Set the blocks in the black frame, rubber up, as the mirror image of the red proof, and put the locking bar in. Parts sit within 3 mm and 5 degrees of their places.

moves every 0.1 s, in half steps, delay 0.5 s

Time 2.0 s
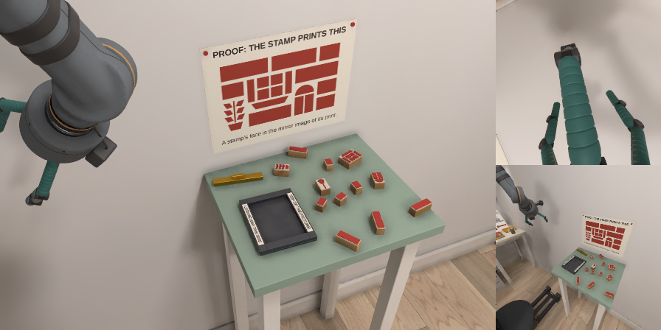C540 R410604382437567539433478429128e440507321

hold
B501500497
B505500491
B509500482
B514500472
B519501463
B524502455
B528502447
B531504440
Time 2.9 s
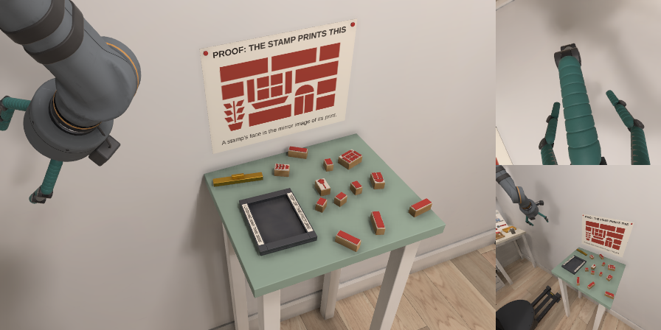C540 R413604384438567541431478431128e441507324

B534506434
B538508429
B540512425
B542514422
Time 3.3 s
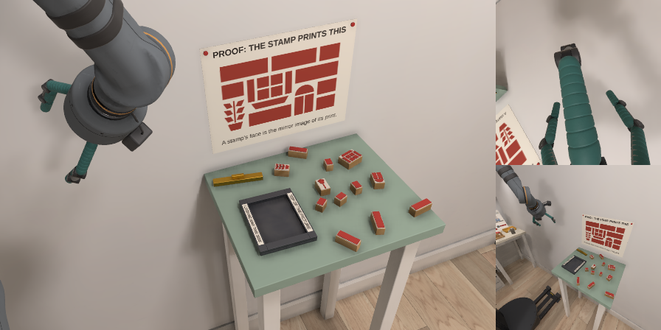C540 R428604398444567549422478441128e448507334

B542516420
B541520419
B540522419
B538524420
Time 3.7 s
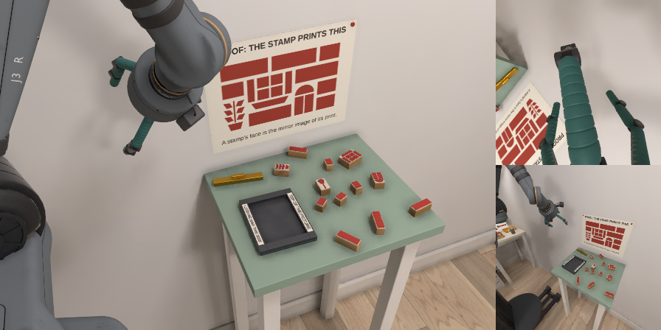C540 R452604415455567560412478459128e459507348

B535526423
B531526427
B527525431
B523524437
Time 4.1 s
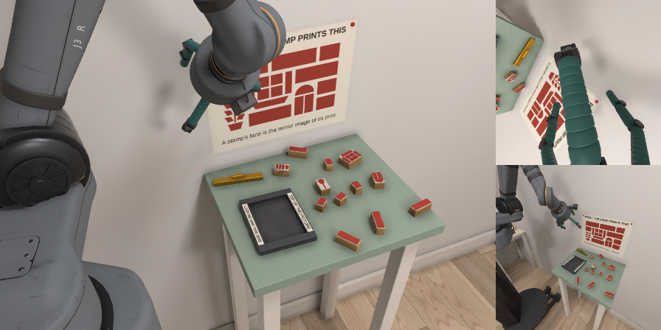C540 R480604428471567569404478481128e470507361

B520523443
B516520450
B512517458
B510514467
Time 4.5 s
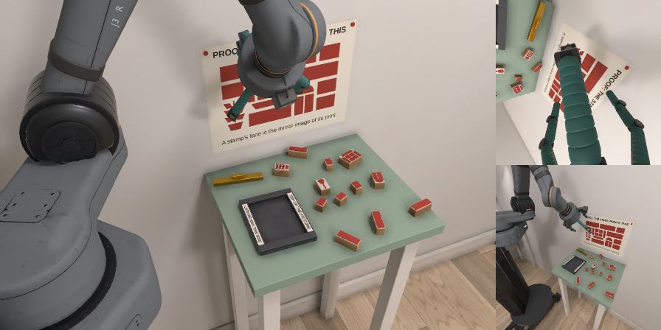C540 R503604432487567573403478503128e479507369

B507510476
B504507485
B501503494
hold
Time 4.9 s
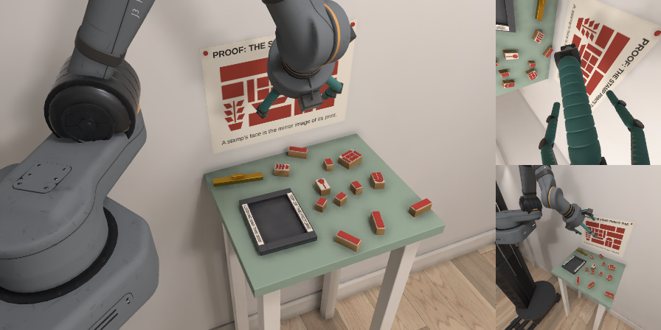C540 R517604430499567574404478518128e483507372

hold
hold
hold
hold
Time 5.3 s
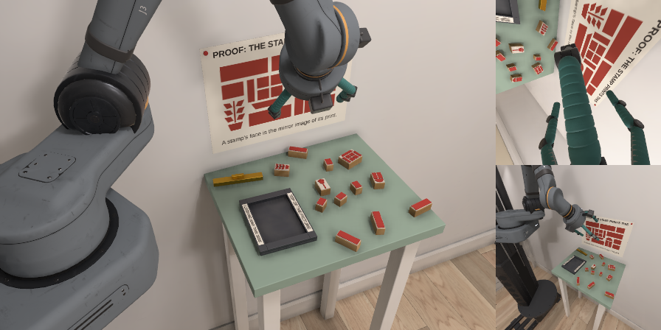C540 R522604429503567574405478523128e485507373

hold
hold
R500502500
R500510500e500510500
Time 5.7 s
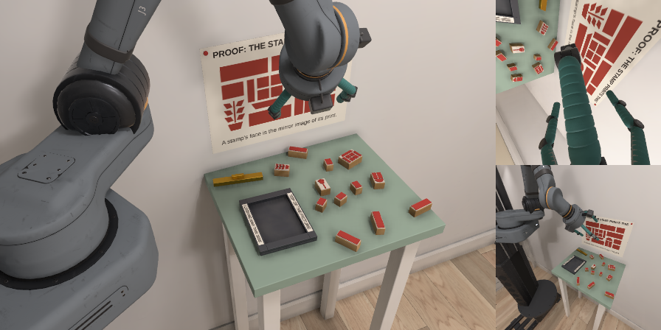C540 R522604429503567574405478523128e485507373

R500526500e500526500
R500540500e502540499
R500548500e502546499
R500546500e500546500
R500534500e496540500
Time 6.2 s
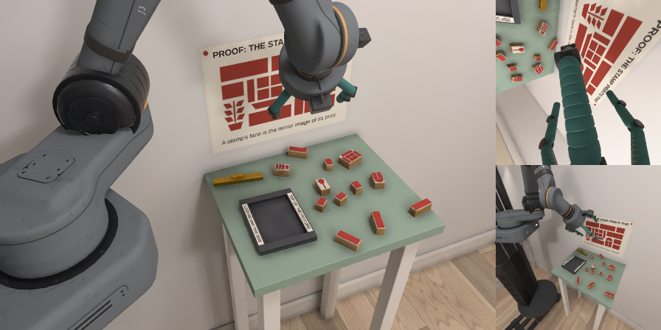C540 R522605429503567574405478523128e485508373

R500520500e496524500
R500506500
hold
hold
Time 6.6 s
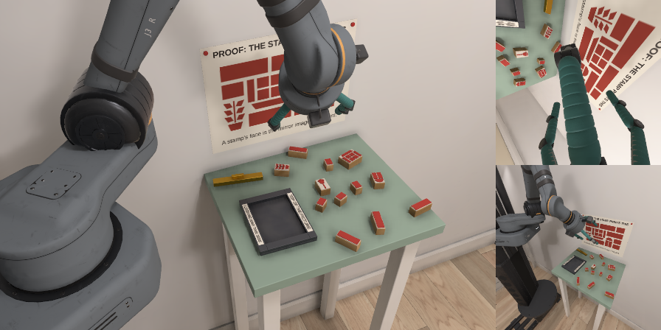C540 R521612429503567574405478523128e485514373

hold
R511500492501496497500
R525498480502492492500
R549500460505486484500
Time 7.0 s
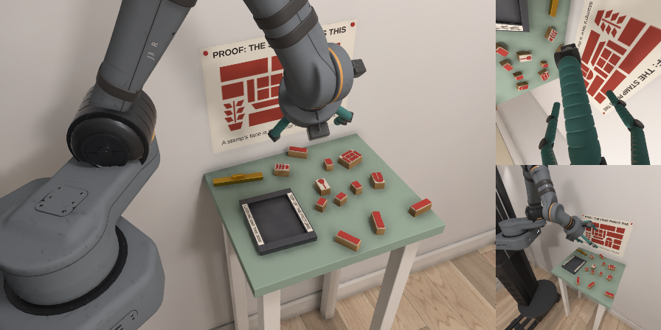C540 R522617429503567574405478523128e484520373

R569506443507480478500
R583512431509476475500
R590516425510476472500
R584516428509478470500
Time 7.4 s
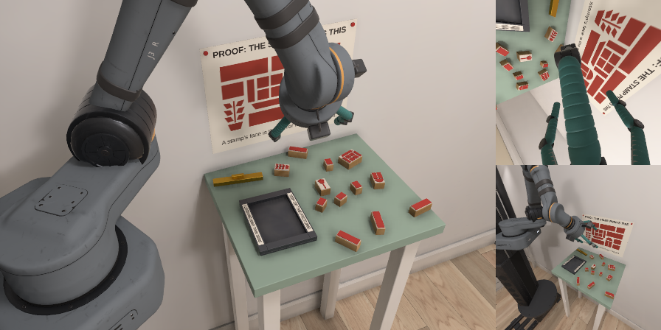C540 R523617428502566575404479521128e487520371

R576516437508480473500
R555514455506486481500
R535514472503494489500
R514508488502498495500
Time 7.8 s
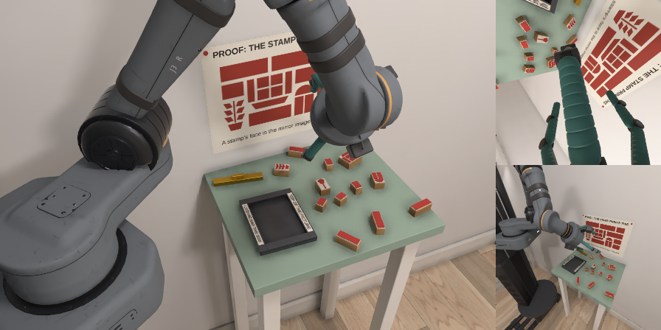C540 R538619415501562578400496505128e503527360

hold
R500500500
hold
R500502500
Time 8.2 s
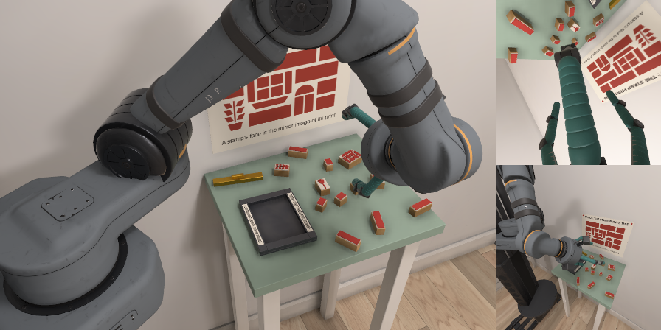C540 R552622402500558582401513492128e515535351

R493508504491502500500
R482520509479504502500
R465546519458506506500
R450570522441508508500
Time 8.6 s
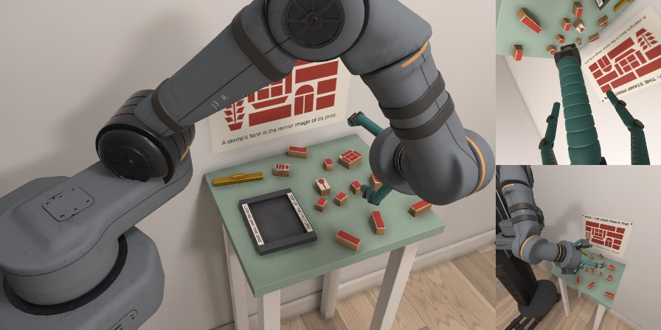C540 R553623401501557582401514491128e515535350

R447580524434508508500
R446582522433510506460
R449578520437510504460
R454572520442510501460
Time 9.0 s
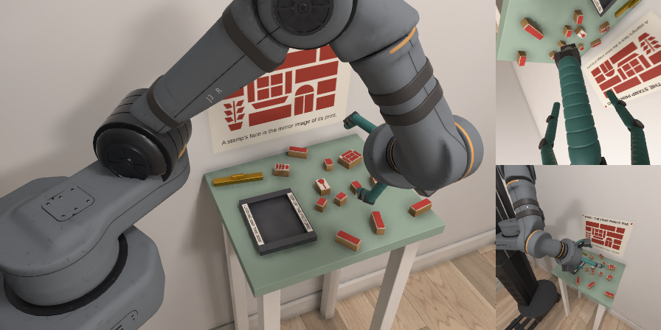C540 R549628403501570571401510492128e510532357

R460564519448510500460
R470552516459506499460
R481538510471504497460
R491520505486502499460
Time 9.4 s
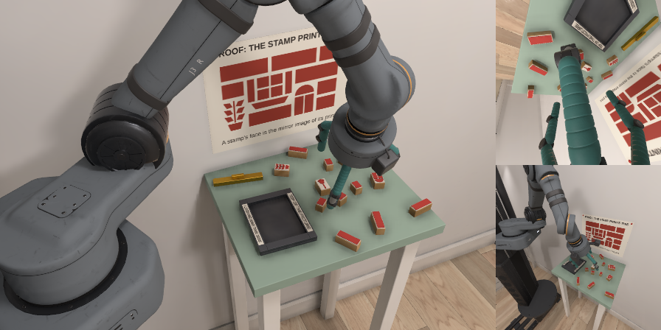C540 R537646408498595532400500496125e501530378

R498506501495500498460
R501500497500500500460
R499500498500500500460
R500500500500500500468
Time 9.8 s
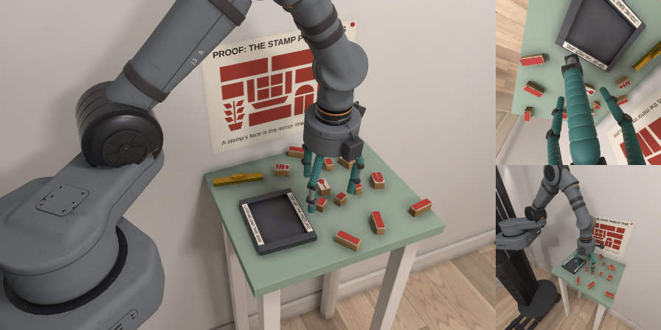C540 R531657411499600502400499502091e499536394

hold
hold
hold
hold
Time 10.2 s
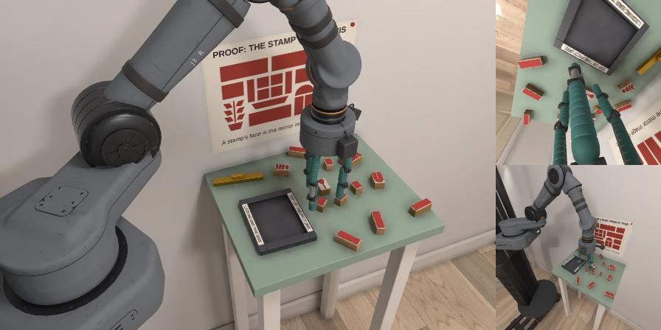C540 R531658411499600500400499502060e499536396

R500504496
R498508492
R498514492
R500518496498500501500
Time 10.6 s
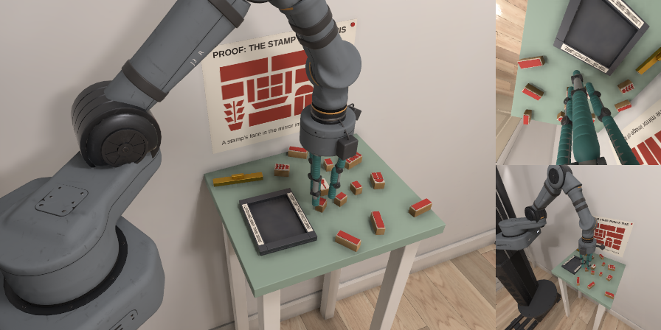C540 R531658411499600500400499502032e499536396

R500520500
R501520502
R500514500
R500506500500500500487
R500502500
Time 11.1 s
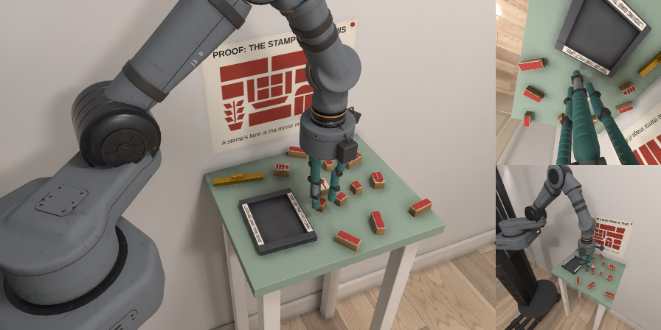C540 R530660410499600500400499502032e501538396

hold
hold
hold
hold
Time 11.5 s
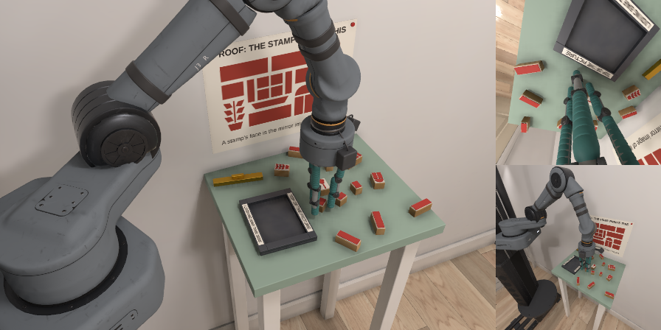C540 R530664410498600499400498502032e502540397

R500500500500500500496
hold
hold
R494482501500492500500
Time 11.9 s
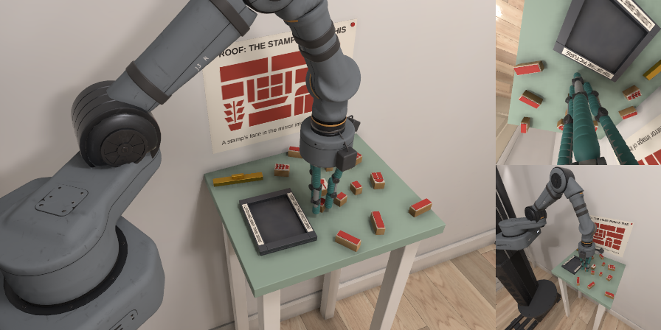C540 R530664410498600499400498502022e502540397

R486462503500482500500
R472452506500464500500
R459456508500448500500
R451474510500440500500
R449490511498436501500
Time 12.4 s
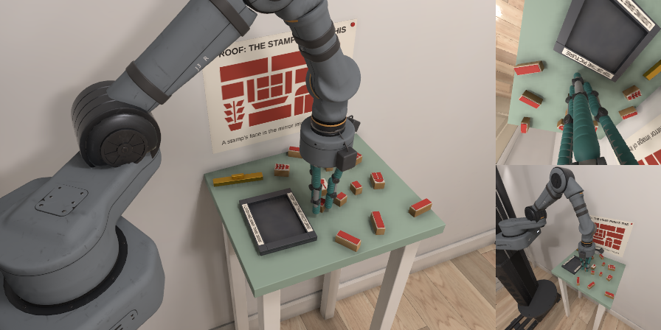C540 R530663410498600499400498499021e501539396

R453500509498436501500e470492511
R456504507499442503500e473496510
R467506506501460502500e486498507
R481508503501476502500
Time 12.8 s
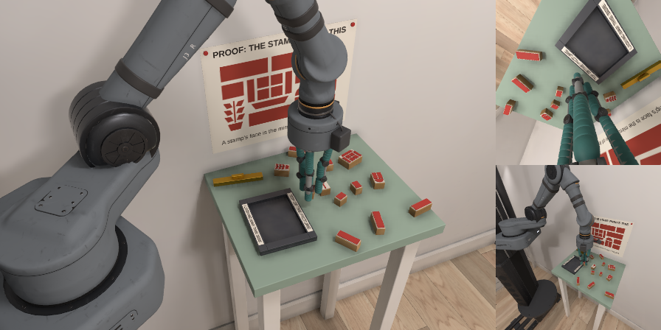C540 R522654412499600499406499465021e493531396

R492506502500488500500
R498502501500496500500
hold
hold
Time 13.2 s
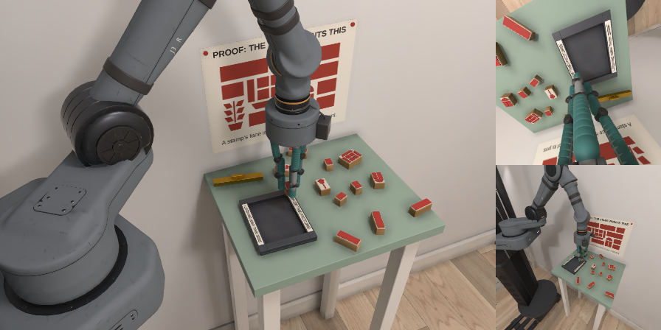C540 R513654414499600499428499430021e487530398

R503508501
R503518501
R501524502
R500524500
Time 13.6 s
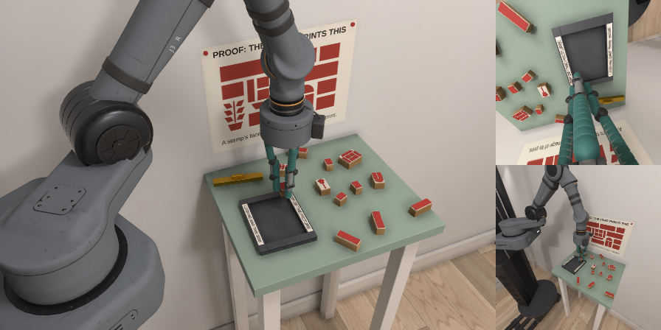C540 R512655414499600499432498426021e487530399

R501522502
R501518502
R502510504
R503504505
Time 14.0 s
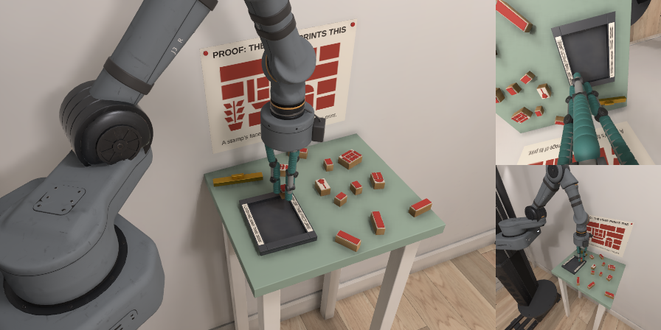C540 R512657414499600499432498427021e488531399

hold
hold
R503500501500500500510
R503500501500500500505
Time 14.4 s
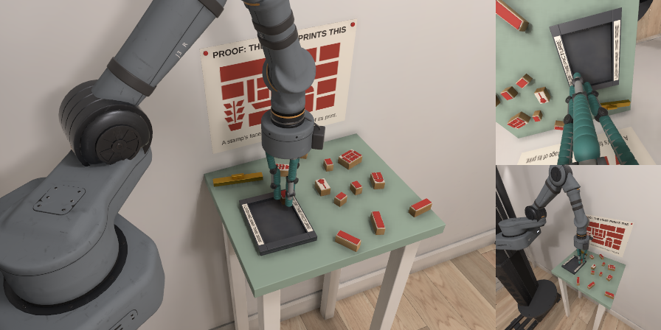C540 R512662414499600499432498427021e491535401

hold
hold
hold
hold
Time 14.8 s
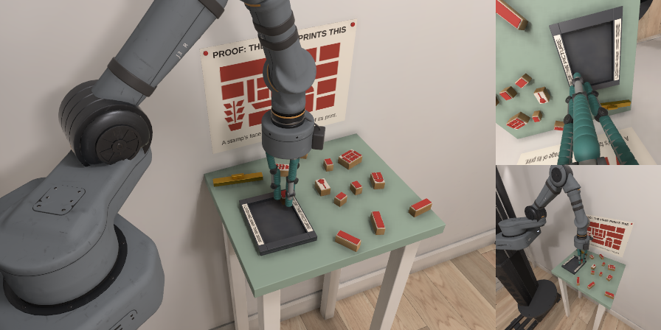C540 R512662415498600499432498427021e491535402

R500490500
R502480499
R513474500500508500500
R530476498500520500500
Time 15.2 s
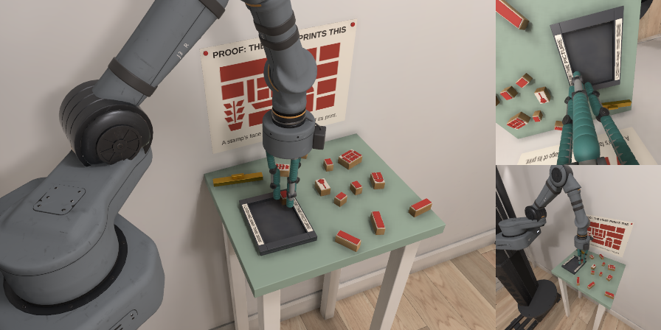C540 R513662415498600499432498427026e491535402

R562484492500536500500
R589494489500550500505
R611498487500562500500
R618500487500566500500
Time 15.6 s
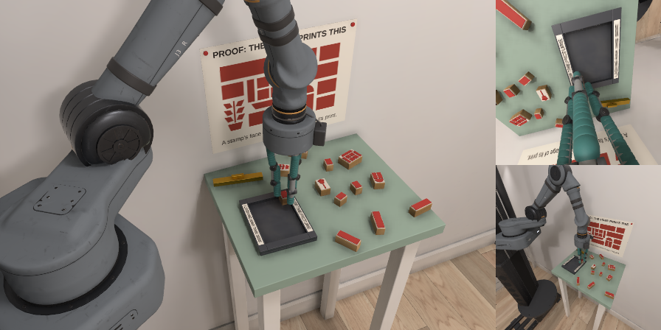C540 R514658415499600499431498428026e490533400

R618500487499568498500
R618500487501568497500
R620502487501568497500
R620502487501566497500
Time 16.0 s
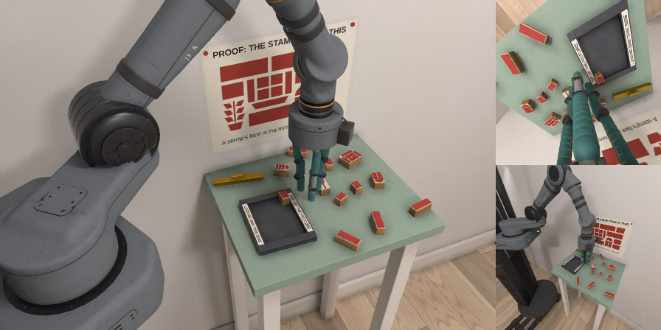C540 R532656412498600499410498457031e499536396

R613504488501564497500
R602504491501558497500
R574504495503540496500
R548506497503524496500
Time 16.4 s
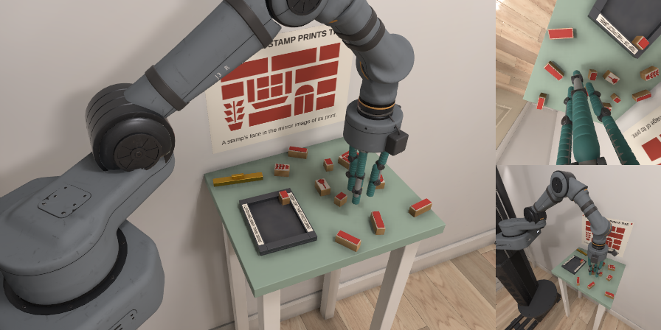C540 R554656409498600499400498501031e511544393

R522504499501510497500
hold
hold
hold
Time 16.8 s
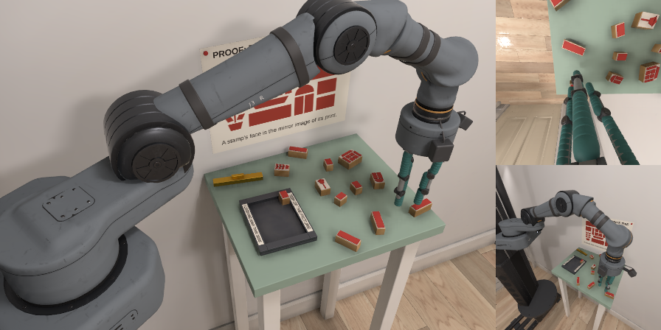C540 R578657406497600499412498548031e528562387

R497510499502502499500
R497522499
R499526498
R500524500
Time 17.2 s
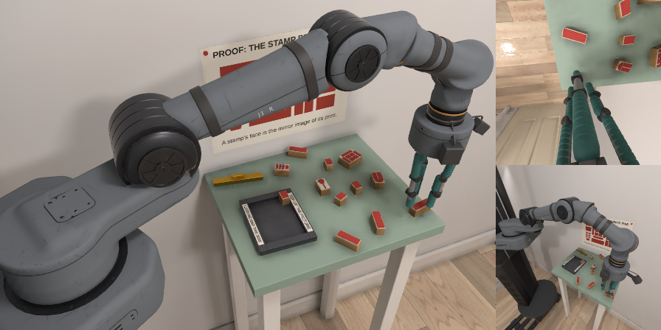C540 R581658406498600499414499552031e530565387

R500516500
R500508500500500500488
hold
R502502499
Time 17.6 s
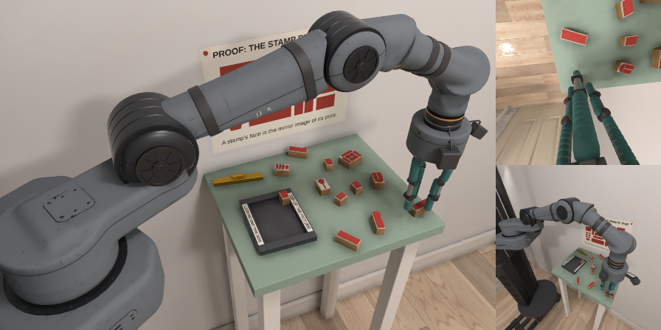C540 R580662406498600500415499552031e530566387

hold
R500502500500500500495
hold
hold
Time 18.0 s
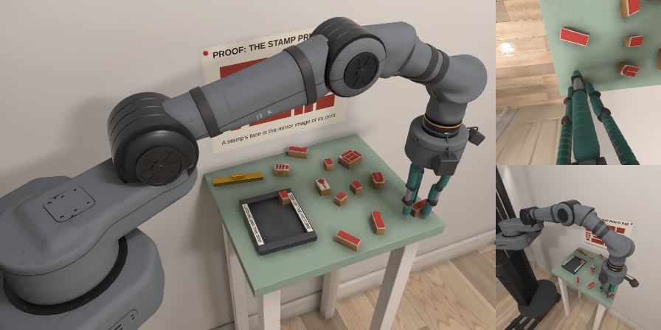C540 R580664406498600500415499552027e530567387

hold
hold
R486482499500492500500
R468464499500480500500
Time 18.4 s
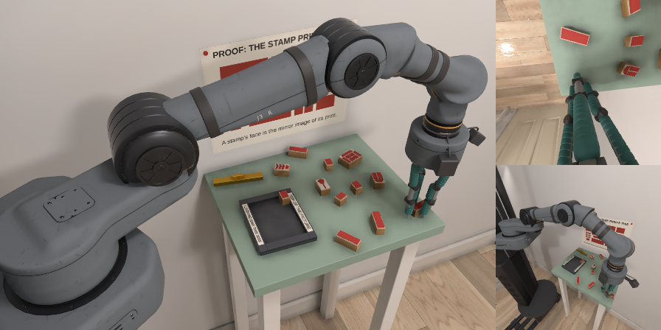C540 R580664406498600500415499552021e530568387

R440452498500464500500
R414454496500450500500
R395468494498438501500
R386484495496432502500
R386496495496432502500
R385500493498430501500
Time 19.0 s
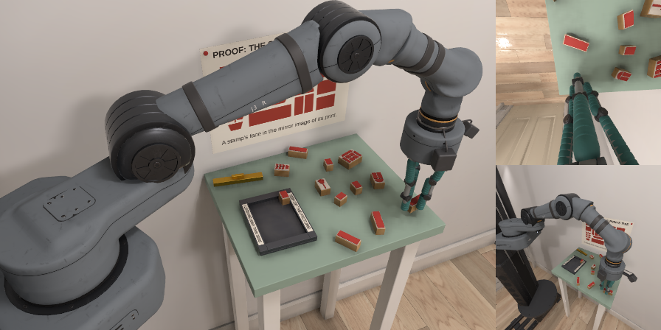C540 R574658405499600500408499539021e525557388

R385502493499430503500
R388502494497432504500
R395502494497436504500
R405504496498442501500
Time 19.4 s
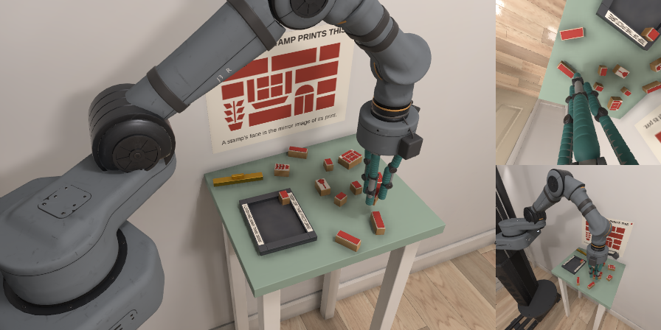C540 R550653405500600500400500491021e509540390

R430506496498458501500
R458506497499474503500
R481504499499488503500
hold
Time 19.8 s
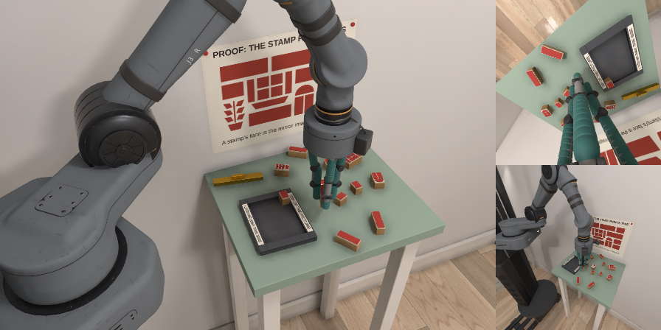C540 R529654404500600500414500448021e498532391

hold
hold
R501510502
R501518502
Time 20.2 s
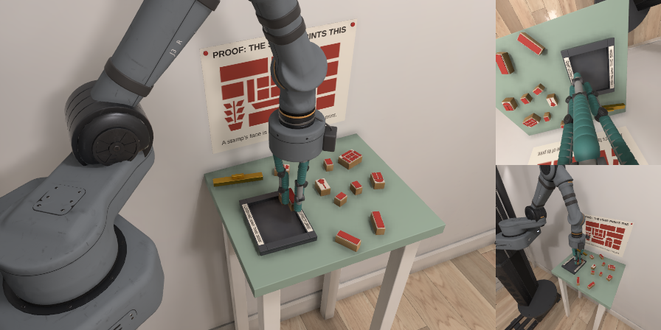C540 R516655404499600499432499426021e490528392

R500524500
R500524500
R500522500
R504518503
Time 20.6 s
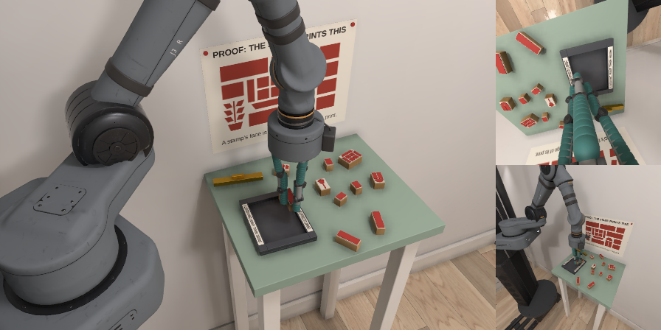C540 R515655404499600499433499426021e491529393

R502510504
R503504505
hold
hold
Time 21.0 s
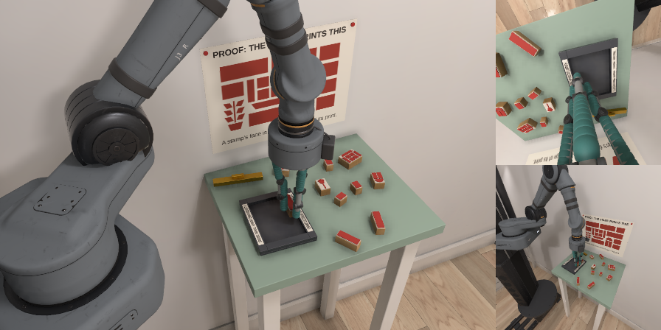C540 R515660404499600499433499426021e494532394

R503500501500500500510
R503500501500500500505
hold
hold
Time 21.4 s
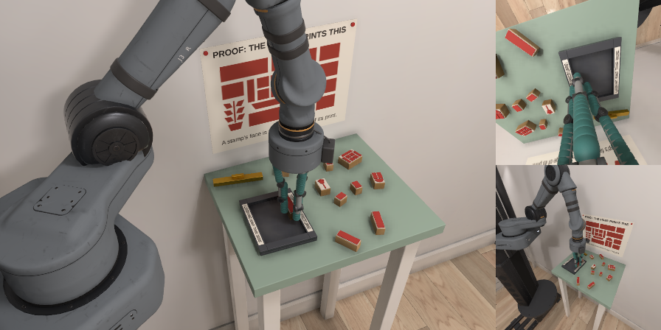C540 R516662404499600499433498426021e495534395

hold
hold
R500490500
R502478499
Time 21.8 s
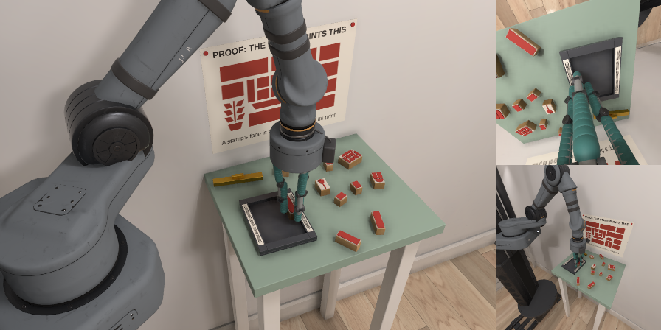C540 R516662404499600499433498426026e495534395

R510474493500494500500
R524476485500486500500
R545484469500474500500
R563494457501462502505
R577500448501454502500
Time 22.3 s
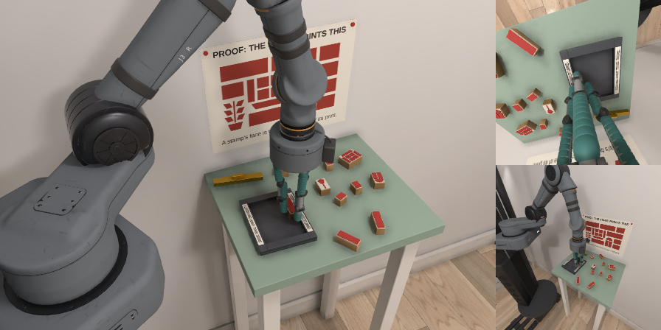C540 R516661404499600499433498426026e493532394

R582502445500452500500
R578502447500454500500
R570504452500458500500
R551506464500468500500
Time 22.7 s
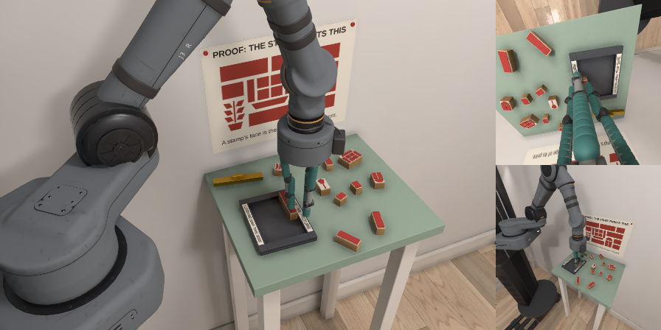C540 R523656400499600499444499417026e498531388

R532506479499480498500
R514504493501492497500
R504502498
hold
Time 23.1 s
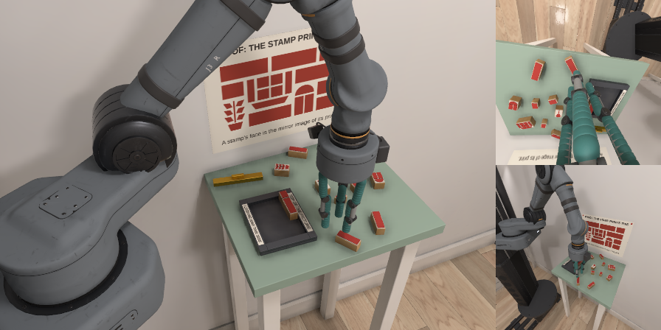C540 R540657388498600499476499403031e510533379

hold
R500510500
R498522501
R498526501
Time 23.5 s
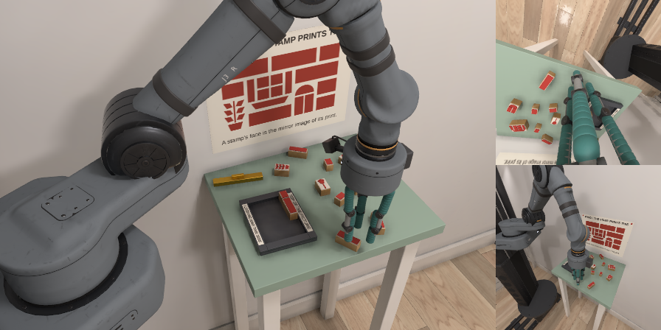C540 R546658384499600499489499401031e513535377

R500524500
R500516500
R500506500500500500488
R500502500
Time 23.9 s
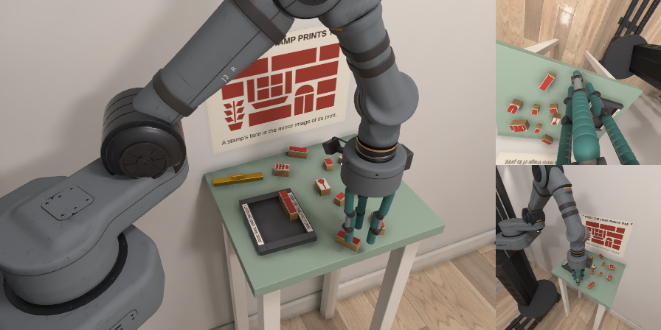C540 R546659384499600499489499401031e514536377

R500502500
hold
R500502500500500500495
hold
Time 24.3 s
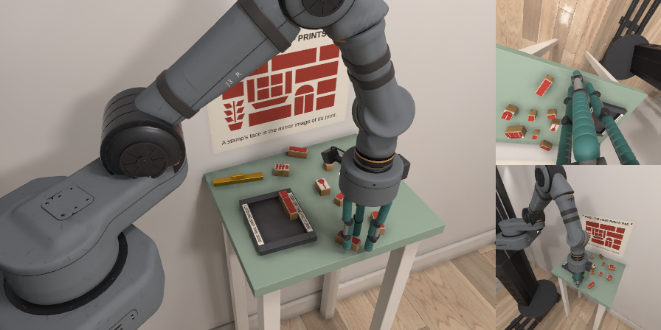C540 R545664384499600499489499401031e516539378

hold
hold
hold
R487482505500508500500
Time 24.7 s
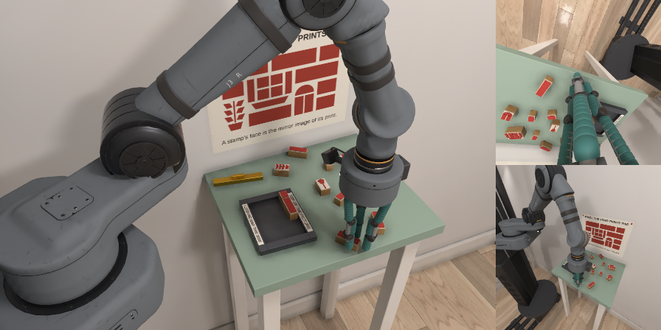C540 R545664384499600499489499401022e516539378

R469462510500520500500
R441450517500538500500
R419454522498554501500
R409472525498562501500
R414492525498560501500
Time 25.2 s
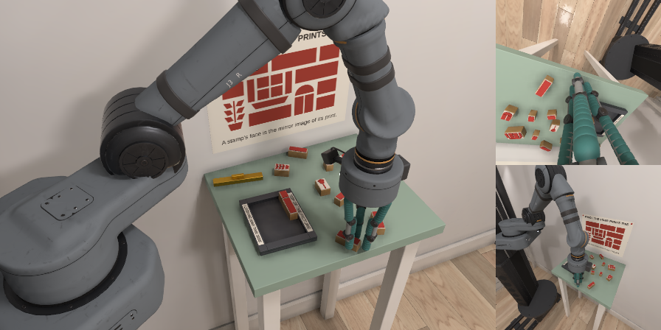C540 R545664384499600499488499401021e516539378

R435506518498544501500
R461510512499528503500
R482506505499514503500
hold
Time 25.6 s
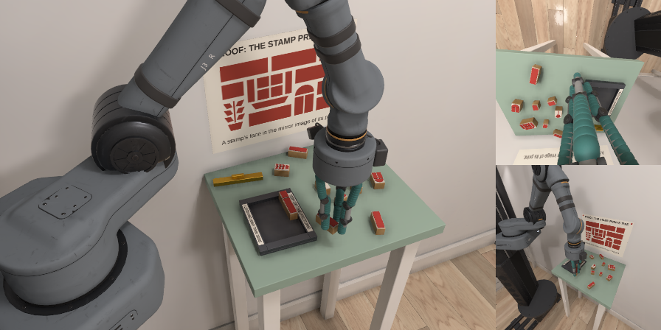C540 R532654388499600500457499410021e504530380

hold
hold
R498508501
R498516501
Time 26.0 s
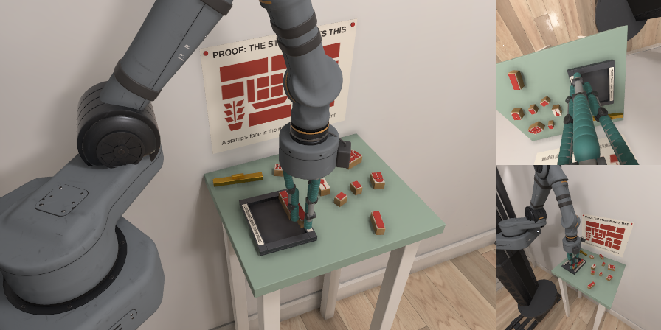C540 R519655392499600499432498426021e495527385

R498518501
R501516502502500499500
R499510503
R499506503
R499506503
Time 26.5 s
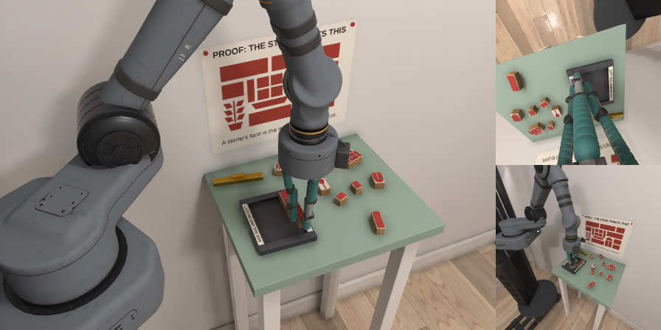C540 R519655392498600499432498427021e495528385

R501508502
R503512501
R504514503
R503510501
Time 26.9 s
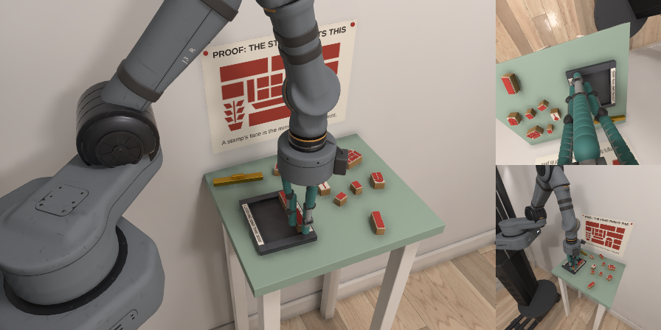C540 R519659392499600499432498427021e497530386

R503504501
R503502501
hold
hold
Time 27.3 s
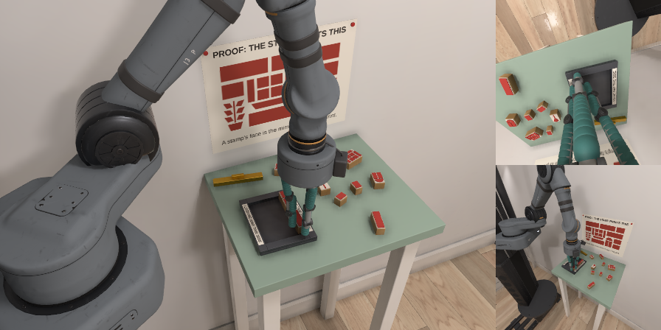C540 R519661393498600499432498427021e499532387

hold
R503500501500500500510
R503500501500500500505
hold
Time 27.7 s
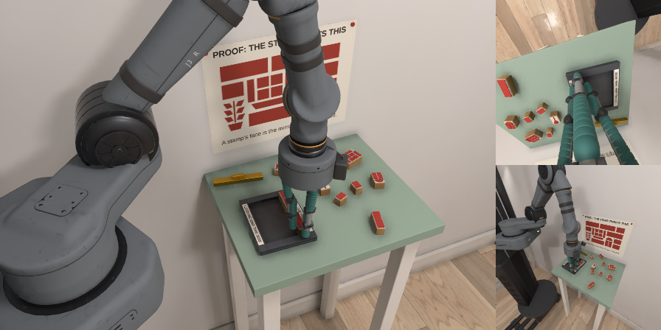C540 R519662393498600499432498427021e500533387

hold
hold
hold
R500490500
R502480499
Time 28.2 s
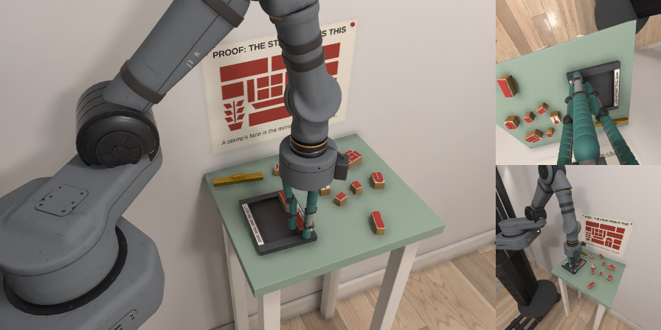C540 R520662393498600499432498427026e500533387

R512474501500498500500
R524478503500494500500
R550486510500490500500
R572494512500486500540
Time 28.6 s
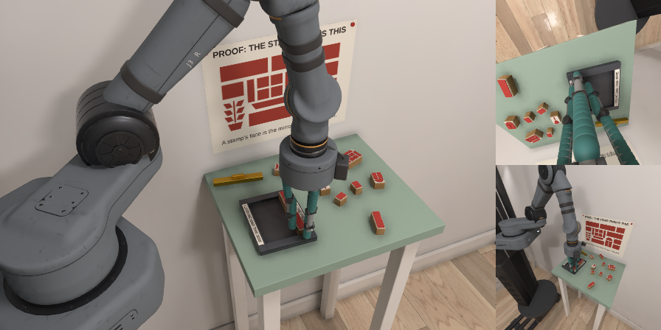C540 R519662393498600499432498427026e500533387

R587500515500482500500
R593502517502480499500
R590502516502480499500
R580504514502482499500
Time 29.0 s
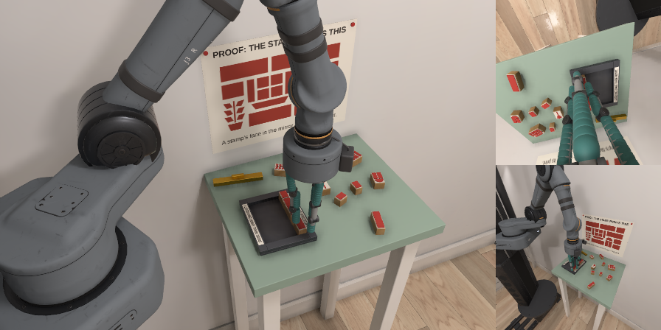C540 R523657393498600499434498425026e499530386

R559506509502488499500
R537508505501492497500
R517504502
hold
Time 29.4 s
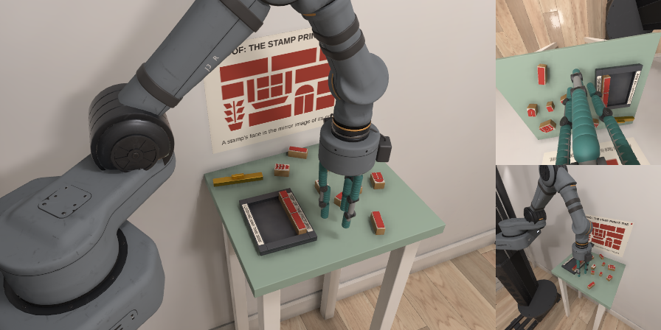C540 R543657396498600499445498416046e510537385

hold
hold
R500512500
R500522500
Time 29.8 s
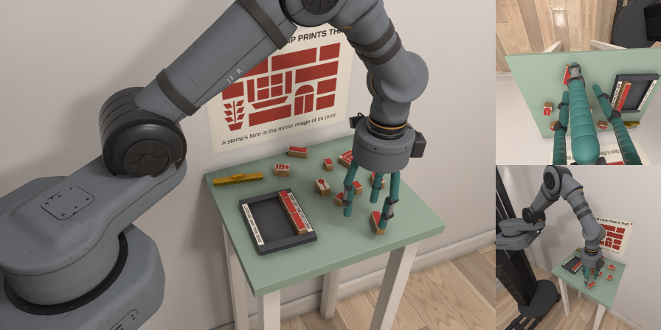C540 R554658398498600499453498412066e516541385

R500524500
R500522500
R500514500
R500506500500500500487
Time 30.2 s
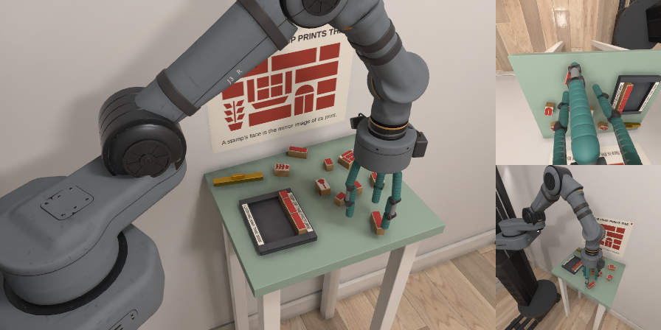C540 R554658398499600499453499412066e515541385

R500504500
hold
hold
hold
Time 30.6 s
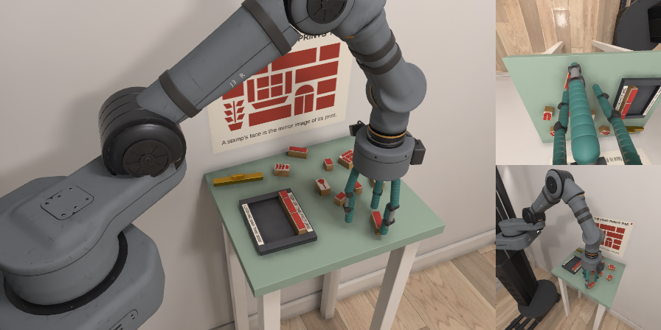C540 R554663398499600499453499412066e517544386

R486482503500498500500
R470464507500496500497
R442452515500492500500
R417454519500488500500
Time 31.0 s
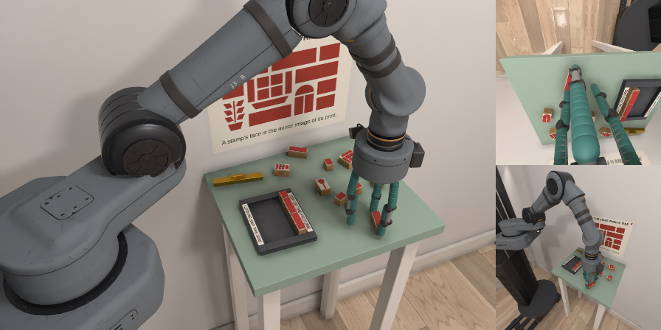C540 R554664398499600499453499412056e518545386

R399470524498484501500
R391488526499484503500
R388498528499484503500
R391502524498484501500
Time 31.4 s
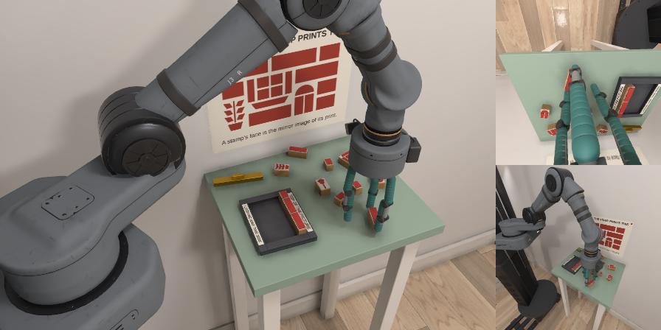C540 R550659399499600499455499411056e511538387

R397502523498484501500
R407504522501486502500
R433506515501490502500
R459508508499494503500
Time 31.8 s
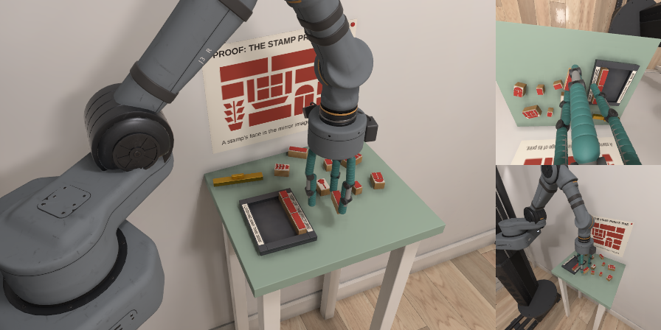C540 R528653404500600500465499406056e496529392

R480504506499496503500
R495502503
hold
hold
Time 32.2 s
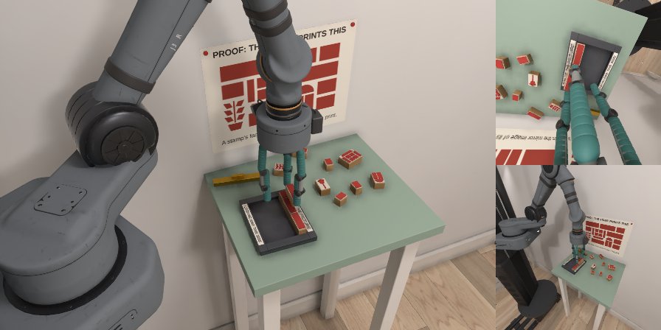C540 R507654410500600500476500403056e484526397

R500508500
R500516500
R500522500
R501526502499500498500
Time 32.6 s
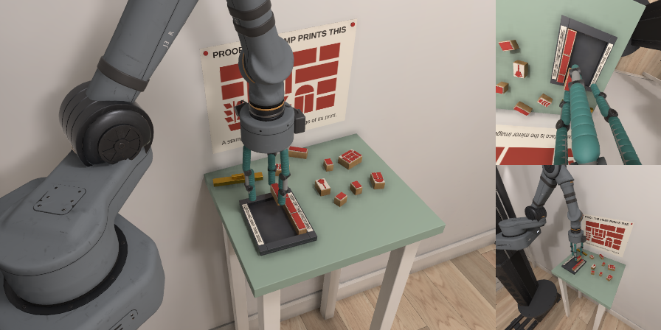C540 R503655411499600499478499402056e483526398

R501524502
R501518502
R504510503
R505502504
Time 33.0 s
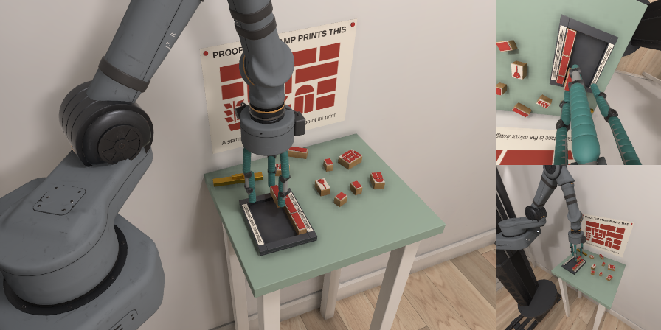C540 R503657411499600499478499402056e485528399

hold
hold
R503500501500500500506
hold
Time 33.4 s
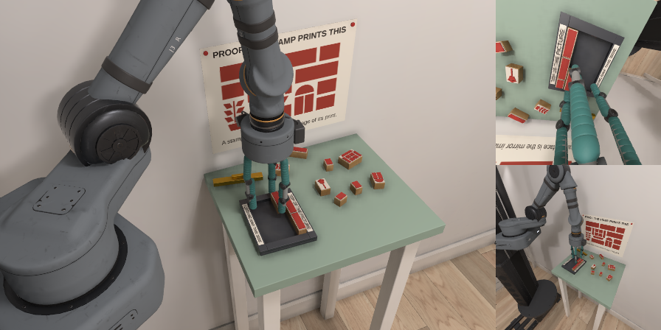C540 R503662411500600499478499402056e487532401

hold
hold
R498500501
hold
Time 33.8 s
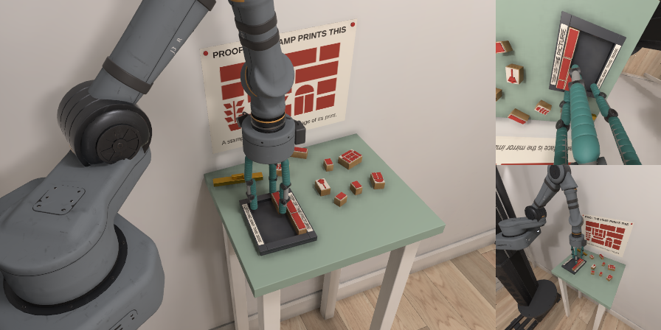C540 R503662411499600498478498402056e488532401

hold
hold
R500488500
R502476499
R513472500499500498500
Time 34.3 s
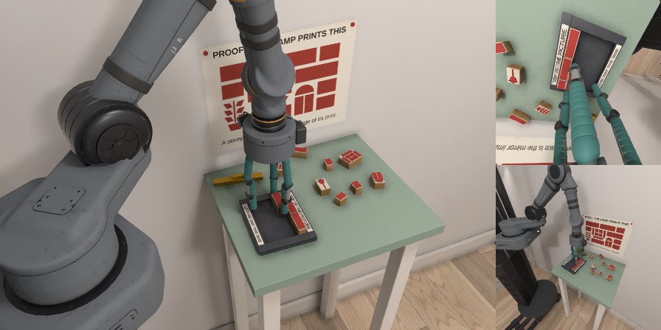C540 R504662412499600498478498402062e488532401

R530474502498502496500
R558482508494504494500
R584492510492506493477
R600500510488508490500
R608502511487508489500
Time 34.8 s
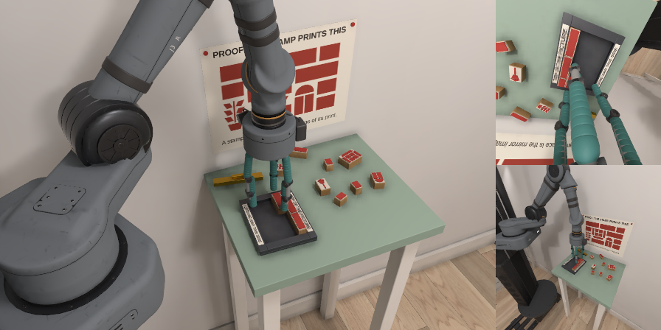C540 R504658411500600498478498402062e486529400

R606502512489508488500
R596504510491506487500
R567506507494504489500
R541506505496502493500
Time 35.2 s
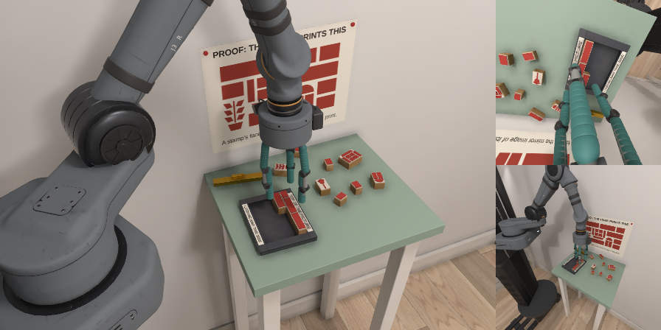C540 R519655413504600494475495403062e491532400

R520504503
R505502502501500497500
hold
hold
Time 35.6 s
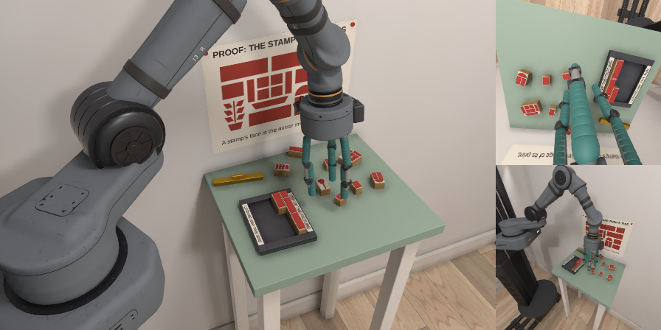C540 R540656414510598485469488406057e499540403

hold
R503510501
R504522500
R504524498
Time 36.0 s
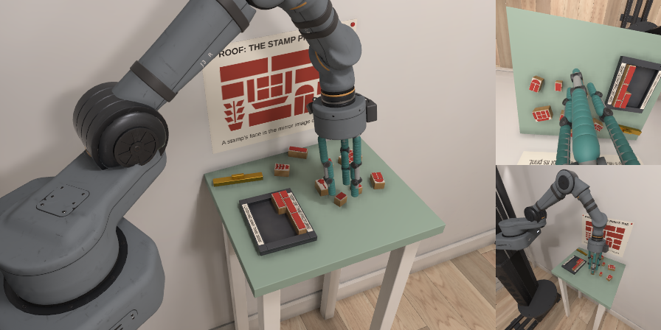C540 R544657415512598483468488406039e500542404

R502522499
R500514500499500498500
R498506501499500498487
R498502501
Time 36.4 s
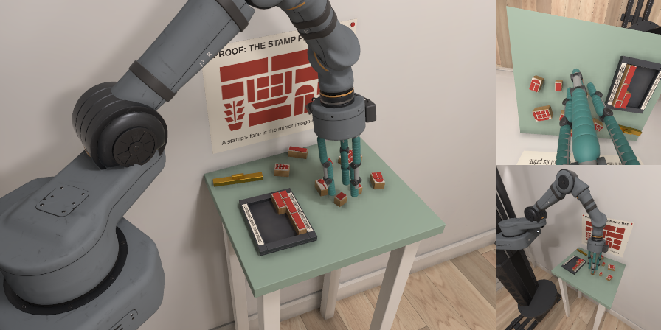C540 R544658415513598484468489406039e501543404

R500502500
hold
hold
hold
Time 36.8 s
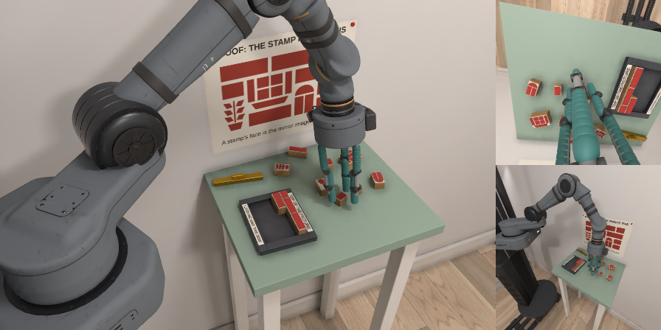C540 R544662415513598483468488406039e502545405

R500502500500500500496
hold
hold
R490482498501492502500
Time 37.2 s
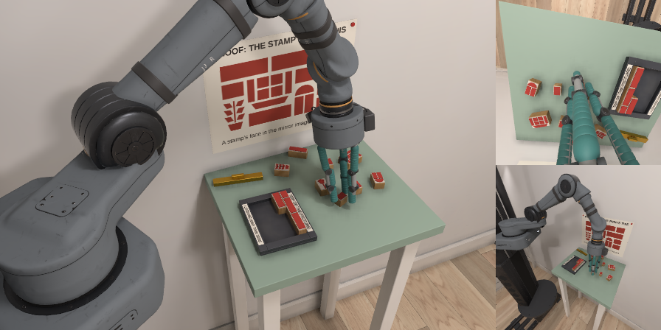C540 R544663415513598483468488406028e502545405

R477464499501482502500
R453452497502464504500
R433454497502448504500
R421470496502436504500
R416488495500432504500
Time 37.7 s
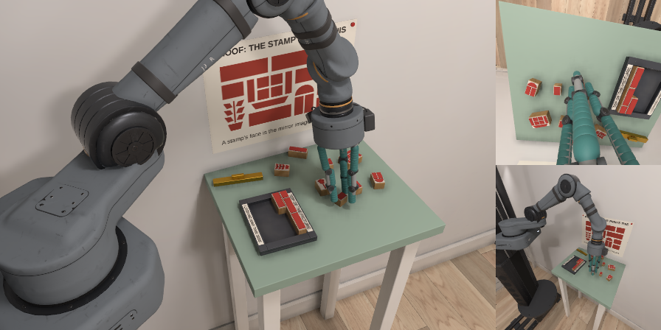C540 R544663415513598483468488406028e502545406

R414500496499430503500
R417502497500430500500
R419502497501434497500
R426504496499440498500
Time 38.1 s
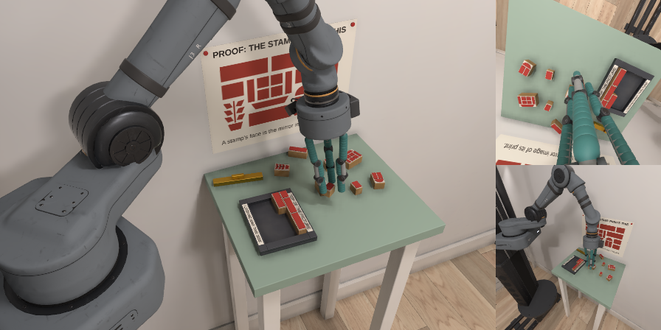C540 R533653415516598490499490400028e490531401

R444508498499458498500
R468508499499476498500
R486506499497488499500
hold
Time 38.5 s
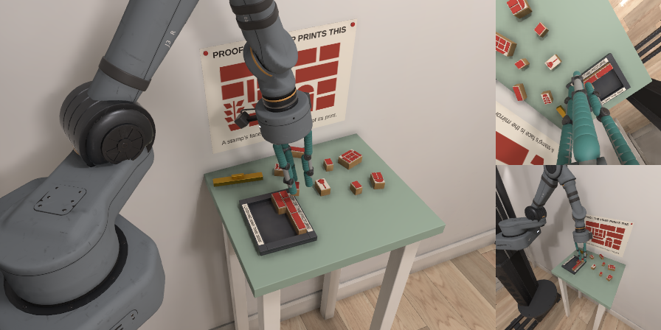C540 R515652414519598501550491414028e478525398

hold
hold
R500510500502500499500
R503518501501500497500
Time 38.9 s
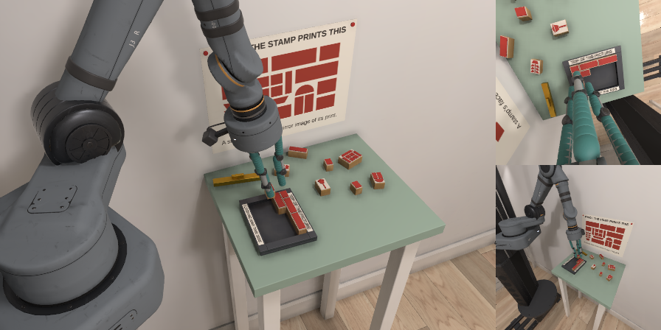C540 R505653414519598506571490431028e472525397

R503522501
R503524501
R503522501
R501518502
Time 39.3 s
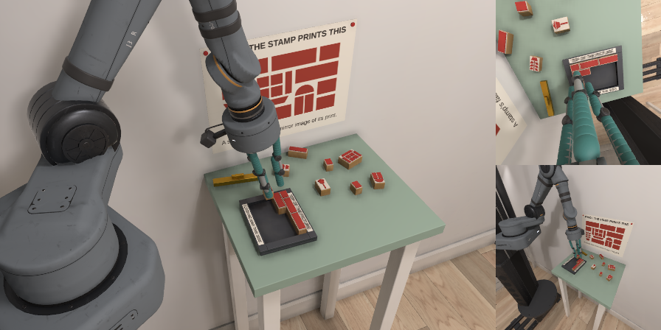C540 R504653414519598505573490432028e471526398

R502510504
R503502505
hold
R504500503
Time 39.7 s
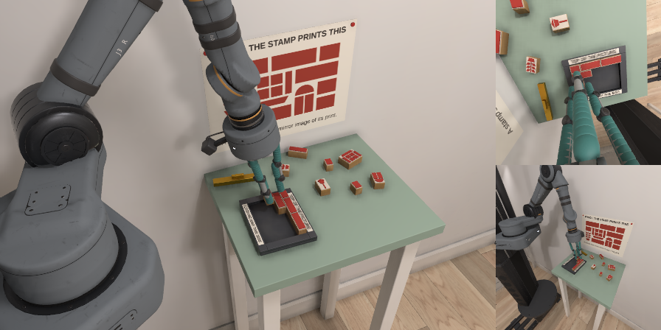C540 R505659414520598506573489432028e470532398

hold
hold
R504500503502500499510
R504500503502500499505
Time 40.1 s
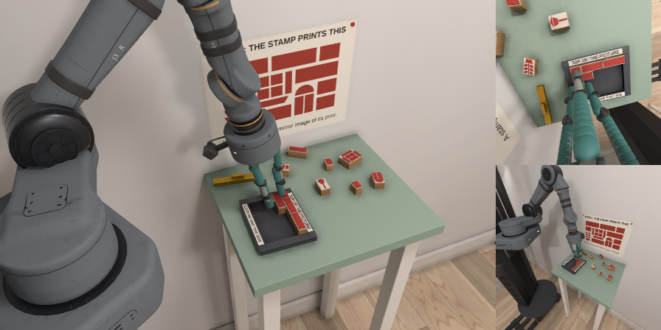C540 R505661414520598505572489432028e471533399

hold
hold
hold
hold
R500492500
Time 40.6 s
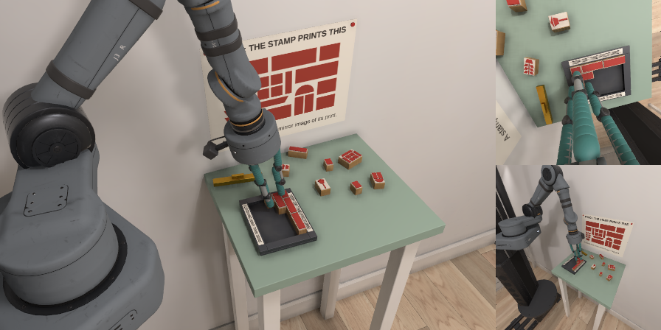C540 R505661415520598506572489432030e471533399

R501484502498498501500
R510480511496492502500
R522482520496484505500
R528490524496478505500
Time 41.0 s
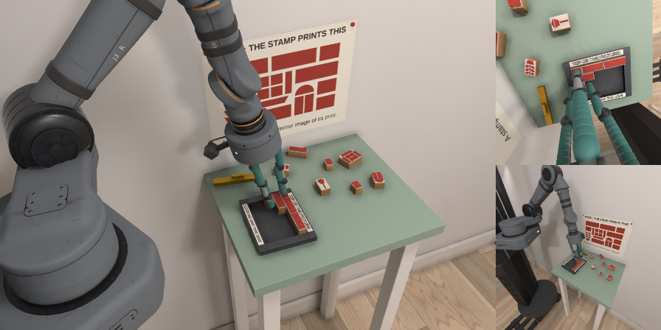C540 R505661415520598506572489432033e471533399

R530498523496478505500
R527500524496478505500
R527500524496478505500
R528500524496478505500
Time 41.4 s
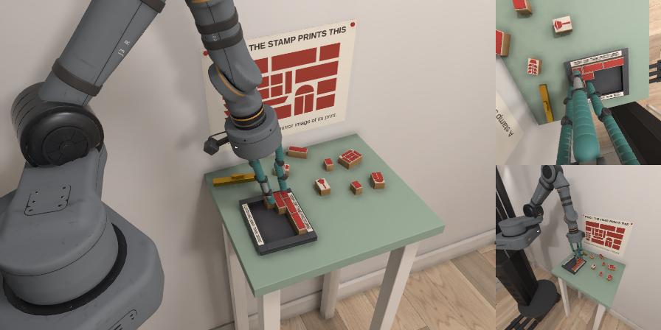C540 R506658416520598505574489434033e472530400

R535502531497472506505
R546502548493460508500
R556502559492450511500
R561502565493446513500
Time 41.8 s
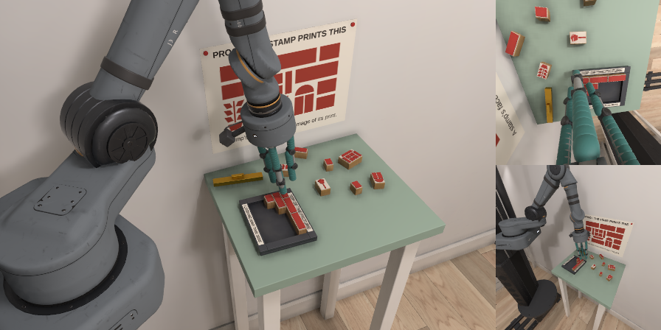C540 R512656421516599504584488447033e484528403

R568502568495442512500
R562504562497446511500
R547506545499460507500
R529506525500478504500
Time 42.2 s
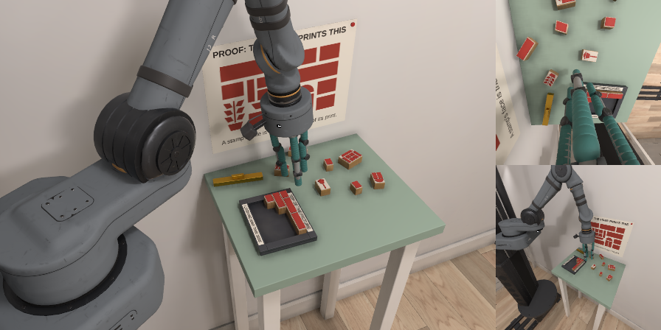C540 R521656428511599502594490468038e494531404

R512502510503490501500
R504500503
R501498502501500497500
hold
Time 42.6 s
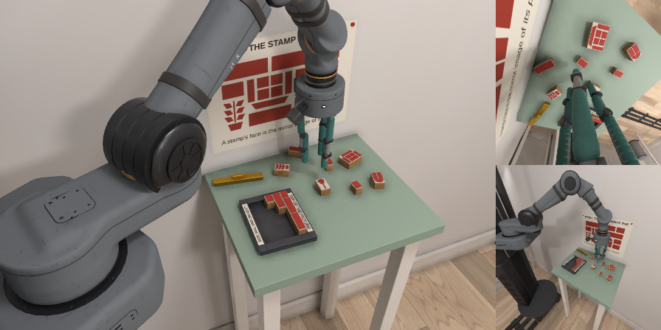C540 R535657443500600498599500511038e506547408

hold
R503512501
R504522503
R504526503
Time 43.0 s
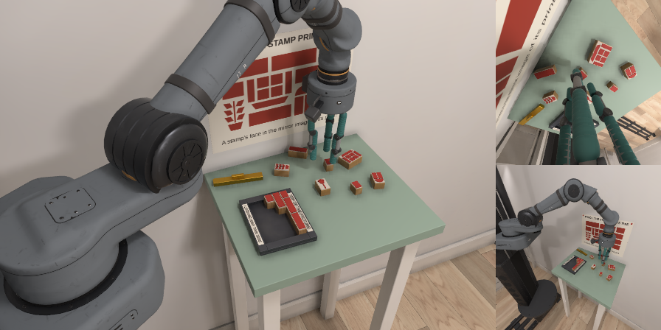C540 R538658445499600499598501518038e507549409

R501524502
R500516500
R500508500502500499488
hold
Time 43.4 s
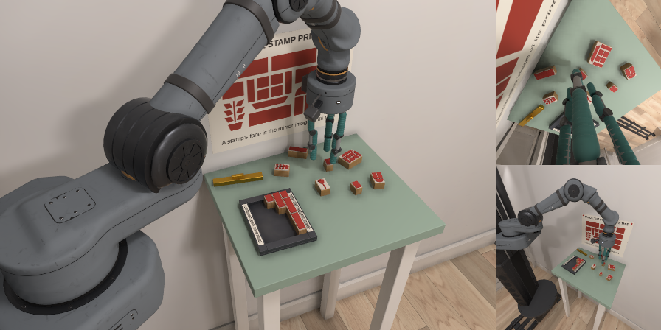C540 R538659445499600499598501518038e508551410

R500500500
hold
R500502500
hold
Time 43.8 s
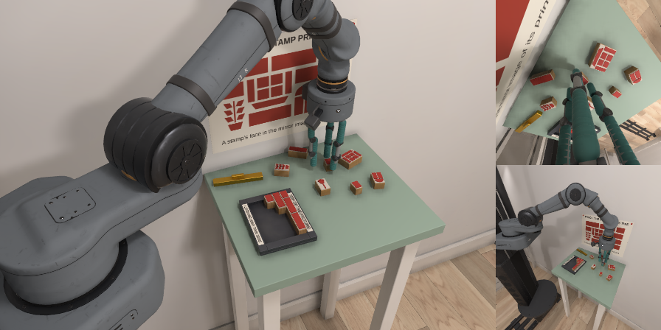C540 R538664445499600499598501518038e508553410

hold
hold
hold
R490482489
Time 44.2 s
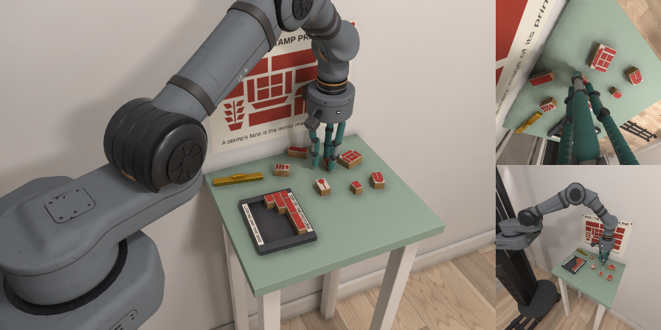C540 R538664445500600499598500518028e508553410

R475464479500498500500
R454452461500496500500
R434454444500494500500
R419470432498492501500
R413488426498492501500
R412498424498492501500
R414502423497492504500
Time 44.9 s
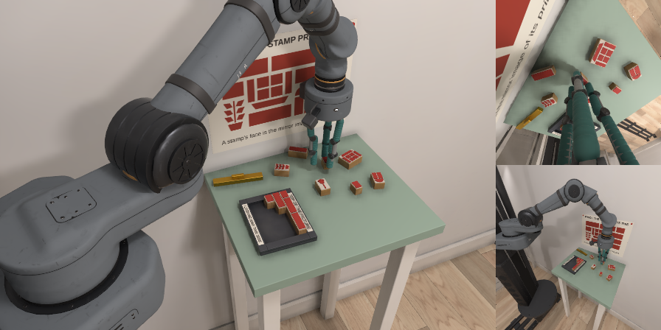C540 R536660443500600500598500518028e506548408

R419504428497492504500
R428504436498494501500
R444506455498496501500
R465508473
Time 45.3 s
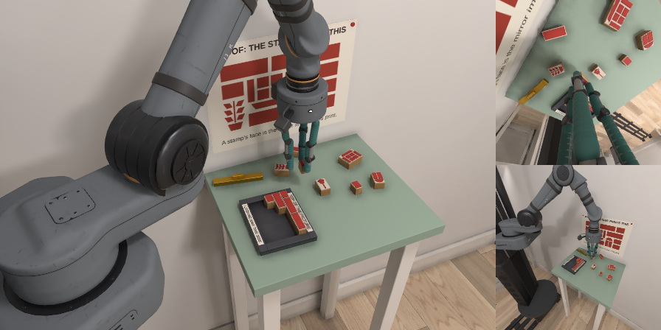C540 R517653428501600500597499524028e495530399

R485506488497498504500
hold
R502500499
hold
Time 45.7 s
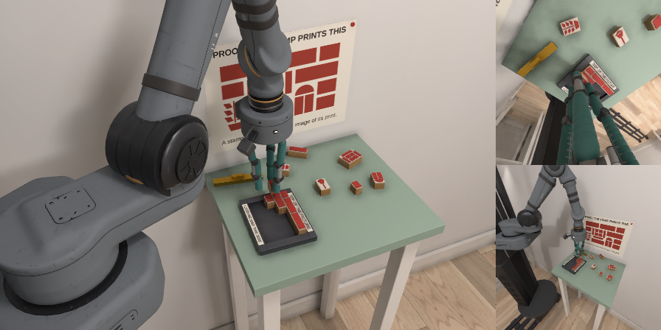C540 R500654414501600500596499530028e488524395

hold
R498508501
R499516503
R499522503
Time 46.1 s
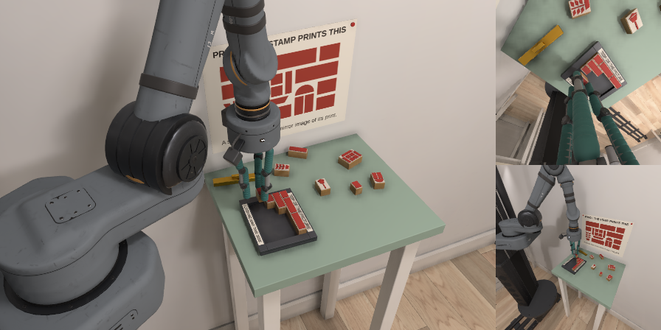C540 R497655412500600500595500531028e488524396

R501526502
R500524500
R501516502
R502508504
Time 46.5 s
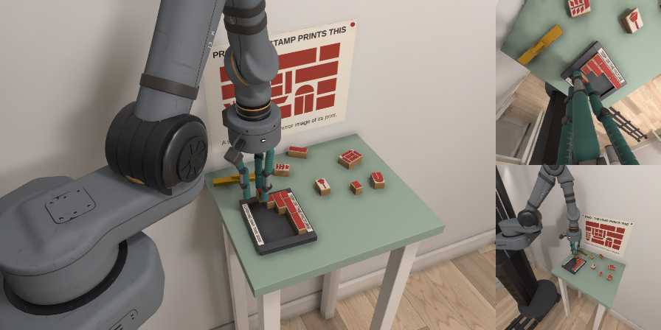C540 R497656412499600499595501531028e489526397

R503504505
hold
hold
R501500502502500499505
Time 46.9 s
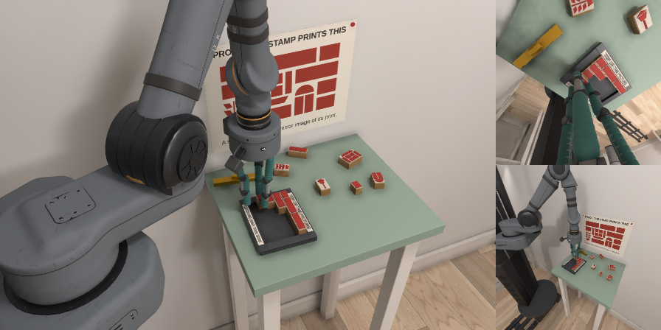C540 R497661412499600499595501531028e491529400

hold
R501500502
hold
hold
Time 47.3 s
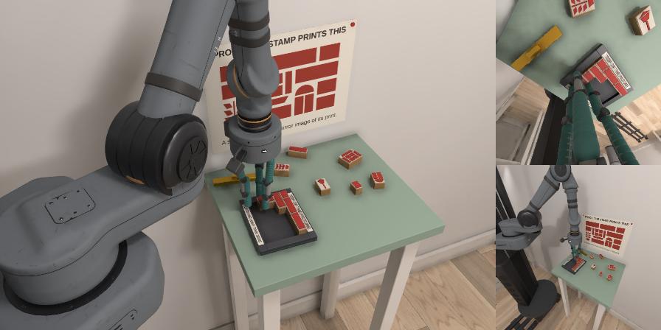C540 R497662412499600499595501531028e491530402

hold
R500490500
R502480499
R513474502500506500500
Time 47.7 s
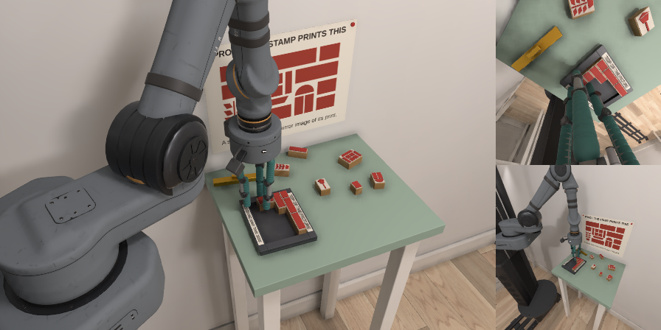C540 R497662413499600500595501531034e491530401

R529476507499514498500
R555484514499528498500
R579494521499540498519
R597498526501550497500
R604498526501554497500
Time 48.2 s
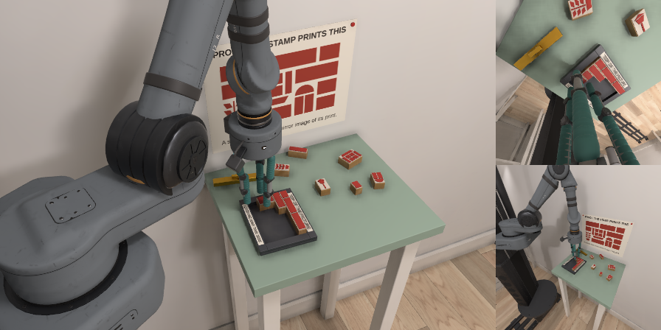C540 R498659413500600500595501530034e490528400

R605498528501554497500
R606500530502554495500
R606502530503554494500
R606502530503554494500
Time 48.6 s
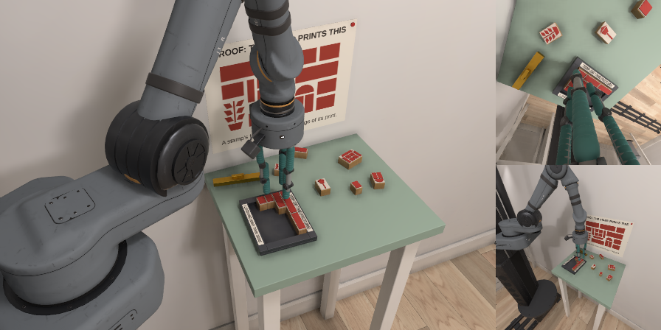C540 R514656417501600499600499501041e497529396

R608500529504554495500
R606502530504554495500
R601502528503550494500
R588504526503544494500
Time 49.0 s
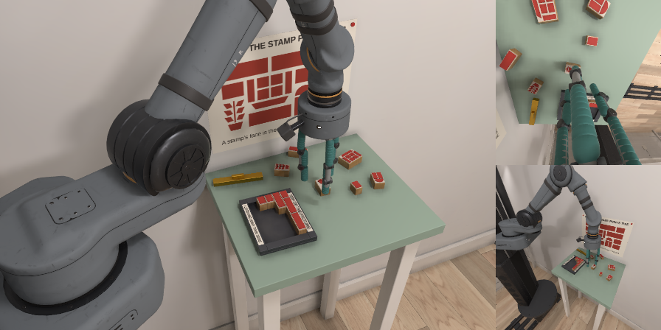C540 R537656422502600499592497461052e508537397

R565504520503532496500
R541506514503520496500
R520504508
hold
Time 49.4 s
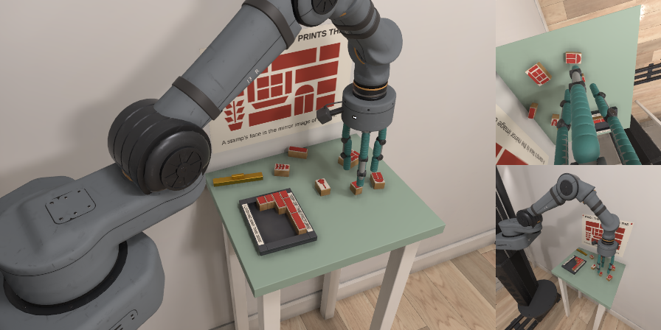C540 R560656428504600499569496427053e518550398

R501498502
hold
R501502502
R502510499
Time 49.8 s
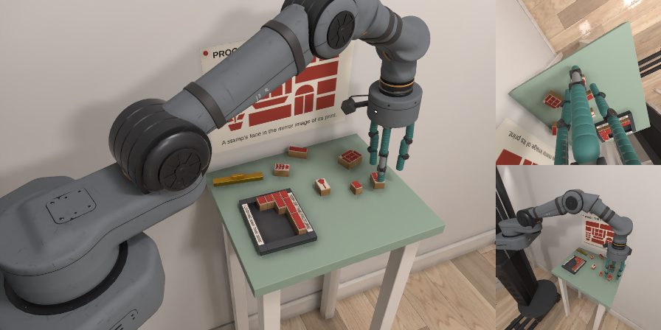C540 R570658430505600499555496417053e522559399

R502520499
R503524501
R501522502
R500514500
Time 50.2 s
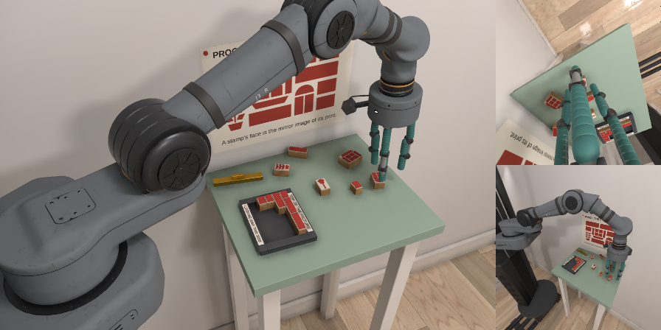C540 R570657430506600499555496417053e522559399

R500506500502502499487
R500502500
R500502500500500500500
hold
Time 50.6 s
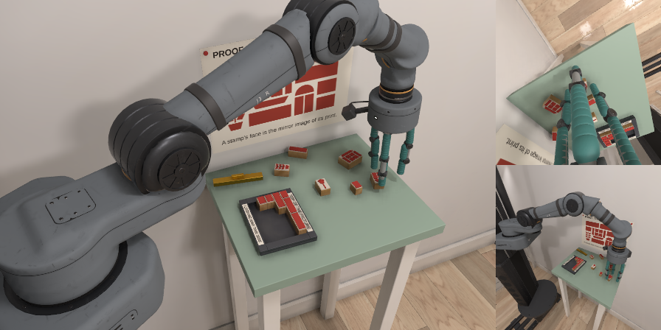C540 R570662430506600499555496417053e523562400

hold
hold
R500500500500500500496
hold
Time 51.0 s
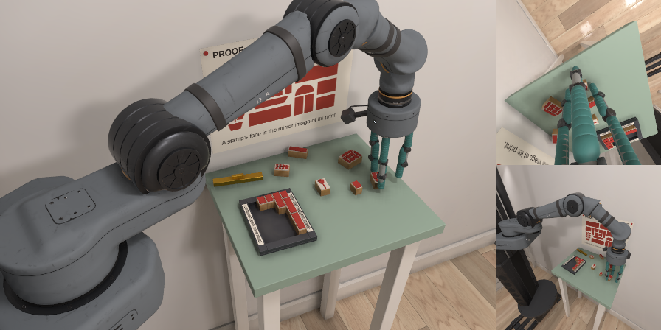C540 R570663430506600500555496416046e523562399

hold
R486482496500490500500
R470464491500478500500
R446452483498462501500
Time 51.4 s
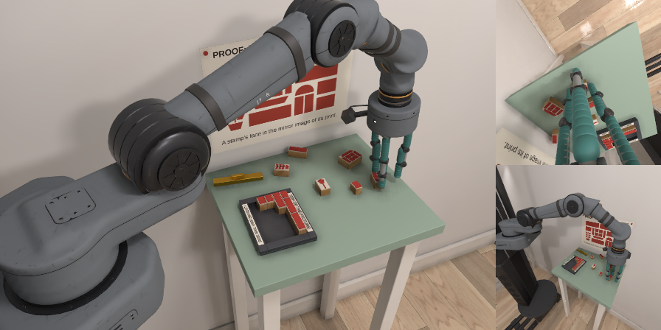C540 R570663430507600500555496417042e523562400

R424454477497446504500
R410470471496432505500
R404488467496426505500
R400498469498424505500
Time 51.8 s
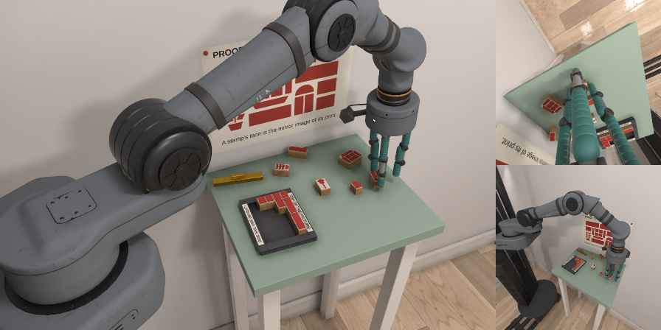C540 R568659430507600501561496421042e521556399

R398500470498424505500
R397500468497424504500
R397500468499424503500
R399502467499424503500
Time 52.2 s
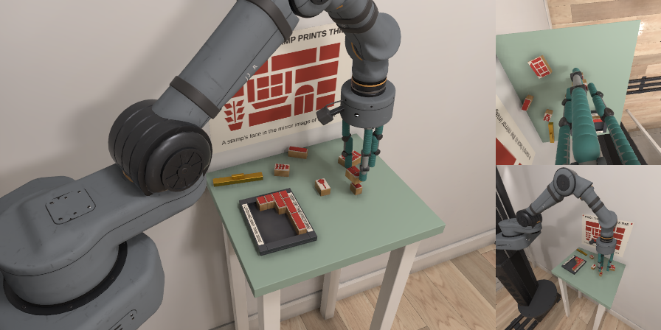C540 R549652424505600502591496459042e512539394

R401502466501424502500
R407504470502428504500
R416504474502436504500
R439504483501454502500
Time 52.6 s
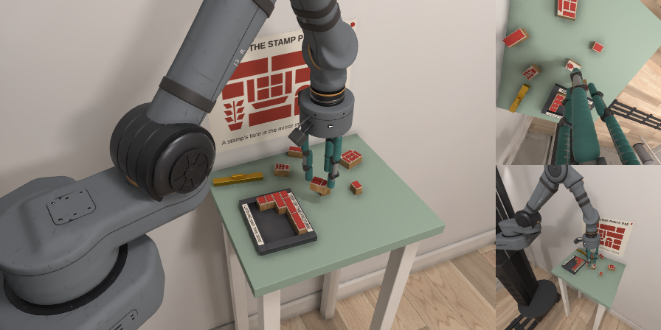C540 R527652418502600504599497515042e502529391

R462506488501472502500
R484504495499486503500
hold
R501500502
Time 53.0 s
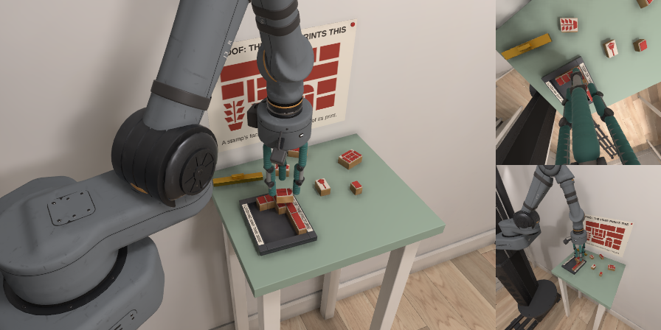C540 R507653412499600506577497563042e494524388

hold
R498502501
R498510501
R501518502
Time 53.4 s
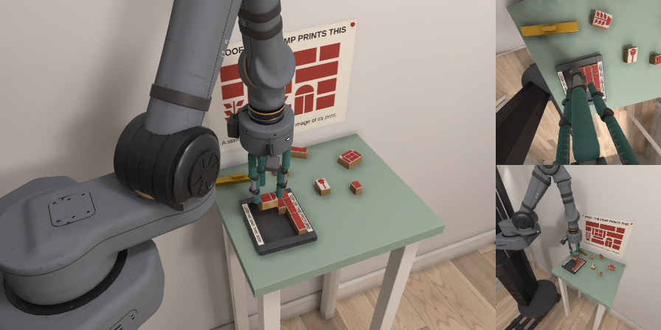C540 R502653411497600506568497573042e493524388

R501522502
R500522500
R501518502
R501510502
R503502505
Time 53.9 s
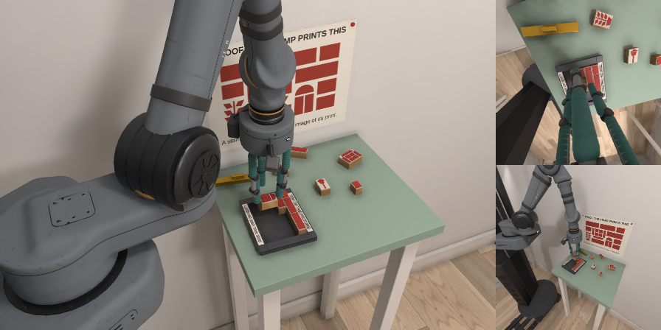C540 R502655411497600506568498573042e494526390

R505500504
hold
hold
hold
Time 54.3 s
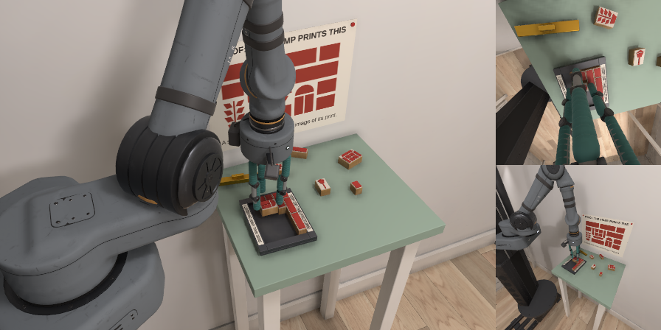C540 R502659411497600506568498573042e495528391

R502500504500500500510
R502500504500500500505
hold
hold
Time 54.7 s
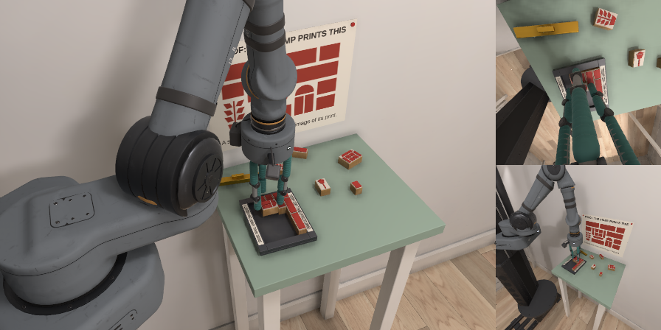C540 R502659412497600506568498573042e496529392

hold
hold
R500500500500500500505
hold
hold
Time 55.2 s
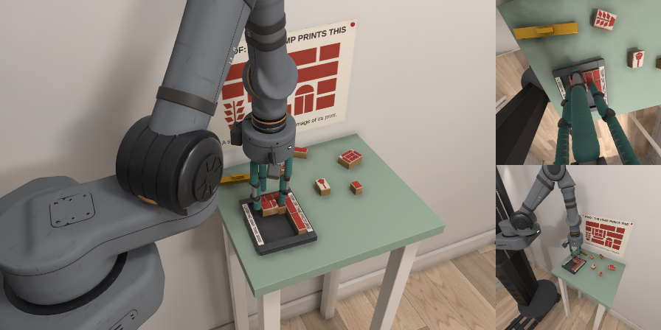C540 R503659412497600506568498573047e496529392

hold
hold
hold
R501494497
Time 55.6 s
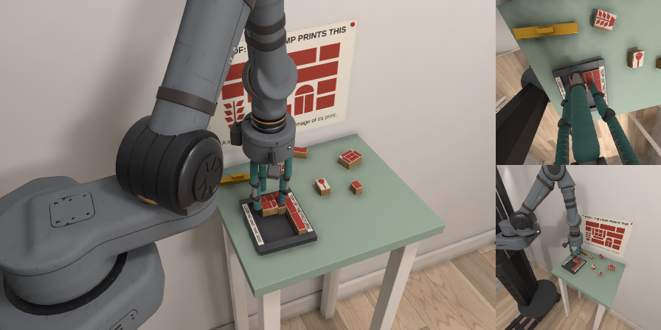C540 R503659412497600506568498573052e496529392

R502486499500502500500
R511482508502508499500
R525484521501516497500
R550490539499530498500
R570496556499544498500
R585500566501554497500
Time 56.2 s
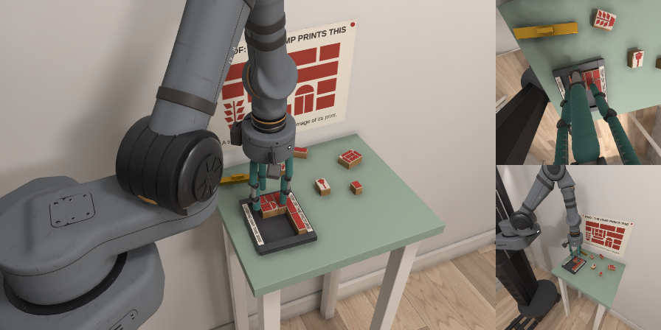C540 R503659412497600506568498573052e496529392

R593500573503560496500
R596500574503562496500
R596500574504562495500
R594500575506560494500
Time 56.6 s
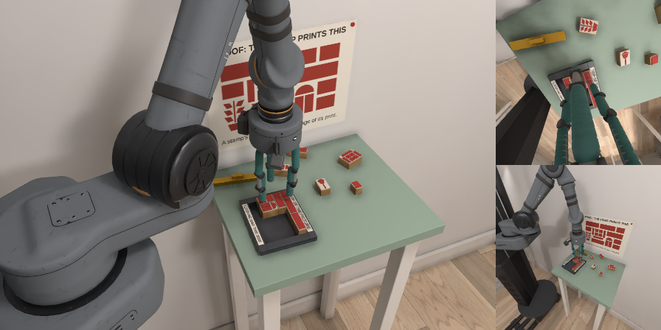C540 R511655418499600506580497560052e498528394

R595502577506560494500
R590504572507556496500
R579504564507550496500
R558504546507536496500
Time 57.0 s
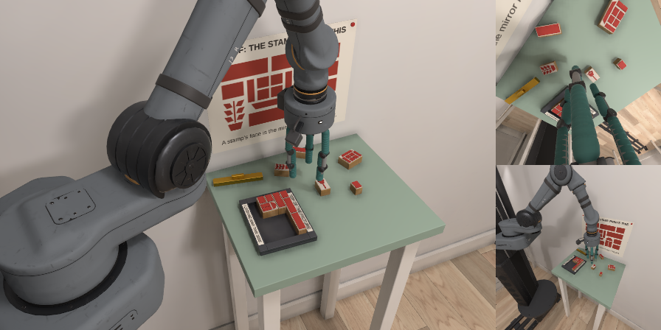C540 R531656433503600506598496519052e504537401

R536506529504522495500
R516504517503510496500
hold
hold
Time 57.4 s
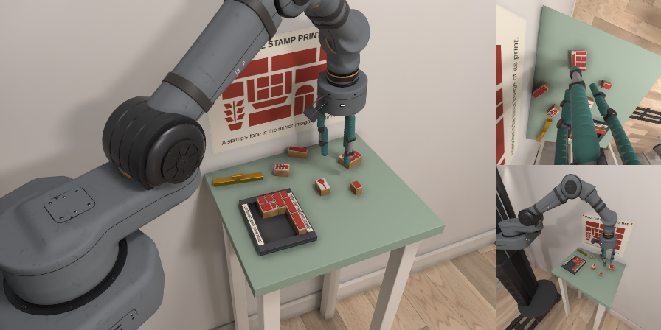C540 R551656447508599506597494476052e510552408

hold
R502510499
R502522499
R502526499
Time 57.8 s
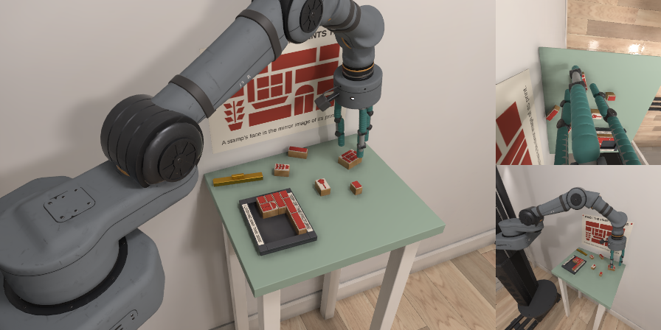C540 R557657453511599507592493461052e512558410

R500522500502500499500
R500512500
R500506500500500500488
hold
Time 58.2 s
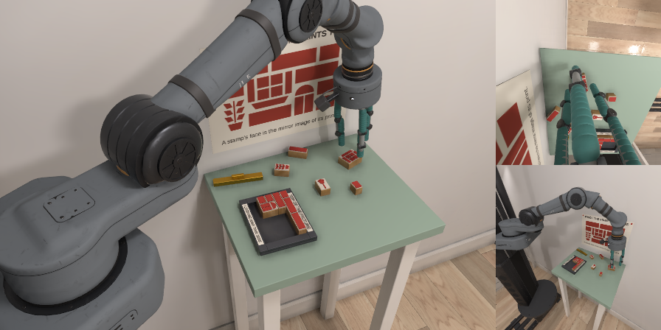C540 R558659452511599507592492462052e512559410

R500502500
R500502500
R500502500500500500495
hold
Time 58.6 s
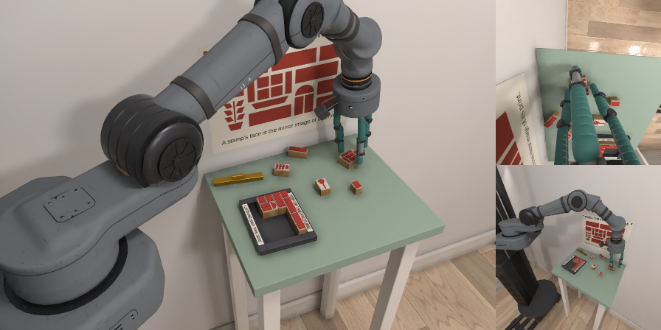C540 R558662452511599508592492462052e513560410

hold
hold
hold
R490482489500492500500
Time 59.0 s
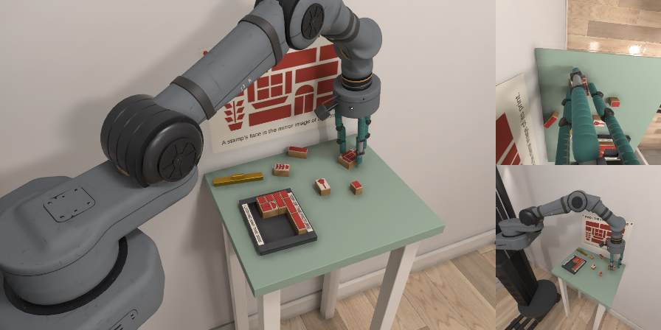C540 R558663452511599507592492462042e513560410

R476464476500482500500
R455452454498468501500
R435452433497456504500
R424468420496446505500
R417488412496442505500
R417498411496440505500
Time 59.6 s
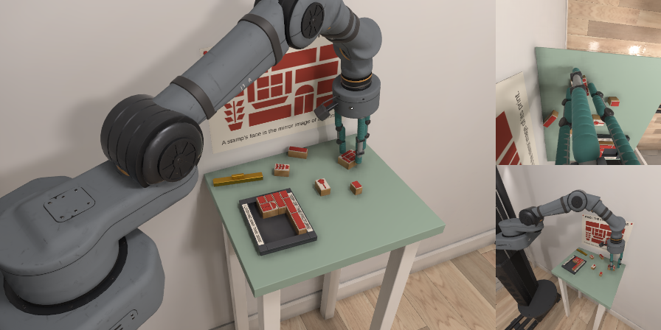C540 R556661451511599508594492466042e511554408

R417500411497438504500
R415502412499438503500
R415502412499440503500
R422504417500442504500
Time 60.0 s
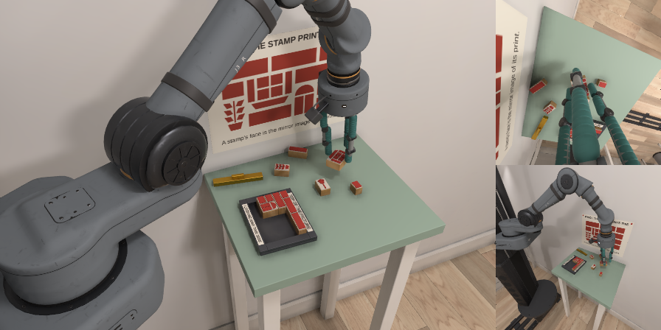C540 R544652439508599510600492494042e507539400

R429504426502448504500
R448506444502462504500
R468506465499476503500
R484506486499488503500
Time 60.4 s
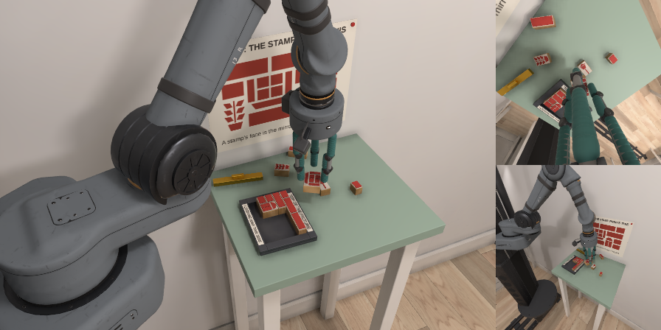C540 R526652421502599512592493539042e502528389

hold
hold
hold
R501508502
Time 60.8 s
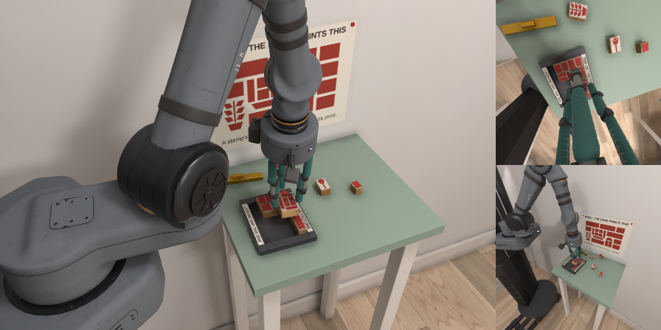C540 R510653404497599513570493571042e499524377

R499518503500498500500
R501522502
R500522500503500501500
R500516500
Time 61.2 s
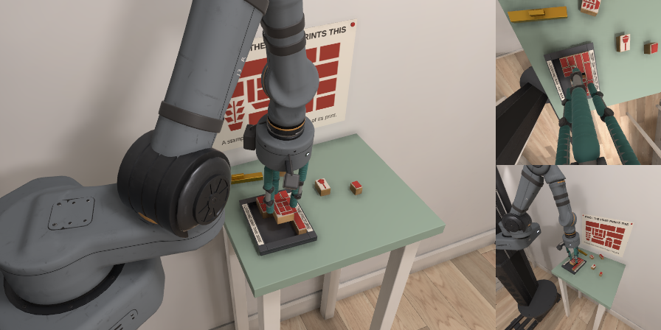C540 R509653403495599513568494573042e500524377

R501508502
R505502504500500500500
R506502506
hold
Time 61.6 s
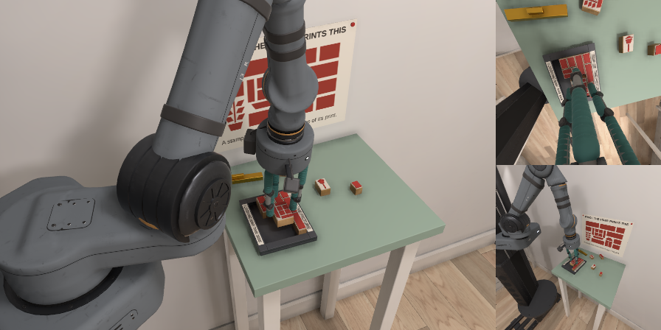C540 R509657404495599513568494573042e501529377

hold
R501498502500500500510
R501498502500500500507
R501500502
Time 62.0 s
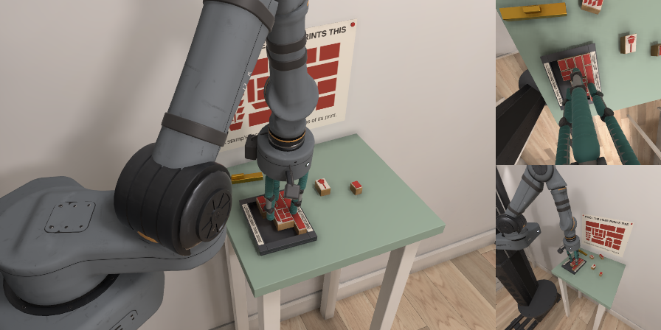C540 R509659404495599514568493573042e502530377

hold
hold
hold
R500494500
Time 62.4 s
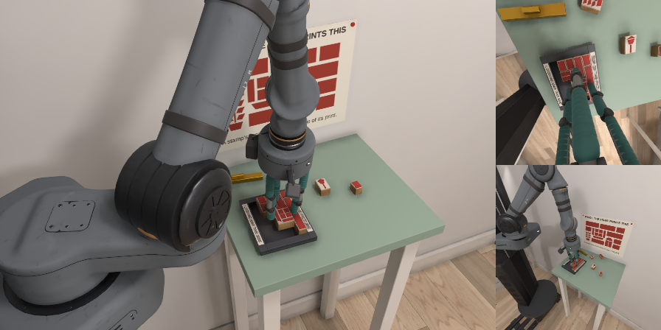C540 R509659404495599513568494573045e502530378

R503490501
R512488505499500498500
R524490512497498499500
R547494529495498498500
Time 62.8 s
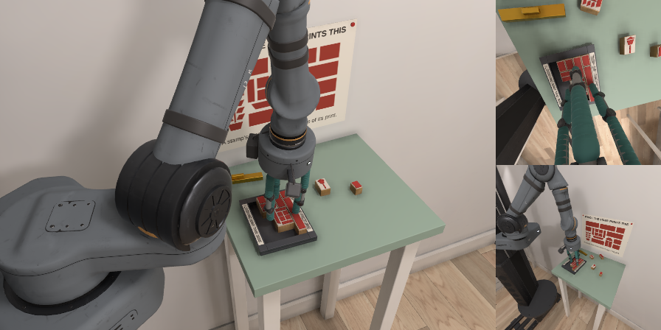C540 R509659405495599513568494573049e502530378

R569498540494496497483
R583502546493496495500
R591502549491496496500
R595500552490496494500
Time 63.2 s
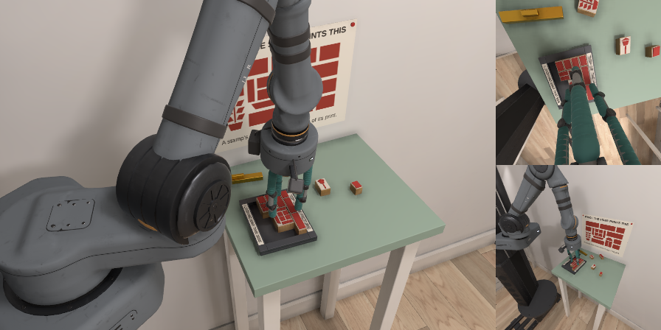C540 R512657406495599513567494574049e503528379

R595502552492496493500
R587504549493496495500
R578504545493496495500
R558506533495496496500
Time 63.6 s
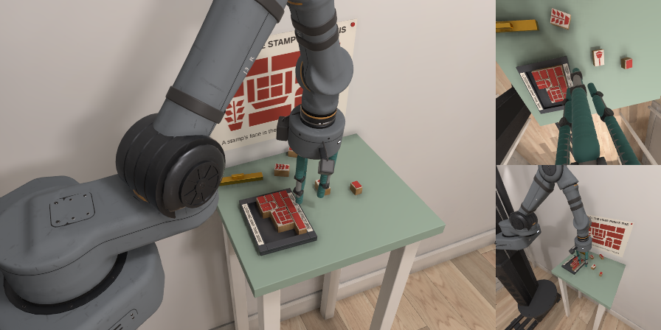C540 R529656415496600507565497576033e509533387

R535508520498498496500
R516504509
hold
hold
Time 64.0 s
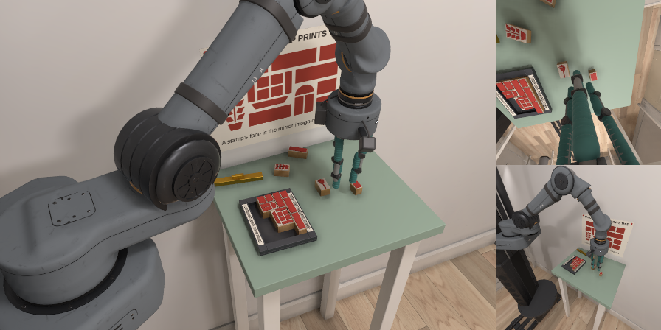C540 R548657425498600500563501578032e516544394

hold
R498512501
R497520499
R497524499
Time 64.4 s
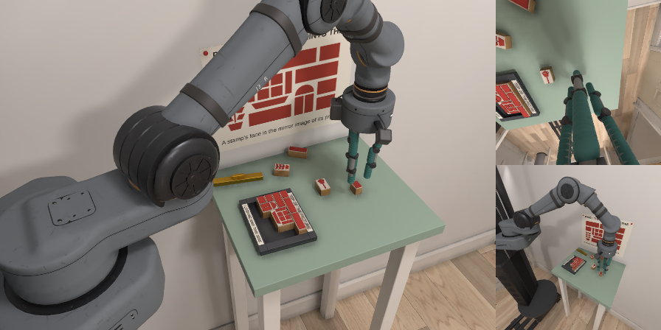C540 R553658427499600499562501579032e518549396

R500520500503500501500
R500514500
R500506500500500500487
R501502502
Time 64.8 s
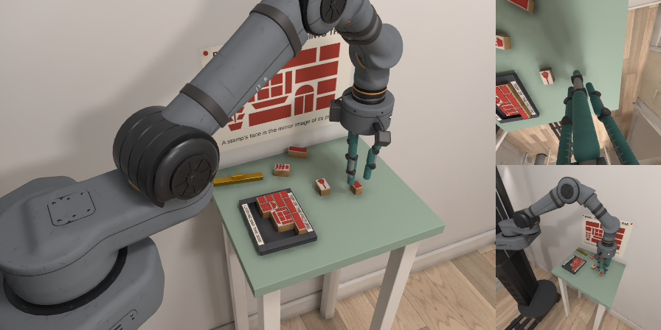C540 R553660427500600499562501579032e518549397

R501502502
R500502500
hold
hold
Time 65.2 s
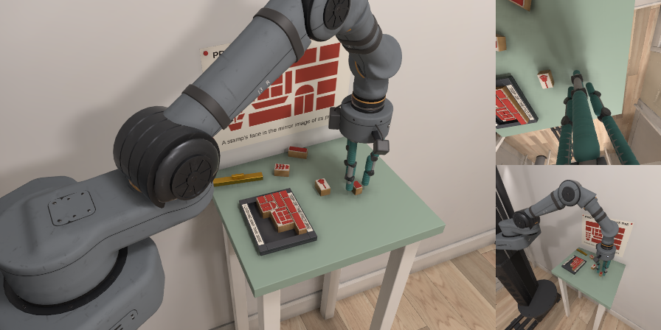C540 R553663427499600500562501578031e519551397

R489482492500500500496
R476464481
R457452462500502500500
R437454445499504503500
R425470436499504503500
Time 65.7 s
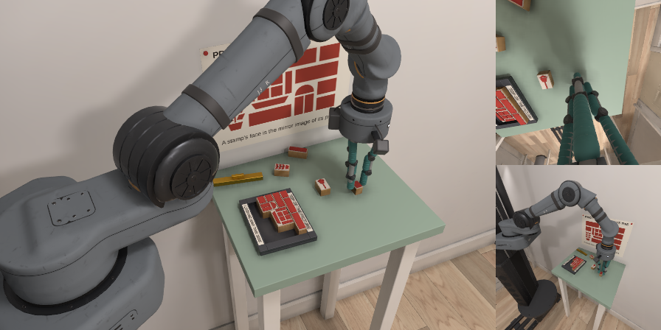C540 R553663427499600500562501579022e519551397

R420488429498504501500
R416498427498506501500
R417500429
R423502432497504504500
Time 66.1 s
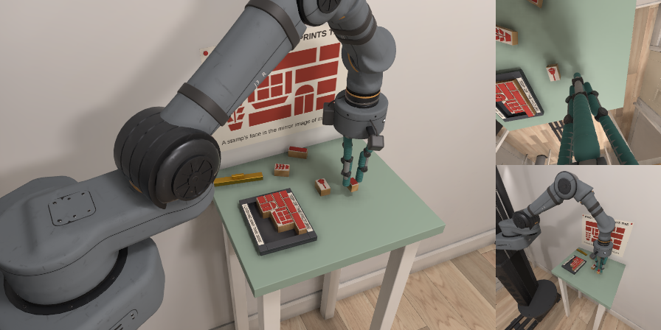C540 R546656421500600500563499578021e513538391

R432504441497504504500
R450508456
R468508474499502503500
R485504490
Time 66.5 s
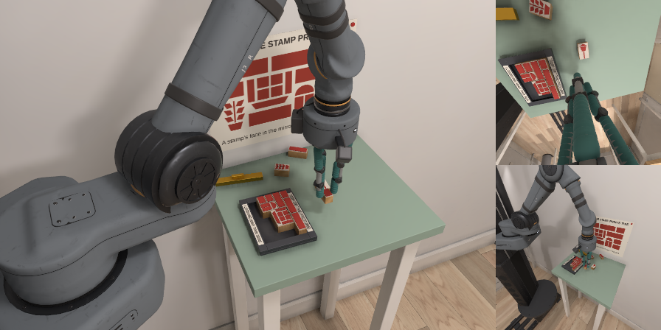C540 R528653407501600501566499576021e504527384

R496502497
hold
hold
R499506498
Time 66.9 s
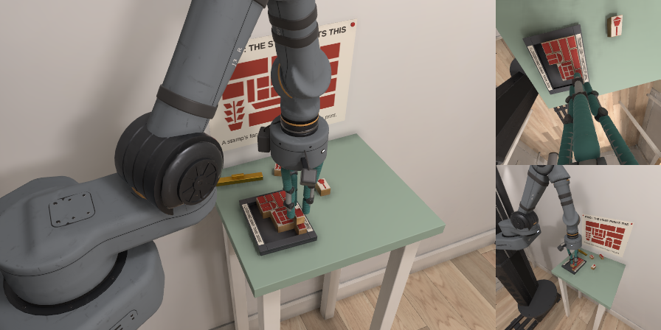C540 R515654396500600500567500574021e501524381

R498514496499500498500
R499518498
R500516500
R499510503
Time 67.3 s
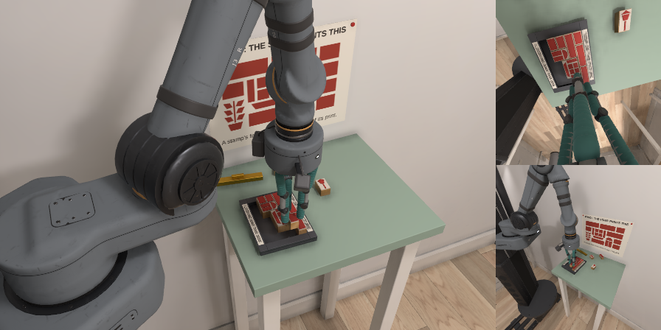C540 R514654395499600500567501574021e501524381

R498506505
R500506504
R502508504
R504508503
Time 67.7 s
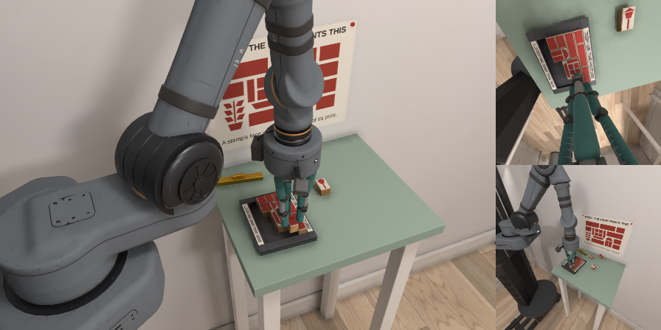C540 R514657395500600500567500574021e502526383

R504508503
hold
R503502501
R503500501
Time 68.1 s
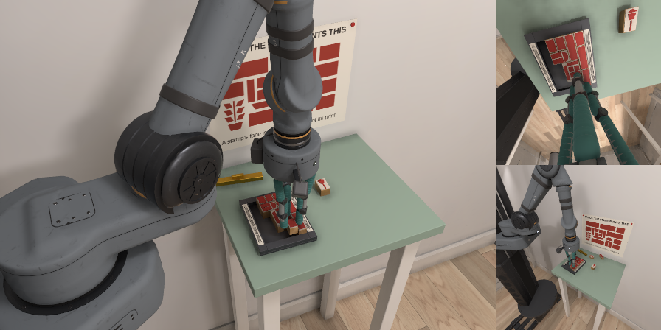C540 R514659395500600500567500574021e504527385

hold
hold
R503500501500500500510
R503500501500500500507
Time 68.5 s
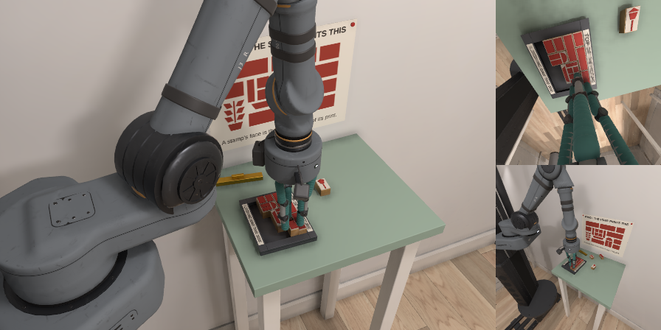C540 R514660395500600499567501574021e504528386

hold
hold
hold
hold
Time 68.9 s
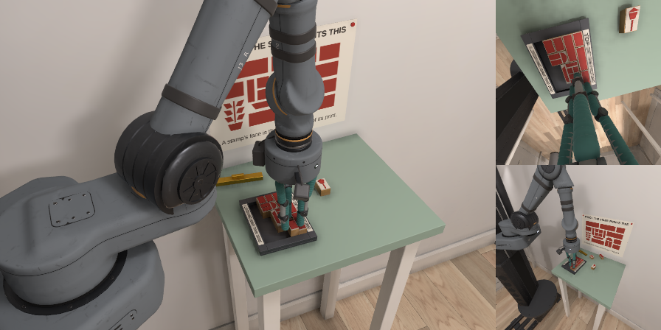C540 R514660395499600499568501574022e505528386

hold
R500490500
R501480502
R504476512
R506478528502500504500
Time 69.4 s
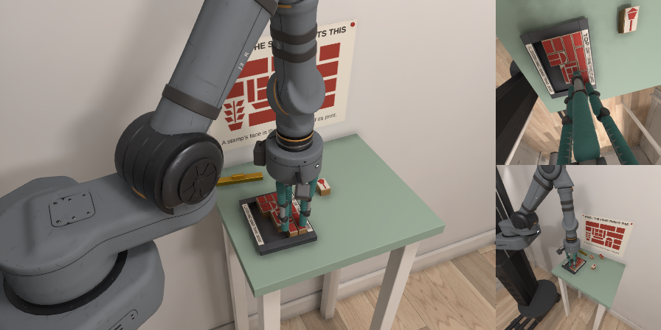C540 R514660396499600500568501574028e505528386

R514486556502502508500
R521494582503502510503
R525498598502502512500
R527500606502504512500
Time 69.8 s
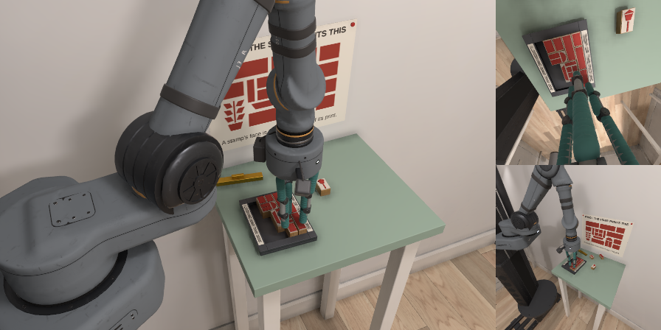C540 R515656396500600500567501574028e502526384

R526500609504504512500
R526500609506504511500
R528500609507502512500
R528502608505502513500
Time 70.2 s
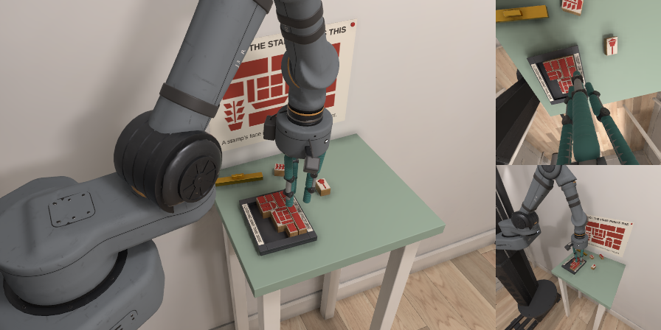C540 R519654412492600501568505573032e504530389

R526504601506504511500
R524506592505504509500
R518506568
R513508541504502503500
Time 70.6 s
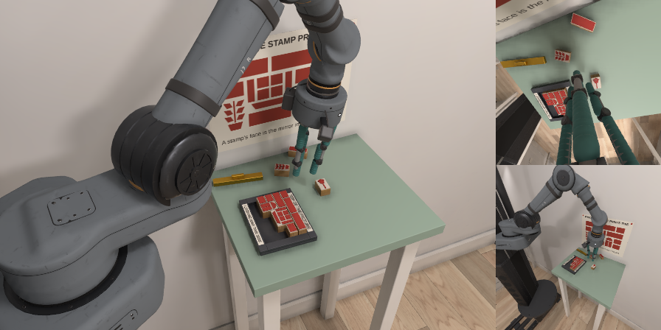C540 R525654436483598503569510571031e508542400

R508504519
hold
hold
hold
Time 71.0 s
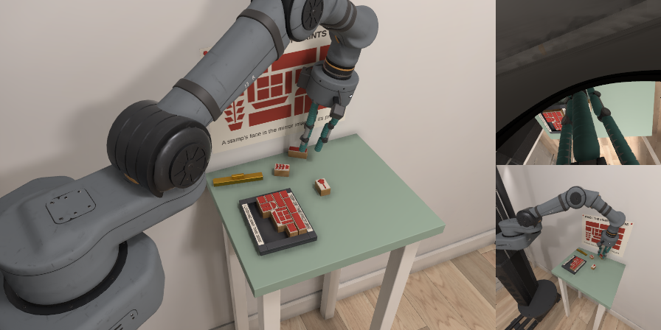C540 R530656454476597505570514570032e512560410

R501516502
R500532500
R500538500
R500534500
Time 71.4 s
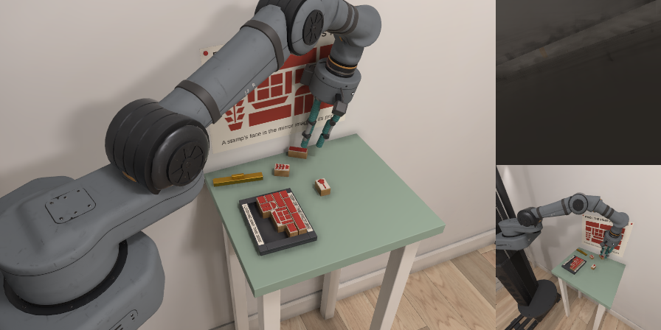C540 R531656457475597506570514570032e513563411

R501522502
R501510502502500499488
R500504500
hold
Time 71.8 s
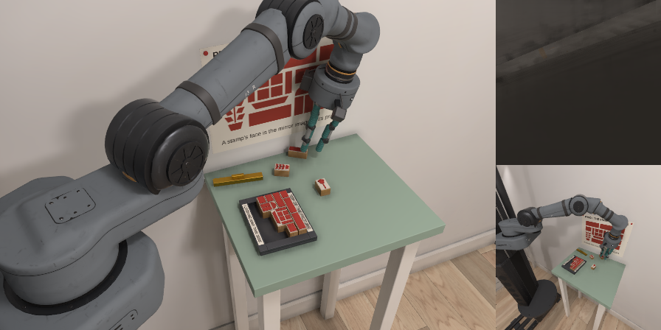C540 R531660457475597506570514570032e513565412

hold
R500502500500500500495
hold
hold
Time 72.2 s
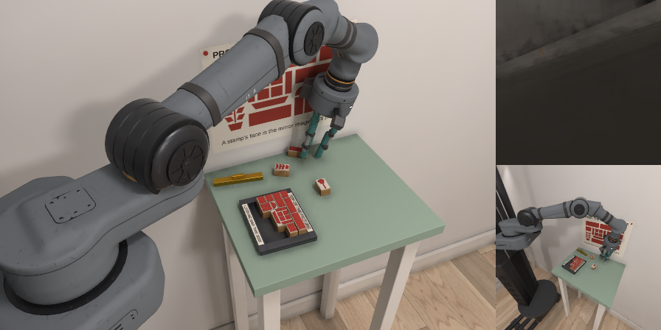C540 R531665457475597507570513570025e513568412

hold
hold
R509482491500498500500
R519464481500496500500
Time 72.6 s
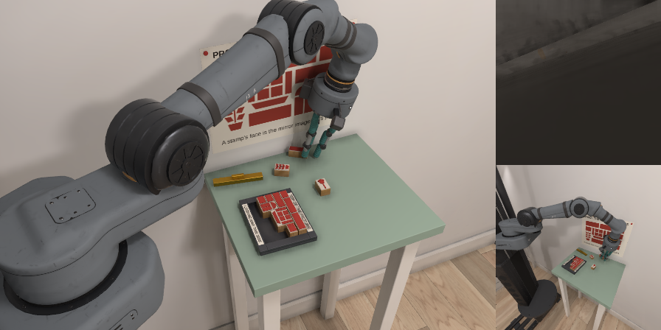C540 R531665457476597507570513570021e513568412

R533458464500492500500
R540464456500488500500
R535482463500488500500
R523502474498492501500
R510518488498496501500
R504524498
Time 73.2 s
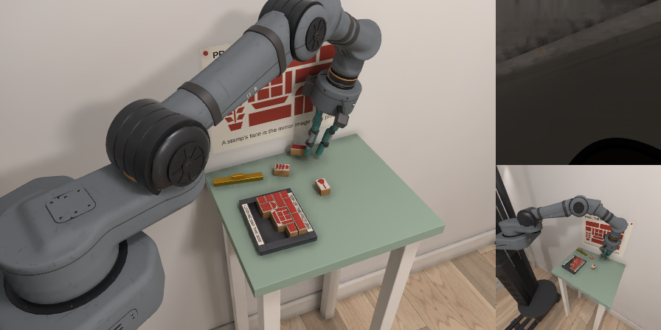C540 R534660454476597507569512571021e515564409

R500522500
R500518500
hold
hold
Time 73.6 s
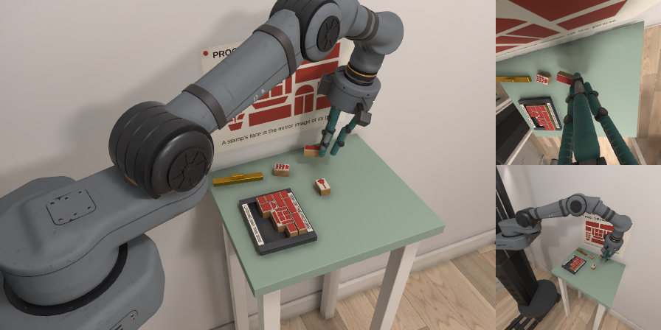C540 R540657447475597505564513576021e518564406

hold
hold
R500508500
R500516500
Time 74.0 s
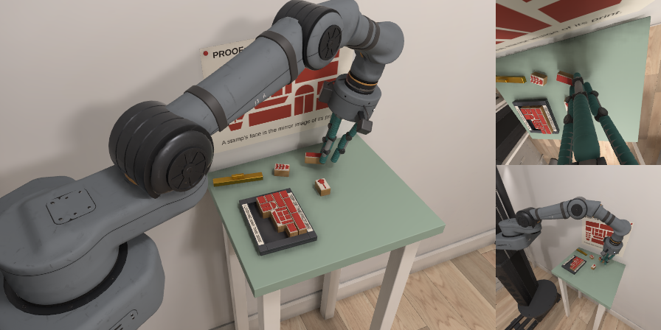C540 R540662447475597504563513576021e519567406

R501516502
R503508501
hold
hold
R500500500
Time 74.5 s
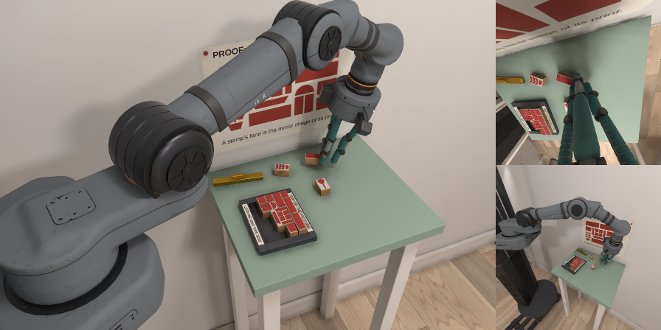C540 R540663447475597504563513576021e519568406

hold
R500502500500500500510
hold
hold
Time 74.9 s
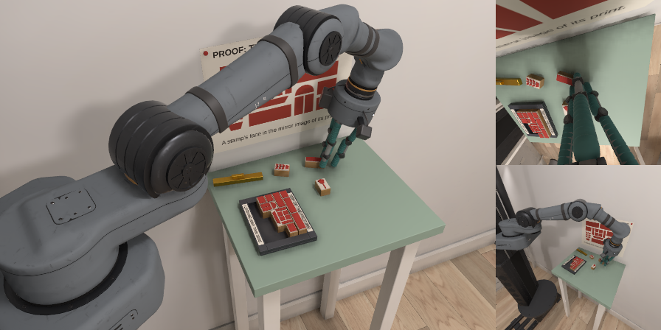C540 R540665447475597505563513576021e519569406

hold
hold
hold
R500484500
R498468501
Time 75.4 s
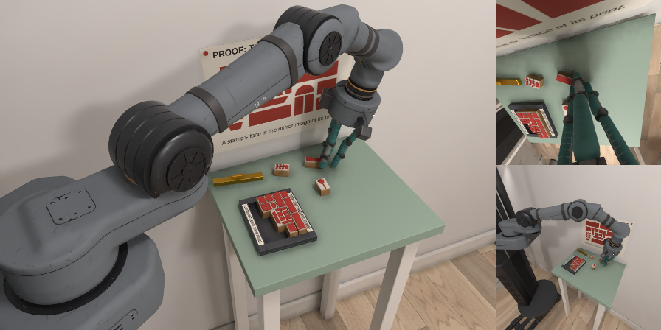C540 R540665447475597505563513576028e519569406

R495462498502492495500
R488466495502484492500
R480478492503470485500
R475492491502456478535
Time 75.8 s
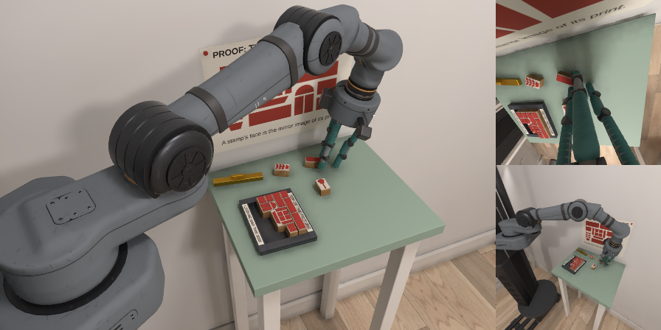C540 R540664447475597505563513576031e519568406

R469500489500450475500
R471504488500452475500
R479506491500464482500
R488506495499476489500
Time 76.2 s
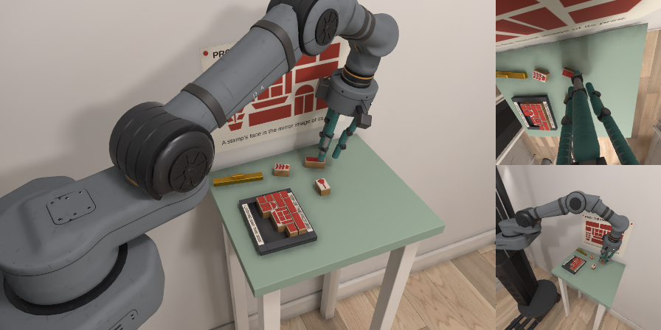C540 R538657446481598504554507584031e515557405

R495506498497488495500
hold
hold
hold
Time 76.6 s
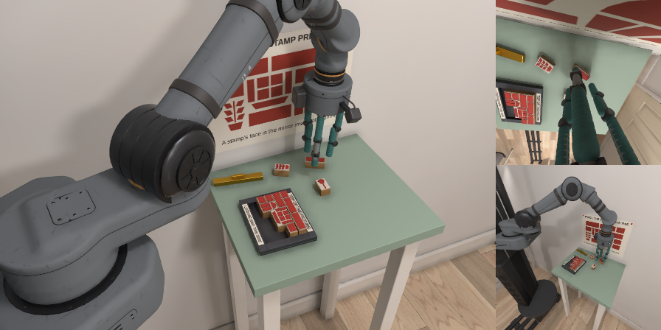C540 R533657444497600501524500597054e506547406

R503508501500496500500
R505518502500494500500
R503522501501496502500
R503520501
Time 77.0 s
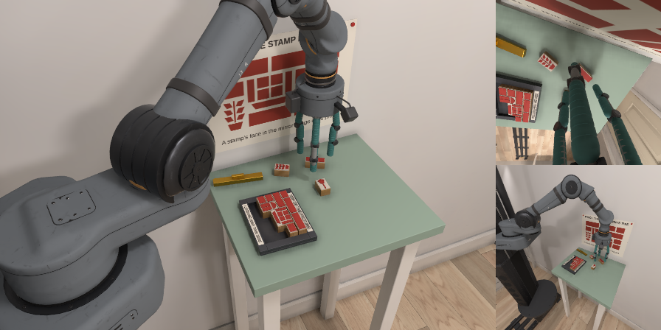C540 R532658444500600500518500598066e505546406

R500512500
R500506500499500498487
hold
R500502500500500500500
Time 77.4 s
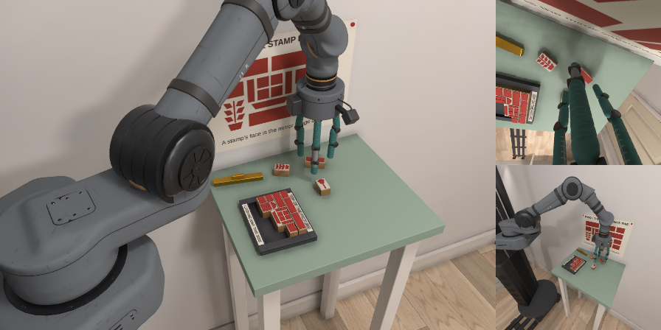C540 R532661444499600500515500599066e506549407

hold
hold
hold
hold
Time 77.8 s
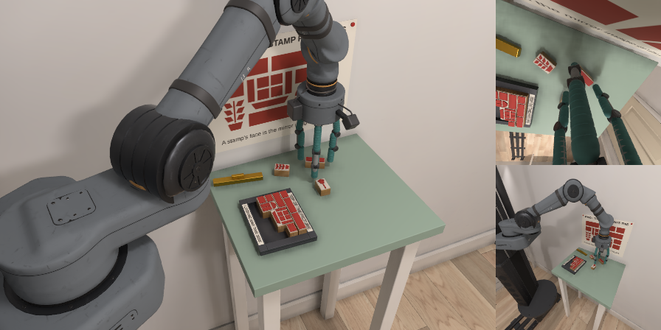C540 R532663444500600499515501599062e506550408

hold
R491482487500508500500
R481464472500518500500
R463452447500536500500e472430469
R448454423498552501500
R435470408498562501500
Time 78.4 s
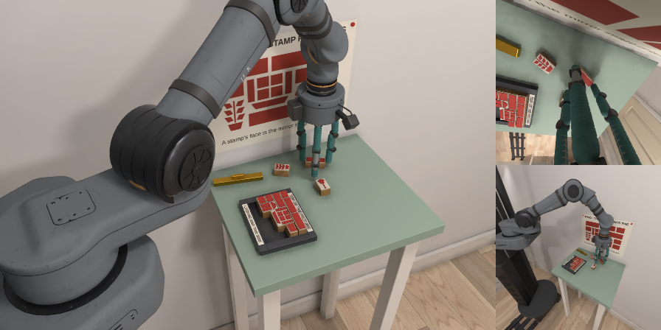C540 R533663444499600500515500599056e507550408

R432488398498568501500
R430498394499570503500
R431500399499568503500
R437502407496562502500
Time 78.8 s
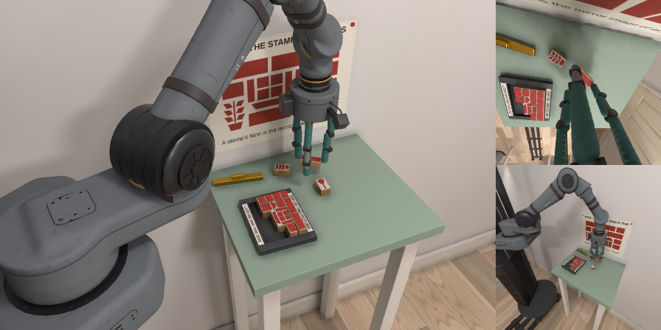C540 R525654433500600500540500592056e501536401

R443504417496554502500
R459506440498540501500e492492472
R472508460499528503500e500502466
R484506474497514504500e501504477
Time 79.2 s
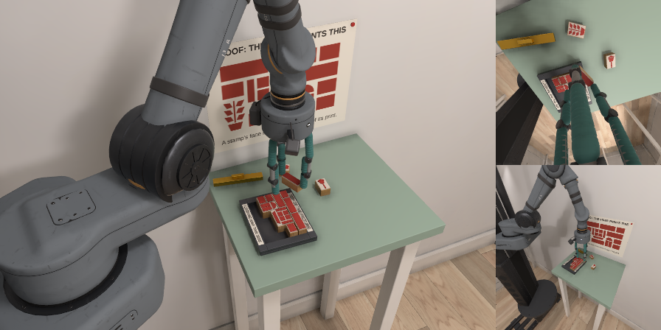C540 R510653411500600501580499561056e494525391

Re501504488
R496502502498500501500
hold
hold
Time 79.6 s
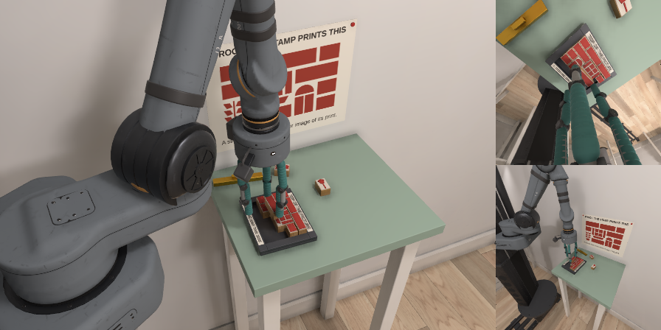C540 R500653398501600501595499532056e492522385

R502500499
R502508499
R500516500
R500522500
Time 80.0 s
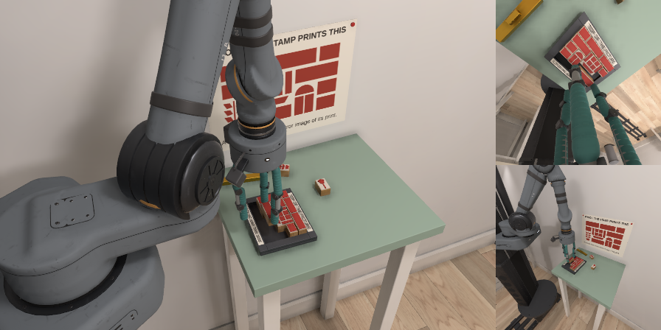C540 R499654397500600499595500530056e491523383

R501524502e514520513
R501518502e511516503
R501508502e504510498
R502502504e503504496
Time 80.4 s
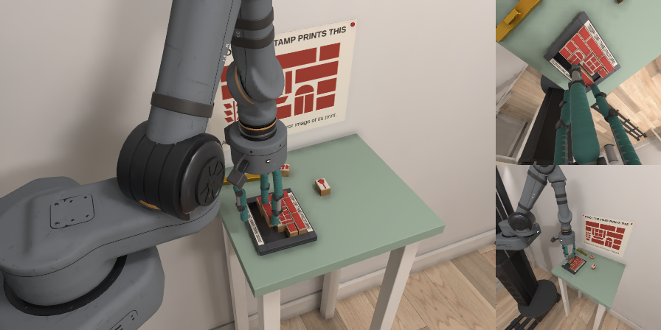C540 R499656397500600499595500530056e493524385

R503502505e503504496
hold
hold
hold
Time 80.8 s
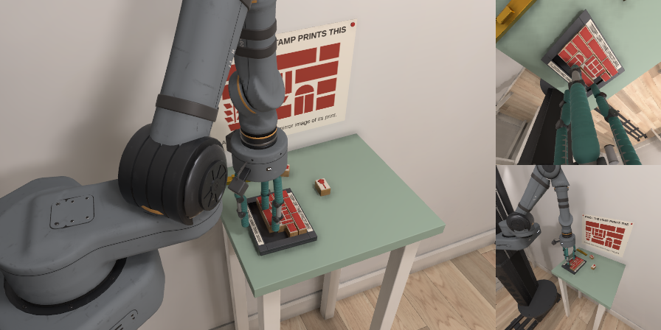C540 R500659397500600499595500530056e494527387

R501500502500500500506
hold
hold
hold
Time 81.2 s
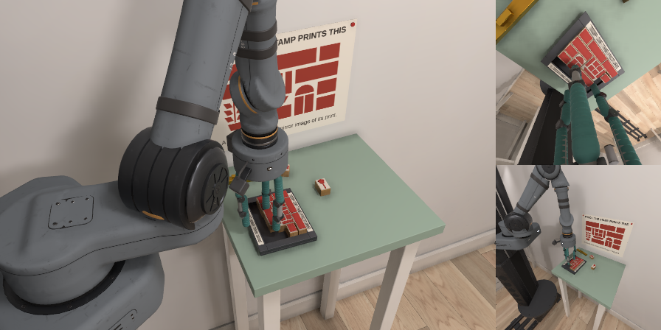C540 R500660398500600499595500530056e494528386

hold
hold
R502494499
R501486502
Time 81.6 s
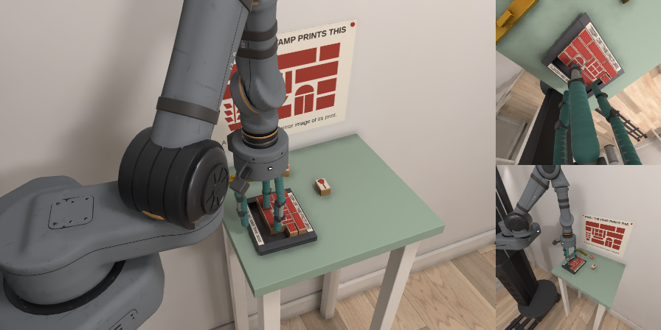C540 R500660398500600499595500530062e494528387

R503484510501492502500e496490480
R505486522501482502500e497500486
R512492544500464500500
R518496568500448500491
R521500582500440500500
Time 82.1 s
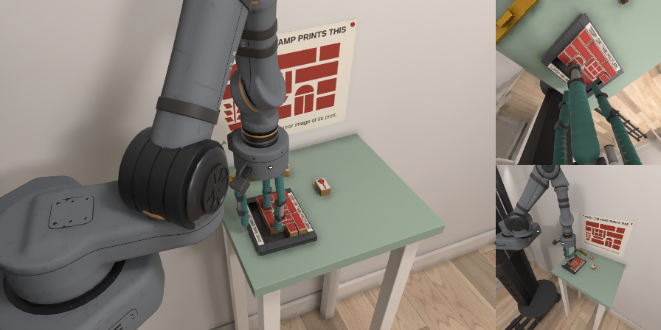C540 R500658398500600499595500530062e494527385

R523500585500434500500
R523500587502432499500
R523502587502432499500
R522504584502436499500
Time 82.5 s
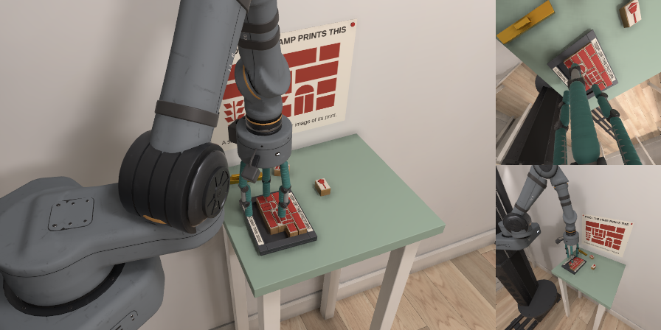C540 R502656405499600500587501549062e493527384

R520506576504442498500
R515506553504458498500
R510506531502474499500
R506504515
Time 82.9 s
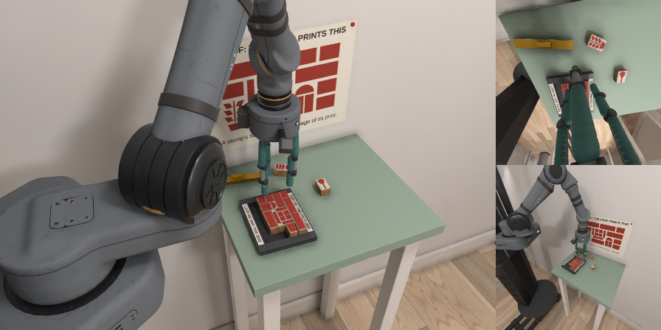C540 R508656426499600499548502588053e495534395

R503502505502498499500
hold
hold
R500508500
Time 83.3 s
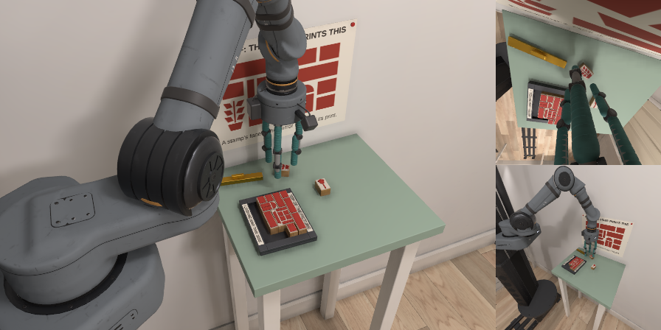C540 R512658438499600499517501599053e496540402

R500518500
R501522502
R501520502
R500512500
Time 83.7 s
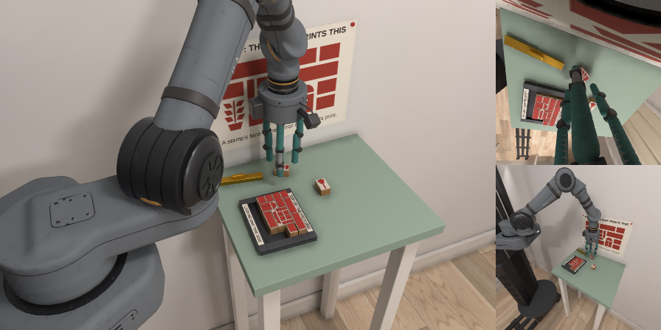C540 R512658438499600500516500599053e496540402

R500506500499498498487
R500504500
R500504500500500500500
hold
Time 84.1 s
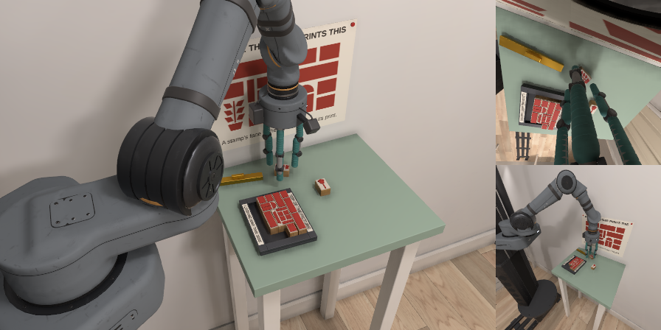C540 R512662439499600500516501599053e497542404

hold
R499484494500510500500
R498466488500522500500
R496454475500540500500
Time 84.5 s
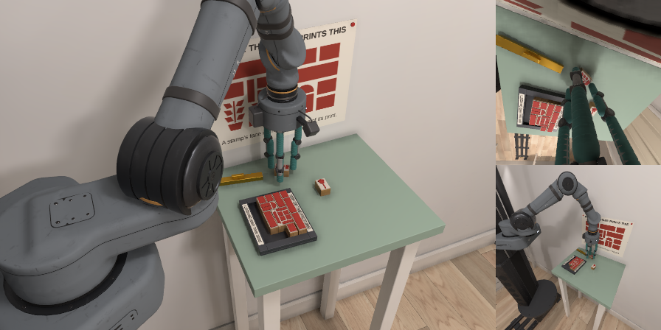C540 R512663439499600499515501599043e497543405

R496456466498556501500
R496470459498566501500
R497488456498574501500
R495496455498576501500
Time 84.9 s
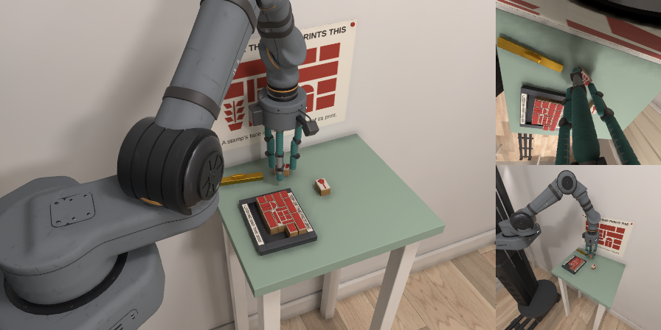C540 R512660437500600500523500597042e496540403

R495498455498576501500
R496498454500576500500
R496500454500576500500
R496500454498576501500
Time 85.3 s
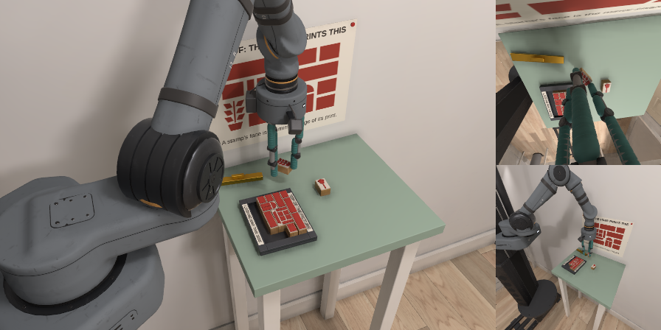C540 R511653430500600499560501580042e495534397

R496500454498576501500
R497500456500576500500
R496500454500576500500
R496500454498576501500
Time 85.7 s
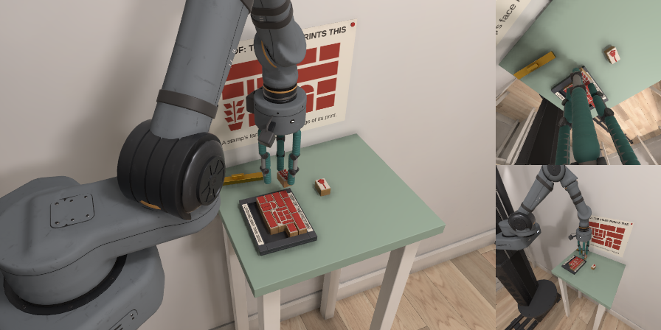C540 R510653419500600500596500527042e495529390

R495502455498576501500
R495502455498578501500
R496502454498576501500
R497502456500570500500e507496474
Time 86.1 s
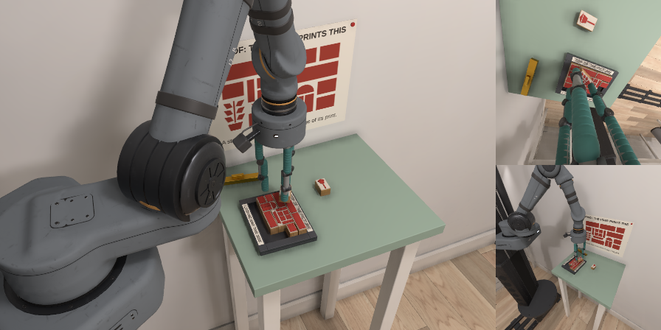C540 R509653409500600500595500470042e495526386

R496504462500562500500e504500469
R497504472498546501500e503504476
R496504484498530501500e501504486
R499504494500514500500
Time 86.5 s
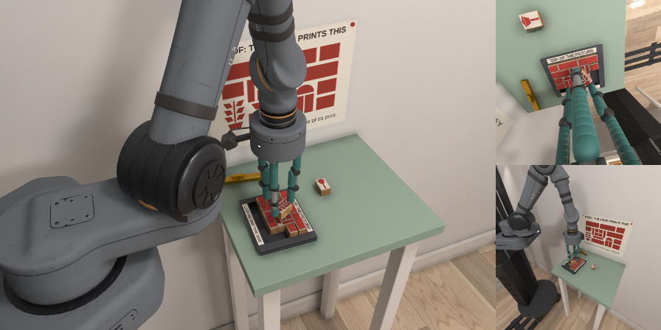C540 R507653400499600499563500423042e496524382

hold
hold
hold
R501506502
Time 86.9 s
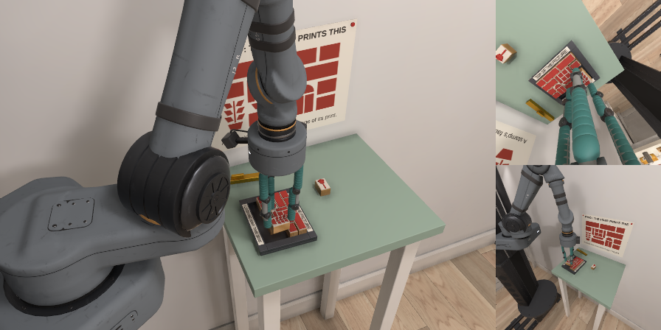C540 R507654393499600499532499405042e497524377

R502514504
R501518502e507516510
R501516502499500498500e502514504
R499510503e500510509
R498506505500500500500e501506506
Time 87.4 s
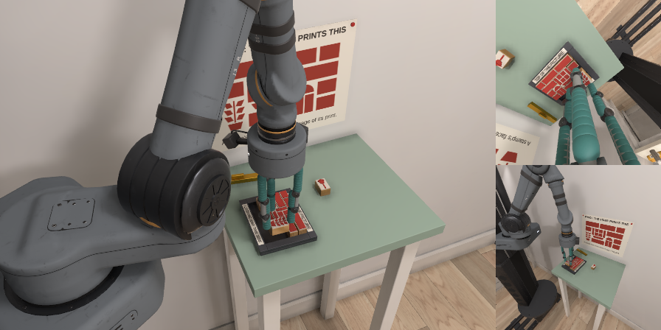C540 R507654393499600499530499405042e497524377

R498506505e502506508
R501508502e503506505
R503508501
R505506502
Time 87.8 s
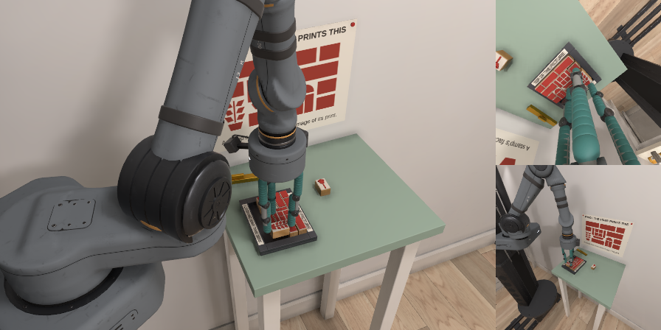C540 R507658394500600498530499405042e498527379

hold
R503502501
hold
hold
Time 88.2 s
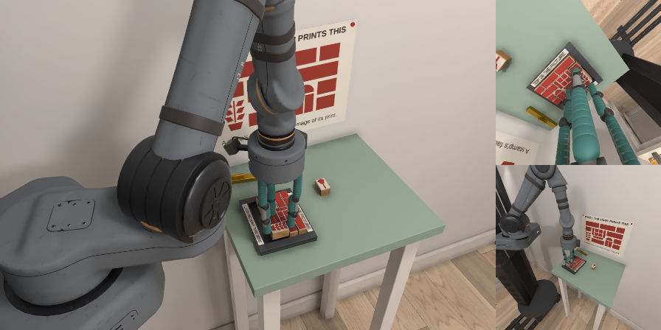C540 R507659394500600498530498405042e499529380

R501500502500500500506
hold
hold
hold
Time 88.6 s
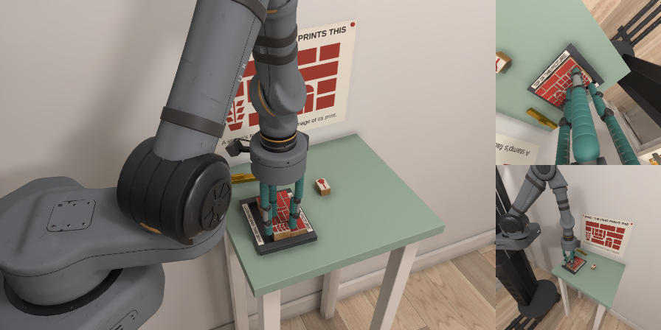C540 R508660394500600498530499405042e499529380

R499500498
hold
hold
hold
R500492500
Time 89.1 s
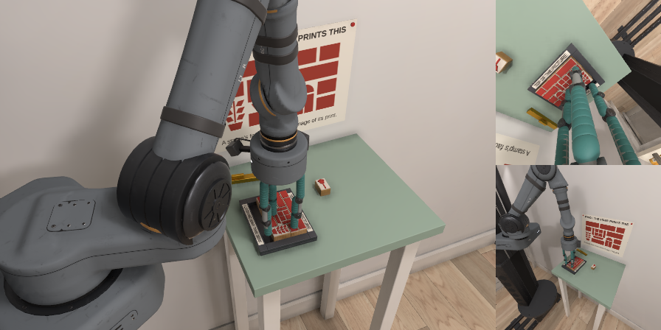C540 R508660395499600498530499405048e499529381

R498484501
R492480511500492500500
R484482529503480501500
R468490555503462501500
R453496579504446500497
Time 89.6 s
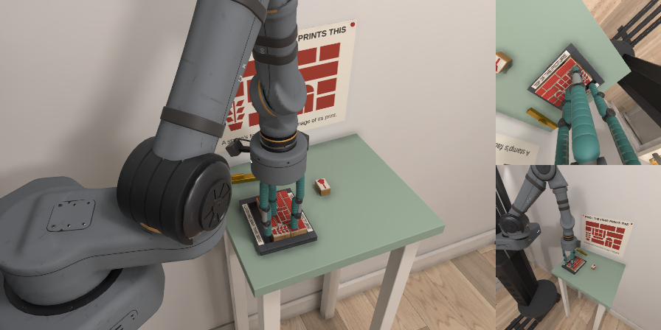C540 R508660394499600498530499405048e499528380

R442500596506434499500
R439500602506430499500
R440502600506430499500
R447504587506438499500
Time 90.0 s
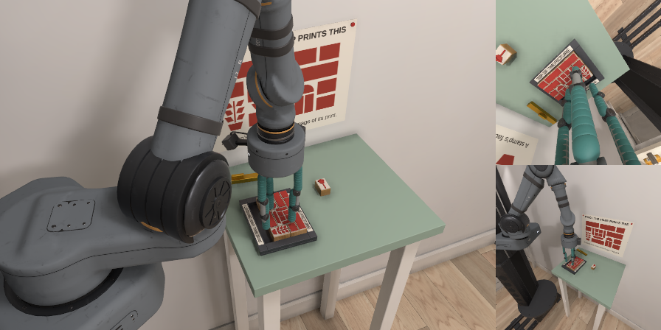C540 R505656399499600500540500408048e495526381

R461506564504456500500
R476506540504472500500
R490504519
hold
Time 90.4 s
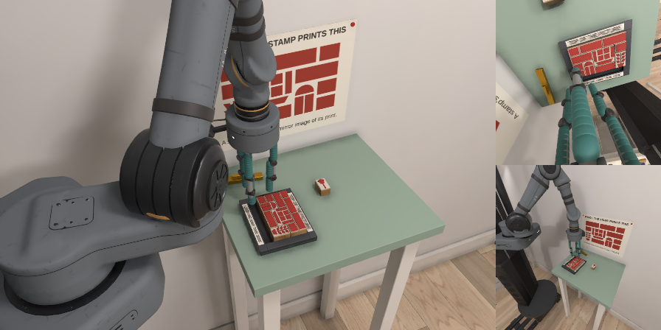C540 R494656420499600503579502439045e485529393

hold
R502500499500500500500
hold
hold
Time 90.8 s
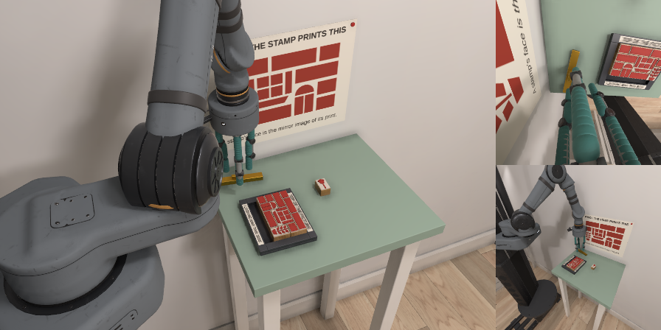C540 R486657432499600505594503465045e482532399

R503512501
R503524501
R501530502
R501526502502500499500
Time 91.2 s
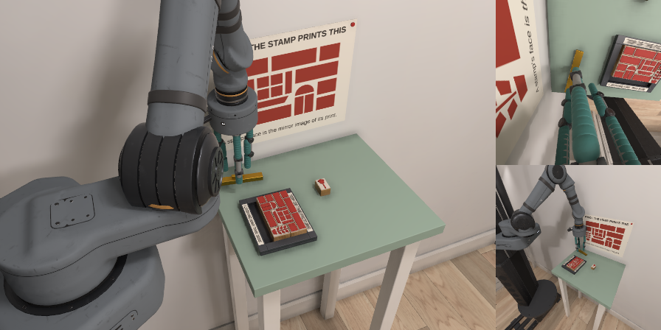C540 R486657432499600505594503465045e482532399

R500516500
R499508498
hold
hold
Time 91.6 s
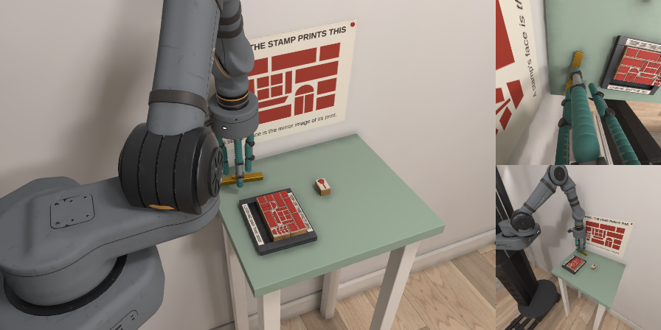C540 R487661432499600505594503465045e482535401

R500500500500500500486
hold
hold
hold
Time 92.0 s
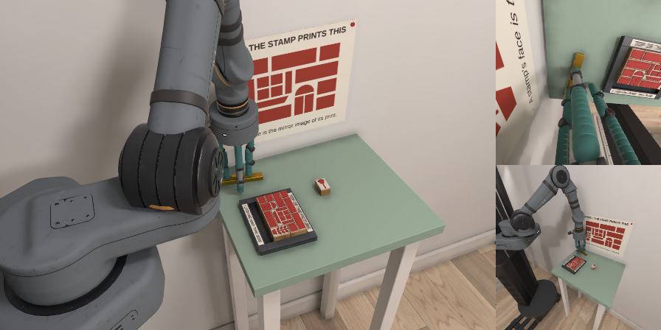C540 R487664432499600506594503465045e483536402

hold
R500500500500500500492
hold
hold
R502482492500508500500
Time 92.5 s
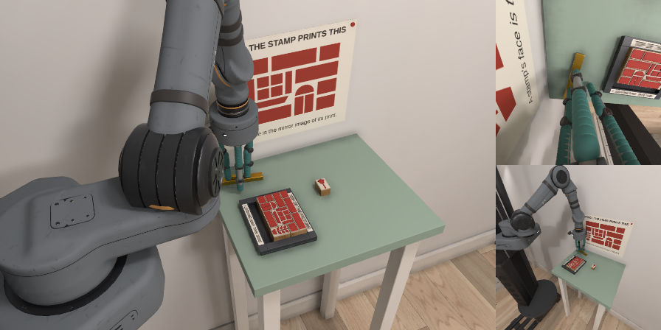C540 R487664432499600506594503465037e483536402

R504464482498520501500
R507454467498538501500
R510454454498554501500
R512468446498564501500
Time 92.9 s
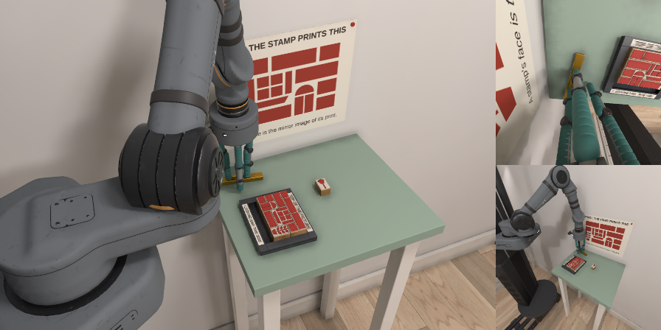C540 R487664432499600506594503465036e483536402

R515488442498568501500
R516498440497570499500
R514500441497572499500
R514500441498572501500e511496465
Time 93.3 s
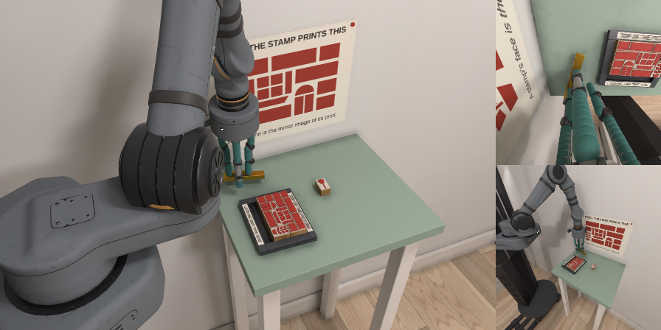C540 R488656427500600505584503446036e482528395

R513502439500572500500e510502450
R514502441502568499500e508506446
R510502447502562499500e505508450
R506504465500544500500e504506469
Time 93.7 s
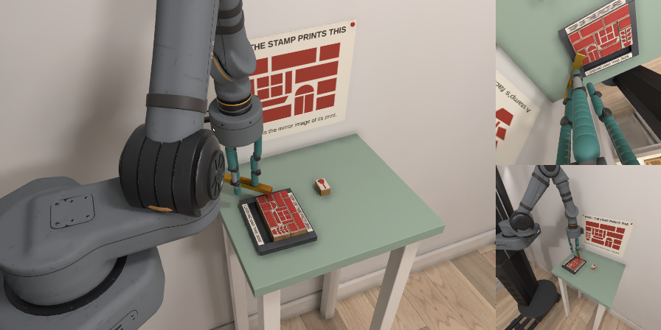C540 R490654416502600504552502415036e483525390

R503506480500528500500
R502504490500514500500
hold
hold
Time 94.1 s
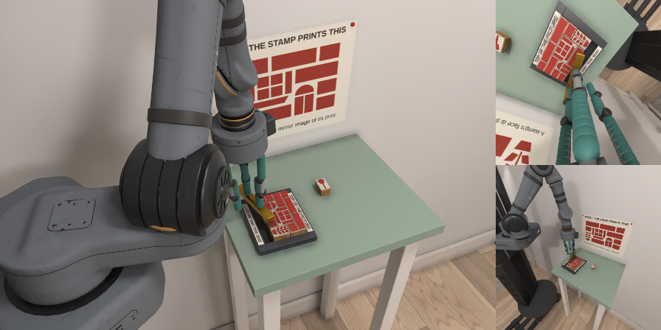C540 R493654403505600502502502400036e484525380

hold
R504500503499500498500
R505504504
R504508503
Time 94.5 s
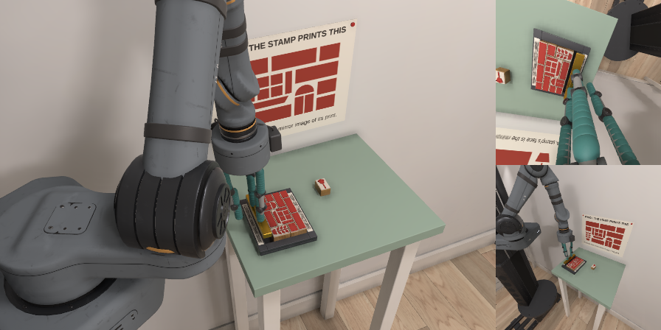C540 R494655398506600501478502402036e485526375

R501512502
R500514500
R500516500
R500510500
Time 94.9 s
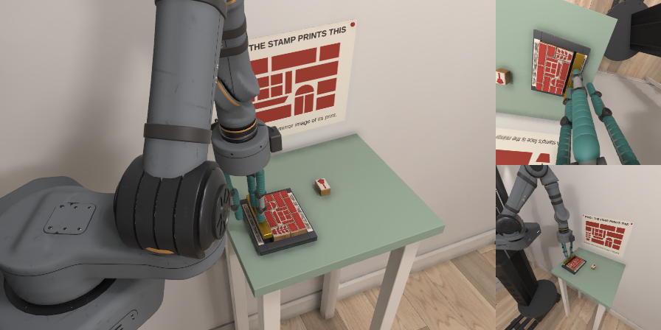C540 R495655398506600501478502402036e485526376

R502504499
R503500501
R505500502499500498500
R504500503494500497500
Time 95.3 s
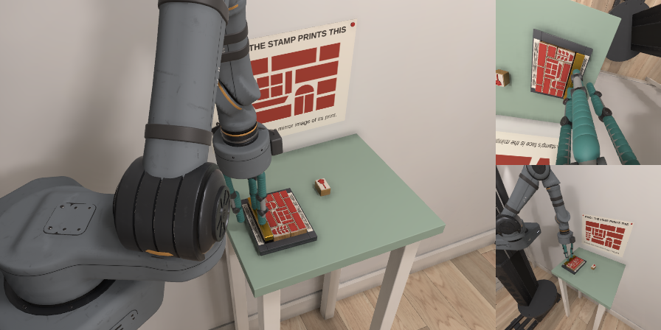C540 R495659398507600501478502402036e486529378

R499502503491500496500
R498502505494500497500
R498502505
hold
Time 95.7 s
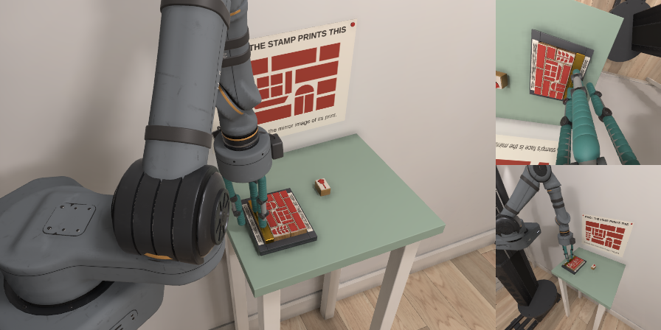C540 R495660398507600501478502402036e486530378

R499500503503500501500
R500504500505500502500
R501506497508500502500
R499506498
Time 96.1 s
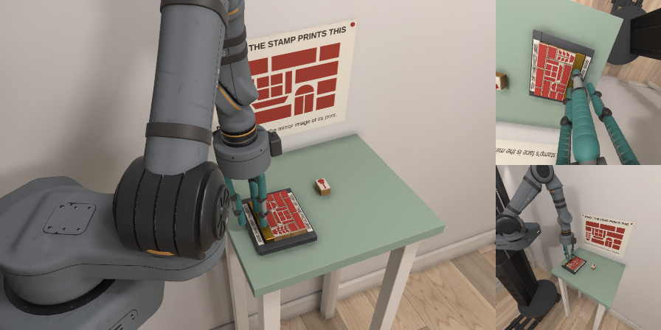C540 R495661399509600496478498402036e485531381

R499504498503500501500
hold
hold
R500502500500500500510
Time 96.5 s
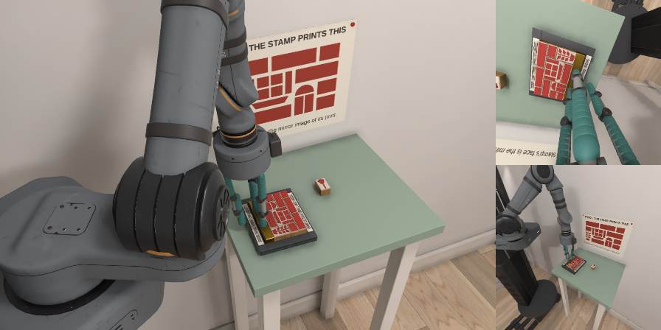C540 R495661399508600499478500402036e485532380

R500502500500500500505
hold
hold
hold
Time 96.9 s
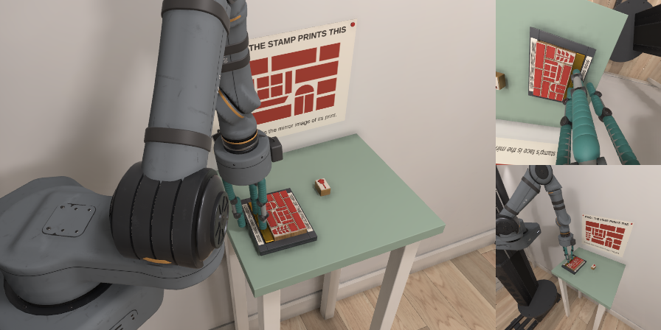C540 R495662399507600501478502402036e486532379

hold
R499486498
R499470498500502500500
R505458502503508501500
R514454504504516500500
R524452507506528499500
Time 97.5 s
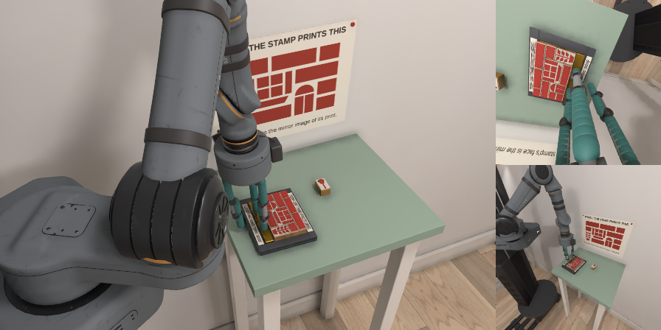C540 R495662399507600501478502402041e486532380

R536452513511542499540
R542456516515548499540
R540460515513546500540
R529472512511534499540
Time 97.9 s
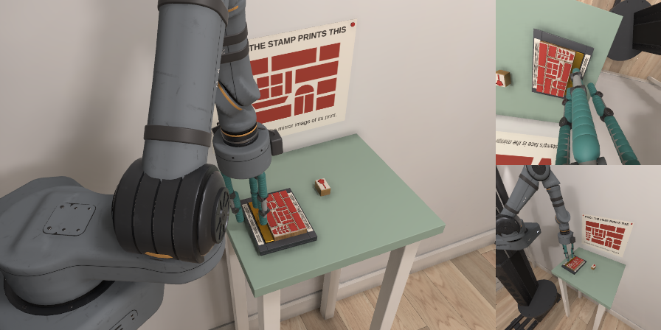C540 R496655399507600502474504404041e485526374

R517488507506522499540
R508496502503510501538
hold
hold
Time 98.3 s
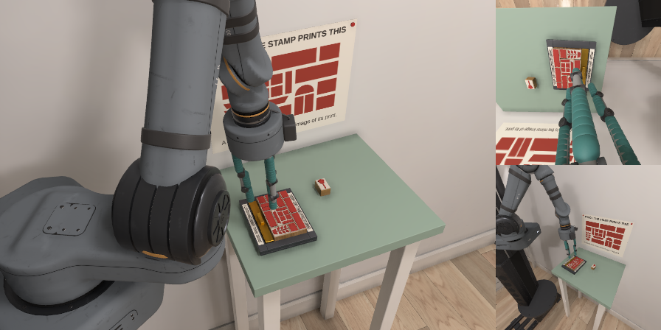C540 R504645402510599508446512417049e487521365

hold
hold
hold
hold
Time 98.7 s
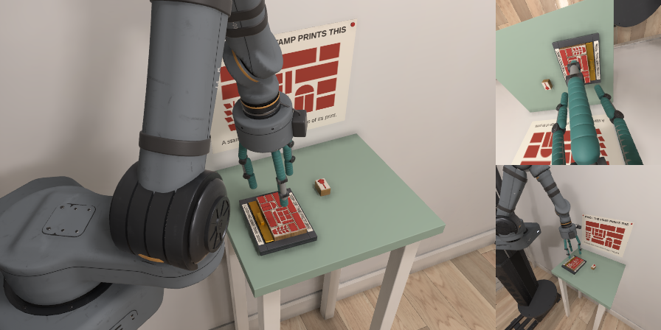C540 R507643403511599511435515426080e487520363

hold
hold
hold
hold
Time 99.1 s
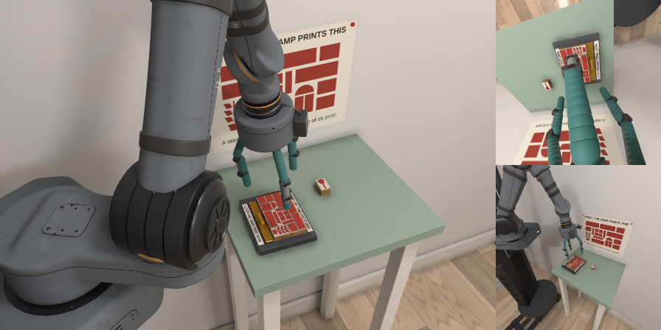C540 R507642403511599511435515426100e487520363

hold
hold
hold
hold
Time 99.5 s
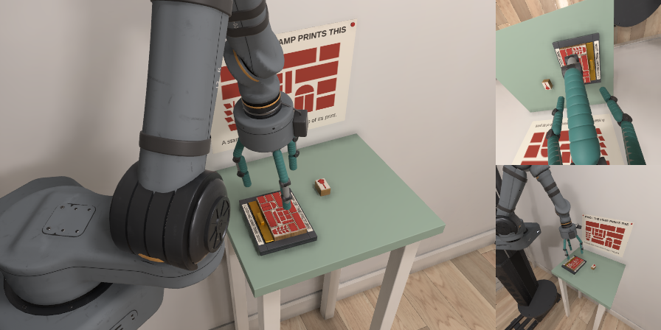C540 R507643403511599511435515426100e487520363

hold
hold
hold
hold
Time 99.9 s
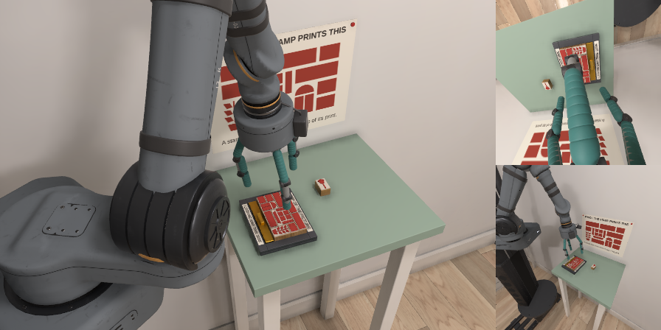C540 R507643403511599511435515426100e487520363

done
